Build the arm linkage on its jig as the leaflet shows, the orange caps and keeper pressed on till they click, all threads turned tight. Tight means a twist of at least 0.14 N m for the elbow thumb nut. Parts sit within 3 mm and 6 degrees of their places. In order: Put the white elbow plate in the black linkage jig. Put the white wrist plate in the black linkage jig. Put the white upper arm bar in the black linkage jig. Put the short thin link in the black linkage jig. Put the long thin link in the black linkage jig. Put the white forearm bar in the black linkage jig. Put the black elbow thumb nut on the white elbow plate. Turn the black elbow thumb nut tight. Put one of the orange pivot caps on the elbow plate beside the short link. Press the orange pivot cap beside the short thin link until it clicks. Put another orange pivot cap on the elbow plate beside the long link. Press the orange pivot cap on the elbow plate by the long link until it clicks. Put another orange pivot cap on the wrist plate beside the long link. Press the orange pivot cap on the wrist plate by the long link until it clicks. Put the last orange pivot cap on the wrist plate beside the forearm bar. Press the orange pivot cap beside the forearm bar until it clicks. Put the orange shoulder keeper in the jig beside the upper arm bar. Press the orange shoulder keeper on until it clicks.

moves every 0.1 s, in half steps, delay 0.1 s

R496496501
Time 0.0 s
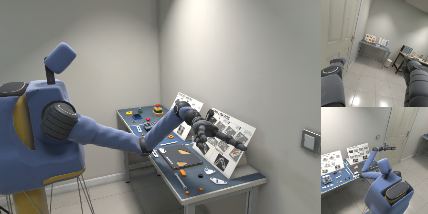C516 R556600464531509405410472467152t500408677i515590678m485590678e470664602

R496492501
R496484503e502490498
R496472503e500476498
R496460501e500464498
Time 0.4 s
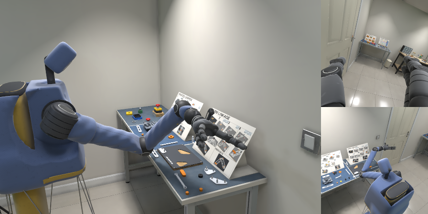C516 R556598464531510405410472467152t500408677i515590678m485590678e471663602

R496452501e502458498
R498444500e506452497
R498446500e506452499
R496452503e504458499
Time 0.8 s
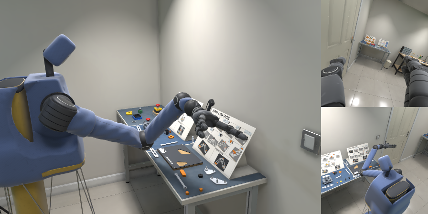C516 R556587464531509405410472467152t500408677i515590678m485590678e471653602

R496458503e502464498
R496458501e502464498
R496458501e502464498
R496460501e500466498
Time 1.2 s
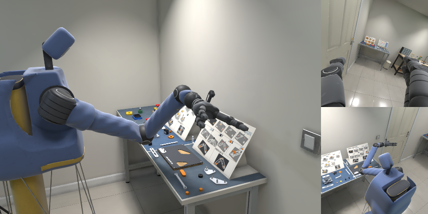C516 R556579464531510405410472467152t500408677i515590678m485590678e471644602

R496460501e500464498
R496460503e500464498
R496460503e500464498
R498458500e502462498
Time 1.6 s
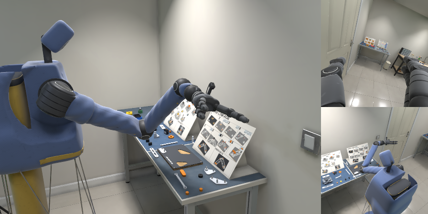C516 R556571464531510405410472467152t500408677i515590678m485590678e471636602

R498456500e501462496
R496454503e501460496
R496456503e500460498
R496464501e498464498
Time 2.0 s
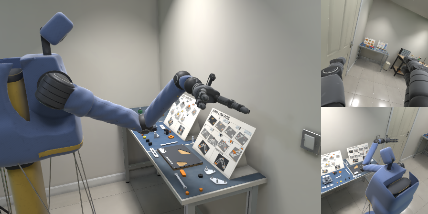C516 R556562464531510405410472467152t500408677i515590678m485590678e471627602

R496474501e495474497
R496486501
hold
hold
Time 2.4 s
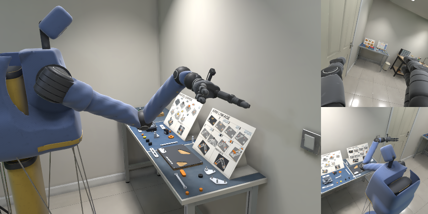C516 R556558464531510405410472467152t500408677i515590678m485590678e470621602

hold
R496494503
hold
Re505514483
Re510532462
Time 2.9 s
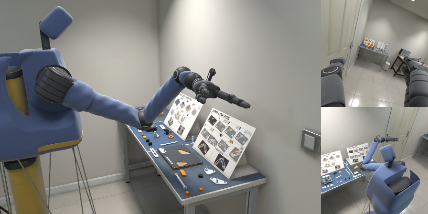C516 R556558464531510405410472467152t500408677i515590678m485590678e470622602

Re513540449
Re515538445
Re515534447
hold
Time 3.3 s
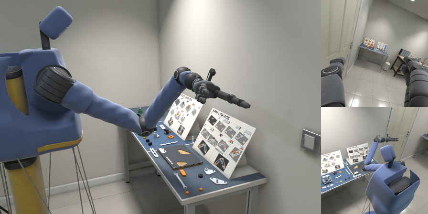C516 R556558464531509405410472467152t500408677i515590678m485590678e472629593

hold
hold
hold
hold
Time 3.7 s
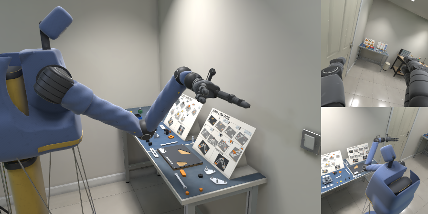C516 R556557464531509405410472467152t500408677i515590678m485590678e473631589

hold
R496496501 B498506504
B495519511
B492533518
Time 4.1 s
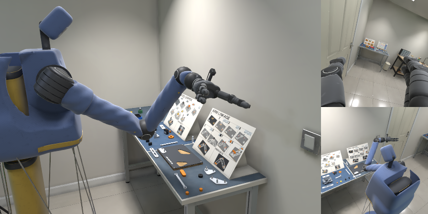C516 R556558465532510406410472467152t500408677i515590678m485590678e473631591

B488544524
B486551529
B485552531
B486549529
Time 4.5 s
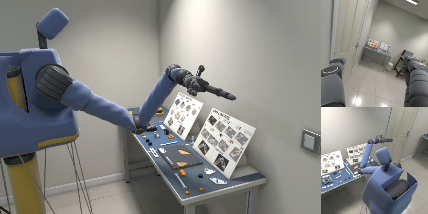C516 R550557497538509408412472461152t500408677i515590678m485590678e459631615

B489542524
B492531517
B496516509
hold
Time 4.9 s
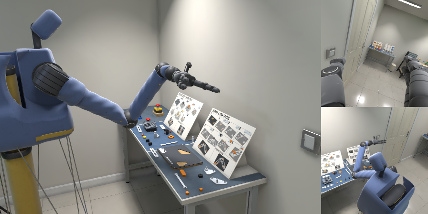C516 R543557526545509411415472455152t500408677i515590678m485590678e444631637

hold
hold
hold
hold
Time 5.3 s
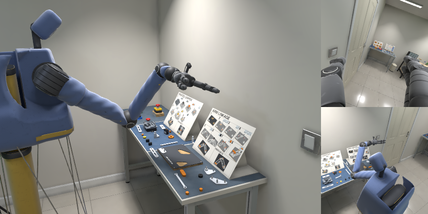C516 R544558526545510411416472454152t500408677i515590678m485590678e443631638

hold
hold
hold
hold
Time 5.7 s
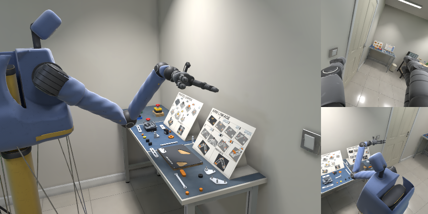C516 R543557527545510411416472454152t500408677i515590678m485590678e443631639

hold
hold
hold
hold
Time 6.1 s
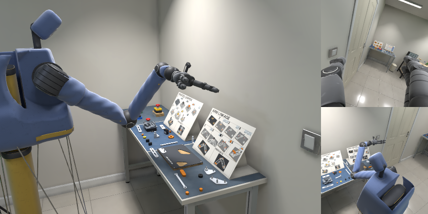C516 R543557527545510411416472454152t500408677i515590678m485590678e443631638

hold
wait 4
R496510501t500501500i500499500m500499500e502524475
R496524501t500510500i500490500m500490500e502542455
R496518499t500512500i500488500m500488500e502530467
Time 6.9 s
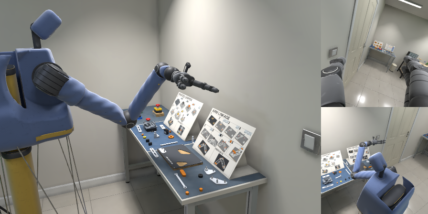C516 R543559527545510411416472454152t500408677i515590678m485590678e443633636

Rt500511499i500489499m500489499e502508487
Rt500508499i500490499m500490499
Rt500506500i500489500m500489500
R496496503t500506500i500488500m500488500
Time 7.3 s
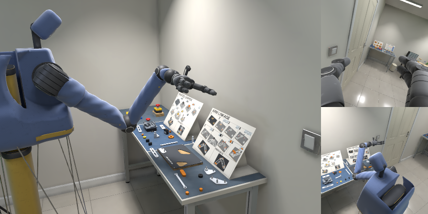C516 R543561527545509411416472454129t500423677i515575678m485575678e443637632

Rt500506500i500488500m500488500
R496496501t500507500i500488500m500488500
R494494503t500508500i500488500m500488500
R494492503t500509500i500488500m500488500
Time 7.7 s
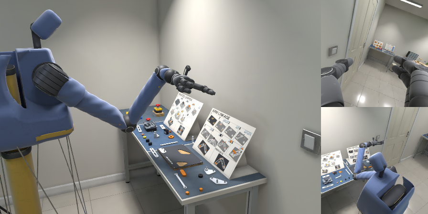C516 R543561527545510411416472454107t500431677i515560678m485560678e443637633

Rt500509500i500488496m500488496
Rt500509500i500488491m500488491
Rt500510500i500487484m500487484
Rt500510500i500494492m500494492
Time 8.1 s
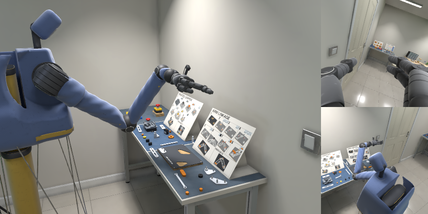C516 R543561527545510411416472454079t500442677i515543674m485543674e443637633

Rt500511494i500496493m500496493
Rt500512489i500498496m500498496
R500494500500498500500t500512484i500498496m500498496
R504490497498496500500t500511492i500497497m500497497
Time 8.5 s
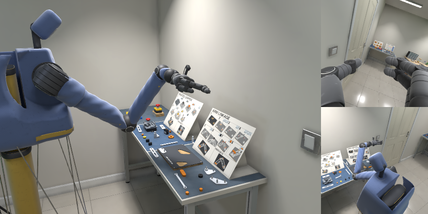C516 R543561527545510411416472454056t500456671i515535662m485535662e443637633

R505486495496496501500t500498502i500500499m500500499
R507484495496494499500t500499500
R511482496496492499500t500502496i500499500m500499500e507502493
R515478493494490501500t500510496i500493498m500493498e507500493
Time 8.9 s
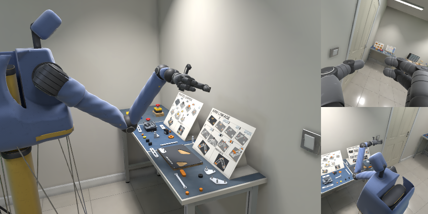C516 R545559526548508413417471452049t500462665i515533660m485533660e444637631

R517474493492490501500t500500498i500501500m500501500e510500488
R517472491492488499500t500498498e511504484
R519470491490486500500e511506482
R521466492488484502500i500502501m500502501e513504480
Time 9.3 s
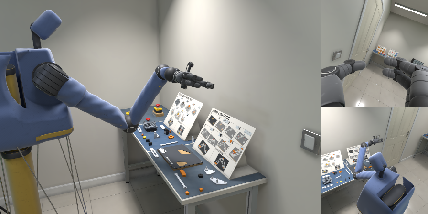C516 R550554525554504416421467447044t500466660i515532659m485532659e446637629

R523464494486484502500e515504479
R523460494486484502500e514506477
R523458494484482503500e516506473
R523454494480480503500e515508471
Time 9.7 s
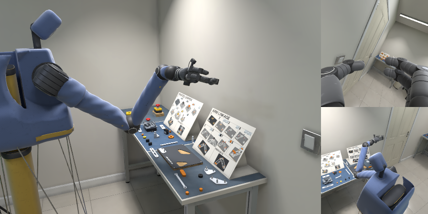C516 R556547523563498423428460442047t500465659i515534660m485534660e450637626

R522456496478480504500e515510471
R520452499476478504500e517508469
R521452502475478506500e519506466
R519452505473478507500e518506464
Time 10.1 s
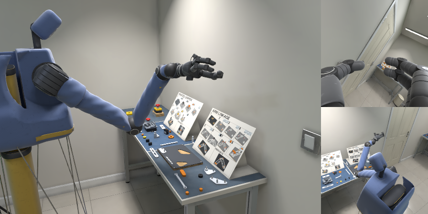C516 R562537522574490434439449440047t500465659i515534660m485534660e453637621

R515454505471478507500e519508460
R513454506469478509500e521508458
R510456510468478512500e523506455
R506460513466478512500e521506456
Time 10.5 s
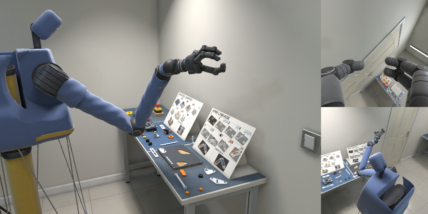C516 R567527523584483449453432444047t500465659i515534660m485534660e458637614

R502466512462478513500e520506454
R500470512460478515500e522506452
R496476515458478517500e522504450
R492482514457480520500e522502450
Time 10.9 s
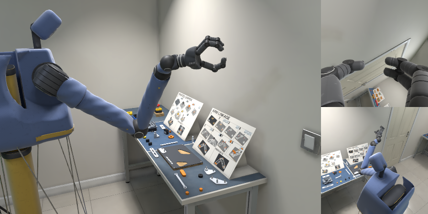C516 R569520527593482468469414459047t500465659i515534660m485534660e463636606

R490490514455480520500e521504444
R491496516451482523500e523506435
R493500517453484522500e521506431
R495500519459488519500e516504438
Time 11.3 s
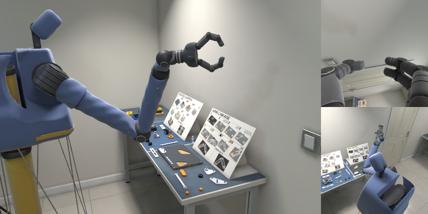C516 R569519530598490486488401489047t500465659i515534660m485534660e468638592

R497500519462492517500
R495496519468492514500
R491494516472494513500
R485490517473496511500
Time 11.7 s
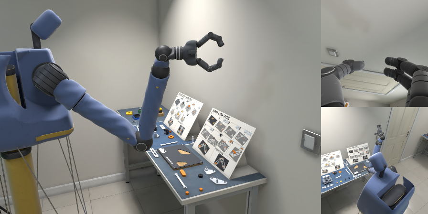C516 R569521534600500493501401517047t500465659i515534660m485534660e471641571

R481488509475498508500
R479488508477498508500
R477490510477500508500e505496457
R478494512477500508500e500496453
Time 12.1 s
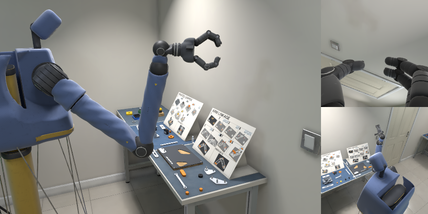C516 R566520537600506494508407535047t500465659i515534660m485534660e472641551

R477498508477500508500e500494453
R479504506479502510500e496496454
R484514503477504510500e490500441
R491522495475504510500e483502436
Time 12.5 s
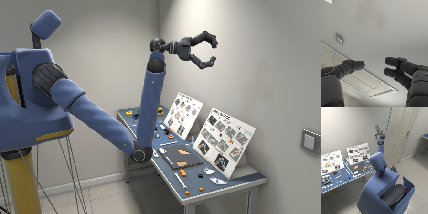C516 R562521538599512490515415551047t500465659i515534660m485534660e472639533

R496532490475504510500e476506433
R501536484475504508500e471506428
R503540481475504508500e467506425
R505540481477504508500e463502425
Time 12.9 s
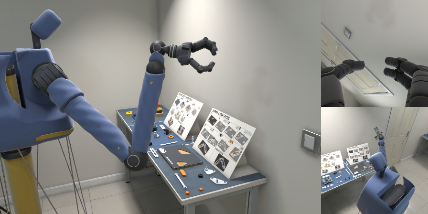C516 R562528536597516483523428565047t500465659i515534660m485534660e467638513

R505540481477504508500
R505540483475504508500
R503538483475504508500e466490431
R503536483477502508500e466488435
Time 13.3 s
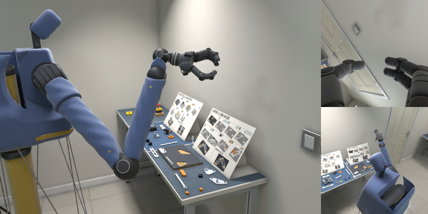C516 R564538531596518477529442576047t500465659i515534660m485534660e458635493

R504536485477502510500
R502536487477502510500
R500534490477502508500e468480445
R500534490477500508500e468476445
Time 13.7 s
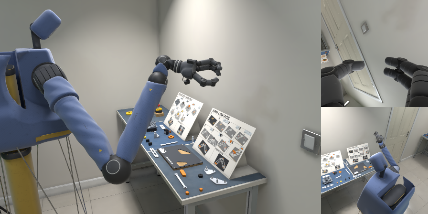C516 R565547527594520471535459584047t500465659i515534660m485534660e452629476

R500532490477500508500e473476452
R501532492479500508500e477480459
R501530492479500508500e477476461
R499528494481500507500e478476467
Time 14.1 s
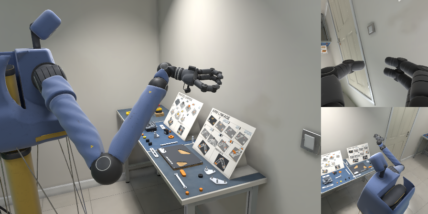C516 R566555525592520467537476590047t500465659i515534660m485534660e446619462

R499528494481500507500e480476469
R499528494481498507500e481480473
R499526496483498507500e484482476
R499526496483500507500e486478478
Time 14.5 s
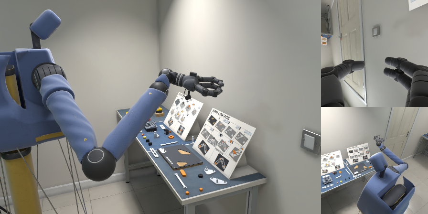C516 R567563523592520465537492592047t500465659i515534660m485534660e442609452

R497524496483500507500e488476478
R498522498483498507500e489482484
R498520498485498507500e491486485
R498520498487498506500e492488487
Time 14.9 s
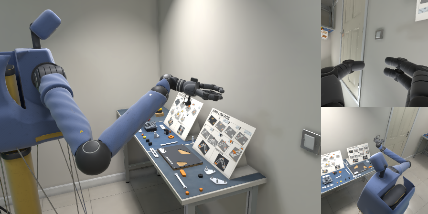C516 R567569522591519463537506593047t500465659i515534660m485534660e440599445

R498520500487498504500e490488488
R496518501487498504500e492484487
R496516499487498504500e490488492
R496516501489498504500e491496495
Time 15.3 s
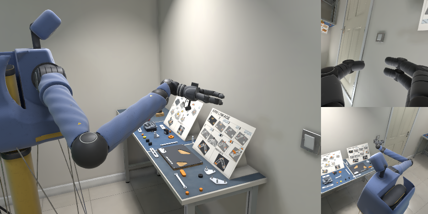C516 R568574521591519462535517592047t500465659i515534660m485534660e439589441

R496514501490500504500e493496497
R498512500493500505500e498504498
R498510500493498505500e498504498
R496510501492498503500e493504497
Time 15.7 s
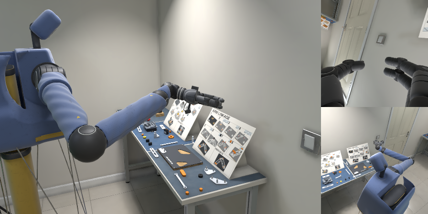C516 R568578521590519461533526591047t500465659i515534660m485534660e439583439

R496506501492498501500
R496504501494500501500
R496506501496500503500
R496502503
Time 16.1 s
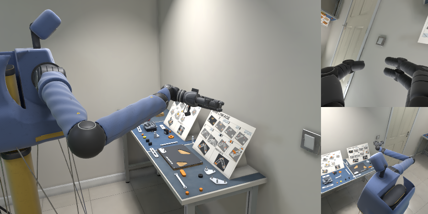C516 R568581521590518461532531590047t500465659i515534660m485534660e439578438

R496502503498500500500
hold
hold
R496498501
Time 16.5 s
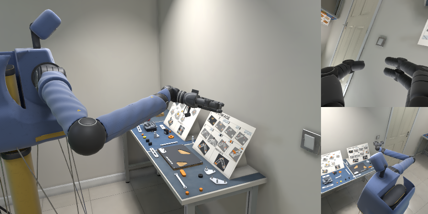C516 R568581521590518461532533589047t500465659i515534660m485534660e439576438

hold
hold
hold
hold
R496496503498498500500
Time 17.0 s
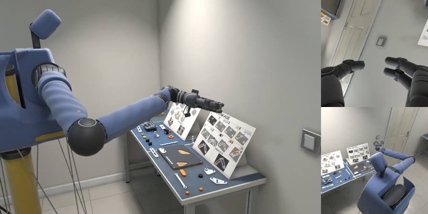C516 R568582521590518461532533589047t500465659i515534660m485534660e439577438

R499496504
R499498506
R499498508498498500500
R500498510496496501500
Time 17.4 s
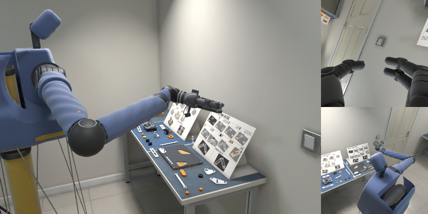C516 R568582521591518462531534589047t500465659i515534660m485534660e439578438

R500500510496496501500
R502498512494496501500
R502500514494496503500
R503500518494494503500
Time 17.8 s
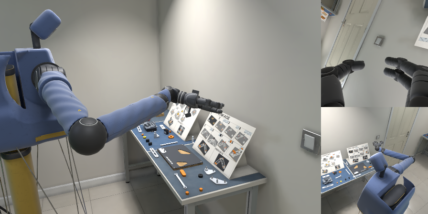C516 R569582524592518464528538588047t500465659i515534660m485534660e440577438

R503502520494494501500
R505500519492492501500
R506500521490492504500
R504506524490492504500
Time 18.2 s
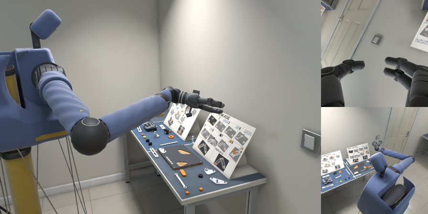C516 R570583527593518467522543587047t500465659i515534660m485534660e441577439

R504502526490490502500
R505504528490490504500
R505506530490490504500
R507506531489488504500
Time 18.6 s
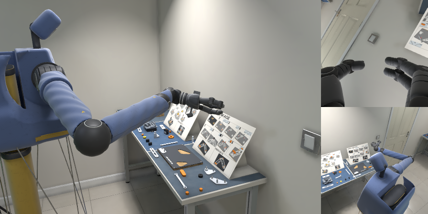C516 R572585533594518472516550585047t500465659i515534660m485534660e442579440

R505506532487488504500
R506510534489488504500
R506506534488486502500
R504510536487486504500
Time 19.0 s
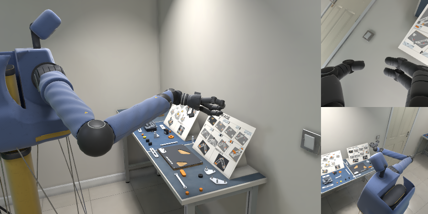C516 R574587539596519478507558581047t500465659i515534660m485534660e444580442

R505512538485486505500e508512509
R506512537485486505500e509504507
R505512538485484505500e507500507
R503514538485484507500e507504507
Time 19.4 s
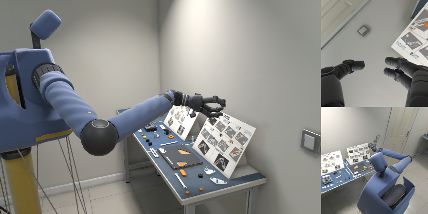C516 R576590547597520486497567574047t500465659i515534660m485534660e447581444

R503514538485484507500e509498507
R503514538483484505500e509496507
R501518540483484505500e511492506
R499518541483482507500e511490506
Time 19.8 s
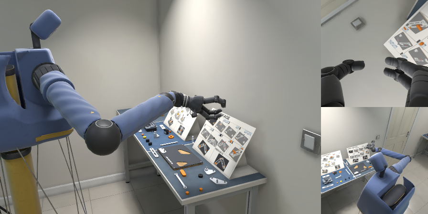C516 R577595555597523494486576564047t500465659i515534660m485534660e450581446

R499516539483482507500e509492505
R498518537483482507500e509492507
R498520535483482507500e511486506
R496520535481482507500e511490506
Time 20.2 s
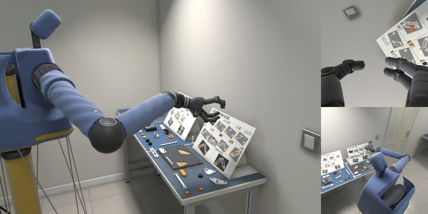C516 R578600564596528503474582550047t500465659i515534660m485534660e452581449

R494520536481482507500e511488506
R492522536481482507500e513484506
R491522532481482507500e511486506
R491522530481482507500e511488506
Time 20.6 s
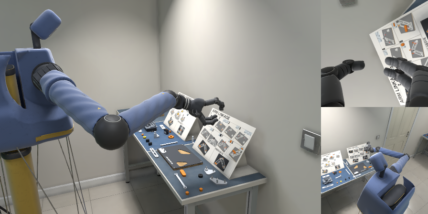C516 R577606572593534511464587534047t500465659i515534660m485534660e456579451

R491522528481482507500e511486506
R490522526481482507500e509490507
R488522524481482509500e512486508
R488524522481482509500e512484508
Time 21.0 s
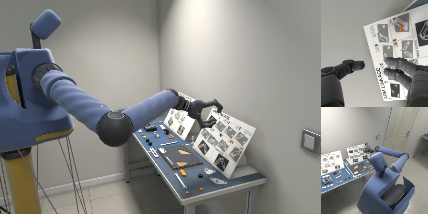C516 R575612578590541518456589515047t500465659i515534660m485534660e459577453

R487522520481482507500e509486507
R485524519481482509500e512482508
R484524515481484509500e512484508
R486522511479484510500e512486508
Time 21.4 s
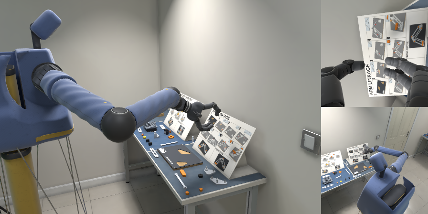C516 R573618582584549523450587496047t500465659i515534660m485534660e462574455

R485522509479484510500e511486506
R483522507481484509500e509486507
R482520503481484509500e507488505
R484520501481486509500e509486505
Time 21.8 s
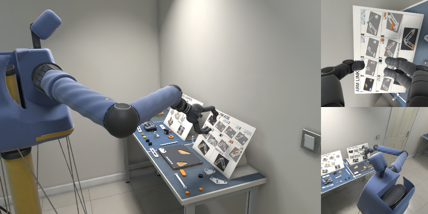C516 R570624583578558525446581477047t500465659i515534660m485534660e464570457

R482520499481486509500e509484507
R481518497483486509500e507482503
R483516493484486511500e507482503
R482516491482488511500e509486507
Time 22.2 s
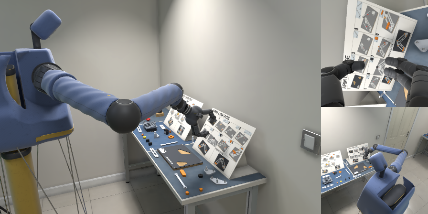C516 R566630583571566525445574461047t500465659i515534660m485534660e466567458

R482516489481488509500e508488509
R482514489483488509500e507482503
R482514487486490511500e507482503
R483510485486490511500e505488505
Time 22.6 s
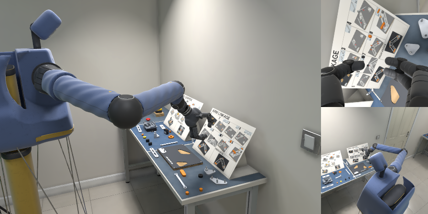C516 R563634580564574522444564447047t500465659i515534660m485534660e467563459

R483510483483490509500e505490507
R483508483485492509500e505488507
R482508481485492509500e505486507
R482506481486492511500e507484503
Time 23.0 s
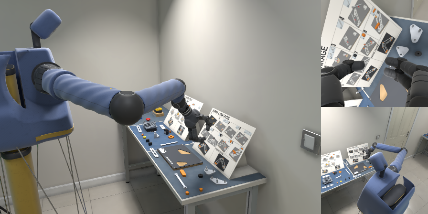C516 R559637576557580518444554437047t500465659i515534660m485534660e469560460

R484504480488492510500e504484501
R484504480487492508500e503488506
R484504480487494508500e505490505
R484502480489494508500e502486502
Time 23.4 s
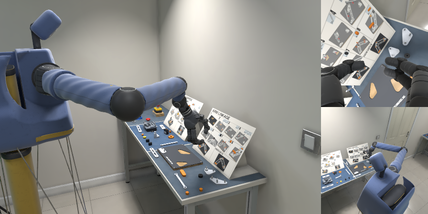C516 R556639571551585513445544428047t500465659i515534660m485534660e469557461

R484500480489494508500e502488500
R486498480489496508500e504492499
R487500482491496508500e502490502
R487500484491496506500
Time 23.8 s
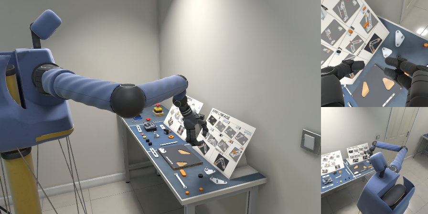C516 R553640566545589509446535423047t500465659i515534660m485534660e470554461

R487498484491496506500
R487498484493498505500
R489498486493498505500e502492502
R490496488495498505500e502486500
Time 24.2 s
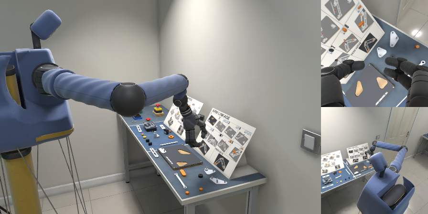C516 R551641562542591505447529420047t500465659i515534660m485534660e470553461

R490496490495498505500
R490496490494498503500
R492496491496498503500
R493496493496498503500
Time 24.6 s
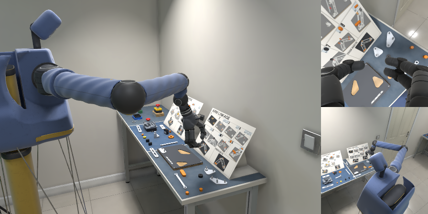C516 R550641559539592502448524418047t500465659i515534660m485534660e470551461

R493496495496498503500
R495496497
hold
R496496499
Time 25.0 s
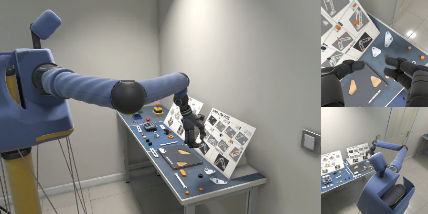C516 R549641558537593501448522417047t500465659i515534660m485534660e470551461

hold
hold
hold
R510510486499500504500
R523526470499500508500
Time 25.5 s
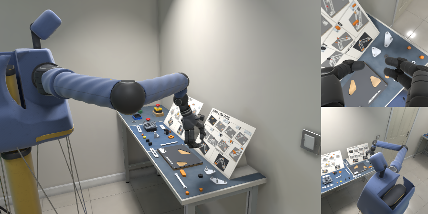C516 R549641558537593501448522417047t500465659i515534660m485534660e470551461

R537536455499500508500e495504497
R545538443497500507500e497500496
R548540439497500509500e500506502
R546544439498502513500
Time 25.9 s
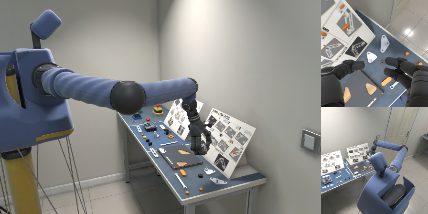C516 R557649549531595500447518417047t500465659i515534660m485534660e470551461

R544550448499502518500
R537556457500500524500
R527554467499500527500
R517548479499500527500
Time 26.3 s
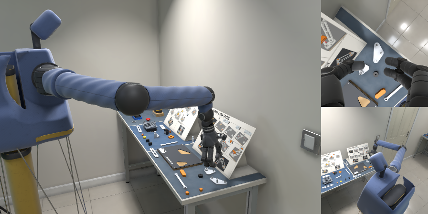C516 R567661537517599500444509417047t500465659i515534660m485534660e474554466

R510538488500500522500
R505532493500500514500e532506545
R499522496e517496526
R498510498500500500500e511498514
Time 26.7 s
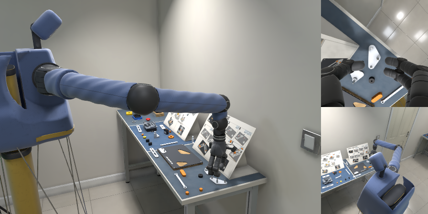C516 R570671533500600500444500417047t500465659i515534660m485534660e481556476

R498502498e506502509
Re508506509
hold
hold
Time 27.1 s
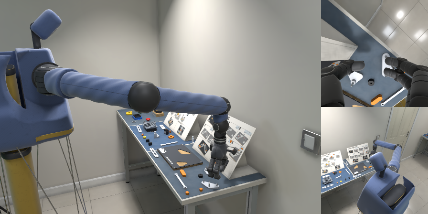C516 R570673533499600500444500417047t500465659i515534660m485534660e482555477

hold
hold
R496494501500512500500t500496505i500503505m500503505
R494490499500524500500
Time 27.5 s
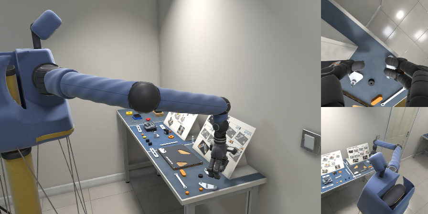C516 R570673533500600500443500418048t500464659i515535660m485535660e482555477

R494490499500532500500i500502503m500502503
R494492499500536500500
R494492499500538500500
R494490499500538500500t500500499
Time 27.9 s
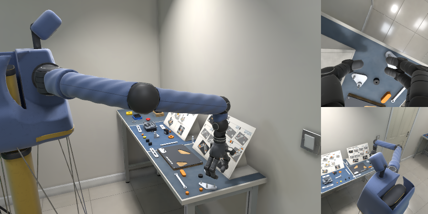C516 R569672532499600500424500435054t500461664i515537665m485537665e482555476

R494490499500538500500
R492492499500536500500
R491492497500536500500
R491494497500538500500e498500500
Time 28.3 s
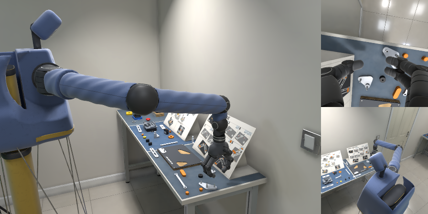C516 R568671532499600500409500459054t500461663i515537665m485537665e481556475

R491494497500538500500
R491492497500536500500
R491494495500536500500
R491492497500538500500e502498502
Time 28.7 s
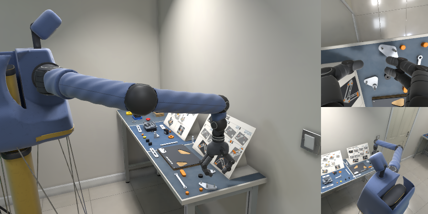C516 R567670531499600500401499487054t500461663i515537665m485537665e480556474

R491492497500538500500e503484504
R491494497500536500500
R489494496500536500500
R487498496500538500500
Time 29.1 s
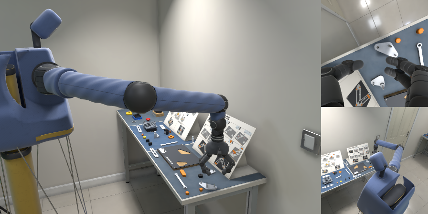C516 R566670530499600500401499516054t500461663i515537665m485537665e479554473

R489494496500538500500
R491494495500536500500
R491496497500536500500
R489496496500538500500
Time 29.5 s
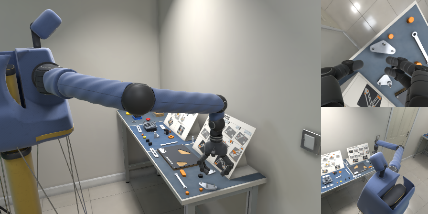C516 R564669529499600500410499543054t500461663i515537665m485537665e478555471

R489496496500538500500
R489496496500536500500
R489496498500536500500
R489498498500538500500
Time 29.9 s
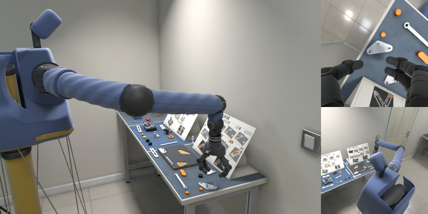C516 R562669528500600500426500567054t500461663i515537665m485537665e476556469

R489498498500538500500
R491498495500536500500e498500498
R491498495500536500500e500498500
R489496498500538500500
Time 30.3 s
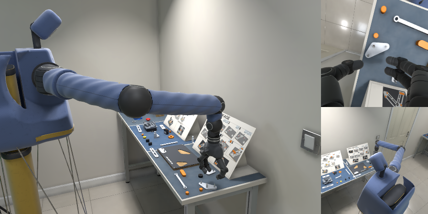C516 R561670527500600500448500585054t500461663i515537665m485537665e475556467

R489496498500538500500
R491498495500536500500
R491500495500536500500
R491500497500538500500
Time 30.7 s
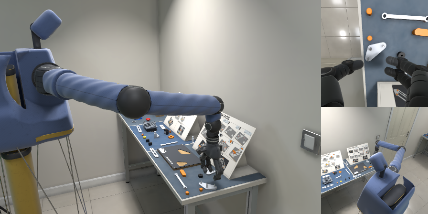C516 R559670526500600500474500597054t500461663i515537665m485537665e474556466

R491500497500538500500
R491500497500536500500
R491500497500536500500
R491500497500538500500
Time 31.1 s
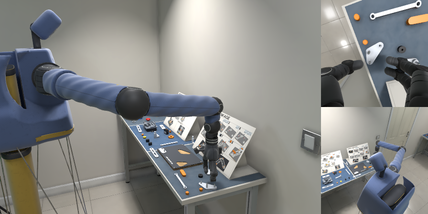C516 R558671525499600500503500600054t500461663i515537665m485537665e473557465

R491500497500538500500
R494500499500536498500
R494502499500536498500e505500503
R494502499500534500500
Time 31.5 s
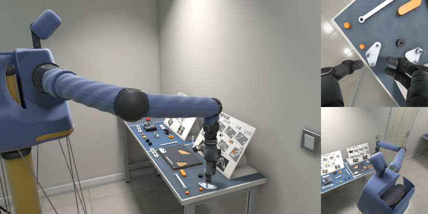C516 R557672525500600500532500595054t500461663i515537665m485537665e472558464

R494502501502526500500
R494504499500516500500
R496502499500508500500
hold
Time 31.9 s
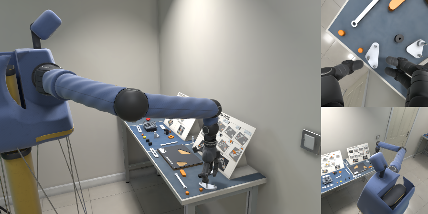C516 R556673525500600500548500588054t500461663i515537665m485537665e472558464

hold
R496494501
hold
hold
hold
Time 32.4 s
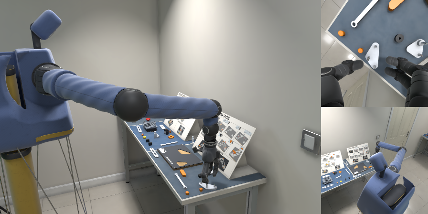C516 R556673524500600500548500588054t500461663i515537665m485537665e472558463

R489508494500498500500
R482518489
R484526491500498500500
R491530497
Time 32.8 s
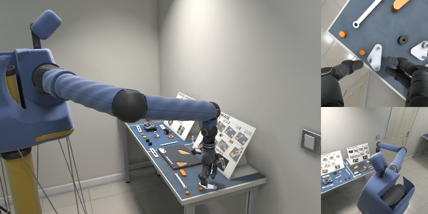C516 R554676523500600500547500588054t500461663i515537665m485537665e471559462

R496530503
R498526502
R496520501
R496512499
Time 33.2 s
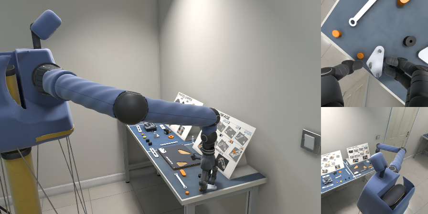C516 R554684523499600500547500588054t500461663i515537665m485537665e471561463

hold
Rt500500501
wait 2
R496498501t500505496i500495496m500495496
R496494501
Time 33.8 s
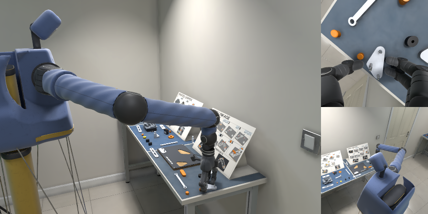C516 R554684523499600500547500588054t500461663i515538664m485538664e471561463

R496496501i500495497m500495497
R496496503i500496499m500497499
R496498503i500494499m500494499
Rt500501500i500494499
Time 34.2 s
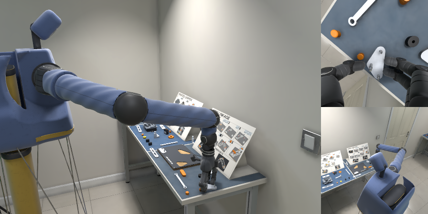C516 R554684523499600500547500589044t500466658i515532661m485532661e471561463

R498496500t500502501i500495500m500495500
Rt500507500i500495500m500495500
Rt500501500i500501500m500495500
Rt500502499i500499499m500499499
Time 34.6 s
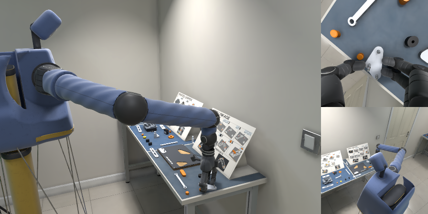C516 R554684523499600500547500589037t500467659i515527660m485527660e471561463

Rt500503498i500498499m500498499
Rt500504498
R496490501i500497499m500497499
R496482501
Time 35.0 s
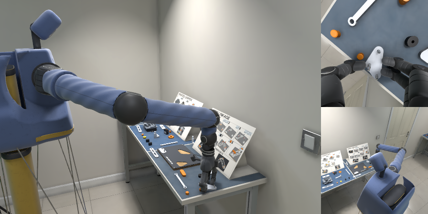C516 R554684523499600500546500589036t500468659i515526660m485526660e471561463

R498470500t500505499i500496499
R498462500
R498462500t500506498i500495498m500495498
R496468501
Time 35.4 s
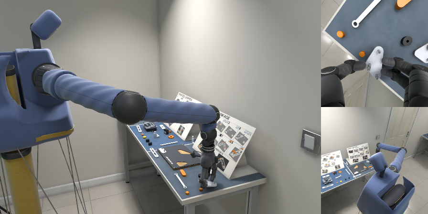C516 R554678523500600500546500589036t500468659i515526660m485526660e470560462

R496480503
R498492502
hold
hold
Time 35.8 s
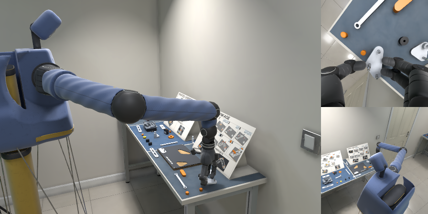C516 R554675523500600500547500589036t500468659i515526660m485526660e470559462

R492490514499502492500
R488484526499504482500
R486482535497504472500
R483484542497504468500
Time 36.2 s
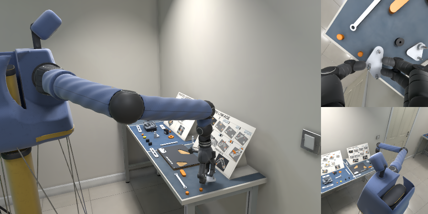C516 R553674526508600499548497588036t500468659i515526660m485526660e468559459

R481486556500504465500e480496479
R479488567502504465500e485496482
R473488580505504469500e495506497
R470490595507504472500e508512513
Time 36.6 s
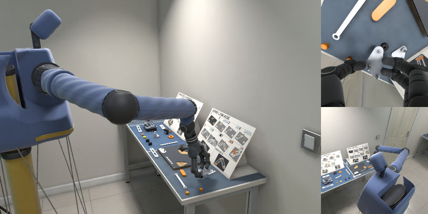C516 R550671539533594498549485586036t500468659i515526660m485526660e464558455

R473492600509504482500e523512528
R473494602509504494500e537508540
R473496602510504500500
R475494602510502500500
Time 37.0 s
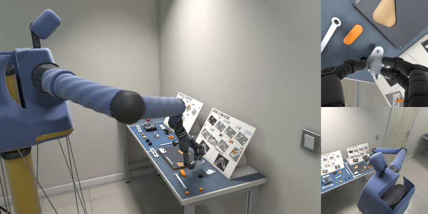C516 R545670561542591502550475583036t500468659i515526660m485526660e470560461

R473498600510502500500
R473498600509502503500
R475500600508502509500e544514567
R475502602506504513500e548510579
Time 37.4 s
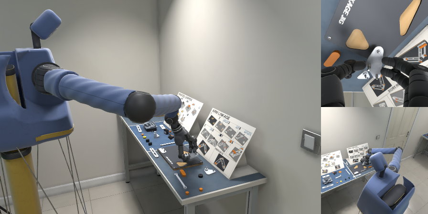C516 R539671583541591507552470580036t500468659i515526660m485526660e479563473

R478504597504504522500e550508589
R479506591499504531500e551506597
R483506578496504533500
R485506568494504534500e541496596
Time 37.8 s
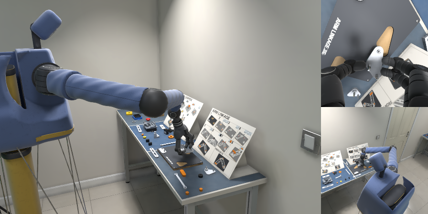C516 R535673604524597507559479578036t500468659i515526660m485526660e490565493

R488506551493504532500e536480589
R491506540492504526500e530474582
R493506530495502515500e520480559
R494506521497502507500e513486540
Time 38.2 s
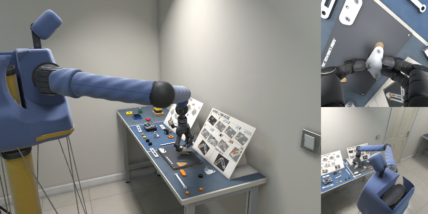C516 R533675614503600502564496577036t500468659i515526660m485526660e498561512

R495504509
hold
hold
hold
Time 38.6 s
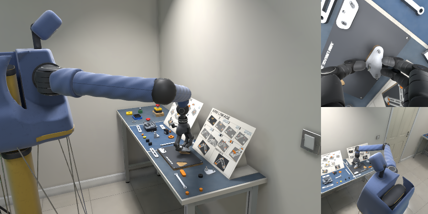C516 R532676616501600501565498576036t500468659i515526660m485526660e500559517

hold
R498506498
R497516496498500502500
R497516496
R498510500
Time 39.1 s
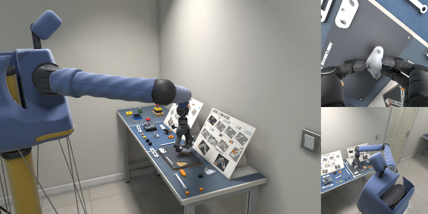C516 R532679616501600501565499576036t500468659i515526660m485526660e500560518

R498506500
R496504501
R496502501
hold
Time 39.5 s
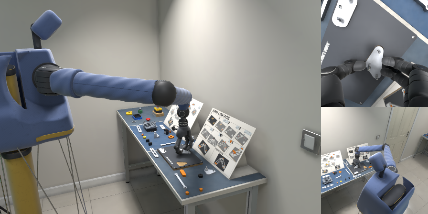C516 R532681616500600501565499576036t500468659i515526660m485526660e500561518

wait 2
Rt500504498i500497499m500498499
R498494500t500499500i500499500m500499500
Rt500498500i500502500m500502500
Rt500497500i500503500m500503500
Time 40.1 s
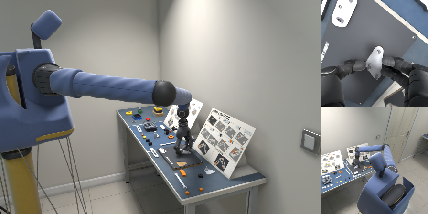C516 R532681616500600501565499576036t500468659i515526660m485526660e500562518

Rt500495501i500508500m500508500
R496492501t500493505i500510505m500510505
R496478501t500495504e503476504
R498462500500498498500t500498503e502456502
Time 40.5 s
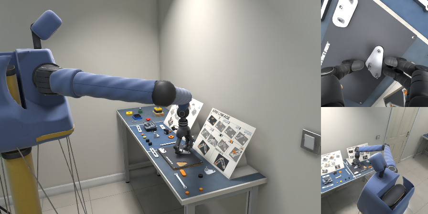C516 R532680615500600501565499576052t500461662i515535663m485535663e500561518

R501456496503492491500e497464484
R502464487504484487500e490482463
R504476477505480481500e485492450
R506482477505478473500e482494442
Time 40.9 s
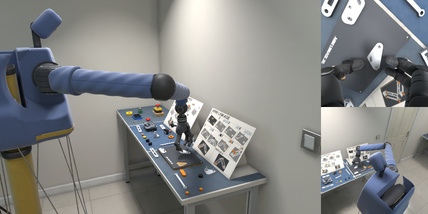C516 R533672614508600503558493581055t500461664i515538665m485537665e499554514

R505488473505476471500e477500439
R509486470503476471500e474512433
R510490464499476472500
R513492457497476472500
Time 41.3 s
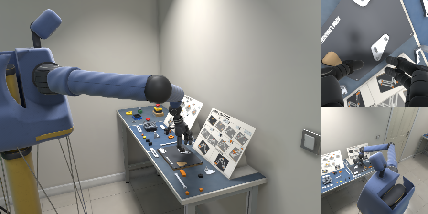C516 R536671607527596509539481590055t500461664i515538665m485537665e495553501

R520488450494474475500
R524490441488472480500
R528492436485470486500
R531492432482470491500
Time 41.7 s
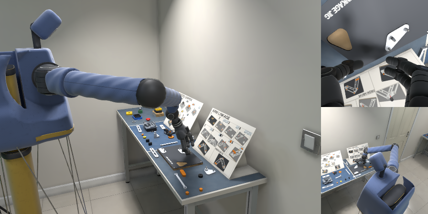C516 R541669595541591510516482597055t500461664i515538665m485537665e488554488

R532494429481470493500e472492458
R532496427479470496500e477490459
R530498430480470499500e478492465
R530498436480470503500
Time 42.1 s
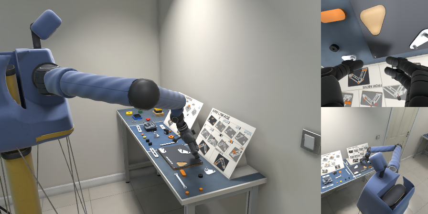C516 R549669580542590507492496600055t500461664i515538665m485537665e483552478

R528502440481472509500
R526502449483474517500
R523502457486476523500
R518502464488478526500
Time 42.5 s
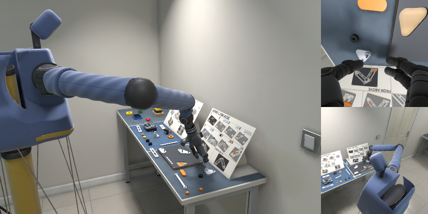C516 R555670567532595503470507595055t500461664i515538665m485537665e480551474

R515502469491478530500
R514502473493478530500
R512506478495480527500
R509506482494482523500e529486552
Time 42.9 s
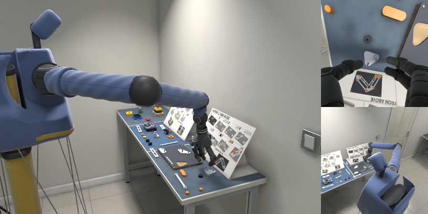C516 R559671560511599502453503588055t500461664i515538665m485537665e483550479

R507506484496488515500e523484539
R506502489499492508500e512498522
hold
R498500498
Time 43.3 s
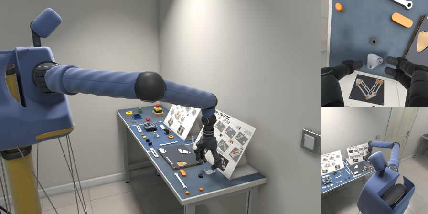C516 R560674557500600501445499584055t500461664i515538665m485537665e487547486

hold
hold
R496496501
hold
hold
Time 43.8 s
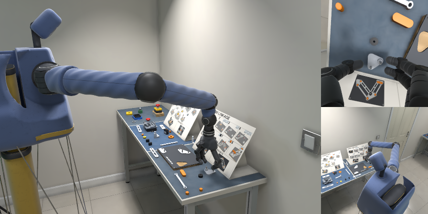C516 R560674557500600501445499584055t500461664i515538665m485537665e487548486

hold
R503508506498502500500
R508520509496502501500
R506526509
R500526502
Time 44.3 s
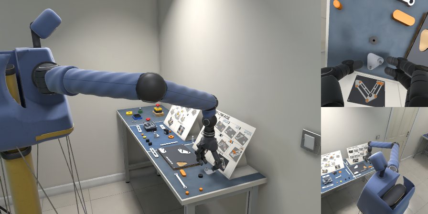C516 R562676558499600499446500584055t500461664i515538665m485537665e489549489

R496522499
R496518499
R496514501
R498508502
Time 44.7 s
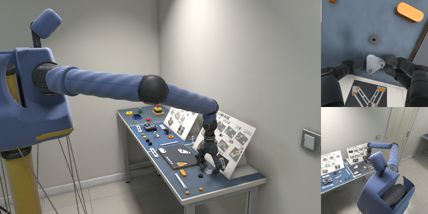C516 R562682558499600499446500584055t500461664i515538665m485537665e490551490

R498502502
hold
hold
hold
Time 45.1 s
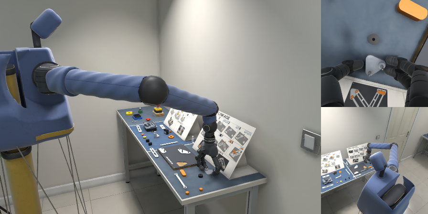C516 R562684558499600499446501584055t500461664i515538665m485537665e490552491

hold
Rt500502497i500496495m500496495
R496500501t500505495i500495495
R496502501i500496496m500496496
R498502500i500496499m500496499
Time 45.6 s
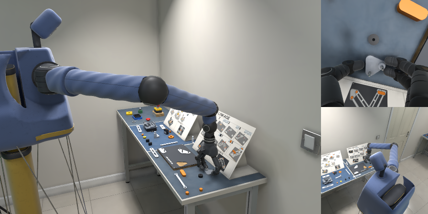C516 R562684558500600499446501584047t500464660i515533661m485534661e490552491

R498500500t500501499i500495500m500495500
Rt500501500i500495500m500495500
Rt500502500i500495500m500495500
Rt500499501i500499500m500499500
Rt500502500i500499499m500499499
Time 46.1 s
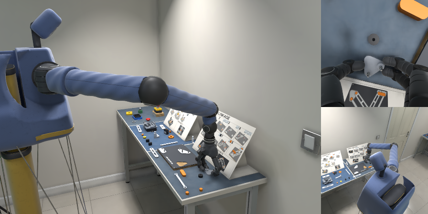C516 R562685558500600499446501584041t500465659i515529660m485529661e490553491

Rt500504499i500497498m500497498
R498490500
R496482501t500504498
R496470501m500496499
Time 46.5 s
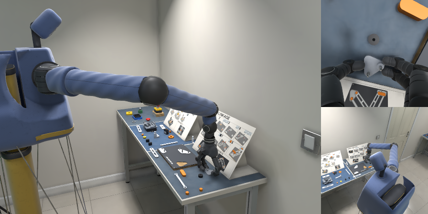C516 R562684558500600499446501584041t500465659i515528660m485529660e490552491

R498462500
R498460502
R498468500
R498482500
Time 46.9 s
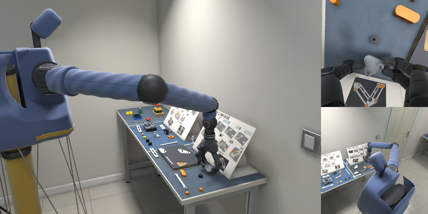C516 R562678558500600499446501584041t500465659i515528660m485528660e489550489

Re506496513
hold
hold
R489488504501498492500
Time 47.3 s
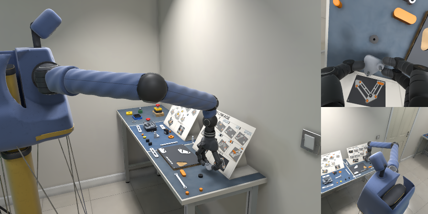C516 R562676558500600499446501584041t500465659i515528660m485528660e489549489

R481482507501498484500
R473480511502496475500
R466482516501496469500
R455484522502494467500
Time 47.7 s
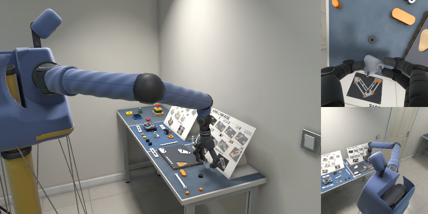C516 R559674559511599500445506583041t500465659i515528660m485528660e485548482

R440484531503492471500e472502454
R426488539503492481500e483498472
R417492547501492494500
R415500547501492504500
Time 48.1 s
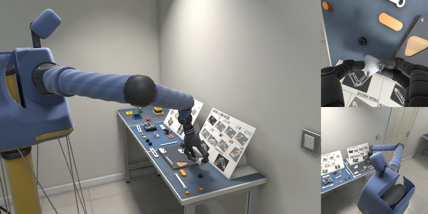C516 R548671566531595502443517580041t500465659i515528660m485528660e479548473

R419506547500492512500
R432508538498492523500
R447510532495494529500
R463512523493496530500
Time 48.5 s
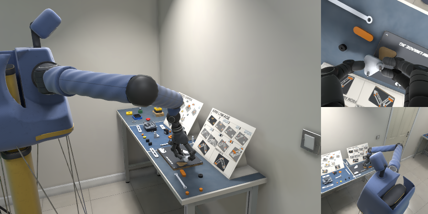C516 R531672575523597503437513577041t500465659i515528660m485528660e482549477

R474512517494496525500e524498545
R484512511497496517500e518496531
R489510506498498511500e511504518
R492504501
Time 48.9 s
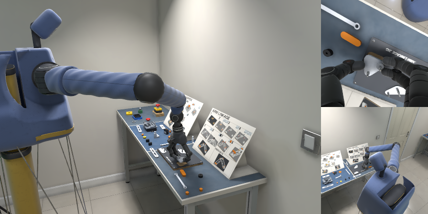C516 R524676579506600500433504574041t500465659i515528660m485528660e487548485

R494500501
hold
hold
hold
R500508502500500498500
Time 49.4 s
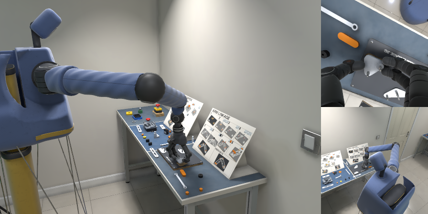C516 R524677579504600499433503574041t500465659i515528660m485528660e488549486

R502518502499500496500
R502518500
R500510500
R496508501
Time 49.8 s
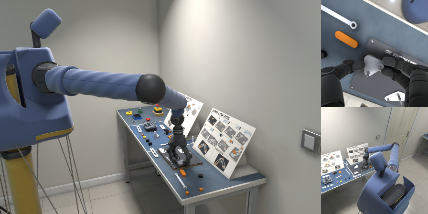C516 R524680579505600499433504574041t500465659i515528660m485528660e488550487

R496506501
hold
hold
hold
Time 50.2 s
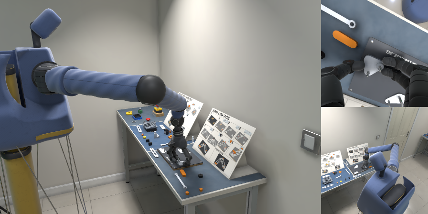C516 R524682579505600499433504574041t500465659i515528659m485528660e488551488

Rt500503499i500499500m500498499
Rt500501500i500499500m500499500
R498496500t500498502i500502500m500502500
Rt500497504i500503500m500503500
Rt500497505i500504500m500504500
R496494501t500500501
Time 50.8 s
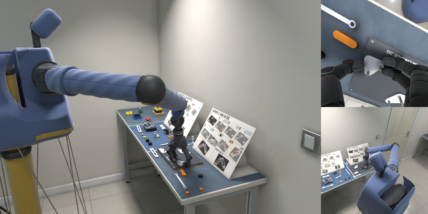C516 R525682579505600499433504574044t500464661i515530659m485529660e488551487

R496482501
R496468503t500500499
R493460507501492494500t500500498i500503502m500504502
R486464511500486488500
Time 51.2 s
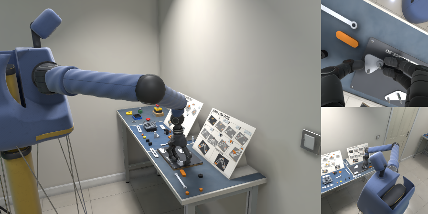C516 R524678579505600499433504574046t500464662i515532659m485532660e488550487

R481472518501482482500i500503502m500503501e492490487
R477482522502478477500e491496485
R472488525504476475500t500499500e491502481
R469490530504476475500
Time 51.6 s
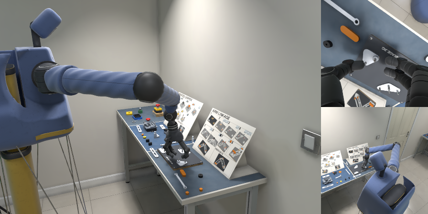C516 R521673583518598502425513565050t500464660i515535662m485536662e486547484

R464486539504474475500
R457490544500472478500
R450492553497470484500
R444492561496468490500e522502533
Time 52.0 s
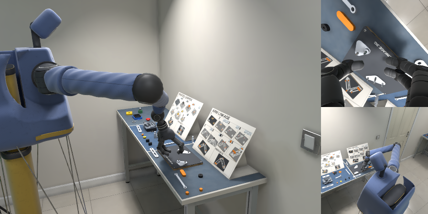C516 R514671591535593508417526549051t500463660i515536662m485536662e486549484

R441494567495466495500e524496547
R439496569493466497500
R437498570494466499500
R439500569492466499500
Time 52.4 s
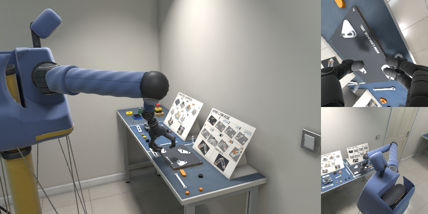C516 R502670605537592514409532526051t500463660i515536662m485536662e493548496

R444502564490466504500e528496568
R451504559488468510500
R460504550485472517500
R465504543483476519500
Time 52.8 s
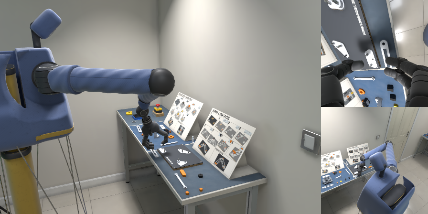C516 R491671619530594515405531499051t500463660i515536662m485536662e499548513

R472506535483476521500
R475508533483476521500
R480508526485478519500
R483508521488482514500
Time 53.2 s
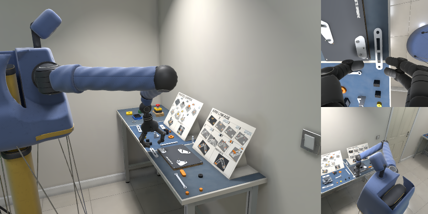C516 R484673627513599507404515478051t500463660i515536662m485536662e502546527

R487508517493488509500
R488508512495494505500
hold
R496500503500500500500
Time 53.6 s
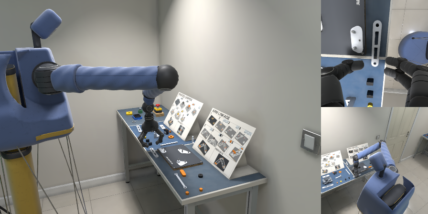C516 R481676631505600502405505468051t500463660i515536662m485536662e504547535

hold
hold
R498496500
Re500496498
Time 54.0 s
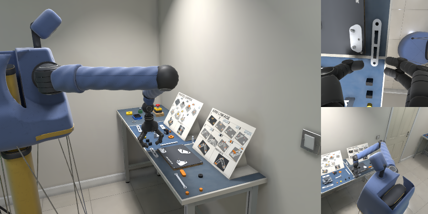C516 R481676631505600502405505468051t500463660i515536662m485536662e504548535

hold
hold
hold
hold
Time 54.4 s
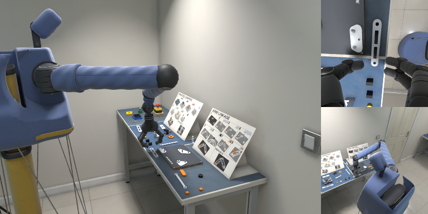C516 R481676631505600502405505468051t500463660i515536662m485536662e504547535

R499512496498500500500t500506498i500495498m500495498
R501526494
R499528496
R498524498t500503500i500495500m500495500
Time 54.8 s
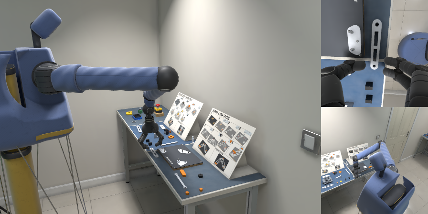C516 R482680630504600501405504468042t500468659i515532660m485532660e504549536

R496520501t500503500i500499500m500499500
R496512501t500505499i500498499m500498499
Rt500501500i500499500m500499500
Rt500501499i500498499m500498499
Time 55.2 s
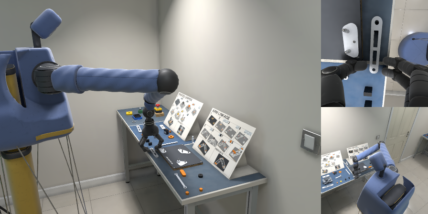C516 R481684630504600501405504468035t500472658i515529660m485529660e504552536

R498498500t500502499i500497499m500496499
Rt500498500i500500501m500500501
Rt500500501i500499500m500499500
Rt500499501i500500501m500501501
Rt500503500i500496500m500496500
R496496501t500505500i500495500m500495500
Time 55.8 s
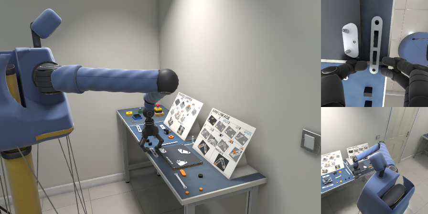C516 R482684630504600501405504468033t500472658i515527660m485527660e504552536

R496494501i500495500m500495500
R498498500i500495500m500495500
R498502500t500502500i500495500m500495500
Rt500503500i500495500m500495500
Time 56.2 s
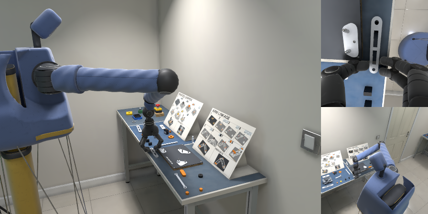C516 R481684630504600501405505468023t500476658i515522660m485522660e504552536

Rt500503500i500495500m500495500
Rt500504500i500495500m500495500
Rt500500499i500500499m500499500
Rt500502498i500499499m500499499
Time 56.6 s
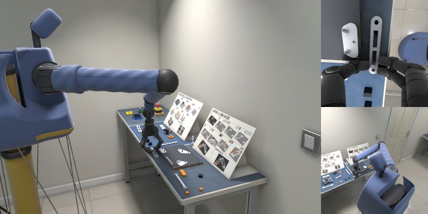C516 R481684630504600501405504468017t500478659i515517660m485517660e504552536

Rt500504497i500498498m500498498
Ri500497499m500497498
Rt500506498i500496499m500496499
R498492500
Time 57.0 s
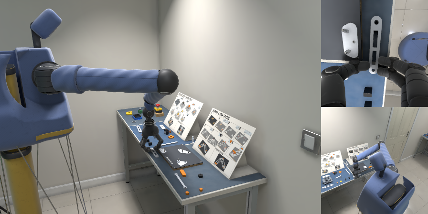C516 R481684630504600501405504468017t500478658i515517660m485517660e504552536

R498482500
R498470500m500496498
R498462502e499474496
R498464502
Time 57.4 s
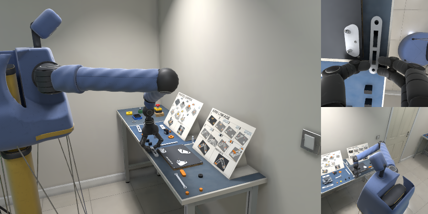C516 R482681630504600501405505468016t500478659i515517660m485517661e504550535

R496470501
R496482501
hold
hold
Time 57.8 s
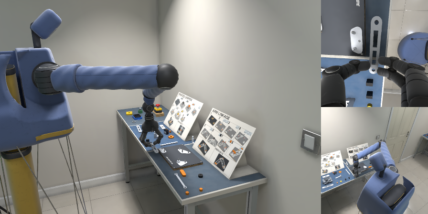C516 R481675630505600501405505468016t500478659i515517660m485517660e504546535

hold
hold
R500490498500492498500
R505482495501482496500
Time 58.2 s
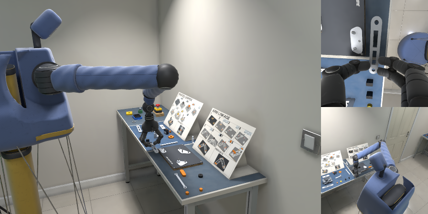C516 R482675630505600501406505467016t500478659i515517660m485517660e504546535

R511478492503476493500
R514478489505470491500
R516480489505468491500
R520482486503468491500
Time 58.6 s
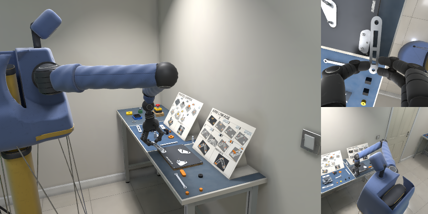C516 R485671628509599505415510449016t500478659i515517660m485517660e503544530

R526484483499466492500
R528486483497466494500e493488469
R529488483497466496500e492488465
R531488480497466496500e491490469
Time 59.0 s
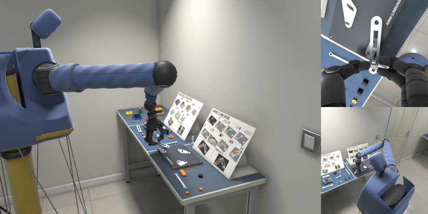C516 R491669624512599507431514429016t500478659i515517660m485517660e501541523

R531492480495466497500
R529494481495466497500
R529496483496468499500
R528500483494468503500
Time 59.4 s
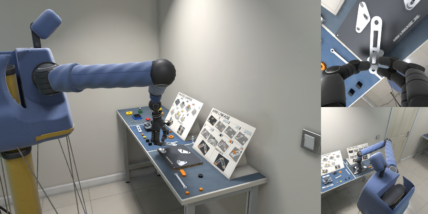C516 R498668620512599508452512413016t500478659i515517660m485517660e500539517

R526502485493468507500
R522504488493468509500
R517504491495470509500
R513504494497474507500
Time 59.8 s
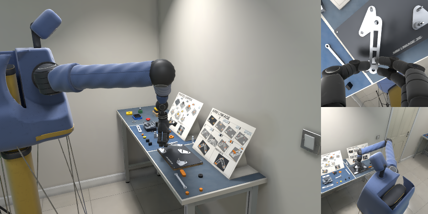C516 R504669617504600505475506403016t500478659i515517660m485517660e499539514

R509506494499482504500
R504508497498490502500e501498506
R500504498e501500506
R498498500
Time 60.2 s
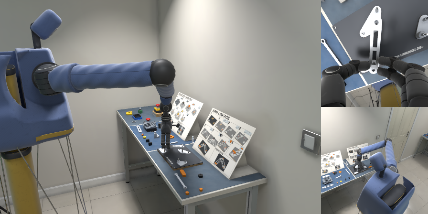C516 R506671616500600504486504401016t500478659i515517660m485517660e499539515

hold
R498498500500500500500
hold
hold
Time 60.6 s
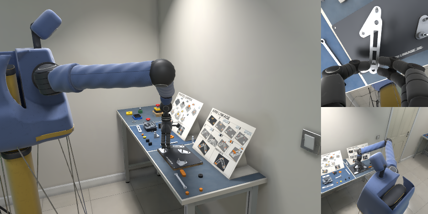C516 R506671615500600504486504401016t500478659i515517660m485517660e499539515

hold
R496508503
R497520505500500502500
R496524503
R498522500
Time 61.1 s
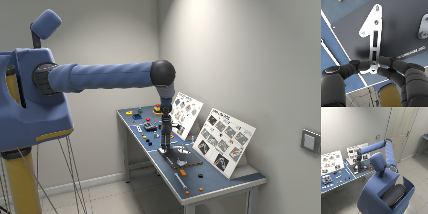C516 R506674616499600504486504401016t500478659i515517660m485517660e499540516

R498516500
R496512501
R496510501
R496508501
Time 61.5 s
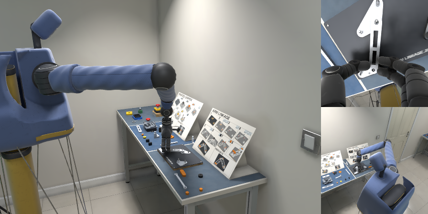C516 R506678616499600504486504401016t500478659i515517660m485517660e500543516

R498504500
hold
hold
R496496501t500504498i500497499m500497499
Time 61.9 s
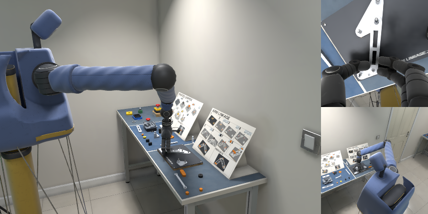C516 R506680616499600505486504401016t500478659i515517660m485517660e500544517

Rt500501499i500499499m500499499
R498494502t500499500i500501500m500501500
Rt500498500i500502500m500502500
R498496500t500496500i500504500m500504500
R496494501i500505500m500505500
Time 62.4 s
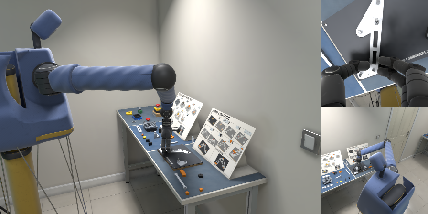C516 R506679616499600505486504401019t500477659i515518660m485518660e500544517

R496480501t500499500
R498466502500502498500
R499472504502514498500e497488496
R497484507501528496500
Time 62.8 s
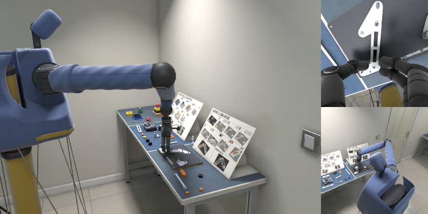C516 R506675616500600505484505401025t500475659i515523660m485523660e499542516

R497490509503534493500
R498490511505534493500
R496492511505534493500
R496490515507536491500
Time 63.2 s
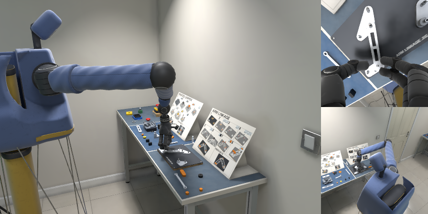C516 R506673618506600507460509409025t500475659i515523660m485523660e499542515

R497490517507534491500
R498492514509534492500
R499494516509534494500e502506500
R497494517509534494500e503506508
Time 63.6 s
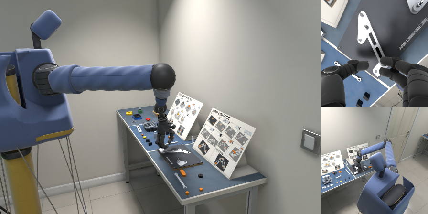C516 R507672621514599510438516423025t500475659i515523660m485523660e499543515

R498492521509534494500e504508510
R498496521510536498500e501510504
R500492522510536498500
R499494520508534501500
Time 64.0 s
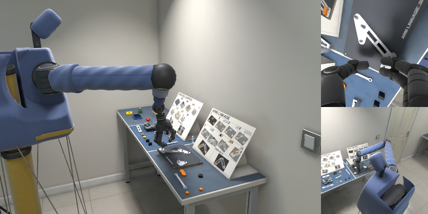C516 R507672626519597512420522444025t500475659i515523660m485523660e500544517

R500490524509534503500
R500496522509534505500
R500496524509534505500
R500496524509536505500
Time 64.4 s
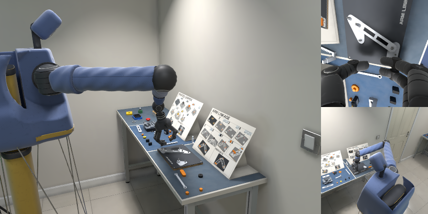C516 R508671631520597513408523468025t500475659i515523660m485523660e501545520

R498496525509536505500
R500496524507534505500e506506521
R500498524507534505500e506506521
R499498527509534505500e505508517
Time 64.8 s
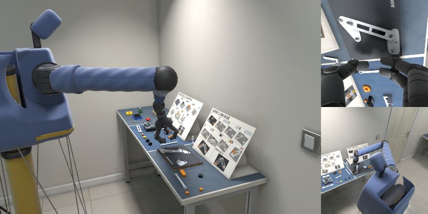C516 R509670636520597513402521496025t500475659i515523660m485523660e502547525

R498500525509534503500
R500498524509534505500
R500498524507536505500
R500500522507536507500
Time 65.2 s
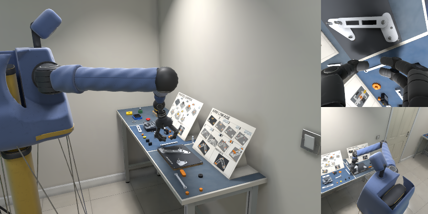C516 R509671641520597514404516523025t500475659i515523660m485523660e503549529

R500500522505534507500
R502500522504534510500
R500500522504534510500
R501502520502534510500e503508528
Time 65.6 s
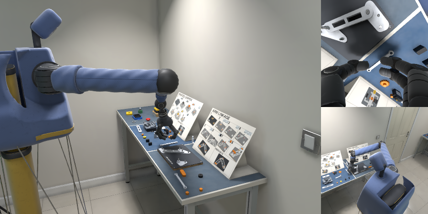C516 R510672646517598512413509549025t500475659i515523660m485523660e504551534

R499502520500534512500e503504532
R499500520498534513500
R501502518498534513500
R501504516498534513500
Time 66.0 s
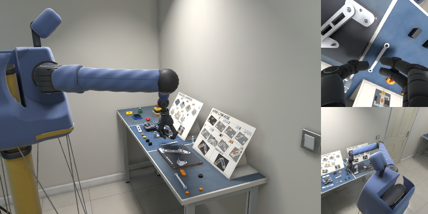C516 R510673650511599508428502570025t500475659i515523660m485523660e504552541

R500502514496532511500
R500504512494532511500
R498504513495532509500e502494536
R498504513495530507500
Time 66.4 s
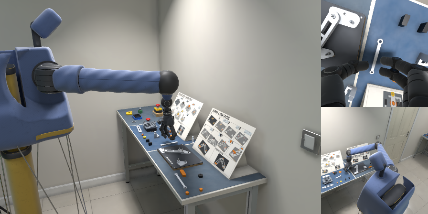C516 R510674653503600503448499585025t500475659i515523660m485523660e505555548

R500504510497522505500
R499506508497512505500e500494522
R499504504
hold
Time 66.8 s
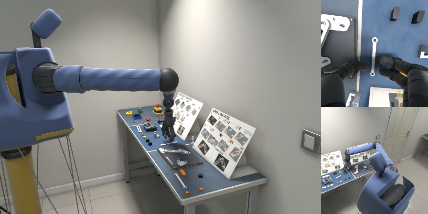C516 R511676655500600500461500592025t500475659i515523660m485523660e505553553

hold
hold
hold
R493508497500502500500t500503499i500499499m500499499
R491522495t500505498i500497499m500497499
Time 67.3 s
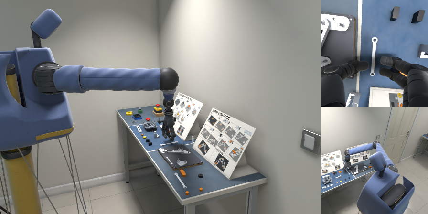C516 R511676655500600500461500592025t500475659i515523660m485523660e505553554

R493528497t500502500i500499500m500499500
R498526498t500502499i500498499m500498499
R498524498t500503499i500498499m500497499
R496520501t500504498i500497499
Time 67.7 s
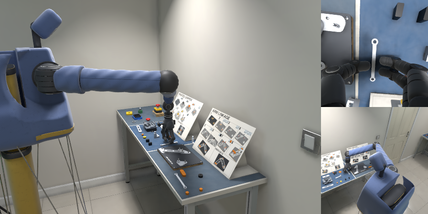C516 R510682654499600500461500592020t500479658i515521660m485521660e505556554

R496514501t500498501i500500501m500500501
R498508500
R498504500
hold
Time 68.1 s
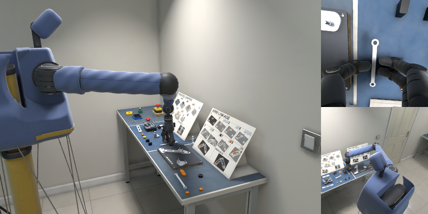C516 R510686654499600500461500592018t500479658i515519659m485519659e505559555

Ri500501501m500502501
Ri500502501
Rt500498501
hold
Rt500503501i500497501m500497501
R498496500t500504501i500496501m500496501
R498490500t500504501
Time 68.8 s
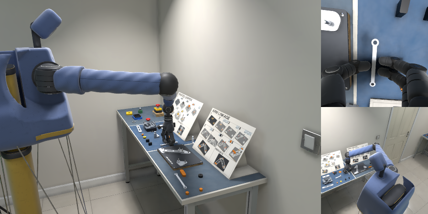C516 R510686654499600500461499592017t500480658i515519660m485519660e505559555

Rt500504500i500495500m500495500
R496494501t500504500i500495500m500495500
Rt500504500i500495500m500495500
Rt500504500i500495500m500495500
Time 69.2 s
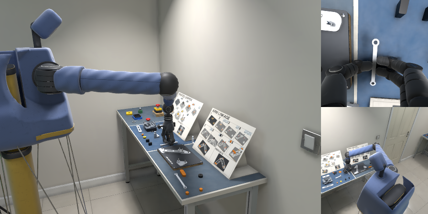C516 R510685654499600500461500592006t500485659i515513660m485513660e505558554

Rt500500499i500499499m500499499
Rt500501498i500498498m500498498
Rt500502498m500498498
Rt500503499i500498499m500497499
hold
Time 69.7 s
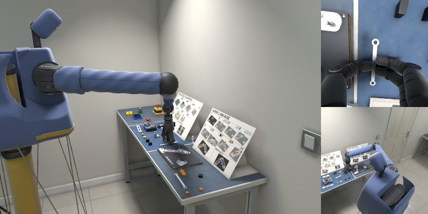C516 R510685654499600500461500592003t500485658i515511660m485511660e505558554

R498496500
R498492500t500503498
R498484500t500504498i500497499m500496499
R496470501e500482500
R496462501
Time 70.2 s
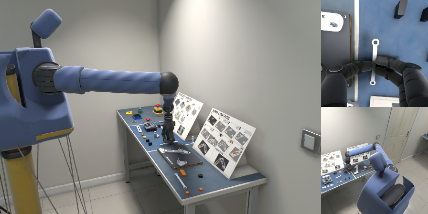C516 R510683654499600500461500592003t500486659i515511660m485511661e505558554

R498462500t500505497i500496498m500495497
R496472499
R498480502
hold
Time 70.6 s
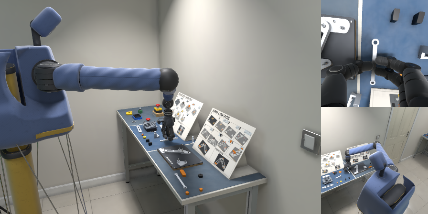C516 R510676654500600500461499592003t500485659i515511660m485511660e505553553

hold
hold
R497488492503508495500
R497478482508516490500
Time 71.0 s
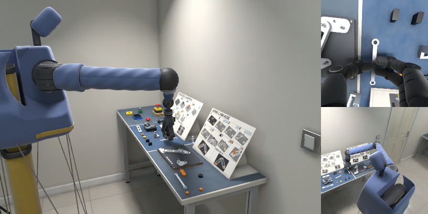C516 R510676654500600500462500593003t500485659i515511660m485511660e505553553

R498474466512520486500
R500476451511524484500
R501482435508530490500
R503486424506534497500e488500421
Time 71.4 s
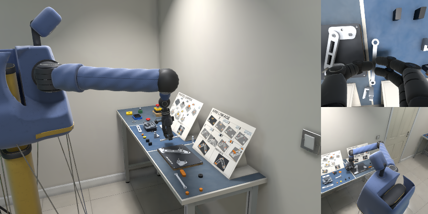C516 R510671646511599507478495597003t500485659i515511660m485511660e504552540

R505496424501534504500e488502433
R504502432498532511500e489506447
R503508449494528513500e493508469
R502512463494522513500e498508488
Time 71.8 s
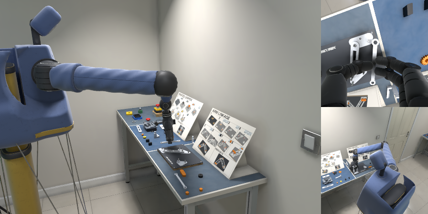C516 R512671630508600505503495600003t500485659i515511660m485511660e502552525

R499514480496514511500
R500508488497508507500
R501500496
hold
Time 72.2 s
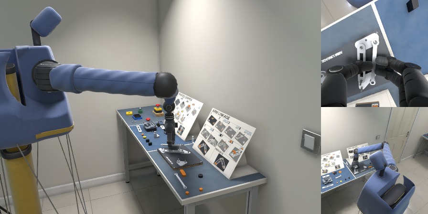C516 R512674625502600502513498599003t500485659i515511660m485511660e501553522

R496498501498500500500
hold
hold
R496506501498500502500
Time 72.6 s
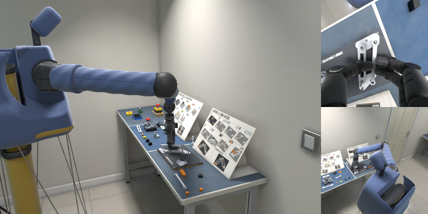C516 R512674625501600501514499599003t500485659i515511660m485511660e501553523

R496516501494500503500
R496520503
R498516502
R498512498
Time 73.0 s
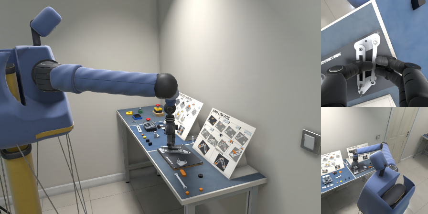C516 R512678625500600499514501599003t500485659i515511660m485511660e502555526

R496508499
hold
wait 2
R496496501t500503499i500498500m500498499
Rt500501500i500499500m500499500
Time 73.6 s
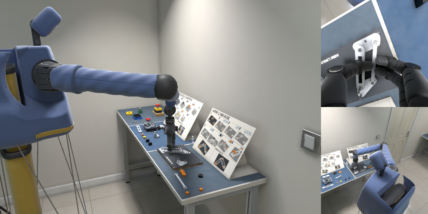C516 R512680625500600499514501599003t500485659i515511660m485511660e502556526

Rt500498500i500502500m500502500
R498496500t500497500i500503500m500503500
Rt500495500i500505500m500505500
R498494500t500497500i500505500m500505500
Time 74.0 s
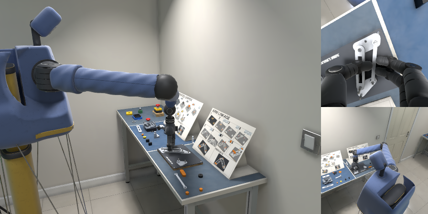C516 R512680625500600499514501599007t500483659i515513660m485513661e502556526

R496482501m500504500
R496472503e503472504
R498478502e503474506
hold
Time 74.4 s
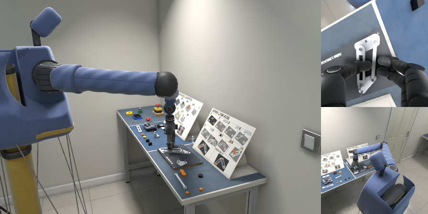C516 R512676625500600499514501599013t500481659i515517660m485517661e502553526

hold
hold
hold
hold
R497492492501490496500t500497500i500503500m500503500
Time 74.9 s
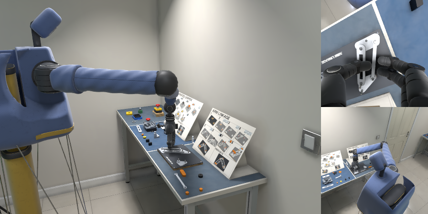C516 R512676625500600499514501599014t500481659i515517660m485517661e502552526

R497488484505482491500
R496486478506476487500i500503500
R496488476507472483500
R498488474506472479500
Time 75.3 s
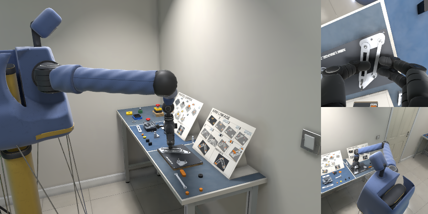C516 R512674622506600502502498600019t500479659i515520660m485520661e501551520

R499490472504472479500
R498490468502472477500
R498492464502472477500
R499492458500472478500e477496435
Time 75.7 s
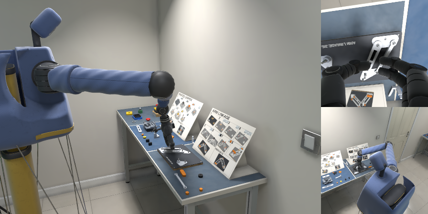C516 R513673616520598508479496598020t500478659i515521660m485520661e498550509

R500492453496472478500
R502490451492472479500
R501494447491470481500
R503494445487470486500
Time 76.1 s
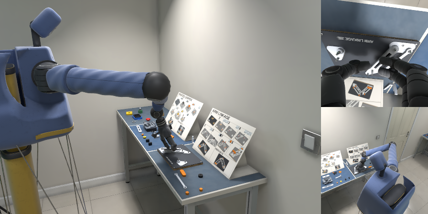C516 R514671606533594512458504591020t500478659i515521660m485520661e493550496

R502494439486470490500
R503494437484470493500
R503496435481470495500e469494449
R505496436481470495500e469490451
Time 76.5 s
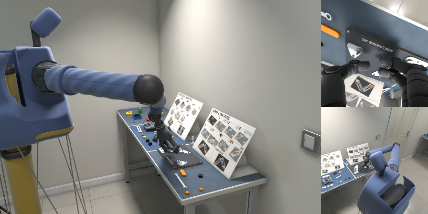C516 R515671593538592511439516578020t500478659i515521660m485520661e486550483

R505496436481470495500
R503498435481470495500
R503498433481470497500
R503498433481470497500
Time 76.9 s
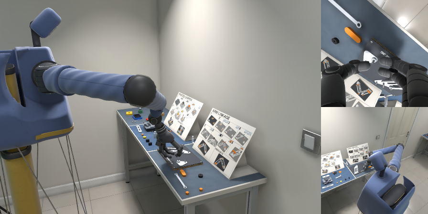C516 R516671578539592507424528558020t500478659i515521660m485520661e479548472

R503500437480472499500
R504500438480472503500
R504500442483470505500
R504500442483470509500
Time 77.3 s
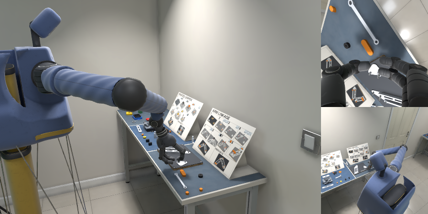C516 R517671563538593503413534534020t500478659i515521660m485520661e471549462

R503500447484472515500
R504502453487472517500
R505502457489472518500e487492486
R503502461491472520500
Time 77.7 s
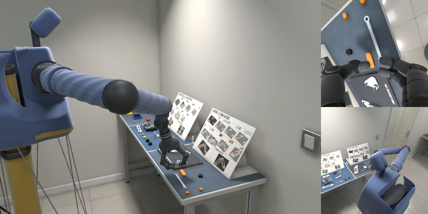C516 R518672551528596500405528510020t500478659i515521660m485520661e465549455

R504502463494472521500
R502504465494472521500
R503504469496474521500
R502504475497474519500
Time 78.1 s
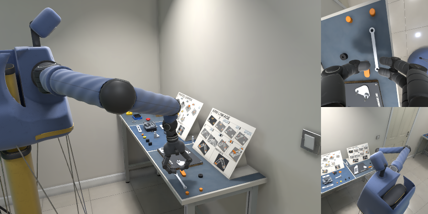C516 R519674543513599500402513487020t500478659i515521660m485520661e463548454

R502504479498476514500
R499506482500484510500
R497506484499494506500
R498502490
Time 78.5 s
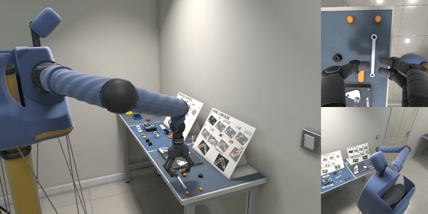C516 R520675538501600501404501471020t500478659i515521660m485520661e464548454

R498498498500500500500
R498498500
hold
hold
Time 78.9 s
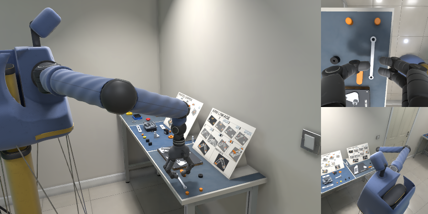C516 R520676536500600501405500470020t500478659i515521660m485520661e463548454

hold
R501510506
R506522509
R503526508498500500500
R501524504
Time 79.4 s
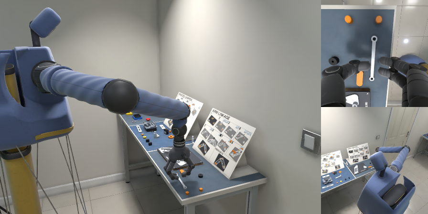C516 R521679537500600500405500470020t500478659i515521660m485520661e465549456

R498518500
R496510499
R496504501
hold
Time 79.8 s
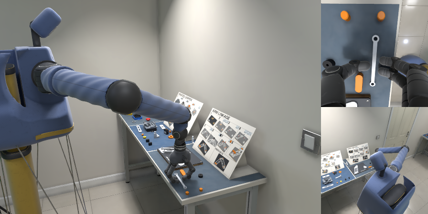C516 R521684537499600500405499470020t500478659i515521660m485520661e467550458

hold
hold
Rt500506500i500495500m500494500
R498498500
Rt500506500i500495500m500494500
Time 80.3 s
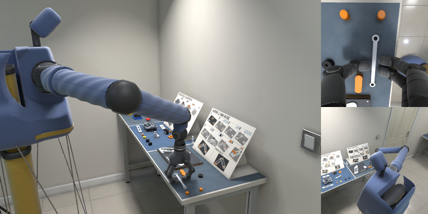C516 R521684538500600500405500470014t500481659i515518660m485518661e467550458

Rt500504500i500495500m500494500
Rt500503500i500495500m500494500
Rt500503500i500495500m500494500
Rt500498500i500495500m500500499
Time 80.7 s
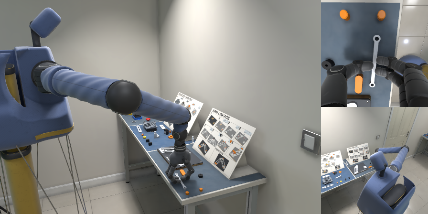C516 R521684538500600500405500470004t500486659i515513660m485511661e467550458

Rt500501498i500499499m500498498
Rt500503497i500499498m500497497
hold
Rt500504498i500499499m500496499
hold
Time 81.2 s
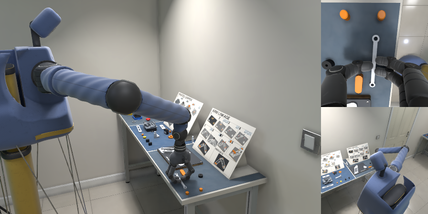C516 R521685538500600500405500470003t500485659i515511660m485511660e467550458

R496490501t500505497i500498499m500495498
R496482501
R498472502
R498462502
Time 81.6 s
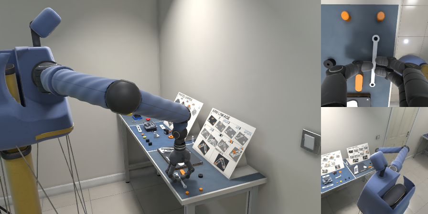C516 R521682538500600500405500470003t500485659i515511660m485511660e467550457

R498462500e497490494
R498470500e497490494
R498482500e500494500
hold
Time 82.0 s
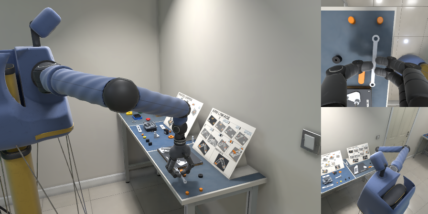C516 R521676538500600500405500470003t500485659i515511660m485511660e465548456

hold
R496498501
hold
hold
R496488513501506492500
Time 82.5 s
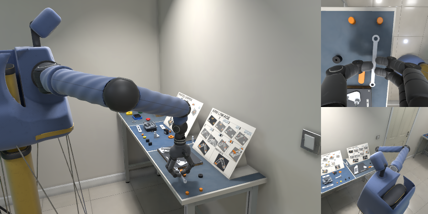C516 R521676538500600500405500470003t500485659i515511660m485511660e465547456

R496480525501510482500
R495480531499510474500
R498482535500512467500
R501484540504514463500m500494497
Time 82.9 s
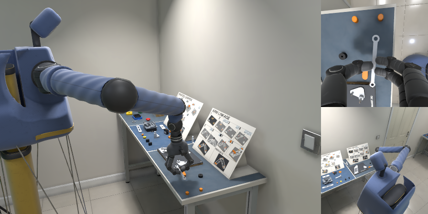C516 R521673542511599499404511476003t500485659i515511660m485511660e464548454

R502484546506514464500
R509486561509516470500
R516486580512520478500
R523490598516522489500e553494560
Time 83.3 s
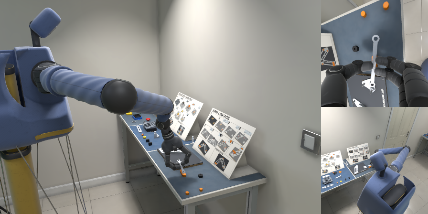C516 R523670552536593500407535488003t500485659i515511660m485511660e465549456

R524494603518522499500e559492569
R525498597516520509500e559492573
R523500587512518520500e556494578
R521502572507516529500e550494577
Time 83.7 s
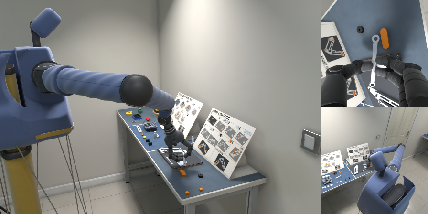C516 R530670574537593505407537507003t500485659i515511660m485511660e478547472

R516504558504514534500e546494575
R512504549500512536500
R511504543498510535500
R509504541497508529500
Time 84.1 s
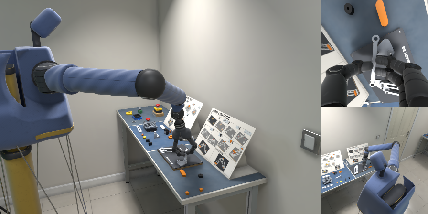C516 R533672587514599504403513519003t500485659i515511660m485511660e489545489

R506504537496508523500
R503504530498504514500
R502502522
R498500511500500500500
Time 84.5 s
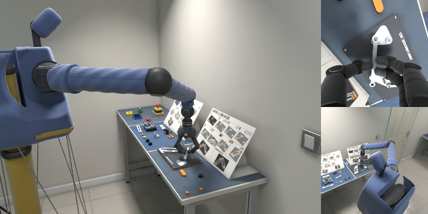C516 R535673595497600502403496524003t500485659i515511660m485511660e495546502

Rt500505498i500499500m500493496
hold
hold
hold
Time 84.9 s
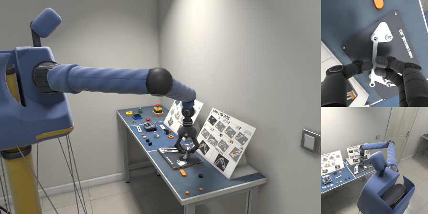C516 R535674596497600502403496524003t500485659i515511660m485510660e496546504

R498510500
R498522498
R498522498
R498514500
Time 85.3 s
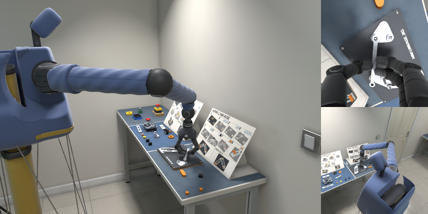C516 R535677596496600502403496524003t500485659i515511660m485510660e496547505

R498510500
R496508501
hold
hold
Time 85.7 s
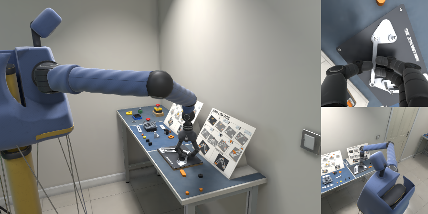C516 R535680596497600502403496524003t500486659i515511660m485511660e496549505

hold
hold
R498498500498500500500t500504498i500499500m500495496
R498496500t500501499m500498499
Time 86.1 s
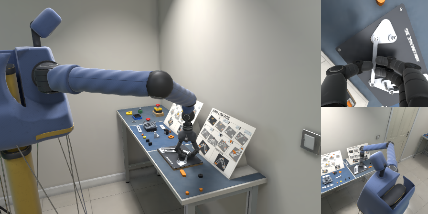C516 R535680596497600502403496524003t500486659i515511660m485511661e496549505

Rt500499500i500501500m500501500
Rt500497500i500502500m500502500
Rt500496500i500504500m500504500
R496492501t500491500i500509500m500510500
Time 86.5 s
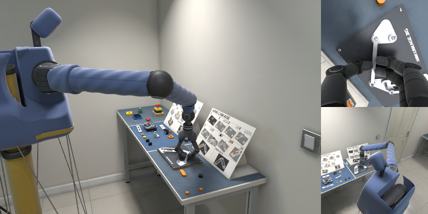C516 R535680596496600501403496524005t500484659i515512660m485511660e496549506

R495478505t500487501i500514500m500515500e502490502
R488464512502500498500t500490501i500512500e500482498
R469462534502496487500t500495500
R453468555504492475500t500499499
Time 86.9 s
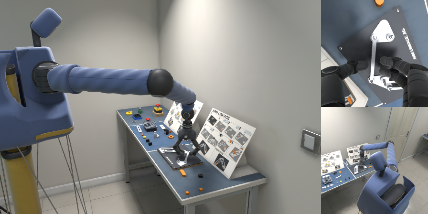C516 R534676597497600502403497524030t500472660i515524660m485525660e496547505

R439472571507490468500
R437470580511490468500e504498511
R436474586513490471500e508498523
R436476588512490476500e513500538
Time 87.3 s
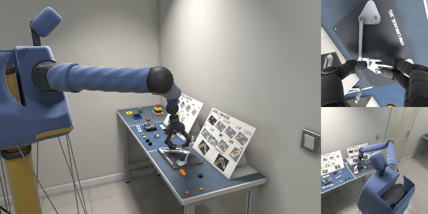C516 R524670612518598507403517518034t500471659i515527660m485527660e497545507

R436476588511492480500
R438478588512492486500
R440480589510490490500
R441480591509490494500e516502566
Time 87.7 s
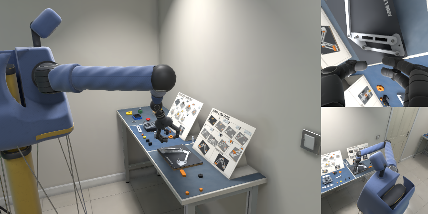C516 R511665631532593517406530514034t500471659i515527660m485527660e500545518

R441482591508492499500e517500574
R443484591506492501500e513498577
R443486593504492501500
R443484595505492503500
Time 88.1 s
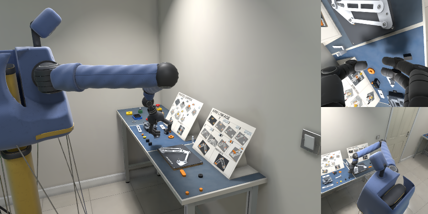C516 R499662652533591524406532509034t500471659i515527660m485527660e504544536

R443486595505490503500e506504582
R443486593505490503500e502504579
R443488595505492503500e498504584
R443492595504492501500e495508586
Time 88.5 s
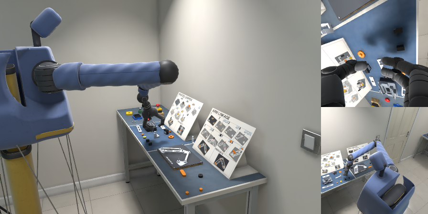C516 R487659673530591529405530504034t500471659i515527660m485527660e505544556

R446492597504492501500e492512585
R445494595505492503500e492512583
R445496595503492504500e486510584
R446500597499490504500e482510593
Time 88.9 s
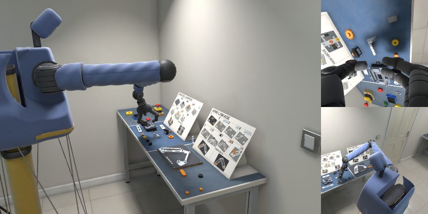C516 R475658694526591533404528499034t500471659i515527660m485527660e503545577

R446504597493490507500
R448506596488492510500
R448512598482492511500
R448516598478490512500e447510629
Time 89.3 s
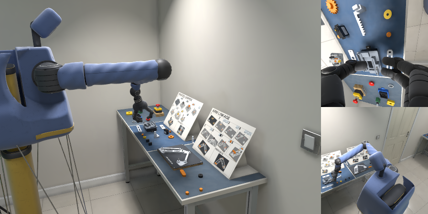C516 R464660715519594529403522491034t500471659i515527660m485527660e497547600

R453524589472490513500e437508631
R461528580470492513500e428512632
R467536567469492511500
R471540556471492509500
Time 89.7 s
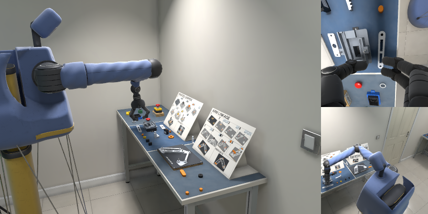C516 R454666734507599510402509481034t500471659i515527660m485527660e484549629

R477540541481494505500e428514590
R484534527490496502500e452496561
R492522514e470492536
R495514505e485494519
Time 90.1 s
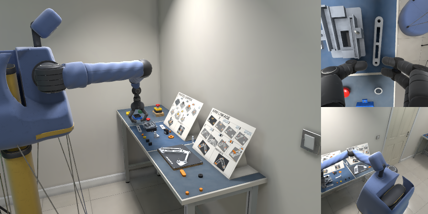C516 R450675744501600495403500476034t500471659i515527660m485527660e469550648

Re495496507
hold
R500496500
hold
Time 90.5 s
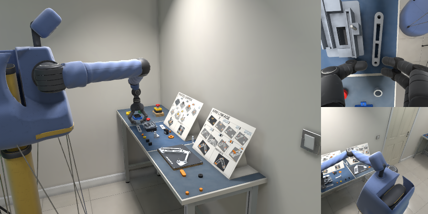C516 R449677744502600495403500476034t500471659i515527660m485527660e467549650

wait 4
R498498498
hold
hold
R495510493500502500500
R490522488
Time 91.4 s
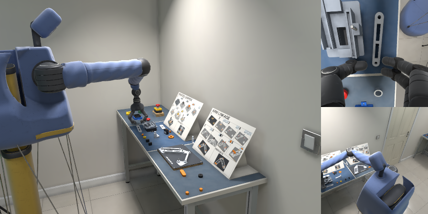C516 R449677744502600495403500476034t500471659i515527660m485527660e467549650

R490526490
R495524495
R498518498
R498512500
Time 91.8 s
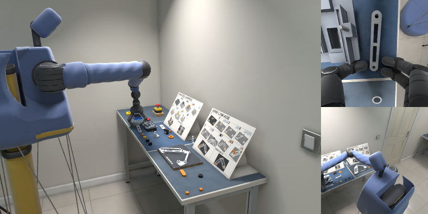C516 R448682742501600495403500477034t500471659i515527660m485527660e468553650

hold
hold
hold
R498500500t500507500i500495500m500495500
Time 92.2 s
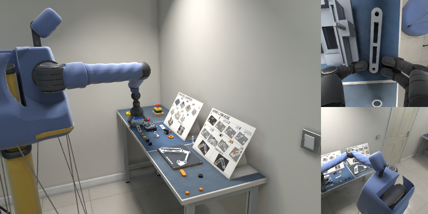C516 R448684742501600495403500477034t500471659i515527660m485527660e467554650

hold
R498500498i500495500m500495500
Ri500495500m500495500
Rt500502500i500495500m500495500
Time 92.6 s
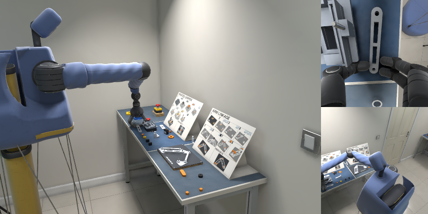C516 R448685742501600495403500477022t500478659i515522660m485522660e467554650

Rt500502500i500495500m500495500
Rt500503500i500495500m500494500
R498498500t500498500i500495500m500500499
Rt500501499i500499499m500498499
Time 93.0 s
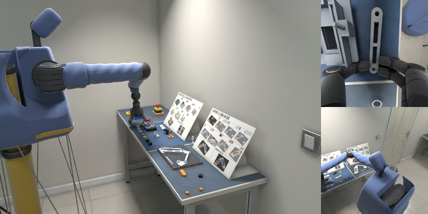C516 R448684742501600495403500477017t500479660i515517661m485518661e467554650

Rt500503497i500499498m500498498
Rt500504498m500497499
Rt500505498i500497499m500496499
R498492498i500496499
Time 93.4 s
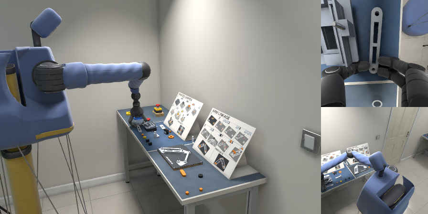C516 R448685742501600495403500477017t500478659i515517660m485518660e467554650

R498484498t500506498
R498470500i500495498m500495498
R498462500
R498464500
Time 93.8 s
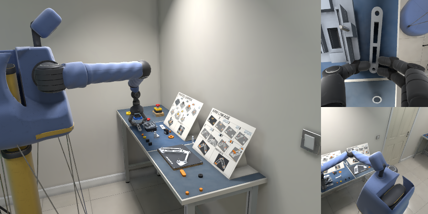C516 R448680743502600495403500477016t500479659i515517661m485517660e468552649

R498472498498500502500
R498482498
hold
hold
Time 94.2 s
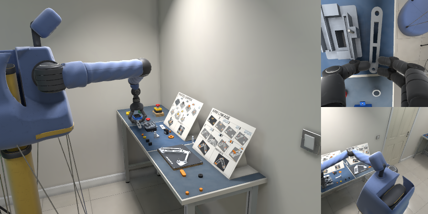C516 R448676742500600495403499477016t500478659i515517661m485517660e469549649

R504480489506502497500e517482483
R512460476513504494500
R521454458521508492500
R525460447529508489500
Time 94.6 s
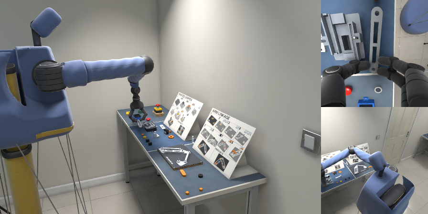C516 R450671739504600501402504479016t500478659i515517661m485517660e473545644

R535460435532508486500
R538466424532510486500
R544474415530510487500
R547478411526508487500e557492370
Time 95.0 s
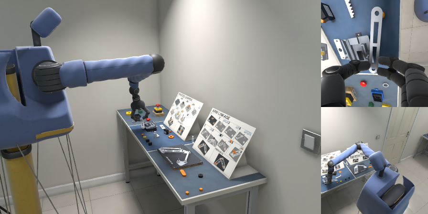C516 R459663725515596524402518489016t500478659i515517661m485517660e489540619

R551484410519508491500e546492378
R551488410511510492500e536498390
R551492410505510493500e529496396
R551496410501508496500e522494407
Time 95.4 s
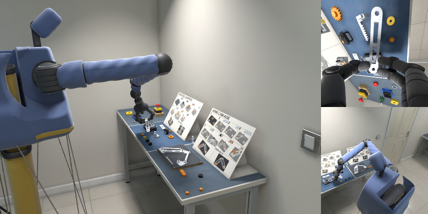C516 R471660705524591535404527498016t500478659i515517661m485517660e499538592

R553496410497508496500
R554496412495508497500
R551500410496508499500
R551502410496510499500e507496413
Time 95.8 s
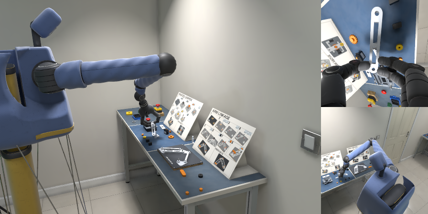C516 R483660685529590532404529504016t500478659i515517661m485517660e503537572

R553504410495510497500e504494418
R552504412495508497500e502498416
R554504412495508497500
R554506412494510499500
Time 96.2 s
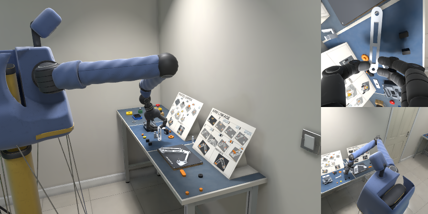C516 R495661664532591528405531509016t500478659i515517661m485517660e504535552

R554508412492510501500
R554508412492508501500e491498424
R554508412489510506500
R552508414486510513500
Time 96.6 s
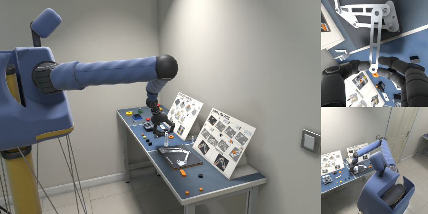C516 R507663644532592521406530514016t500478659i515517661m485517660e503536534

R554512415485510517500
R556514415483510521500e491496457
R553514418482510527500
R550512426485512529500
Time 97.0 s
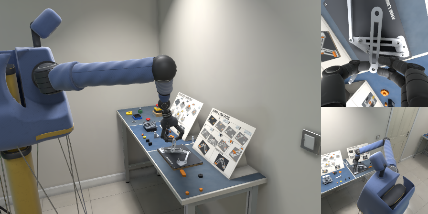C516 R519667625519598508403518518016t500478659i515517661m485517660e501535522

R542512438486512527500
R532510452490508522500
R519508468492504514500e503506504
R511506480e502502500
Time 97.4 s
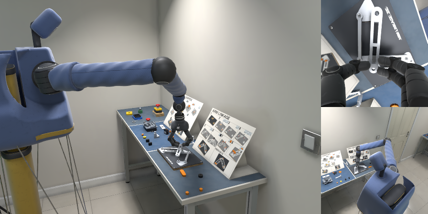C516 R528670612501600500403501525016t500478659i515517661m485517660e500537518

R503500491e501498504
Re500504502
hold
R500496500
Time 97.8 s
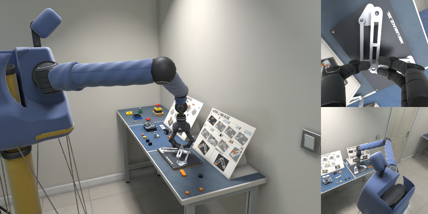C516 R529671610500600499403500525016t500478659i515517661m485517660e500537518

R498500500
hold
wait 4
R496496503
hold
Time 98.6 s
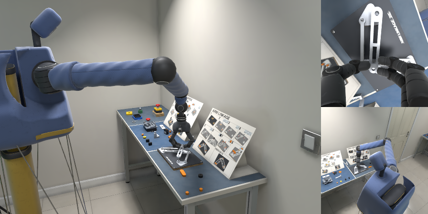C516 R529671610500600498403500525016t500478659i515517661m485517660e500537518

hold
hold
R498508500
R498520500499502496500
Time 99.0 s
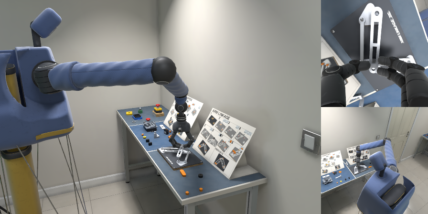C516 R529671610500600499403500525016t500478659i515517661m485517660e500537519

R496522501
R496518501
R498512500
R496508501
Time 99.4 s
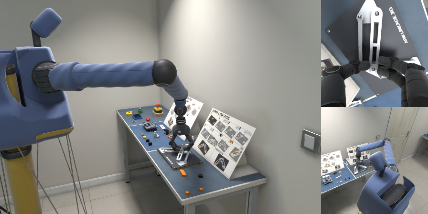C516 R529676610502600498403502526016t500478659i515517661m485517660e500539520

R496508499
R498508500
Rt500506497m500496500
hold
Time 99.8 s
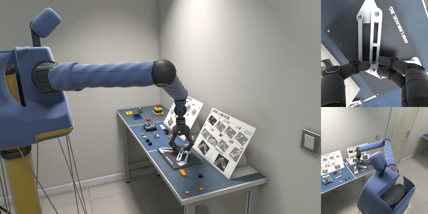C516 R529676610502600498403502526017t500478659i515517661m485517659e501540520

hold
R496482501
R496462499e498478498
R496462499e498478500
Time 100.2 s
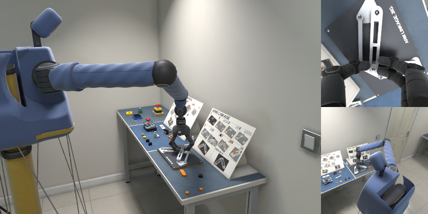C516 R529675610502600498403502526016t500478659i515517661m485517661e500540520

R496472503e500494498
R498486502e500500502
Re501500506
hold
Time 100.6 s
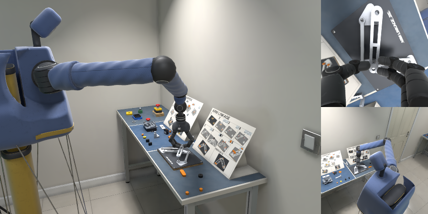C516 R529671610502600498403502526016t500478659i515517661m485517661e500536519

hold
hold
R498500498503500506500
R500504498506500511500
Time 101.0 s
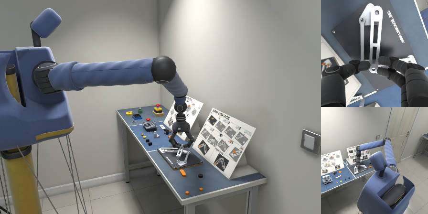C516 R529671610501600498403501525016t500478659i515517661m485517661e500536519

R500512498504498511500
R498518500503498508500
R498518500
R496514501i500495497m500496497
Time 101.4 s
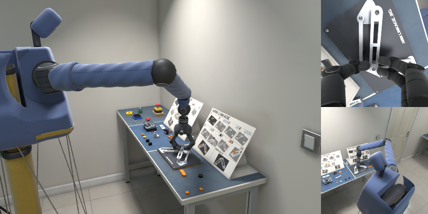C516 R529675610494600502403494525016t500478659i515517661m485517661e500539518

R496510501
R496506501
R496502501
hold
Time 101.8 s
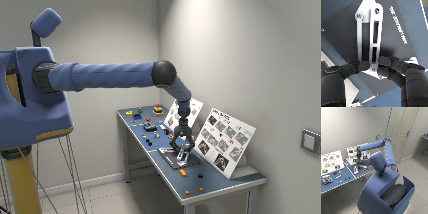C516 R529677610494600502403494525016t500478659i515517660m485517660e500540518

hold
hold
R498482500
R498466500
R498464500
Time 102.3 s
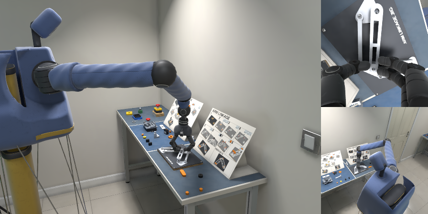C516 R529675610494600502403494525016t500478659i515517660m485517660e500540518

R496474501
R496486501
R498494500
hold
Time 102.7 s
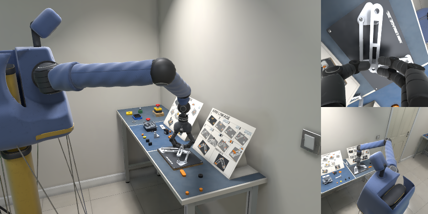C516 R529671610494600502403494525016t500478659i515517660m485517660e500538517

hold
hold
R498500500503502495500
R498506500507504491500
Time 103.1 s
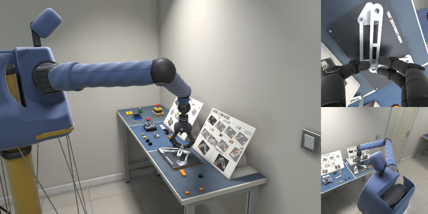C516 R529671610495600502403494525016t500478659i515517660m485517660e500538517

R496514499507502493500
R496516501505500495500
R498516502
R498512502
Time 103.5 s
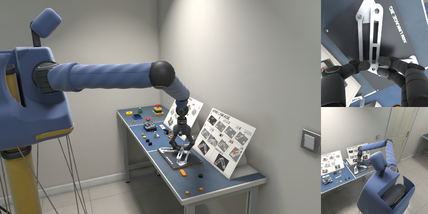C516 R529675610499600506403498526016t500478659i515517660m485517660e499540513

R498510500
R498508498
hold
hold
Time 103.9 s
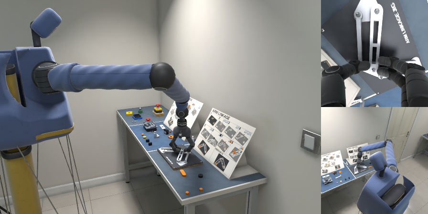C516 R529678610499600506403498526016t500478659i515517660m485517660e499542513

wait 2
Rt500503499i500498499m500498499
R498494500t500501500i500499500m500499500
Rt500498500i500502500m500502500
Rt500497500i500503500m500503500
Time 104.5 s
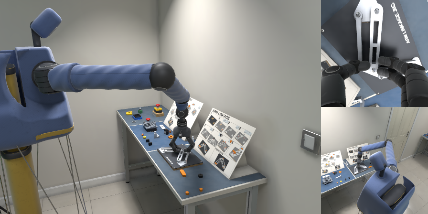C516 R529678609499600506403498526017t500478659i515517660m485517660e499542513

Rt500495500i500505500m500505500
R496494503t500493500i500509500m500509500e501496506
R496478501
R497460496499498496500t500498500
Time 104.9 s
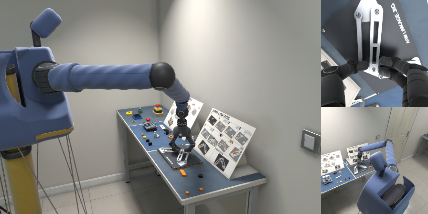C516 R529677610499600506404498526027t500473659i515523660m485523660e499541513

R500456486502496486500
R500466476501492473500
R503472469502490467500
R506476462502492465500
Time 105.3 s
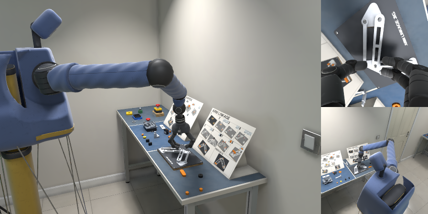C516 R530670607510599507403508523034t500471659i515527660m485528660e496537506

R510478452500492464500e472498434
R514478441498488464500e467502427
R521482423493486473500
R526488406489486484500e452532409
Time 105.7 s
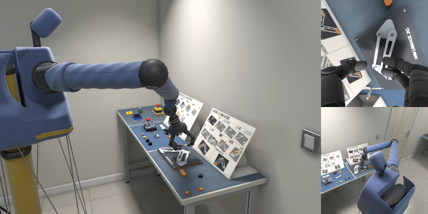C516 R534665596535593509407533515034t500471659i515528660m485528660e490537491

R529492398486488490500
R529498396485488496500
R532504401487486504500
R530512405486486513500
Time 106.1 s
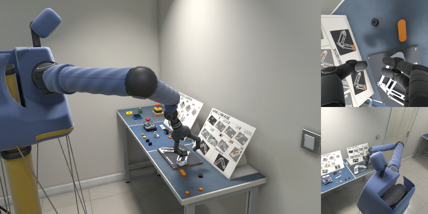C516 R540664574541591505409541502034t500471659i515528660m485528660e480541474

R525516421488488522500e487502482
R522516439491490532500e505494507
R518518454494490536500e519494525
R514520463496490535500e524498532
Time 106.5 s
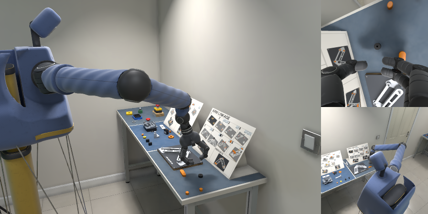C516 R546668556526597501404526490034t500471659i515528660m485528660e476542468

R509520470497492531500e527500538
R506520477496494525500
R503518483498496514500
R501512492
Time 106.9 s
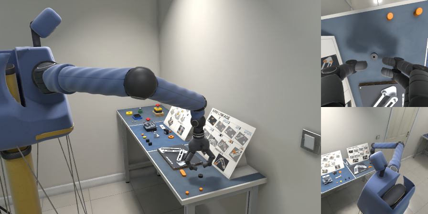C516 R548673549502600500401502483034t500471659i515528660m485528660e481541475

R499506494
R498500498
hold
hold
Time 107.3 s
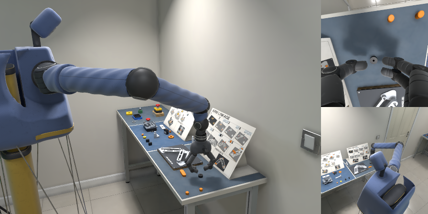C516 R549676548500600500402500483034t500471659i515528660m485528660e481542476

hold
R500510502
R505524503498498502500
R503530504
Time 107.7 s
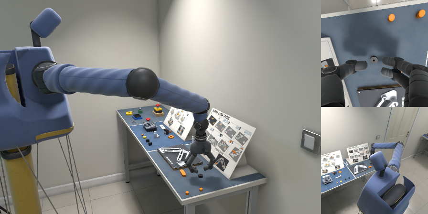C516 R549677548500600500402500483034t500471659i515528660m485528660e482543477

R501526504
R496520501
R496510501
R496502501
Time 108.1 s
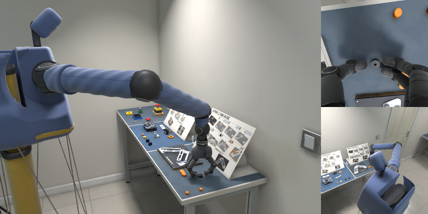C516 R550683548499600499402499482034t500471659i515528660m485528660e484545480

hold
hold
Rt500508500i500495500m500495500
R498494500
R496496501t500506499i500495500m500495500
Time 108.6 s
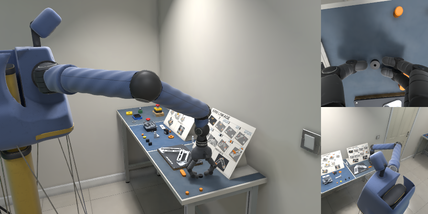C516 R550684548499600500402499482031t500473659i515527660m485527660e484545480

R496500501i500495500m500495500
Rt500501500i500495500m500495500
R498498500t500501500i500495500m500495500
Rt500503500i500495500m500495500
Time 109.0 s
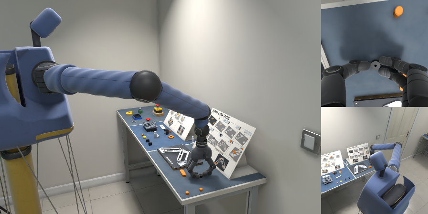C516 R550685548499600500402499482019t500479659i515520660m485520660e484545480

Rt500500499i500495500m500499500
Rt500499500i500499500
Rt500501499i500499499m500498499
Rt500504498i500499498m500496498
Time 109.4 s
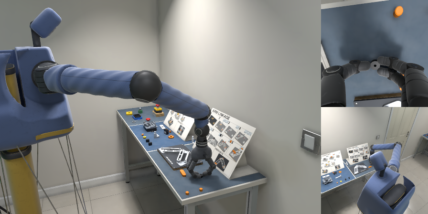C516 R550685548499600500402499482016t500479659i515516661m485518661e484545480

hold
R498490500i500498499
R496480501
R496470501
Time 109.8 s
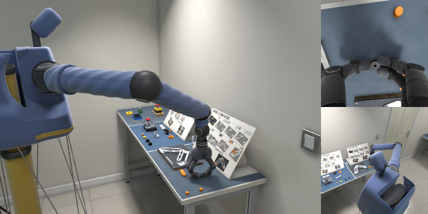C516 R550684548499600500402499482014t500480658i515516660m485517660e484545480

R498462500
R498462502e500486500
R498470502e500488498
R498482500500500500500e500496500
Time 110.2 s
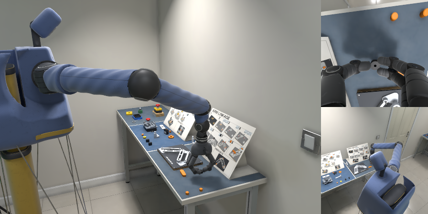C516 R550677548499600500402499482014t500480658i515516660m485517660e483543478

hold
hold
hold
R492488510499496492500
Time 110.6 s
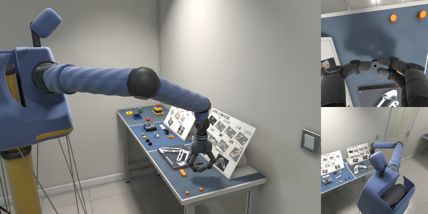C516 R550676548499600500402499482014t500480658i515516660m485517660e482542478

R489480518499490482500
R486480525499488474500e481508471
R485482529499486470500e475520464
R484482535498486468500
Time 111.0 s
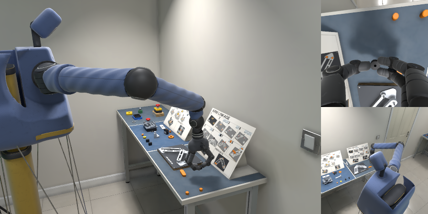C516 R549673551511599500404511476014t500480658i515516660m485517660e479542473

R483484542498486468500
R480484558500484467500m500496498
R474484572499480472500i500497499
R468484585499478482500t500503499m500495498
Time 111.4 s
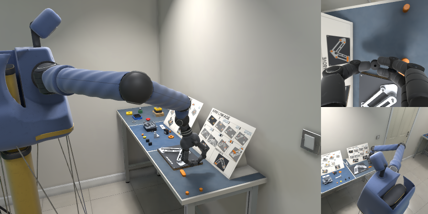C516 R546670561534594501412533465014t500480658i515516660m485517660e477544469

R468488595499476492500m500496498e534496545
R466492599497476496500i500498499e540494558
R467492601498476500500e539492562
R466496597495476507500e538496568
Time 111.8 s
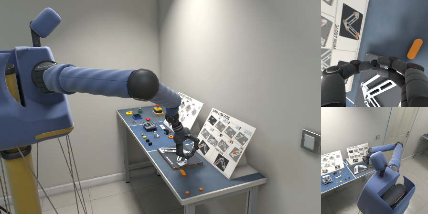C516 R540668581542591506423539450014t500480658i515516660m485517660e483543479

R471496592494476513500e540488576
R477500577492480522500
R482500562491482528500
R484502549489484532500i500497498
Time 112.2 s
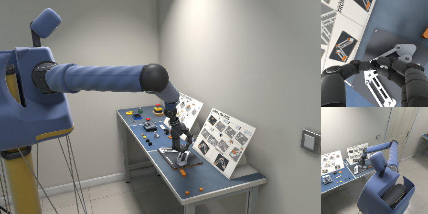C516 R534668600532594508430529435014t500480658i515516660m485517660e492541496

R487504541489486532500t500504499m500495497
R492504534489486528500
R492504526490488524500t500503499i500497499m500495498
R494504521495492517500t500504499
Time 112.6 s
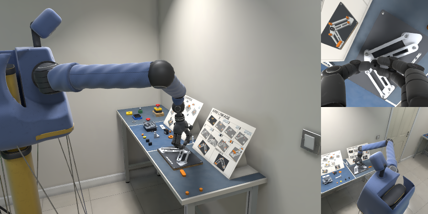C516 R531670610509600503433508426014t500480658i515516660m485517660e498539512

R493504517497496509500t500503499i500498499m500496498
R495502509499498504500
hold
hold
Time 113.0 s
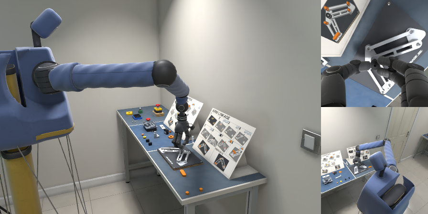C516 R530671613500600500436500423014t500480658i515516660m485517661e500540519

R496498501
hold
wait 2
R500506498
R501514496
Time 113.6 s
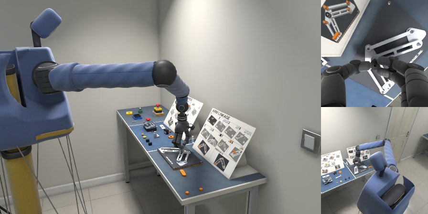C516 R530672613500600500436500423014t500480658i515516660m485517661e500540520

R500516498
R498510500
hold
R498498500
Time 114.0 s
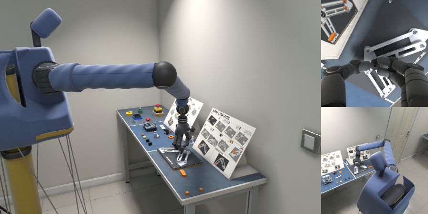C516 R531675613499600500436500423014t500480658i515516660m485517660e501542520

Ri500497499m500495498
Rt500504499
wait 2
R498498500500540500500t500506498i500495498m500493497e501510504
R498498500500580500500t500507497
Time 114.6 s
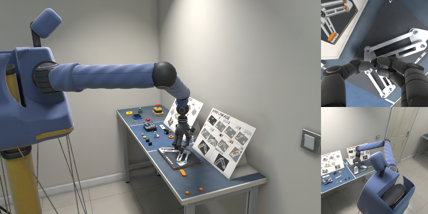C516 R531675613499600500433500425014t500480659i515515660m485517660e501542520

R498498500500594500500m500492496
R496498499500596500500i500495497e499520494
R496498501500596498500
R498500500500596498500
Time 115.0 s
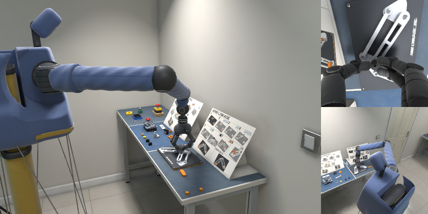C516 R531675613500600500401500488013t500480658i515515660m485517660e500545518

R498498500500596500500
R498498500500594500500
R498498500500594500500
R498498500500596500500e500516500
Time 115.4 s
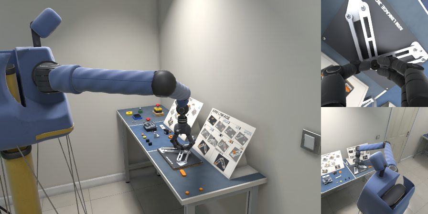C516 R531675613500600500417500556013t500480658i515515660m485517660e500551517

R498498500500596500500
R500498500500594500500e497516494
R500498500500594500500
R500498500500596500500
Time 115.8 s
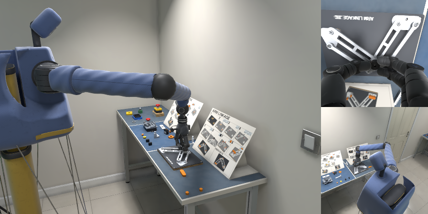C516 R531675613499600500476500597014t500480658i515516660m485517660e500554516

R500500500500596500500e497520496
R500500498500594500500
R502498500500594498500e500512500
R500500500500596500500
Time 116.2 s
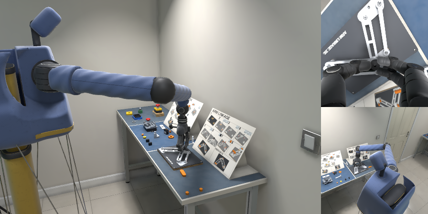C516 R530675613499600500546500589013t500480658i515515659m485517660e499558515

R502498500500596500500
R502498500500596500500
R500500498500594500500e498514498
R500498498500588500500
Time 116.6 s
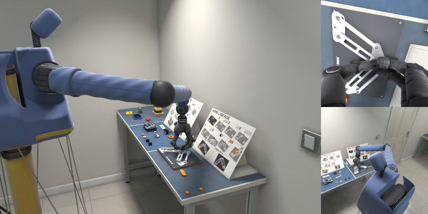C516 R530675613500600500594500535013t500480658i515515659m485516660e499561514

R500498498500554500500
R500500500500520500500
hold
R500498498
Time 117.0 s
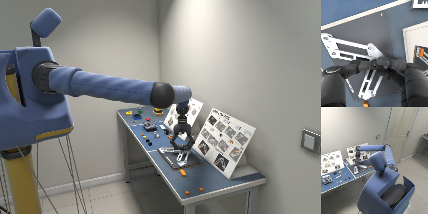C516 R531675613500600500600500502013t500480658i515515659m485516660e499563514

Rt500506498i500497499m500495497
R500498498500494500500t500502499i500499499m500498499e503490506
R500498498500492500500t500499500i500501500m500501500e503484504
R500498500500492500500t500498500i500502500m500502500e503486506
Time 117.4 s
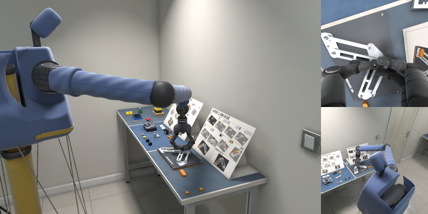C516 R531675613500600500600500504014t500479659i515515659m485516660e499562514

R500498500500486500500t500497500i500504500m500504500e503484506
R500498500500456498500t500496500i500505500m500505500
R498498500500422498500t500496500i500506500m500505500
R496496501500408500500t500498500i500505501m500504500e503488508
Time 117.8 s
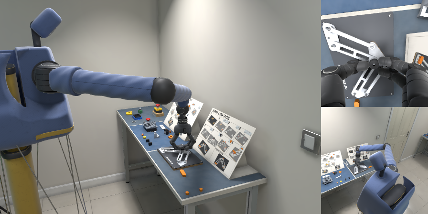C516 R531676613500600500596500527023t500475659i515519659m485521660e499558515

R496494501498406500500t500501500
R496494503500406500500e503482508
R496498501500406500500
R498496500500406498500
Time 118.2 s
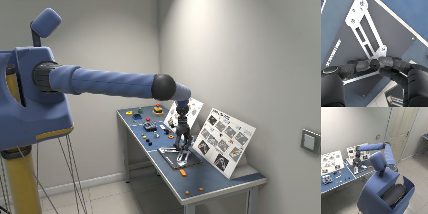C516 R531675613500600500554500584026t500475659i515523660m485524660e500554516

R498496500500406500500e504484510
R498496500498404500500
R498496502500404498500
R496498501500404500500e503488506
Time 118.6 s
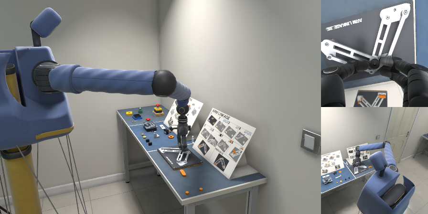C516 R531675613500600500484500599026t500475659i515523660m485524660e500550517

R498494498500402500500
R498496500500402500500e502480512
R498498500500404498500
R498496502500402498500
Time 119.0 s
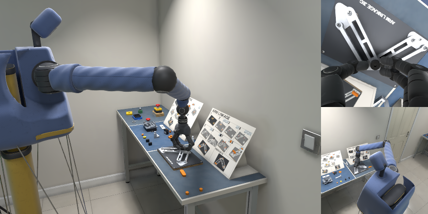C516 R531675613500600500421500562026t500475659i515523660m485524660e500546518

R496496501498404500500
R496496501498410500500
R496496501500412500500
R496496501500410500500
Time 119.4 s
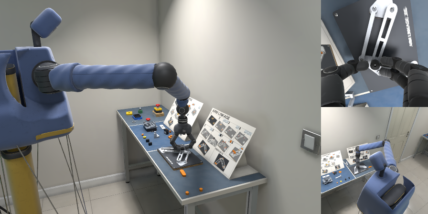C516 R531675613499600500400499495026t500475659i515523660m485524660e501543520

R498496500500406498500
R498496500500404498500
R496498501500402500500e502484510
R496496503500402500500
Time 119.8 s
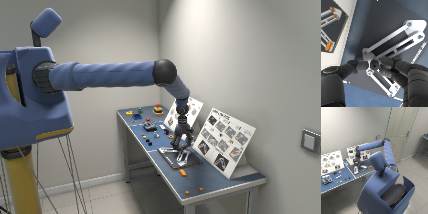C516 R531675613500600500428500430026t500475659i515523660m485524660e501539521

R498496500500404500500e501476518
R498498500500404500500
R498494500500402500500
R498494500500402498500
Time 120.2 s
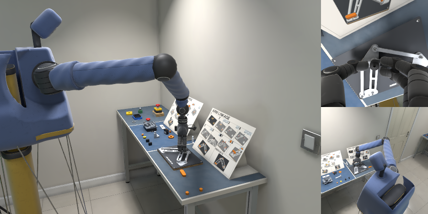C516 R531675613499600500495500400026t500475659i515523660m485524660e501534524

R498496500500402498500e501476520
R496498501500404500500
R498496500500404500500
R498498498498402500500
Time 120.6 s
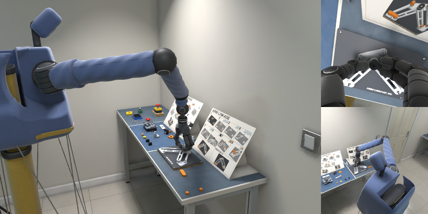C516 R531675613500600500564500423026t500475659i515523660m485524660e501528527

R498496500500428500500
R498496502500470500500
R496498499500494500500
hold
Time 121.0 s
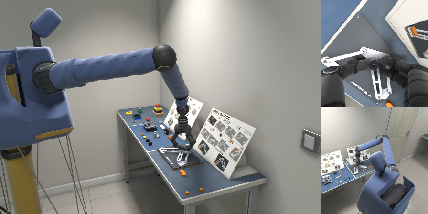C516 R531675613499600500590501456026t500475659i515523660m485524660e501524530

Rt500502500i500499500m500499500
Rt500506500i500495500m500495500
Rt500501500
R498496500i500495500m500495500
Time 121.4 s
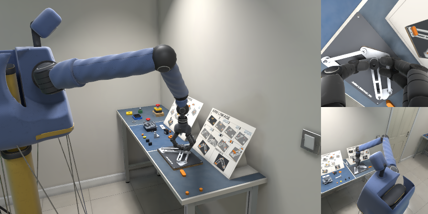C516 R531675613499600500590501456021t500477659i515520660m485521660e501525530

Ri500495500m500495500
Ri500495500m500495500
Ri500495500m500495500
Ri500495500m500495500
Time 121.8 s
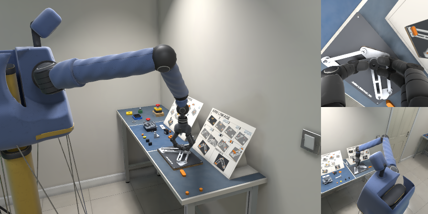C516 R531675613499600500590501456017t500475659i515515660m485515660e501525530

Ri500500499m500495500
Rt500504499i500499499m500499499
Rt500507498i500497498m500498498
Rt500508497i500496498m500497497
hold
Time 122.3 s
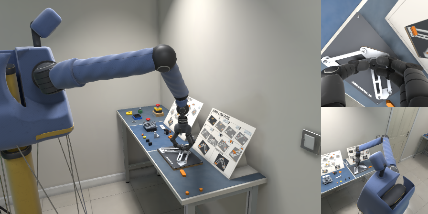C516 R531675613499600500590501456015t500477659i515514660m485513660e501525530

R498498500500526498500t500506497i500495498e502508500
R498498500500566500500m500495497
R498498500500590500500
R498498500500596500500t500506497i500495498m500494497e502530487
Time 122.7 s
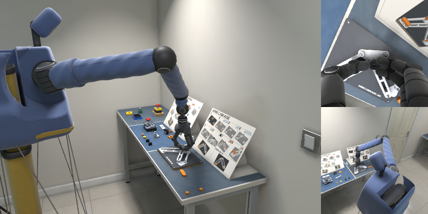C516 R531675613500600500571500429014t500477659i515513660m485514660e501526529

R498498500500598500500t500508496i500494497m500493496
R498498500500598500500
R498498500500596500500t500507497e500528490
R498498502502598500500
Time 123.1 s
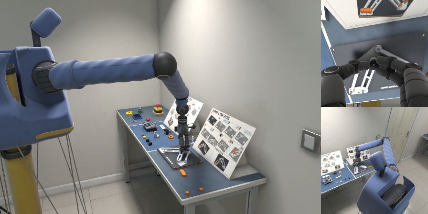C516 R531675613500600500504500400014t500478658i515513660m485514660e501532525

R498498502502598500500
R500498500500598500500
R500498500500596500500e501524494
R500498502500596500500
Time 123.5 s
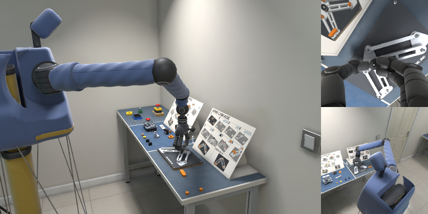C516 R530675613500600500436500423014t500478658i515513660m485515660e501538522

R500498502500598500500
R500498500500598500500e500526488
R500498500502598498500
R500500500500596498500
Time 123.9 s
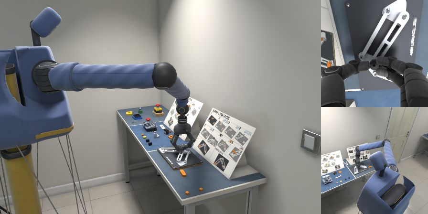C516 R530675613499600500401499487014t500478658i515513660m485515660e501543520

R500498500500596500500e499524494
R502498500500598500500
R502498500500598500500e501520496
R502498500500598500500
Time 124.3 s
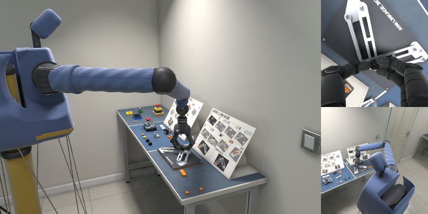C516 R530675613499600500418500558014t500479658i515514660m485515661e500548518

R500498500500598498500
R500500500500598498500
R502498500500596500500m500491495e497518494
R502498498502596500500
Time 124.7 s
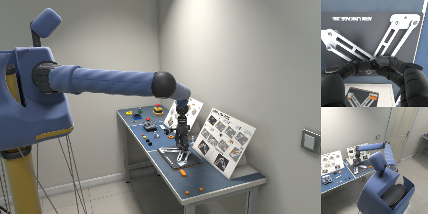C516 R530675613500600500479500598014t500479658i515514660m485515660e500552517

R500498498500598500500e500516498
R500500498500598500500
R500498500500598500500
R500498498500598500500e497516496
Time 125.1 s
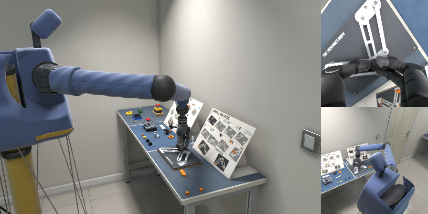C516 R531675613500600500551500586014t500478658i515514660m485515660e500555516

R500498498500596500500
R498500498500596500500
R498500498500594500500e498522498
R498498498500564500500
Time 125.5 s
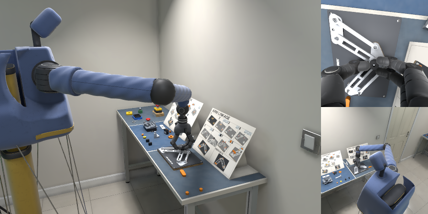C516 R531675613500600500595500530014t500478658i515513660m485514660e499559515

R498498500500526500500
hold
hold
R498498500498494500500t500505498i500495498m500493496e503490508
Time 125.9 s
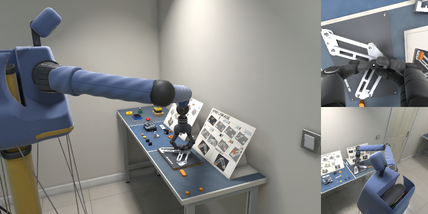C516 R531675613500600501600500509013t500478658i515513660m485514660e499560514

R498498500498492500500t500502499i500498499m500497498e503484508
R496498501500492500500t500499500i500501500m500501500e503482506
R496498499500486500500t500498500i500502500m500502500e503482506
R498498498500454498500t500497500i500503500m500504500
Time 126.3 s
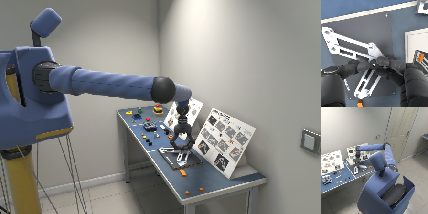C516 R531675613499600500599501514015t500477658i515514660m485515660e499557515

R498498500500420498500t500496500i500504500m500505500
R498496502500406500500t500496500i500509500m500508500e504486510
R496496503500404500500t500499500i500509500
R496496503500404500500t500502500i500506500e504484510
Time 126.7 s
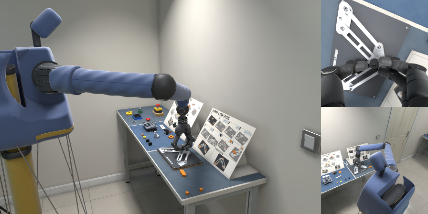C516 R531676613500600500574500567026t500472658i515521660m485521660e500554516

R496496499498404500500i500501500
R498494500500404498500
R498498500500404500500e503486508
R498496500500404500500
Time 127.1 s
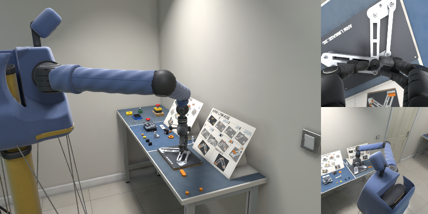C516 R531676613500600500510500599027t500474658i515524660m485524660e500550517

R498496502500404500500e503480508
R496498501500404498500
R498494500500408498500
R496496501498412500500
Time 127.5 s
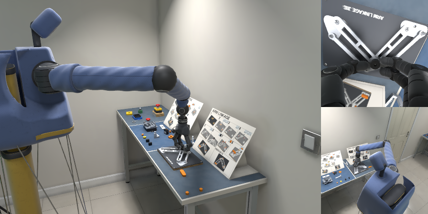C516 R531676613500600500441500581027t500475658i515524660m485524660e501545519

R496496501498414500500
R496498501500410500500
R498496500500406500500
R498496500500404498500
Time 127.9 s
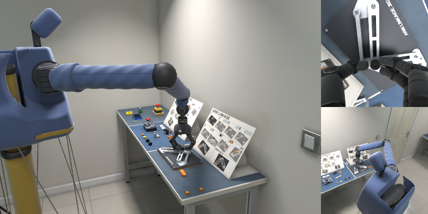C516 R531676613499600500403499525027t500475658i515524660m485524660e501543520

R498496502500404498500e502482512
R496496501500404500500
R496496501500404500500e502478512
R498498500500404500500
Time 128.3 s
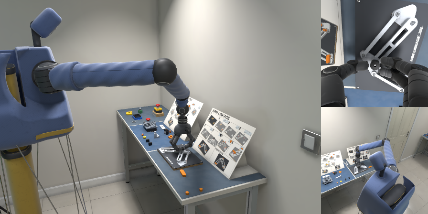C516 R531676613499600500411500454027t500475658i515524660m485524660e501538522

R498496502500404498500
R496498501500404498500e500482514
R498496500500404500500
R498496498498404500500e499474520
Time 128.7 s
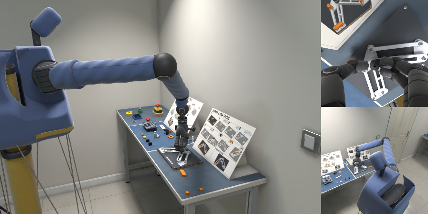C516 R531676613500600500466500406027t500475658i515524660m485524660e501533525

R498494500500404500500
R496496501500404500500
R498496500500404500500
R498496500500404498500e501472526
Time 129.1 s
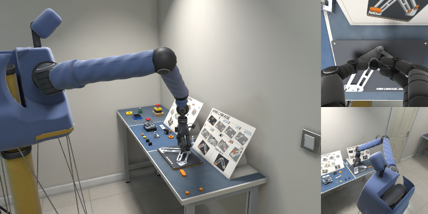C516 R531676613499600500538500407027t500475658i515524660m485524660e501527528

R498496502500402498500
R496496501500406500500
R496498501500442500500
hold
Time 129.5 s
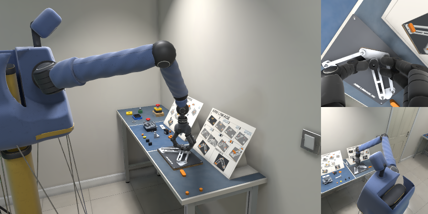C516 R531676613500600500588500453027t500475658i515524660m485524660e501520533

R498496500500498500500
hold
hold
Rt500504500i500496500m500496500
Rt500505500m500495500
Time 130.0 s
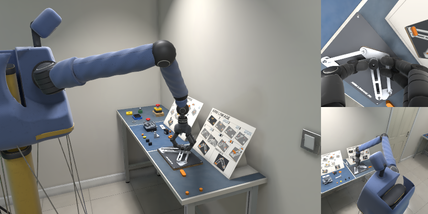C516 R531675613500600500590500456027t500475658i515524660m485524660e501520533

Ri500495500m500495500
Rt500498500i500495500m500495500
Ri500495500m500495500
Rt500498500i500495500m500495500
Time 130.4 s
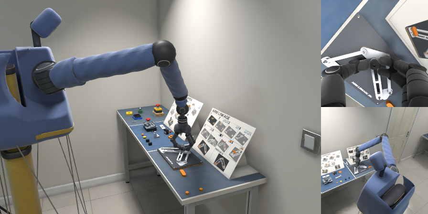C516 R531675613500600500590500456019t500477659i515518660m485518660e501520533

Ri500495500m500495500
Ri500495500m500495500
Ri500495500m500500499
Rt500503499i500501500m500499499
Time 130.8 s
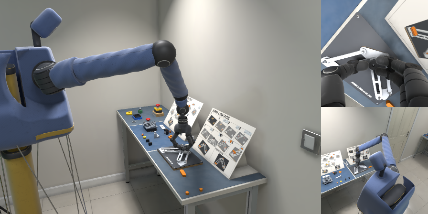C516 R531675613500600500590500456016t500475659i515512660m485513661e501520533

Rt500506498i500499499m500497498
Rt500508497i500497498m500495498
R496498501500506500500
R496498501500540500500t500507498i500496498m500494498e504542477
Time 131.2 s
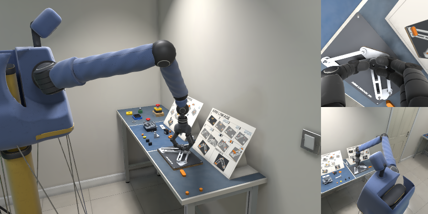C516 R531675613500600500589500455014t500477658i515512660m485514660e501520533

R498498500500578500500t500507497i500495497m500493497
R498500498500594500500t500508497i500494497m500492496
R498500500500598500500
R498498500500598500500
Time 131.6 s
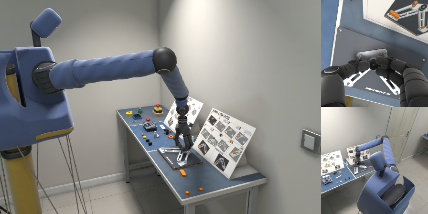C516 R531675613500600500551500414013t500477659i515512660m485514661e501527528

R498498500500598500500
R498500500500598500500e502532486
R498498500502596500500
R498500502502596500500e500530488
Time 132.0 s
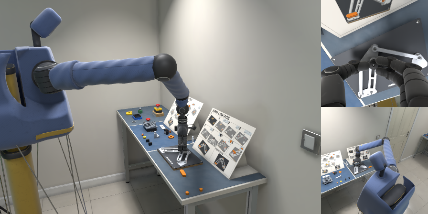C516 R531675613499600500479500402013t500477659i515512660m485514661e501534524

R498500500500598500500
R500498502500598500500e501526492
R500498502500596500500
R500500500500596500500
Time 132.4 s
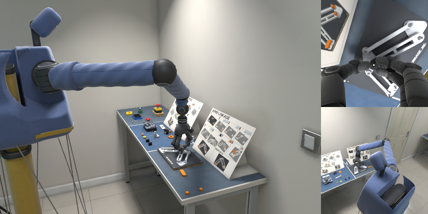C516 R531675613499600500419500442013t500478659i515512661m485515661e501539521

R500500500500592500500e499524494
R500500500500588498500
R502500500500588498500e500510500
R502500500500592500500
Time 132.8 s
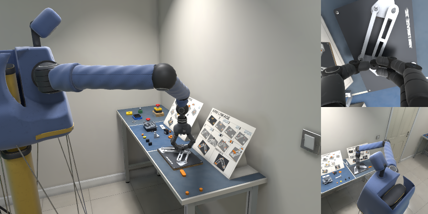C516 R530675613500600500400500507013t500479658i515513660m485515661e501544520

R502500500500596500500
R502500498500596500500i500492496m500489495e499520494
R502500498500596500500
R502500500500598498500
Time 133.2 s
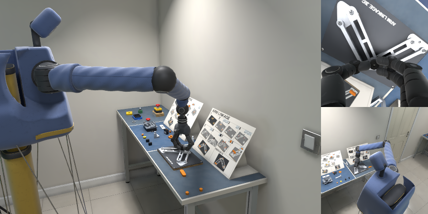C516 R530675613499600500430499572013t500479658i515513661m485515661e501547519

R502500500500598498500
R502500498500596500500e500516498
R502500498500596500500
R502500498500598500500
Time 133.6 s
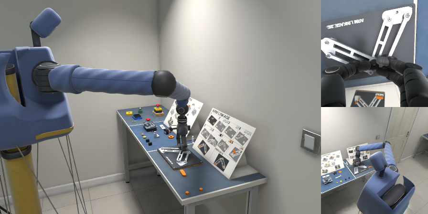C516 R530675613500600500497500600013t500479658i515513661m485515661e500551517

R502500498500598500500e497522492
R501500496500596500500
R499500496500596500500e500518500
R500502498500596500500
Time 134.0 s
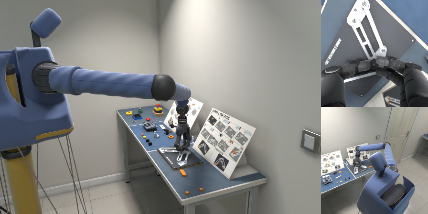C516 R531675613500600500565500576013t500478659i515513660m485514661e500555516

R498502498500596500500
R497500496500592500500e497520496
R498500498500560500500
R498500498500522500500
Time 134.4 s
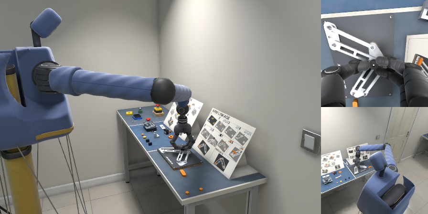C516 R531675613500600500599500517013t500478659i515512660m485514661e499558515

hold
hold
R496502501500496500500t500506498i500495497m500493496
R496500501500492500500t500502499i500498499m500497498
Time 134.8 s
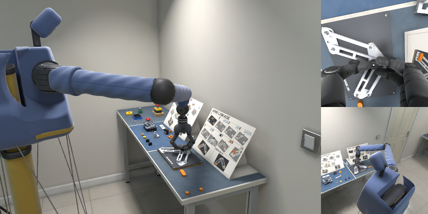C516 R531675613500600500599500513013t500478659i515512660m485514661e499559515

R496500499498492500500t500499500i500501500m500501500
R496500499498486500500t500498500i500502500m500502500
R496500501500454500500t500497500i500503500m500504500
R496500501500420500500t500496500i500504500m500505500e503486506
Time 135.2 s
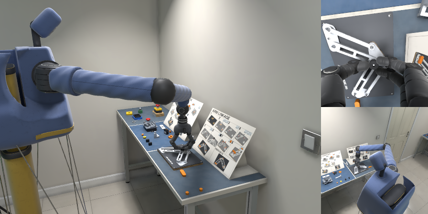C516 R531675613500600500597500523016t500476659i515514660m485515661e499559515

R498498500500406500500t500494500i500511500m500509500
R498496500500404500500t500498500i500511500m500507499
R496496501500404500500t500502500i500507500e503486508
R496496503500404498500t500504500i500501500m500501499
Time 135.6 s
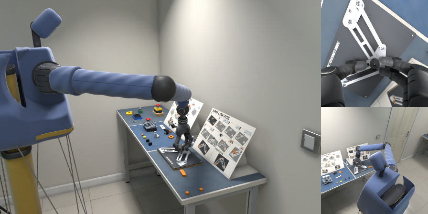C516 R531676613499600500559500581030t500471659i515524660m485523661e500556516

R498496502500404498500
R498496500498404500500e502484510
R498496500498404500500i500499500
R498496500500404500500e503484508
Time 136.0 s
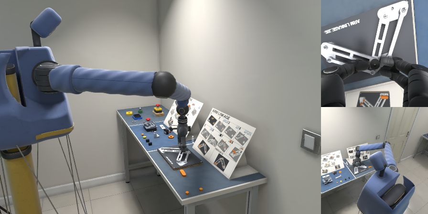C516 R531675613500600500490500599027t500475659i515524660m485524660e500552517

R496500499500404500500
R498494500500404500500e503484506
R498494502500404498500
R496498501500404498500e502480512
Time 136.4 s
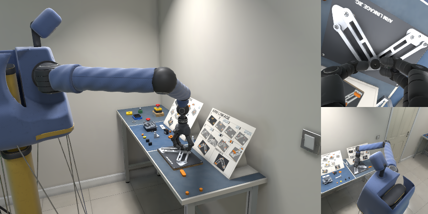C516 R531676613499600500425500566026t500475659i515524660m485524660e500547518

R496498501500406500500
R496496501500404500500
R498496500500404500500e502482510
R498496500500404500500
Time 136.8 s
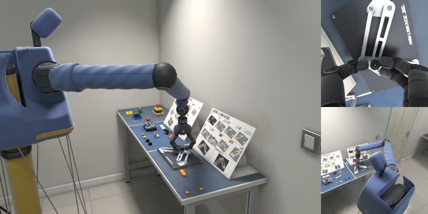C516 R531676613500600500400500499026t500475659i515524660m485524660e501543520

R498496500500404498500
R496496501500404498500e502480512
R496496501500406500500
R498496502500406500500
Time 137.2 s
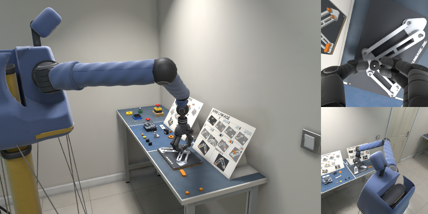C516 R531676613500600500426500432026t500475659i515524660m485524660e501538522

R496498501498404498500e501480518
R498496500500404498500
R498494500500404500500
R498494500500404500500e501478516
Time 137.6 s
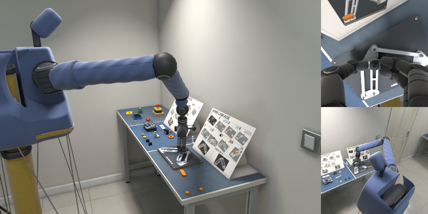C516 R531676613500600500490500400026t500475659i515524660m485524660e501533525

R496496503500404500500
R496498501500406500500e501472526
R498498498500404500500
R498496500500402498500
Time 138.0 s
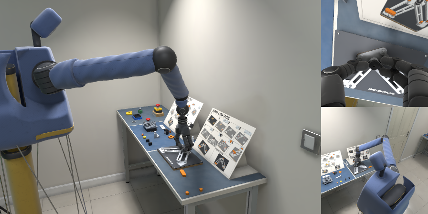C516 R531676613499600500559500420026t500475659i515524660m485524660e501526529

R498496500500416498500
R498496500500456500500
R496496501500488500500
hold
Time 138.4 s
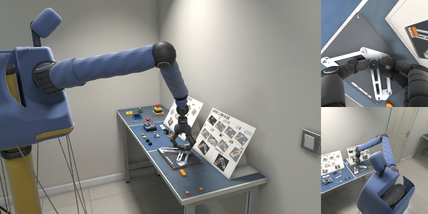C516 R531676613500600500590500456026t500475659i515524660m485524660e501521532

hold
Rt500505500i500495500m500495500
hold
Rt500499500i500495500m500495500
Ri500495500m500495500
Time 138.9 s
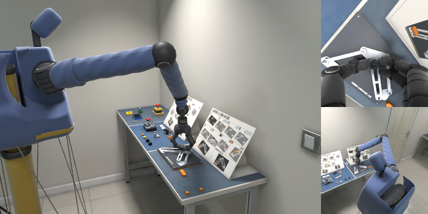C516 R531676613500600500590500456021t500477659i515520660m485520660e501521532

Ri500495500m500495500
Ri500495500m500495500
Ri500495500m500495500
Ri500495500m500495500
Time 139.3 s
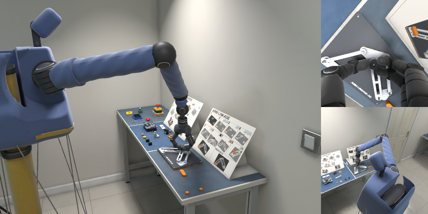C516 R531676613500600500590500456018t500475659i515515660m485515660e501521532

Rt500503500i500499500m500499500
Rt500506498i500499498m500499498
Rt500509496i500497497m500497497
Rt500509496i500494497m500494497
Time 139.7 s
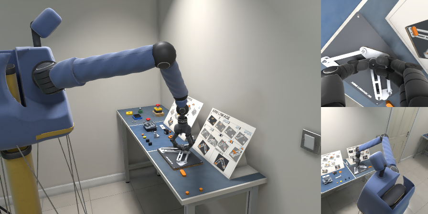C516 R531676613500600500590500456015t500476659i515513661m485513661e501521532

R498496502500516500500i500494497m500494497e503522493
R498496500500552500500t500508497i500493497m500492497e504548475
R498498500500584500500m500492496
R498498498500596500500
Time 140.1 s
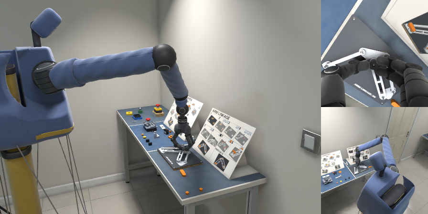C516 R531676613500600500581500441014t500477658i515513660m485514661e501526529

R498498500500598500500
R498498502502598500500
R498498502502596500500e500528488
R498498500500596500500
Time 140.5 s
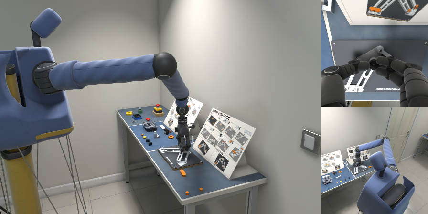C516 R531676613500600500520500402014t500477658i515513660m485514661e501533524

R498498502500598500500
R500498502500598500500
R500498502502596500500e500522490
R500498500502596500500
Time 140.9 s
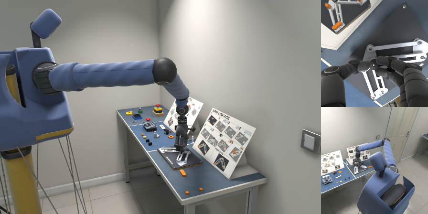C516 R530676613500600500448499414014t500478658i515513661m485514661e501539522

R500498500500598500500
R500500500500596500500
R502498500500592500500e499518496
R502498500500588498500e501504504
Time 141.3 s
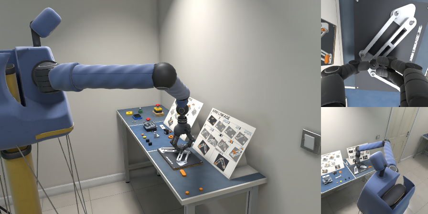C516 R530676613499600500404499471014t500478658i515513661m485515661e501544520

R502498500500588498500
R502498500500592500500
R502500500500596500500
R502500500500598500500i500492496m500490495
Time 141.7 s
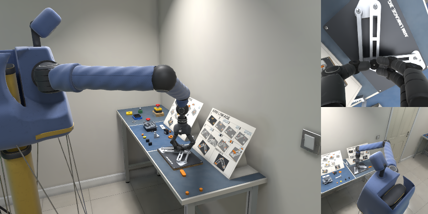C516 R530675613499600500408499538014t500478658i515514661m485515661e501546519

R502498500500598498500e497512494
R502498498500596498500
R502498498500596500500
R500500498500598500500e497520492
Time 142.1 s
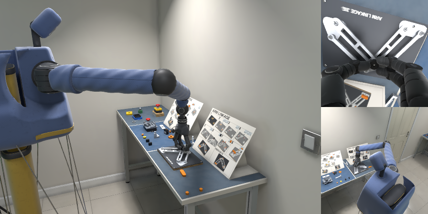C516 R530676613500600500458500591014t500478658i515514661m485515661e500550518

R500500498500598500500
R500498498500596500500
R500498498500596500500e500518500
R500500498500598500500
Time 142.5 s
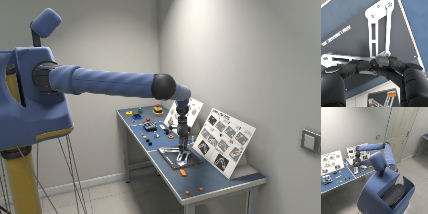C516 R531676613499600500530500595013t500478658i515514661m485515661e500555516

R500500498500598500500
R498498498500596500500e498520498
R498498498498596500500
R498500498500584500500e501512504
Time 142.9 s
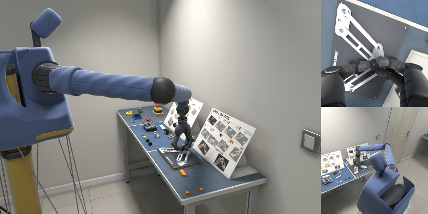C516 R531676613499600501587500550013t500478658i515514661m485514661e499558515

R496500499500548500500
hold
hold
R496500501500496500500t500506498m500492495
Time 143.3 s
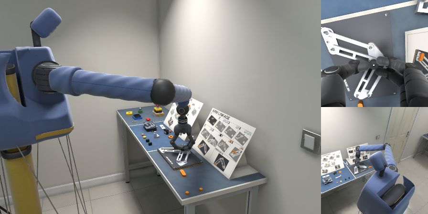C516 R531676613500600500599500512013t500478658i515513660m485514661e499559515

R496500501500494500500t500503499i500497498m500496498
R496498501498492500500t500499500i500501500m500501500
R496498501498484500500t500498500i500502500m500502500
R496500501500454500500t500497500i500503500m500504500
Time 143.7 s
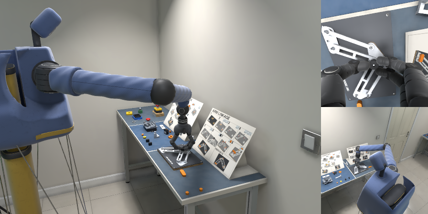C516 R531676613499600500599501515015t500477659i515514660m485514661e499559515

R498498500500420498500t500496500i500504500m500505500
R498496500500404498500t500495500i500509500m500509500e503484506
R496496501500402500500t500499500i500509500
R496494503500404500500t500502500i500505499m500504499
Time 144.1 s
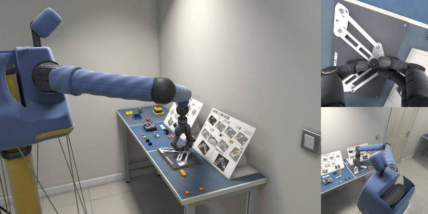C516 R531676613500600500579500562025t500473659i515519661m485520661e499557515

R496496501500404500500e503486508
R498496500500402500500t500502500i500499500
R498496500500402500500
R498498500500402498500e504482510
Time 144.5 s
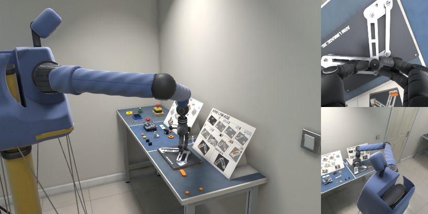C516 R531676613500600500516500599027t500474659i515524660m485524660e500553516

R498496500500404498500
R498496500498404500500
R496498501498402500500
R498496502500402500500e503484508
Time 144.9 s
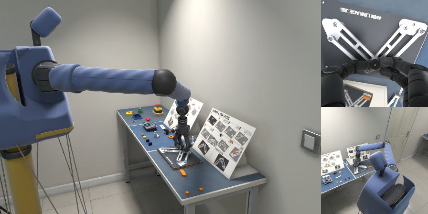C516 R531676613499600500445500583027t500475659i515523660m485524660e500549518

R498496500500404500500
R498496498500404498500e501482508
R496496501500404498500
R496496503500402500500
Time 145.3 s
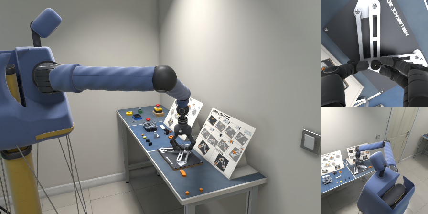C516 R531676613500600500403500524026t500475659i515523660m485524660e501545519

R496496503500402500500e502480512
R498496500500404500500
R498496500500404500500
R496496501500402500500e502482512
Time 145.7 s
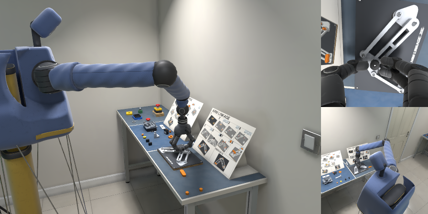C516 R531676613500600500412500452026t500475659i515523660m485524660e501540521

R496498499500402498500
R498496502500404498500e501474518
R496498501500404500500
R498494500500402500500
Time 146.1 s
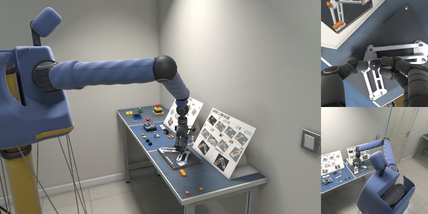C516 R531676613500600500468500405026t500475659i515523660m485524660e501535524

R498494500500404498500
R498496500500404498500e501478518
R498498500498402500500
R498496502500402500500
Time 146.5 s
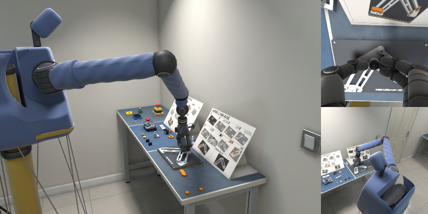C516 R531676613500600500540500409026t500475659i515523660m485524660e501529527

R496496501500430500500e500486514
R498496500500470500500
R498496500
R498498498500500500500
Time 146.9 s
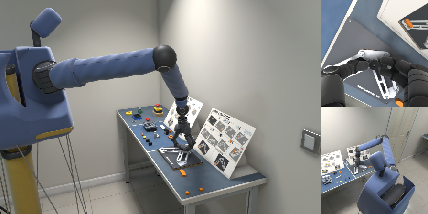C516 R531676613500600500580500440026t500475659i515523660m485524660e501525530

hold
Ri500499500m500499500
Ri500495500m500495500
Ri500495500
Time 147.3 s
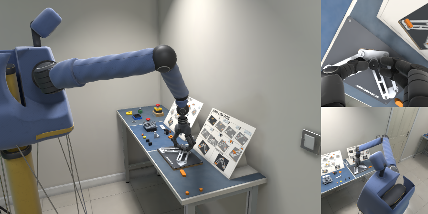C516 R531676613499600500580500440026t500475659i515523660m485523660e501525530

Ri500495500m500495500
Ri500495500m500495500
Ri500495500m500495500
Ri500495500m500495500
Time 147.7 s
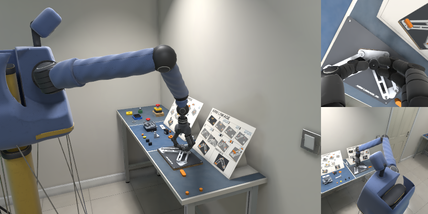C516 R531676613499600500580500440020t500475659i515516660m485517660e501525530

Ri500495500m500495500
Ri500495500m500495500
Rt500502500i500499500m500499500
Rt500509497i500496497m500496497
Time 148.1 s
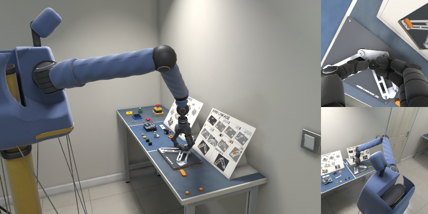C516 R531676613499600500580500440016t500474659i515512661m485512661e501525530

Rt500515493i500492494m500492494
Rt500517491i500488492m500488492
R496498501500524500500i500487492e502530487
R496498501500562500500t500513495i500488494m500489494e502548475
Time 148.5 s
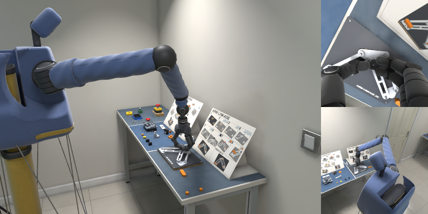C516 R531676613500600500579500438013t500477658i515513661m485513660e501525530

R498498500500588500500
R498498500500596500500t500514494i500487493m500488493
R498498500500598500500t500515492i500486491m500486492
R498498500500598500500t500516492i500485491m500485492
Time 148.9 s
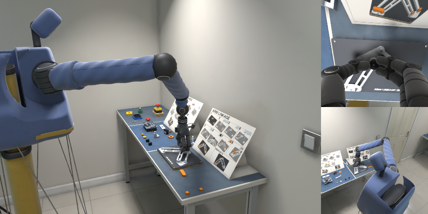C516 R531676613500600500525500403013t500478658i515513661m485513661e501533525

R498498500502598500500e500528490
R498498502502596500500
R500500502500596500500
R500498502500598500500
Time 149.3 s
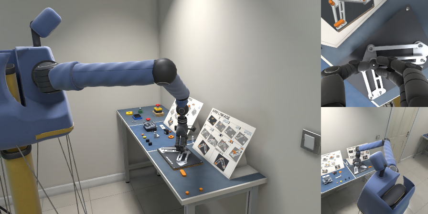C516 R530676613500600500454500411013t500478658i515513661m485514661e501538522

R500498502502598500500e498526490
R502498500502596498500
R502500500500590498500e500514500
R502500500500588500500e501506504
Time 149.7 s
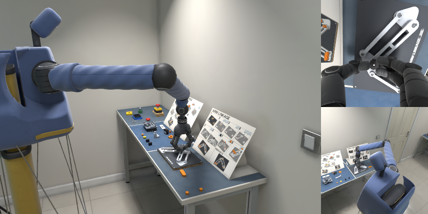C516 R530676613500600500406500465013t500478658i515513661m485514661e501544520

R502500500500592500500
R502500500500596500500
R502500498500596498500e499522494
R502500498500598498500
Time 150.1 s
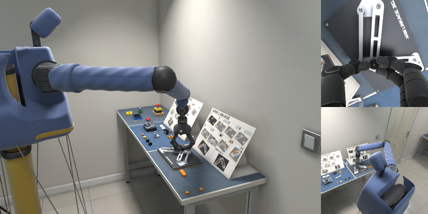C516 R530676613499600500406499533013t500478658i515513661m485514661e501546519

R502498500500598498500
R502500498500598498500e499522496
R502500498500598500500
R502500498500598500500
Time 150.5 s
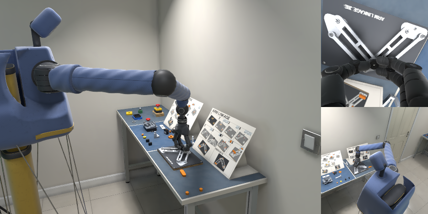C516 R530676613500600500453500588013t500478658i515514661m485514661e500550518

R502500498500592500500e500518498
R501500496500576498500t500514493i500484490m500484490
R501500496500560498500
R501500496500554500500
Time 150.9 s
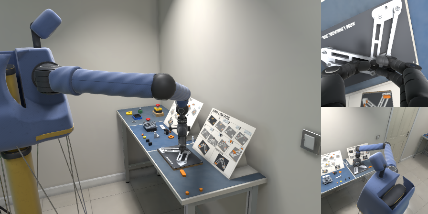C516 R530676613500600500513500599013t500479658i515512661m485515661e500554516

R501500496498554500500
R503500495498554500500i500487491m500481489e501510504
R502500498500554500500e501504504
R503500495500556500500e500494502
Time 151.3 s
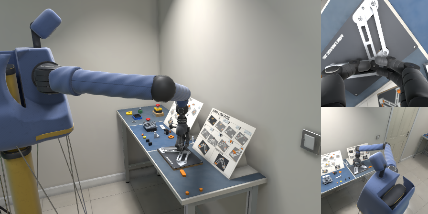C516 R530676613500600500550500587012t500479658i515510661m485516662e500556516

R503500495500548500500
R503502495500528500500i500492494m500479488
hold
hold
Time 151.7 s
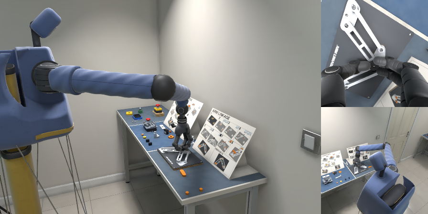C516 R530676613500600500572500570010t500479658i515506659m485516662e500555516

Rt500512495i500494496m500481489
Rt500506498i500497498m500491496
Rt500499500i500501500m500500501
Rt500498500i500502500m500502500
Rt500497500i500504500m500503500
Rt500496500i500505500m500505499
R501498496t500493501i500516502m500508499
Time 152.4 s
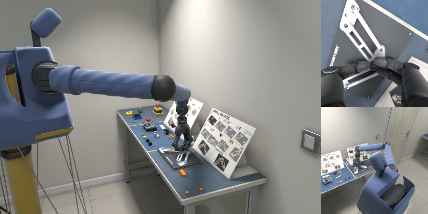C516 R530676613500600500572500570014t500476658i515507657m485518662e500556516

Ri500520503m500505499
Rt500500501i500520503
Rt500504500i500510501m500500499
Ri500500501
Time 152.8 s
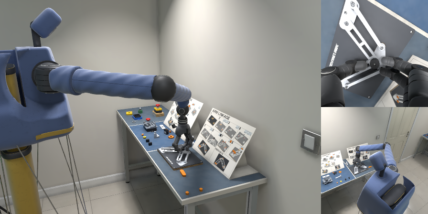C516 R531676612500600500572500569031t500472659i515527660m485524661e500556516

Ri500496500
Ri500496500
hold
hold
R498480502t500499500e500480500
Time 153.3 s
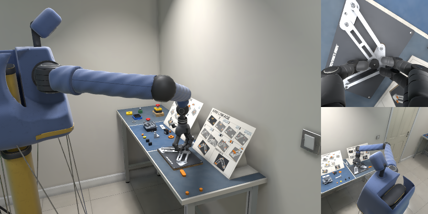C516 R531676613500600500572500569027t500475658i515524660m485524660e500555516

R497462505502498498500t500503499i500497499m500497499
R491464518503490491500t500502500i500497500m500497500e500468500
R487478531505482485500t500504499i500496499m500496499e503476504
R486486539506478479500t500509496i500493497m500493497
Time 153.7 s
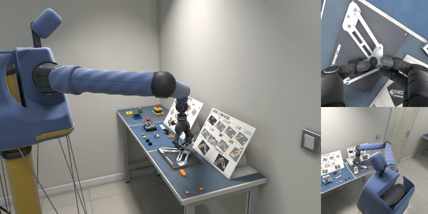C516 R530671614503600501570497572023t500476658i515522660m485522660e500550516

R485488541508476474500t500501500i500499500m500499500
R485486545507476472500t500498502i500502501m500502501
R484488549507478472500i500503502
R482488558507476472500t500498501e503524504
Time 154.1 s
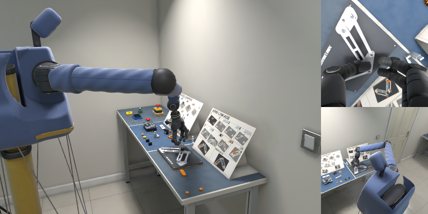C516 R529668624520598508554482582017t500480657i515519659m485519659e500548516

R481488566508474474500e504524510
R481488578506472477500e507514529
R481488591503468481500e511504549
R479490601498466488500e516502566
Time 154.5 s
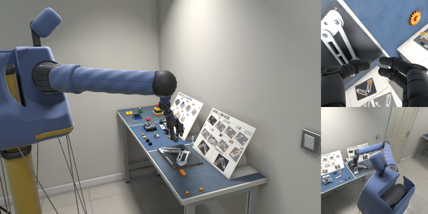C516 R526666638535592518532470590021t500478659i515521660m485521660e501551521

R479490603495468493500e514502579
R479494603495468493500e512504579
R480494605495468493500e508502584
R479498603495468493500e506502584
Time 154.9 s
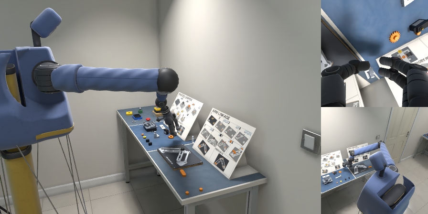C516 R522665661536590524507471596021t500478659i515521660m485521660e504551539

R481502603493468495500e503500589
R483504598488470502500
R485506590483470507500
R487510577480472512500
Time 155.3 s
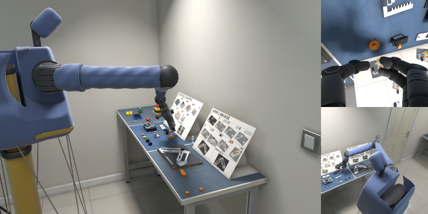C516 R519666684532591526483478596021t500478659i515521660m485521660e505550560

R489510567478476516500
R490512559479478518500
R492514550479478518500e478494607
R491516544476478516500e470486617
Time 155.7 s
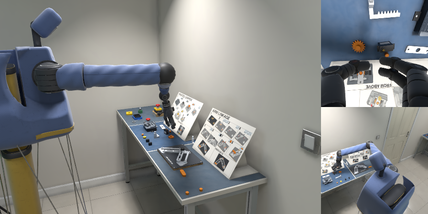C516 R516670699516597516466490594021t500478659i515521660m485521660e502550583

R493516542478478516500e465496614
R492520536484482513500e467512593
R495520529490488510500
R495516517493494505500
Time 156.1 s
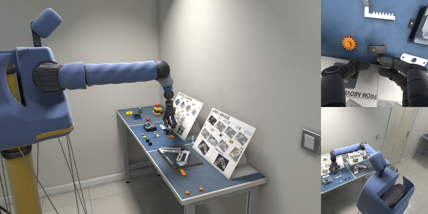C516 R515674707502600503452499588021t500478659i515521660m485521660e496548605

R496512511
R495506507
hold
hold
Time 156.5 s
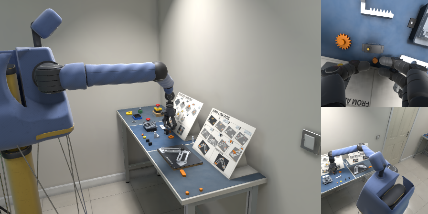C516 R515678710500600500450500586021t500478659i515521660m485521660e493551611

hold
hold
R498512498
R500526498
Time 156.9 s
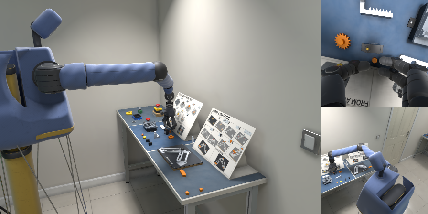C516 R515678710500600500450500586021t500478659i515521660m485521660e493551612

R500532498
R498528500
R498520500
R498510498
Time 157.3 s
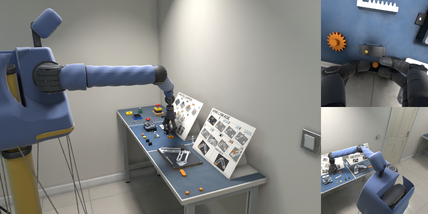C516 R515685710500600500450500586021t500478659i515521660m485521660e492555613

R496504499
R496502499500498500500
hold
hold
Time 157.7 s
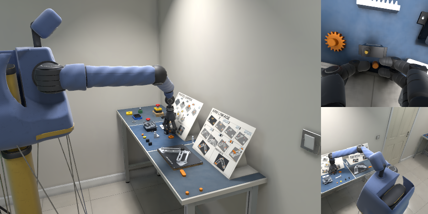C516 R515686710500600500449500586020t500478658i515521660m485521660e492556613

R496500499t500505500i500496500m500496500
R496498499
Rt500505500i500495500m500495500
R498500500t500503500i500496500m500496500
Rt500503500i500496500m500496500
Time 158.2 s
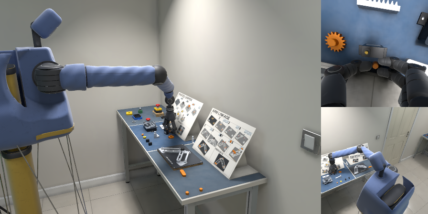C516 R515686710500600500449500586012t500483658i515517660m485517660e492556612

Ri500496501m500496501
Rt500503501i500496501m500496501
Rt500499500i500495500m500495500
Rt500498500i500495500m500500499
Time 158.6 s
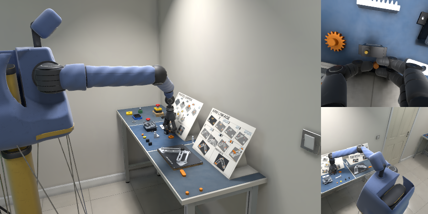C516 R515686710500600500449500586005t500485659i515513660m485513660e492556613

Rt500500499i500498500m500499500
Rt500503499i500500499m500499499
Rt500505498i500498498m500497498
R498494498
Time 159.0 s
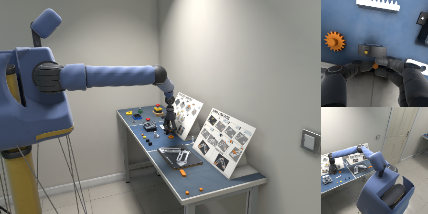C516 R515686710500600500449500586005t500484658i515510660m485512660e492556613

R496484499i500498499m500497499
R496470501
R498462500
R498462500
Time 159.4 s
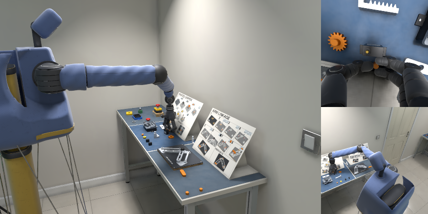C516 R515683710500600500449500586002t500486658i515511659m485511659e493554612

R496470501e499486506
R496482501e497492509
Re495500509
hold
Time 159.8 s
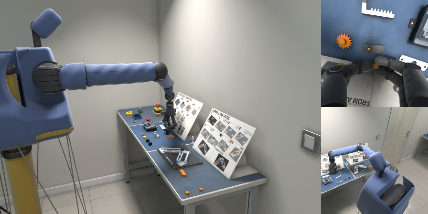C516 R515677710500600500449500586002t500486658i515511659m485511659e493550611

hold
hold
R498496500
R500488490504500497500
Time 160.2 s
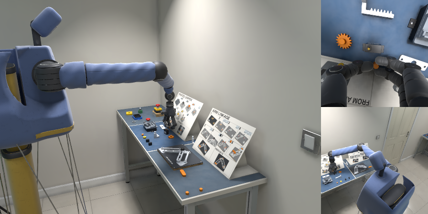C516 R515677710500600500449500586002t500486658i515511659m485511659e493550611

R503474473505498495500
R510462452510494488500
R512458439517490481500
R510462429520488474500
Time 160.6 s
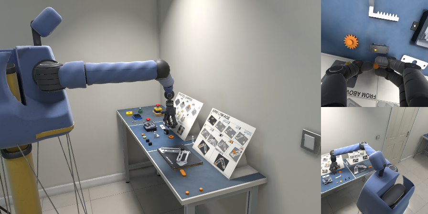C516 R516673704505600504447499585002t500486658i515511659m485511659e497546600

R507468424522488472500e530478367
R508472415520488472500e522476368
R510476405514488473500
R511482399506488477500
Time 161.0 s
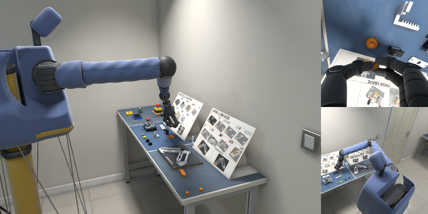C516 R519666688524595520439498579002t500486658i515511659m485511659e504540571

R510490395499486484500
R510498395494486491500e500492405
R510502395489488494500e496490416
R510508395487488494500e492490420
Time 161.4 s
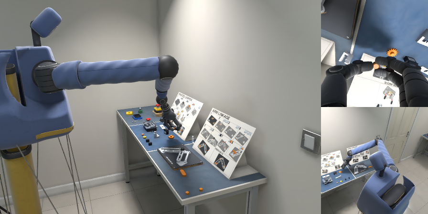C516 R522664665534591524432506573002t500486658i515511659m485511659e505537547

R508516395486486498500
R509516401483484505500
R509518411480486516500
R509520425477486522500e497496480
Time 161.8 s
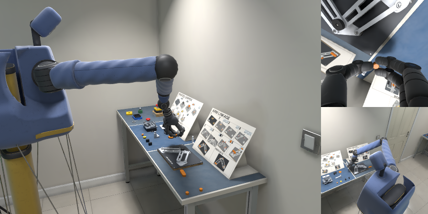C516 R525667642532593519424514564002t500486658i515511659m485511659e502535530

R508518442478488528500e500494502
R505516457479488530500e503496518
R504514467482488527500e504502526
R504510475488492522500
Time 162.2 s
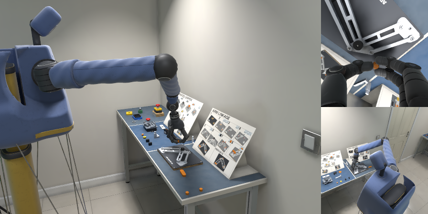C516 R526672627512599507416507554002t500486658i515511659m485511659e502534528

R502508479492496514500
R500508486495498507500
R497502494
hold
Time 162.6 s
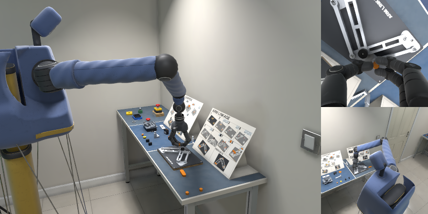C516 R527674622500600501413500550002t500486658i515511659m485511659e502535530

hold
hold
hold
R498504500499500504500
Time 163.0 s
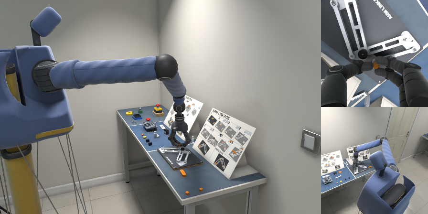C516 R527674622500600501413500550002t500486658i515511659m485511659e502535530

R500510500499500508500
R500512502
R498510502500500502500
R496508501
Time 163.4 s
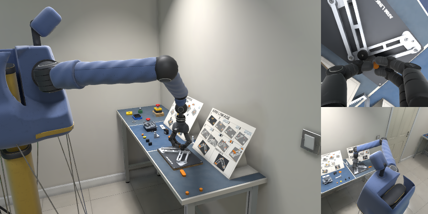C516 R527677622496600500413497550002t500486658i515511659m485511660e503537531

R496506501
hold
hold
hold
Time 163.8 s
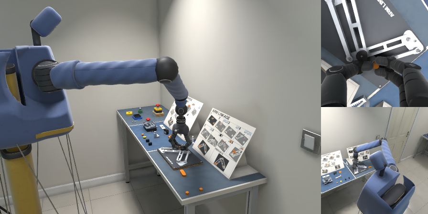C516 R527679622496600500413496550002t500486658i515511659m485511660e503538532

Rt500502499i500499499m500499499
R496496501t500498500i500503500m500503500
R496494501t500493501i500509500m500508500
Rt500492502i500510501m500509501
R498496500t500494501m500508501
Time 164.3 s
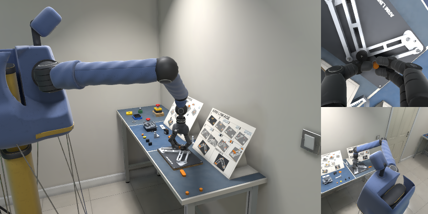C516 R527678622496600501413496550008t500483658i515514659m485514659e503538532

Rt500497500m500504500
Ri500501500
R496494501
R496480501
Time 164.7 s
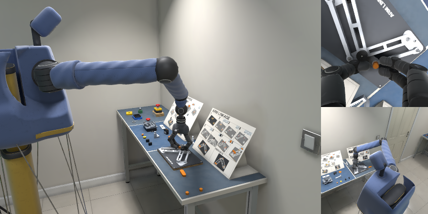C516 R527678622496600501413496550021t500477659i515521660m485521660e503538532

R492466503
R480476512497500496500e500484512
R469494518497500492500e503496518
R476506512e503506518
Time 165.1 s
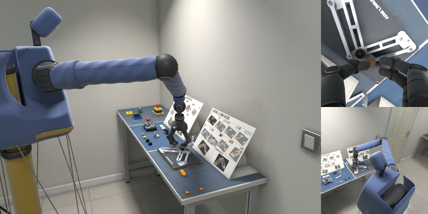C516 R524674624498600500413498550021t500477659i515521660m485521660e503535532

R490510504500500498500e502508512
R496514499e501514506
R498510498e501514504
R498514498500500500500e502518502
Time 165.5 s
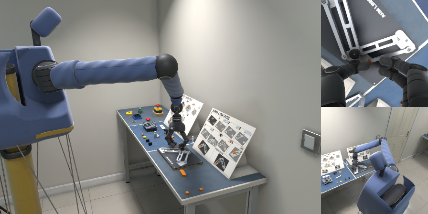C516 R523676625500600499413500550020t500478657i515521660m485521660e503535534

R496516501
R496516501t500498504
hold
Rt500497506
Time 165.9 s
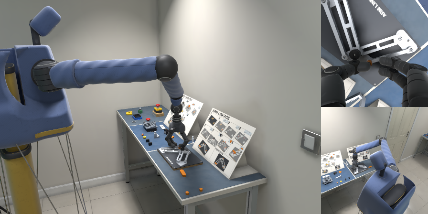C516 R523677624501600499413501550020t500479655i515521660m485521660e503536534

Rt500497507
Rt500496507
R494516501t500496508
Rt500495508
R494518501
Rt500494508
hold
Rt500493509
R494516501
R494502501t500492509
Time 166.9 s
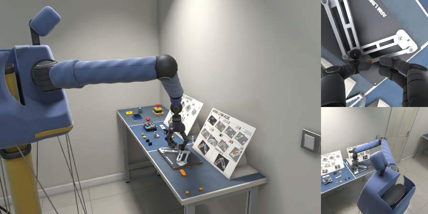C516 R523677624502600499413502550019t500479657i515521660m485521660e503536535

R494488501t500492509
R487478508505502495500t500492507
R479472518509502484500
R468474526514502477500t500499499
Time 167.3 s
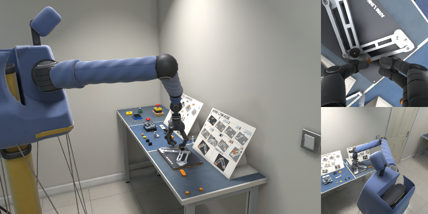C516 R522674626503600500414502550025t500474665i515521660m485521660e503535533

R459482535518504473500t500505494e496502478
R451488547521504470500e499506492
R445490556522502472500t500504495
R438492566521502478500t500502498
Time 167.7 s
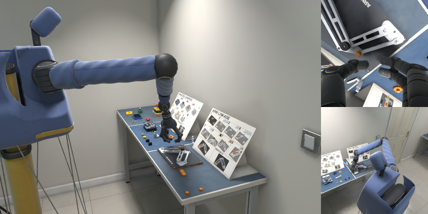C516 R515671633523597512416513553023t500475661i515521660m485521660e502534530

R433494572520504486500e509524539
R430496577515504495500e507514552
R430496579511502502500e507512564
R430498577509500505500e508518568
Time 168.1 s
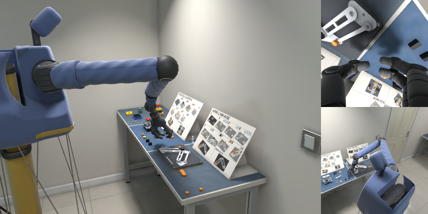C516 R502669649533591523420515558021t500477659i515521660m485521660e504537539

R432498577507500505500e504516568
R432502577507502507500e502520571
R432504579507502507500e498518571
R432504579502502510500
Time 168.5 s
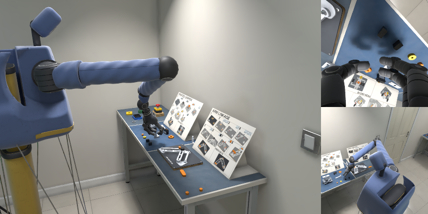C516 R487670666530591528420508559021t500477659i515521660m485521660e505540557

R434506578496502515500
R438506576489502520500e488508597
R443510571482504523500
R452510563476504524500
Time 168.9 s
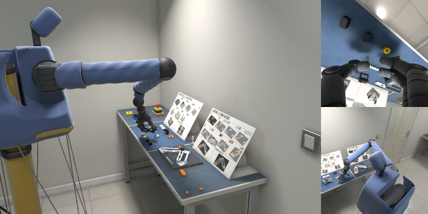C516 R473672683521595525421501561021t500477659i515521660m485521660e503542577

R460512552474504523500
R468512540475502521500
R475512531478502516500
R482510523487502508500
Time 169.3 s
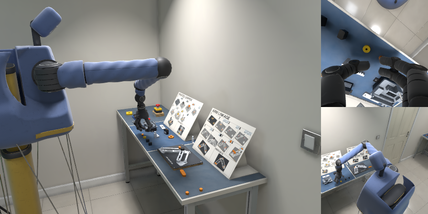C516 R464675694504600506422499563021t500477659i515521660m485521660e498544598

R485510517495500505500
R491506506498500502500
R496500501e499498504
hold
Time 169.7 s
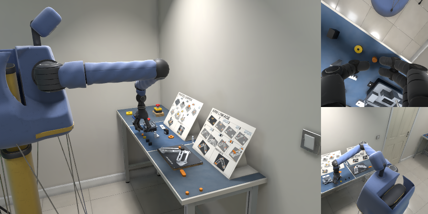C516 R462677698499600500423499564021t500477659i515521660m485521660e495547605

hold
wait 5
R498498500
hold
hold
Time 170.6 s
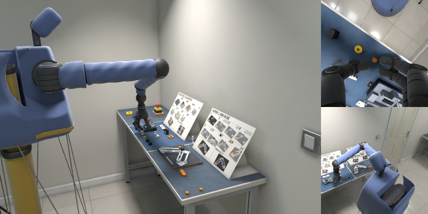C516 R462677698499600500423499564021t500477659i515521660m485521660e495546606

R498514498500500498500
R497530496
R497534496
R498528498
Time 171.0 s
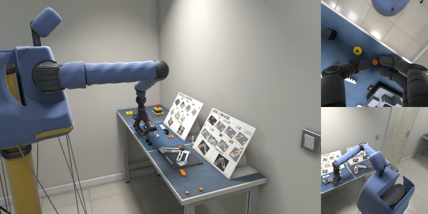C516 R462682697500600500423500564021t500477659i515521660m485521660e495548606

R498520500
R498514500
hold
hold
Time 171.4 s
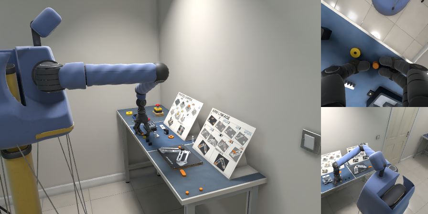C516 R462686697500600500423500564021t500477658i515521660m485521660e495552606

hold
Rt500504500i500496500m500495500
R496500499
Rt500504500i500496500
Rt500503500i500496500m500495500
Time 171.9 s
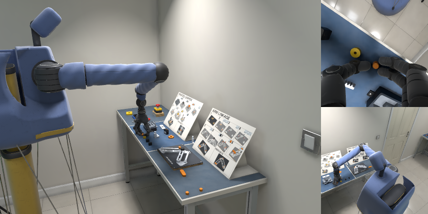C516 R462686697500600500423500564016t500480658i515518659m485518660e495552606

R498500500t500503501i500496501
Rt500503501i500496501m500496501
Rt500504500i500496500m500496500
Rt500504500i500495500m500495500
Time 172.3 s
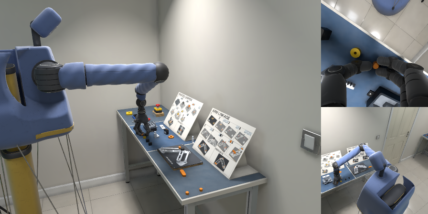C516 R462686697500600500423500564008t500483659i515514660m485513660e495552606

Rt500499500i500499500m500495500
Rt500500499m500500499
Rt500502499i500499499m500500499
Rt500504498i500498499m500499499
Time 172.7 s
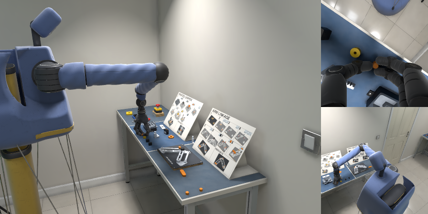C516 R462686697500600500423500564004t500484658i515512660m485510660e495552606

R498494498
R498486498i500497499m500498499
R496472501
R496462501
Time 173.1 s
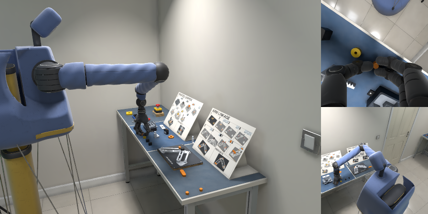C516 R462685697500600500423500564003t500486658i515512660m485510660e495551606

R496464501
R498470502
R498482502e500486502
R498492500498500500500
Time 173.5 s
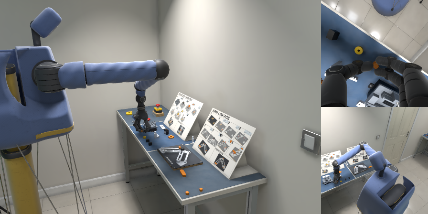C516 R462678697500600501423500564003t500486658i515512660m485510660e496547605

hold
hold
R505486491506506497500
R515474479513512492500
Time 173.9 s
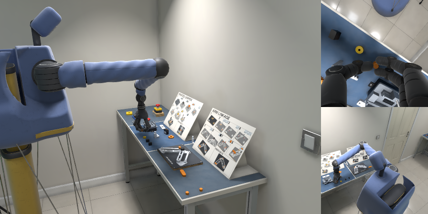C516 R462677697500600500423500564003t500486658i515512660m485510660e495545606

R523470468518514487500
R528472463524516484500
R533474456526518483500
R539476446526518483500e525498396
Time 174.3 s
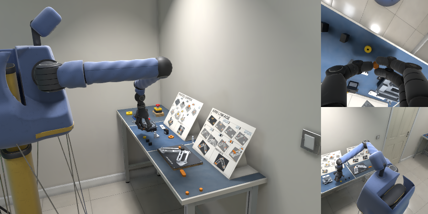C516 R467672691510599512430498571003t500486658i515512660m485510660e500543591

R550480437524518484500e521496387
R559482429522520484500e516500383
R562486424516520487500e511504388
R564488424509518492500e506504395
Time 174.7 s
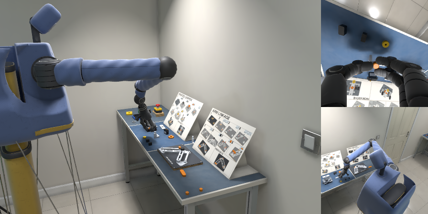C516 R479667678524593527440493580003t500486658i515512660m485510660e504541568

R569482427503518495500e502496406
R566490426502518498500e499494411
R566494426500518498500
R566494426500518498500
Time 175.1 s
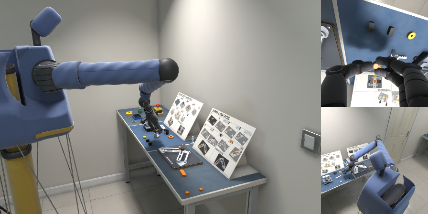C516 R494665661531591527452491587003t500486658i515512660m485510660e505541547

R566498426500518500500
R566500424498518500500e489502425
R568502423498518500500e488498431
R569502427497520505500e487500437
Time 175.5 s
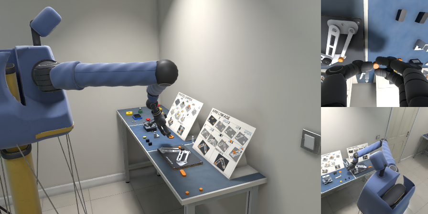C516 R509665644535591523464491593003t500486658i515512660m485510660e503541529

R567504428494520511500e486500444
R567506430491520518500e489498457
R564508436490520524500e494498479
R557512443489518528500e499504496
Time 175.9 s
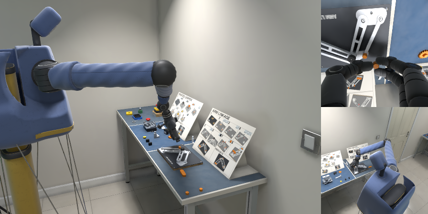C516 R524667628530594514479492597003t500486658i515512659m485510660e500540517

R548514451489518530500e504508510
R541514458489518528500e506508521
R533514468490514524500e507508529
R524516474493512519500
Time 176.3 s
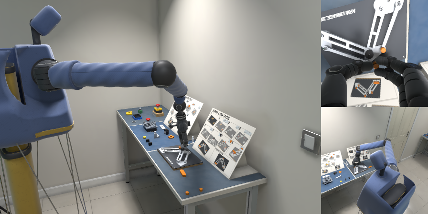C516 R536670616509599504494496600003t500486658i515512660m485510660e500540518

R517510483496508511500
R508512488
R501506496
R500500498
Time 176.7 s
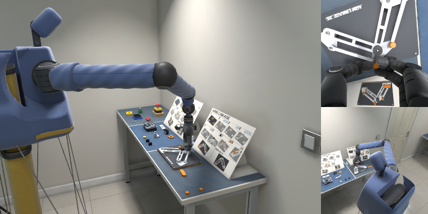C516 R540674612500600501500499600003t500486658i515512660m485510660e501542521

hold
Rt500502500i500497498m500497499
hold
hold
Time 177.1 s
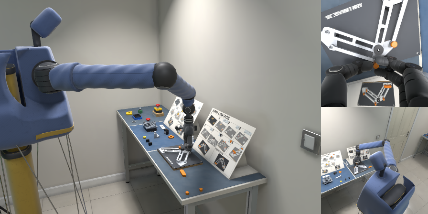C516 R540674611500600500500500600003t500485658i515512659m485510659e501542521

R496504501504500499500
R498510500506500499500
R498512498
R498510500502500500500
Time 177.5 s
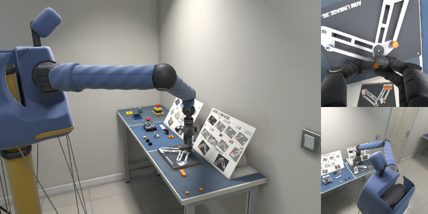C516 R540676611500600503500497600003t500485659i515511659m485509659e501544519

R496508503
R496506503
hold
hold
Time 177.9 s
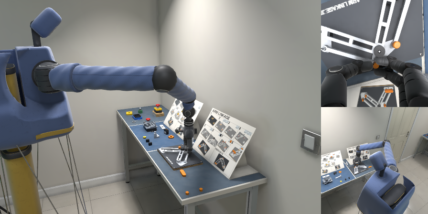C516 R540679611500600503500497600003t500485659i515511659m485509659e501545519

hold
hold
Ri500498500m500499500
R498494500t500501500i500499500
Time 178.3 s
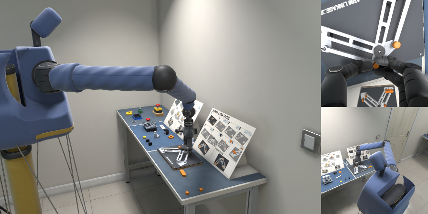C516 R540679611500600503500497600003t500485659i515511659m485509659e501545519

Rt500499500i500501500m500501500
Rt500498500i500502500m500502500
Rt500496499i500503499m500504499
Rt500495500i500504500m500505500
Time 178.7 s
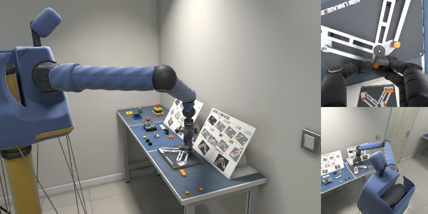C516 R540678611500600503500497600006t500484659i515513660m485511660e501545519

R496496501t500494500i500508500m500510500
R496494501t500496500i500506500m500508500
R496478503t500498500i500504500m500505500
R497466509
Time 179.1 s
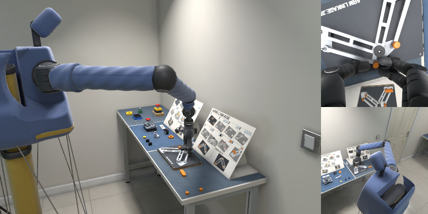C516 R540678611500600503500497600020t500478658i515520659m485520660e500545519

R498476523494500501500
R498496533490500502500i500500501e515498562
R499508527e511504549
R498512511498500500500e504506524
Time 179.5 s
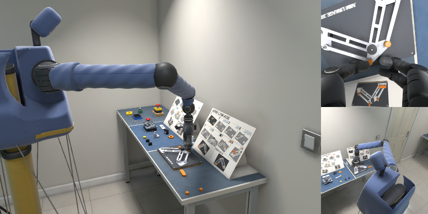C516 R540675616499600500499500600021t500477659i515521660m485521660e502543525

R495512497e501510506
R495512497
R498516498
R496518501t500498503
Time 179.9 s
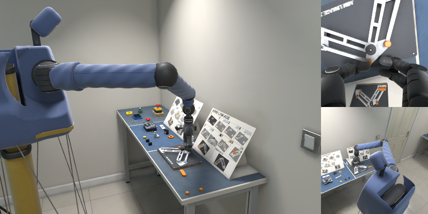C516 R540677616499600499500501600019t500479656i515521660m485521660e502543527

Rt500497505
R496516503
Rt500496507
hold
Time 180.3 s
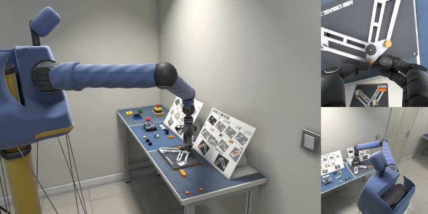C516 R540677616499600498500502600019t500479655i515521660m485521660e503544528

R496514501t500496508
R496498501t500495508
R496480499t500495508
R497468484505502491500t500495506
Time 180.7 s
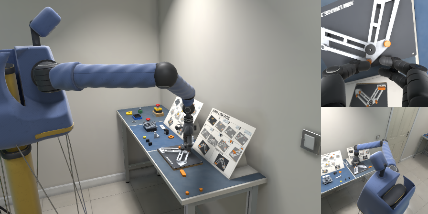C516 R540676616499600498500502600020t500478660i515521660m485521660e503543528

R497458468509502480500
R494458452511502472500t500502497
R492468444512504465500t500503495e468494396
R495476434510504464500e461500391
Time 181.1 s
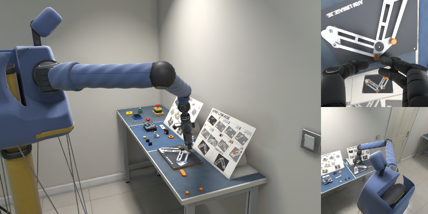C516 R540669608515599504501496600023t500476662i515521660m485521660e499540513

R499482423508504466500e454508388
R500486409505506471500e451512391
R501486398502506477500e445514392
R502488394498506488500e445508406
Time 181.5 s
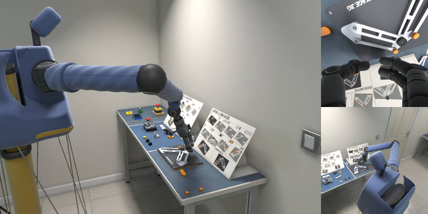C516 R541665591538592508503490599021t500477659i515521660m485521660e489541489

R502492392495506495500
R502496394493506497500
R502498392494504499500
R502502392494504501500e447510430
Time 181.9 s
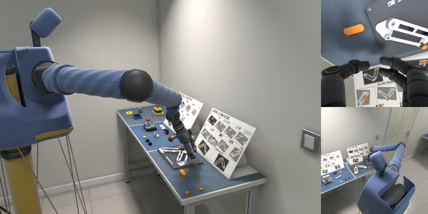C516 R542664567543590504507493600021t500477659i515521660m485521660e477543470

R502504394494506501500e447506438
R502508394493506507500
R502512394495506515500
R505516400496506525500
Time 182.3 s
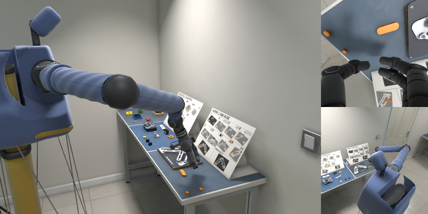C516 R543666543538592499510497599021t500477659i515521660m485521660e465545456

R505518410498506533500
R505520426500506536500
R504522440502504536500
R504520453503504532500
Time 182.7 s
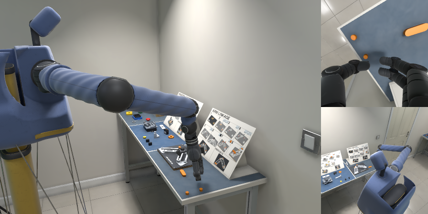C516 R544671524515599498515500599021t500477659i515521660m485521660e461546452

R502520463504504526500e525496526
R498518476502502514500e518498521
R500512486
R497506492498500500500
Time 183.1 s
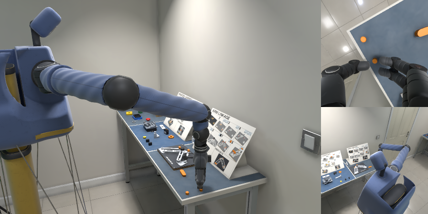C516 R544676517500600501517499599021t500477659i515521660m485521660e465546456

hold
hold
hold
hold
R503512504
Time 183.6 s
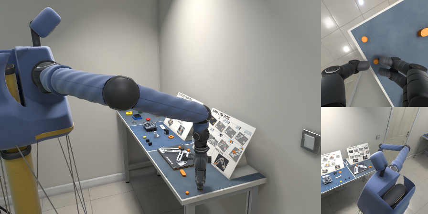C516 R544677516500600500517500599021t500477659i515521660m485521660e465546456

R505526505
R503532506
R501528504
R498522500
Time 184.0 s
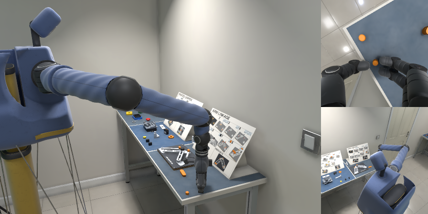C516 R545682517499600500517500599021t500477659i515521660m485521660e468547459

R496512501
R496504501
hold
hold
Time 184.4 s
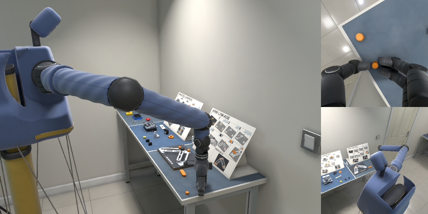C516 R545686517500600500517500599021t500477658i515520660m485521660e469548459

R496500499t500504500i500496500m500496500
hold
Rt500504500i500496500m500496500
R496498501t500503501i500496501m500496501
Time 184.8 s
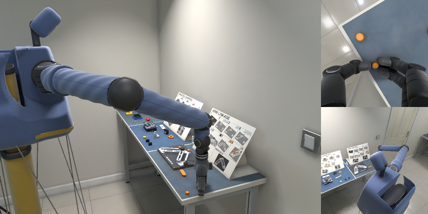C516 R545686517500600500517500599015t500480658i515518659m485518659e468548459

Rt500503501i500496501m500496501
Rt500503500i500496500m500495500
Rt500504500i500495500m500495500
Rt500504500i500495500m500495500
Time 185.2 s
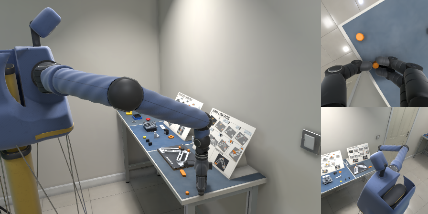C516 R545686517500600500517500599007t500483659i515513660m485513660e468548459

Rt500499500i500500501m500495500
Rt500500499i500499499m500500499
Rt500502498i500498498m500499498
Rt500504498
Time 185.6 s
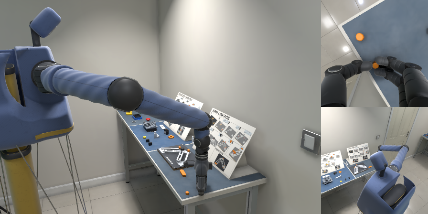C516 R545686517500600500517500599005t500484658i515512660m485510660e468548459

R496492501
R496482501
R496470501
R496462501i500498499m500498499
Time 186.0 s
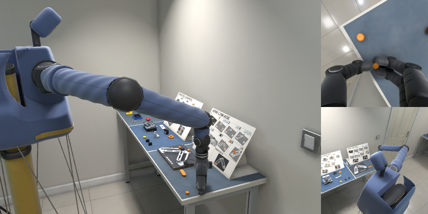C516 R545684517500600500517500599003t500485658i515511659m485510659e468548459

R498462502
R498468502
R498482502e505492505
R496492501
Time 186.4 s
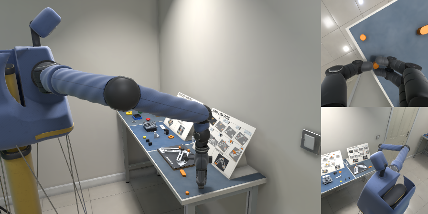C516 R545677517500600500517500599003t500485658i515511659m485510659e466546457

hold
hold
hold
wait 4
R494486511498502490500
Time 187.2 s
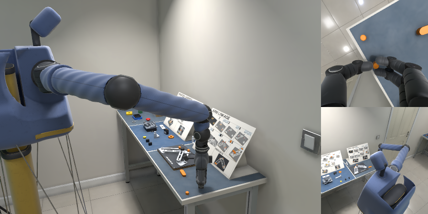C516 R545677517500600500517500599003t500485658i515511659m485510659e466545457

R491480520497502480500
R486478527497504472500
R485482533497504468500
R483484542496504464500
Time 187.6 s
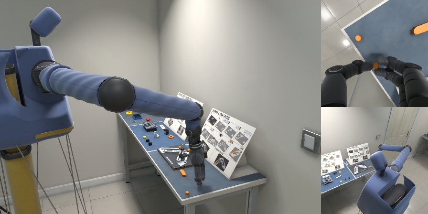C516 R544674521516599497519500598003t500485658i515511659m485510659e462546453

R483486554500504464500
R478486573503504469500
R475484590506504477500
R475488602510504486500e534490535
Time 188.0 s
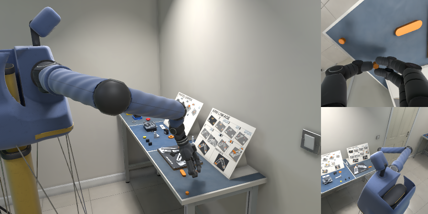C516 R541671535538592496521495598003t500485658i515511659m485510659e459548450

R475492604510504496500e549488548
R476494606511504502500e554490556
R475498602512504508500
R478498593507504519500
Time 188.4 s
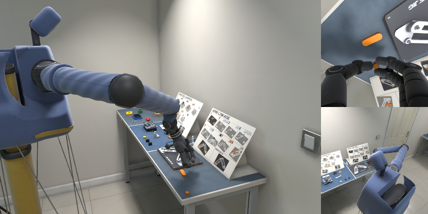C516 R536670557540591501525488596003t500485658i515511659m485510659e469545460

R481502578505504530500
R489504563502504536500
R492504550498504537500e547486573
R492504538498504535500
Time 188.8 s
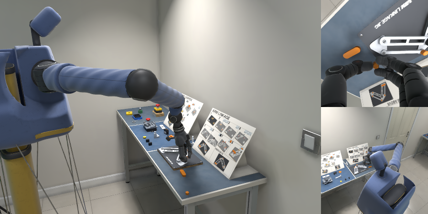C516 R533671573520598503530491595003t500485658i515511659m485510659e481543476

R495504529497504529500
R496504521498502521500
R495506517498500513500
R495502509499500506500
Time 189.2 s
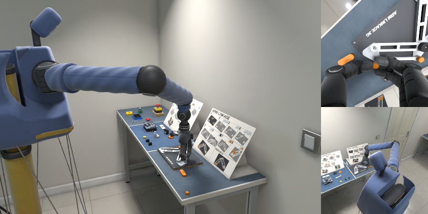C516 R532673579501600501533499594003t500485658i515511659m485510659e489542489

hold
hold
hold
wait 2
R498498500
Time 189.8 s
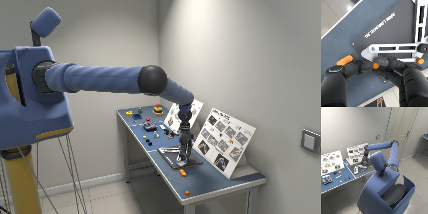C516 R531674580499600500533500594003t500485658i515511659m485510659e490542491

hold
R498498500
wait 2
R496506501
R496516499502500498500
R496516499
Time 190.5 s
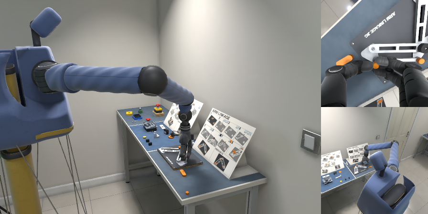C516 R531675580499600500533500594003t500485658i515511659m485510659e490543491

R496510501
R498506502
R498504500
R496502501
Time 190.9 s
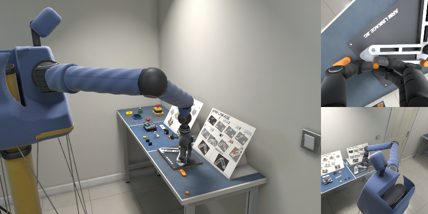C516 R531678580500600501533499594003t500485658i515511659m485510659e490544491

hold
hold
hold
R498496500t500501500i500498500m500499500
R498494500t500500499i500499500m500499500
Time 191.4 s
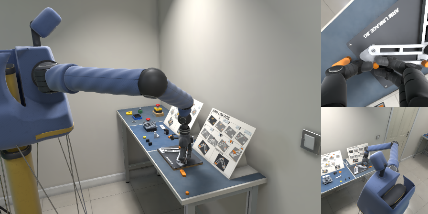C516 R531679580500600501533499594003t500485658i515511659m485510659e490545491

Rt500498500i500502500m500502500
Rt500497500i500503500m500503500
Rt500496500i500504500m500505500
Rt500494500i500507500m500509500
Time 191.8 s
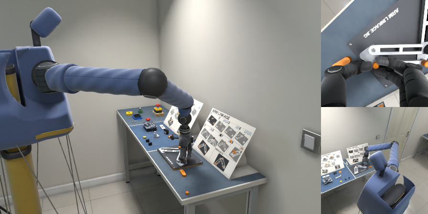C516 R531679580500600501533499594007t500483658i515513660m485512659e490545491

Rt500496500i500506500
R496492501
R498478502t500499501m500502501
R499466508m500501501e503486506
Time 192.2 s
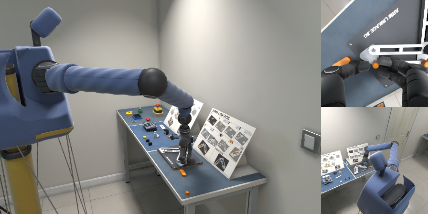C516 R531678580500600501533499594019t500478658i515520660m485520659e490544491

R504476522498500502500i500501500e513488528
R508496533496500503500
R504512524
R504508510
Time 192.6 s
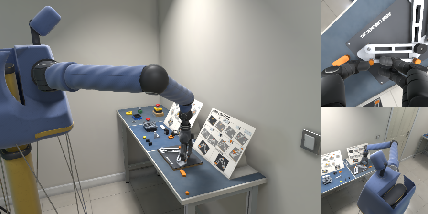C516 R532675584499600500533500594021t500477659i515521660m485521660e492542495

R497510496
R495514497
R496516499
R496518501500500500500
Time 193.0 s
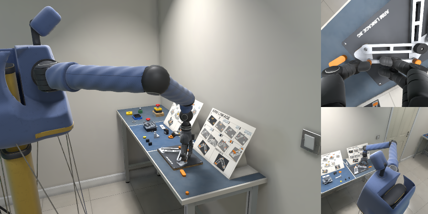C516 R533677584499600499533501594019t500479656i515521660m485521660e493543497

Rt500497504
Rt500496506
Rt500496507
R496516501t500495508
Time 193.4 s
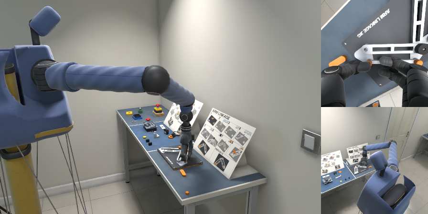C516 R533677584499600498533502594019t500479654i515521660m485521660e493543498

R496514501t500495508
R496500501t500495509
R496484499504500497500t500494509
R494476489505500491500
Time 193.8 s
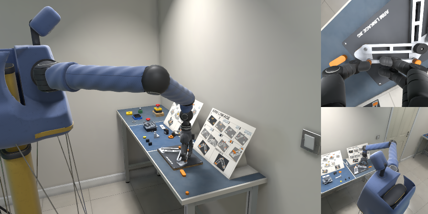C516 R533676585499600499533502594020t500479659i515521660m485521660e493543498

R490472477505498481500t500495504
R488474468505496473500t500500499e466490435
R489480461504496467500t500503495e461496430
R490486455504496465500t500504495e454510421
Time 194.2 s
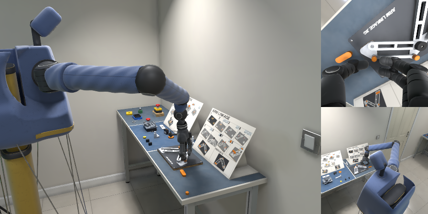C516 R533671579514599502531494595024t500474663i515521660m485521660e488541487

R489490447502496465500
R488492429499496470500
R487494411496496474500
R487496403493496485500
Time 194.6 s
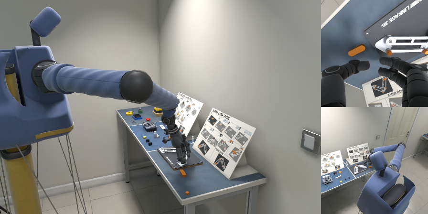C516 R531670565537593503526487596021t500477659i515521660m485521660e477544470

R489496400491496495500
R491498400490498500500
R491502402490498500500
R491506402491496506500
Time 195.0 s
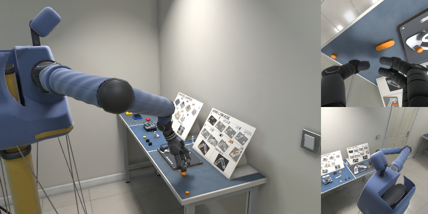C516 R529670543541591498523492597021t500477659i515521660m485521660e462547452

R491506404492496514500
R493508412494498521500
R495510426497498531500
R498510441502496534500
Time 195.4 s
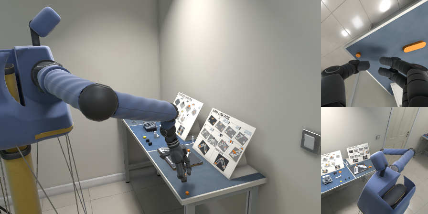C516 R528672523529595495520499598021t500477659i515521660m485521660e450550442

R500510451504496534500
R499510462503498532500
R499510472504498526500
R499510480503498516500e518494513
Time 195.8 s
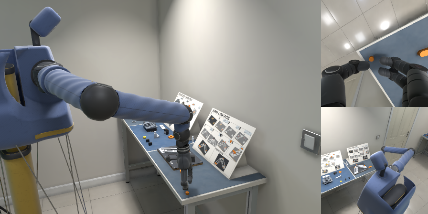C516 R527675513506600499518500598021t500477659i515521660m485521660e450549443

R495508485501500508500e512496508
R497504492e509498505
hold
hold
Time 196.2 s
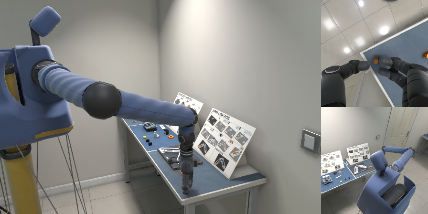C516 R527677510500600501517499599021t500477659i515521660m485521660e452548444

hold
hold
R498512502500498500500
R501526504498498502500
R501530504
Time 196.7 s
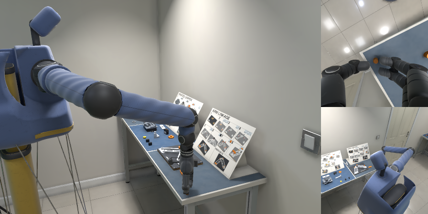C516 R527679510500600500517500599021t500477659i515521660m485521660e453548445

R498526502
R496520499
R496512501
R496504501
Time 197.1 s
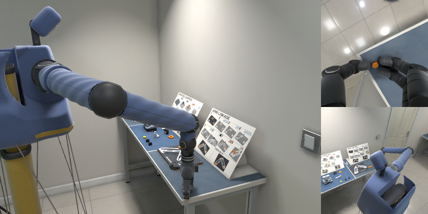C516 R528685510499600500516501599021t500477659i515521660m485521660e456549447

hold
hold
R496500501t500504500i500496500m500495500
hold
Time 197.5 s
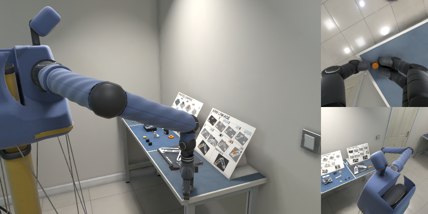C516 R528686510499600500516501599021t500478659i515521660m485520660e456549447

Rt500504500i500496500
Rt500503500i500496500m500496500
Rt500503500i500496500m500496500
Rt500503500i500496500m500496500
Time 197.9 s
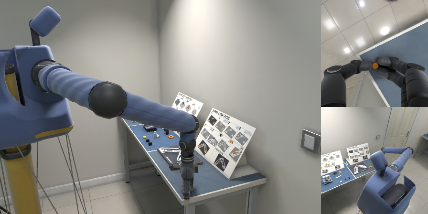C516 R528686510499600500516500599011t500482658i515516659m485515659e456549447

Rt500504501i500496501m500496501
R496498501i500496501m500496501
Rt500499500i500496500m500496500
Rt500500499i500499500m500499500
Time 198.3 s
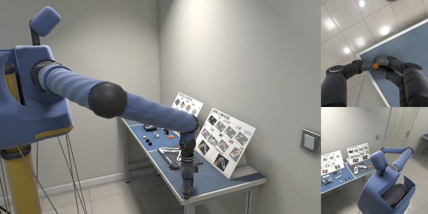C516 R528685510499600500516500599004t500485659i515512660m485511660e456549447

Rt500502498i500499499m500499499
Rt500505498i500498498m500498498
R496492499
R496484499i500497499m500498499
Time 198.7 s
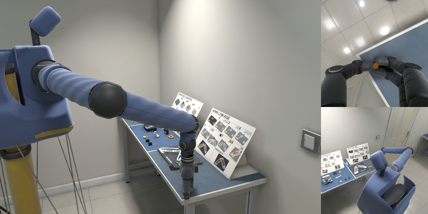C516 R528686510499600500516500599003t500485658i515511659m485510659e456549447

R498470500
R498462502
R498462502
R498470502
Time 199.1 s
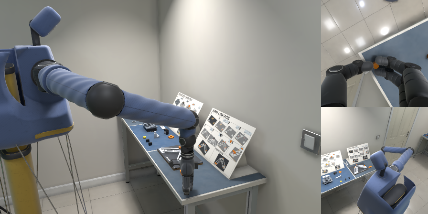C516 R528680510499600500516500599002t500486658i515511660m485510659e454549446

R498482502
R498492500500500500500
hold
R496496501
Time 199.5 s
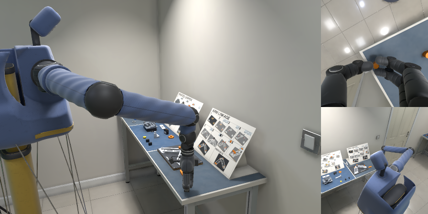C516 R528677510499600500516500599002t500486658i515511660m485510659e453548445

hold
hold
hold
R496496503
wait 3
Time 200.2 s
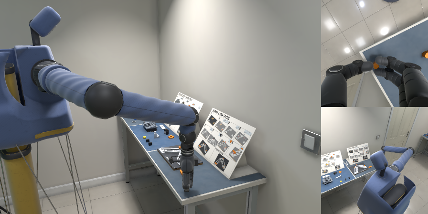C516 R528677510499600500516500599002t500486658i515511660m485510659e453548445

R496488511498500490500
R494478521497500480500
R491476530493500473500
R489480541494500466500
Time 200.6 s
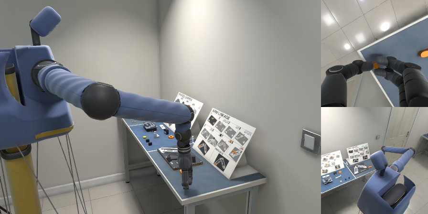C516 R527674513509600498517501599002t500486658i515511660m485510659e451549443

R489482553495500462500
R489482565496500464500
R488480583501500471500
R487482600504498479500
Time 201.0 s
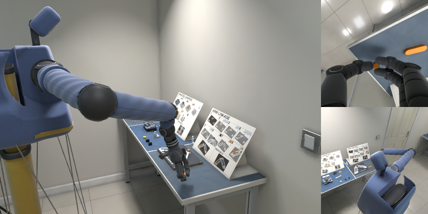C516 R526671526534594494516500599002t500486658i515511660m485510659e449549442

R486486606506498489500e553494546
R488490608508498497500e563486556
R490492607508498501500e565486560
R488494606509498505500e562490562
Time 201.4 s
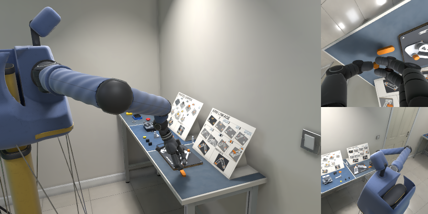C516 R524669549540591499515494599002t500486658i515511660m485510659e461547452

R489498599507498515500e567488572
R492500593505498528500
R495502576502498534500
R498504559498500537500
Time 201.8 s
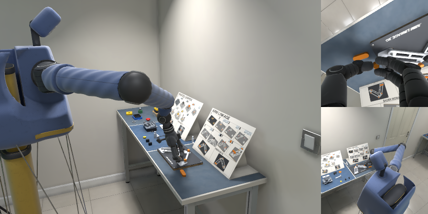C516 R523669570527596503515493599002t500486658i515511660m485510659e476544468

R498504545498500535500
R498504535497500531500
R498506525498500521500
R497506519498500513500
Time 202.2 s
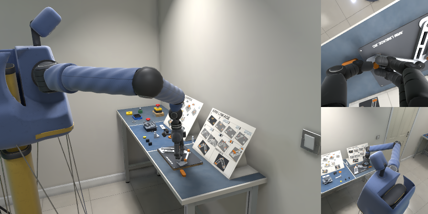C516 R522671579504600501517498599002t500486658i515511660m485510659e486543483

R496502511
hold
hold
hold
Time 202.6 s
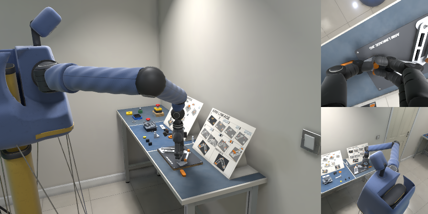C516 R522672581500600500517500599002t500486658i515511660m485510659e488543488

hold
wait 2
R498498498
hold
hold
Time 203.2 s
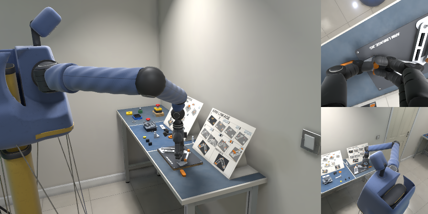C516 R522672581500600500517500599002t500486658i515510660m485510659e488543488

hold
R498504500504500501500e497500496
R498510500509500503500
R498512498
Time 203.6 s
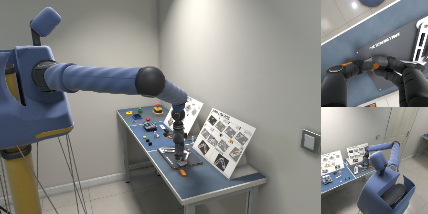C516 R522673581499600503517498599002t500486658i515510660m485510659e488543487

R498514498
R498510500
R496506501
R496502501
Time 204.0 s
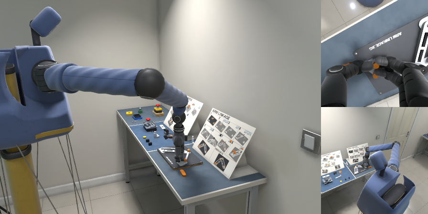C516 R522676581499600504517496599002t500486658i515510659m485510659e487544486

hold
hold
Rt500502499i500499499
R498496500t500498500i500504500m500504500
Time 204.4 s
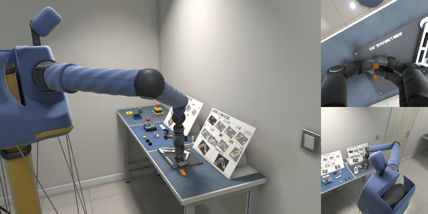C516 R522677581499600504517496599002t500486658i515510659m485510659e487545486

Rt500493501i500509501m500509501
Rt500492501i500510501m500510501
Ri500508501m500509501
Rt500497500m500505500
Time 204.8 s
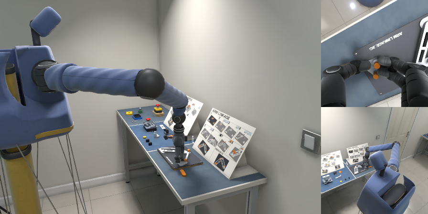C516 R522677581499600504517496599017t500479659i515519660m485519660e487544486

Ri500501500m500501500
R496492501
R496478503
R499466508498500500500
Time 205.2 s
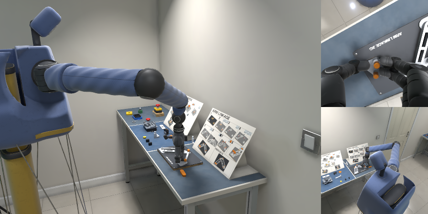C516 R522676581499600504517496599021t500478659i515522660m485521660e487544486

R502478522494500499500
R502496536490500500500
R501508526
R500510510
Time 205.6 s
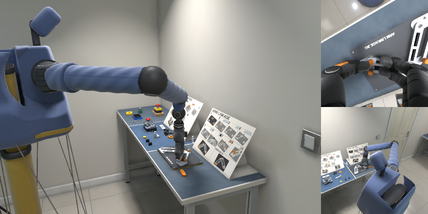C516 R523673586499600500517500599021t500478659i515521660m485521660e491543492

R497510496
R495514497
R498518498
R498518500500500500500
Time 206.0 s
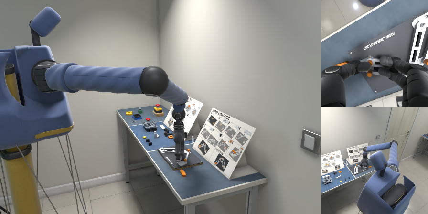C516 R523675585499600499517501599019t500479656i515521660m485521660e491544494

Rt500497505
R498516502
Rt500496507
Rt500496508
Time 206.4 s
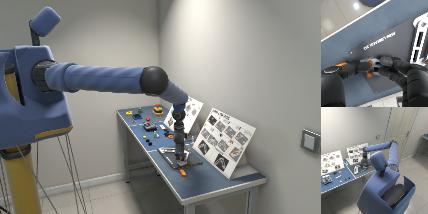C516 R523675585499600498517502599020t500479654i515521660m485521660e492544495

R498512500t500491509i500504500m500504500
R498498500t500489509
R498482498502498500500t500488509e493492485
R497476492502488498500t500489507e490486479
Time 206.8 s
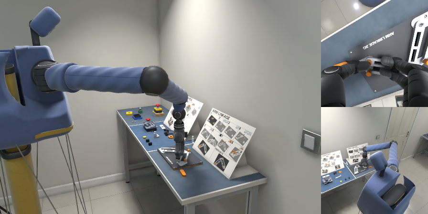C516 R523674586499600498517502599027t500475659i515525660m485524660e492544495

R494474491503476495500t500492503e488488476
R494476489503470493500t500501498e488490476
R496482489501466492500t500505495
R496490489500464490500t500506495
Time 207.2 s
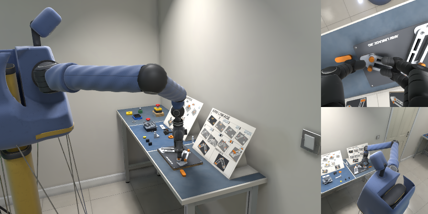C516 R523669583503600500498500600035t500468663i515525660m485525661e490540491

R498492488500462490500
R499492484498464490500
R499494480497464492500
R499494480497464492500
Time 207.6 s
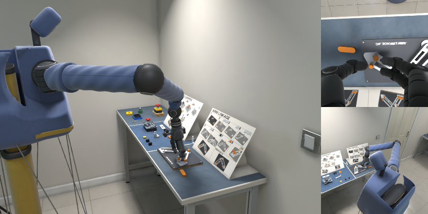C516 R523668580510600501471502596030t500472659i515525660m485525661e487540485

R499494480497464494500e486498476
R498496478495462495500e489496482
R500496478495462497500e489496484
R500498476494464499500e489504482
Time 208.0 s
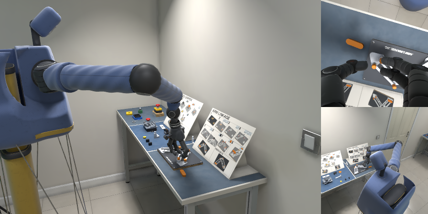C516 R524668576513599501445506583030t500472659i515525660m485525661e484539481

R500498476494464499500e489508482
R500500476494464499500e489502482
R500502476496464499500e486500480
R502500475496464499500
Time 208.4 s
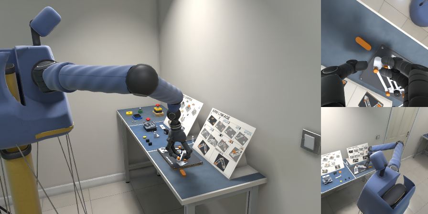C516 R524669570513599501424509564030t500472659i515525660m485525661e482539477

R500502476494462499500
R500504478494462499500
R500504478494464501500
R500504478494464503500e492524487
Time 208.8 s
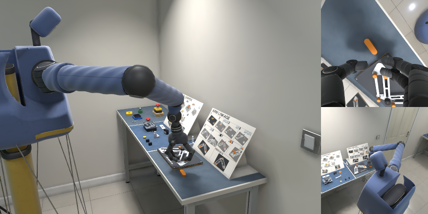C516 R525670565513599501409511539030t500472659i515525660m485525661e479539473

R501506480495464505500
R499508480495464507500
R501506484495464507500
R499506484495464509500
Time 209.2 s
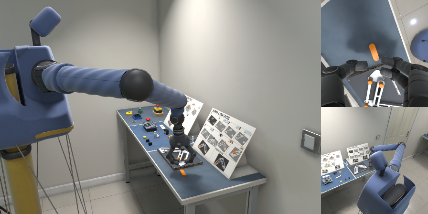C516 R525672560508600501401508512030t500472659i515525660m485525661e477542470

R500508486497464509500
R500508488499466508500
R500508490499470506500
R499510492499480504500e505500507
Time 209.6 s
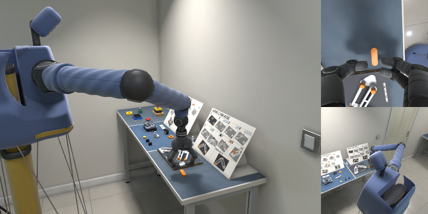C516 R526674557501600501401501485030t500472659i515525660m485525661e477543470

R497510494498488502500e505500507
Re503502504
R498498500
hold
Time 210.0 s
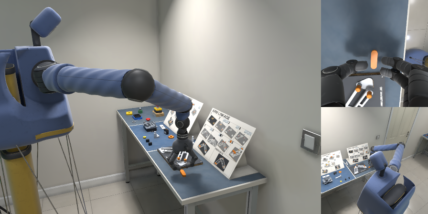C516 R526676556500600500403500477030t500472659i515525660m485525661e478543471

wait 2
R498510500
R498522500
R498524500
R496520499
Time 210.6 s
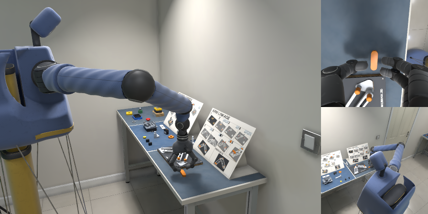C516 R526679556500600500403500477030t500472659i515525660m485525661e479544472

R496514499
R496508501
hold
hold
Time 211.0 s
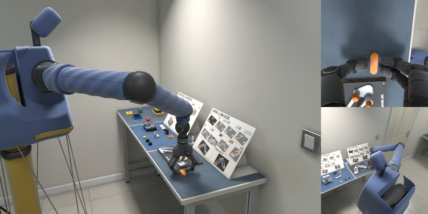C516 R526683556500600500403500477030t500472659i515525660m485525661e479545473

hold
R498498500t500504500i500495500m500494500
R498500500
Rt500504500i500495500m500494500
Rt500503500i500494500m500494500
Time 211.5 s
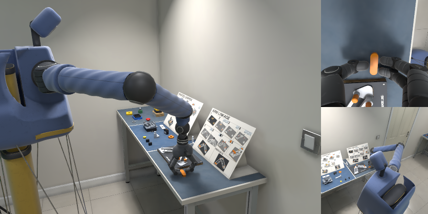C516 R526684556500600500403500477023t500476659i515521660m485520661e479545473

Rt500503500i500495500m500494500
Rt500504500i500494500m500494500
Rt500504500i500494500m500494500
Rt500500499i500499499m500499499
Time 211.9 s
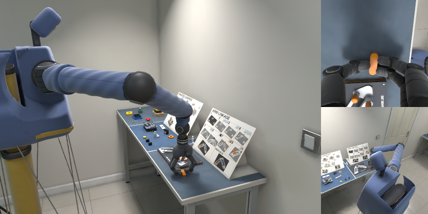C516 R526684556500600500403500477014t500479659i515516661m485515661e479545473

Rt500502498i500498498m500498498
Rt500503498m500497498
hold
Rt500504498i500497499
R496492501
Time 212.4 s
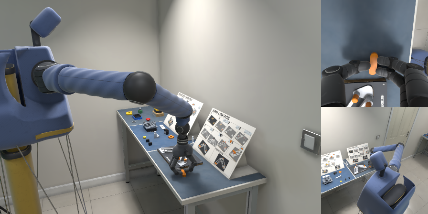C516 R526684556500600500403500477013t500479659i515515660m485514660e479545473

R498484500
R498470500
R498462502t500505498i500497499m500495498e497484496
R498462502
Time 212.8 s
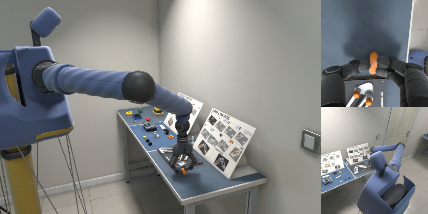C516 R526680555500600500403500477013t500479658i515514660m485514661e479544472

R496470503
R496482501
Rt500506497i500496498m500494497
hold
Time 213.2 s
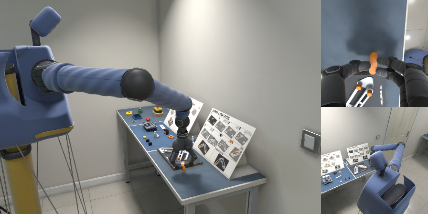C516 R526675556500600500403500477012t500479659i515514660m485514661e478542471

hold
R487488520501498492500
R478482538501496484500
R471480546502496475500
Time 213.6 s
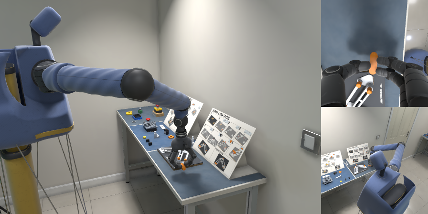C516 R525674558504600500403504476012t500479659i515514660m485514661e478542471

R470482548502498467500
R468482552504496463500
R468484558506494464500e503506504
R464484571507494472500e518502523
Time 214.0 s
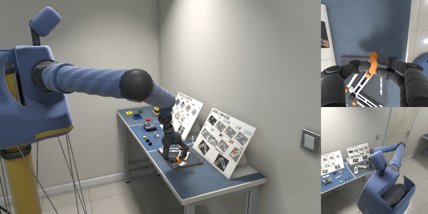C516 R519670569528596503408528474012t500479659i515514660m485514661e477543470

R458484588509494482500e530500542
R456490599507492493500e539498562
R457496601504490501500e543498574
R461502592501492516500e544496580
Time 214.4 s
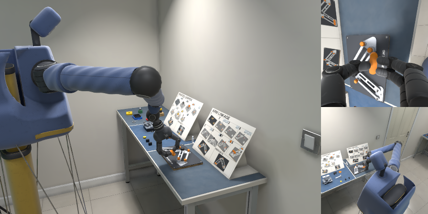C516 R511668589538592509413539470012t500479659i515514660m485514661e485542481

R468504583497494529500e541490582
R476504573494494536500e537488585
R478504563490496536500
R480504558488496537500
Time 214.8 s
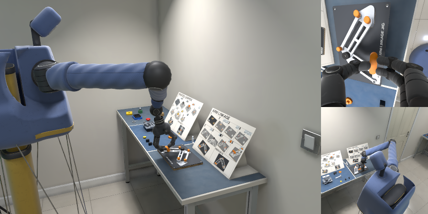C516 R505670606518598507408519466012t500479659i515514660m485514661e494539501

R479506556489496532500
R481506554492498524500
R481506544494500513500
R485502531
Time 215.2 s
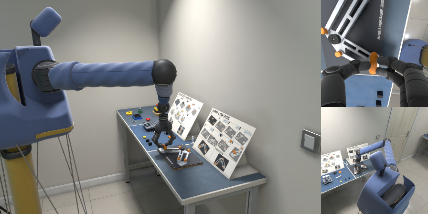C516 R500672618497600500407497463012t500479659i515514660m485514661e500539519

R491500516500500502500
R495498507
hold
hold
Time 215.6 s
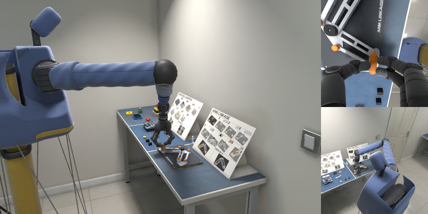C516 R499673621495600500407495463012t500479659i515514660m485514661e502540524

hold
hold
R500502500504500499500e498498490
R502508500506500499500e497504484
R500510500e498514488
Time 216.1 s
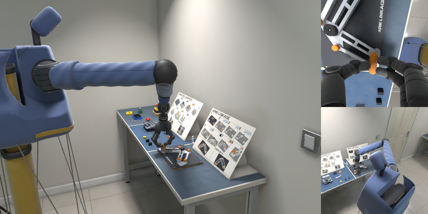C516 R500673621495600501407496463012t500479659i515514660m485514661e502540524

R496510503e500516498
R496506503e500508502
R498504502
R498502500
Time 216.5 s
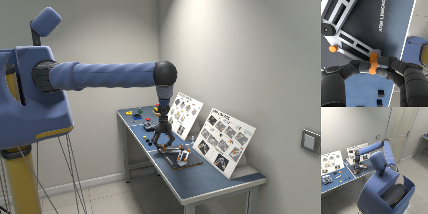C516 R500676621495600502407496463012t500479659i515514660m485514661e502541523

hold
hold
R498496500t500504498i500498499m500495497
Rt500501499i500499500m500498499
Rt500499500i500501500m500501500
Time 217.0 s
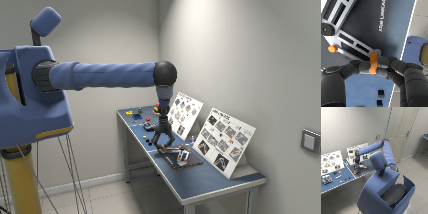C516 R500676621495600502407497463012t500479659i515514660m485514661e502542523

R498496500t500498500i500502500m500502500
Rt500496500i500504500m500504500
Rt500492500i500510500m500511500
Rt500495500i500509500
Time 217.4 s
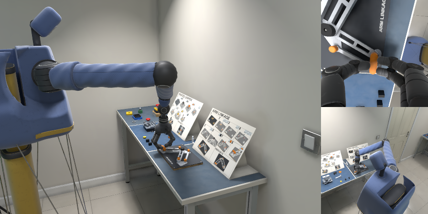C516 R500676621495600502407497463016t500477659i515516660m485516661e501542523

R498494502i500507500
R507488507500500498500m500503499
R518482509497500494500
R522490510497500494500
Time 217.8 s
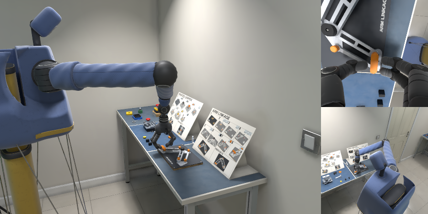C516 R501675622496600502407497463031t500472659i515525660m485525661e502541523

R520504511497500494500t500501500
R511510506
R502512502
R496512501500500498500
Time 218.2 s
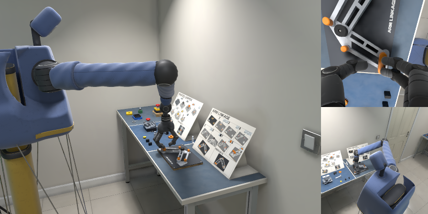C516 R505676624499600500407499463030t500473659i515526660m485526660e502541527

R496516501m500500501
R498520500
R500522500i500501503m500501503
R500522500m500502504
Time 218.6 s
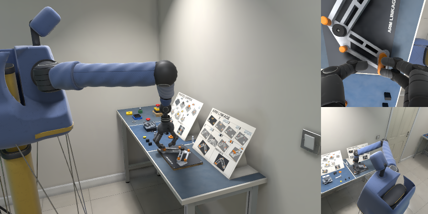C516 R505677624499600500407499463029t500473659i515525658m485524658e503542528

Ri500502505
Rm500502505
Ri500502506m500503506
R500516500t500495500i500508506m500508506
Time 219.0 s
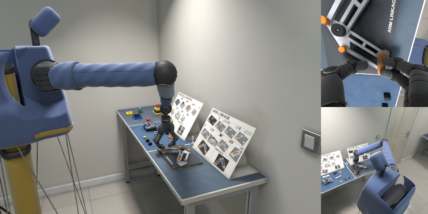C516 R505677624498600500407498463029t500473659i515525657m485524657e503542528

R500502500t500489503i500519512m500520512
R498482498t500486511i500530522m500531522e498484486
R489452484504500489500t500486516i500531521m500532521
R480432465507500481500t500491512i500525514
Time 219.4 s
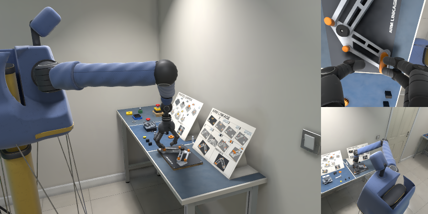C516 R506674624499600500407499463048t500463663i515534667m485534668e502540528

R485416450510500474500t500496505i500502501m500502501
R498406440511500472500t500498501i500491497m500490497
R512414431508502474500t500500499i500490496m500489496e462470397
R525424431502502479500t500499499i500494497e461476405
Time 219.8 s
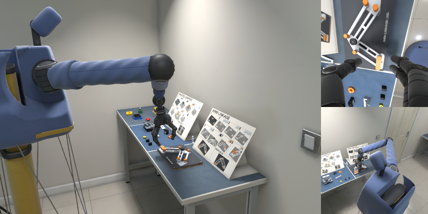C516 R505657614516598507408517464076t500454676i515551679m485552679e497532509

R534438437501500484500e462486419
R533450446500500488500i500499500e463490425
R526462461501500492500
R514472477501500494500
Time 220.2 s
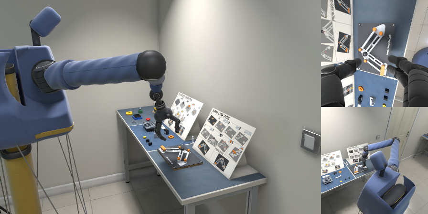C516 R512644600529595509411530465070t500453675i515545676m485546677e488528490

R505484491499500496500
R500492500
hold
hold
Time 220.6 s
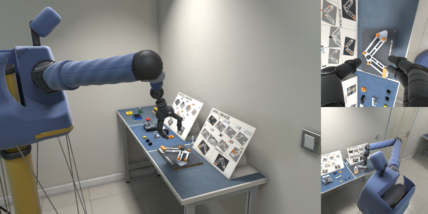C516 R514640597531595510412533465071t500453675i515545677m485546677e486527486

hold
hold
hold
hold
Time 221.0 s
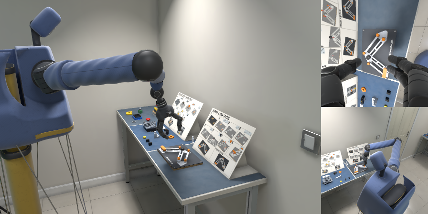C516 R514640597531595509412532465070t500453675i515545677m485546677e486527486

hold
hold
hold
hold
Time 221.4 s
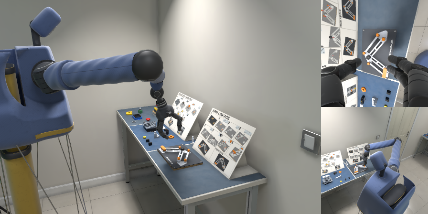C516 R514640597531595509412532465070t500453675i515545677m485546677e486527486

done
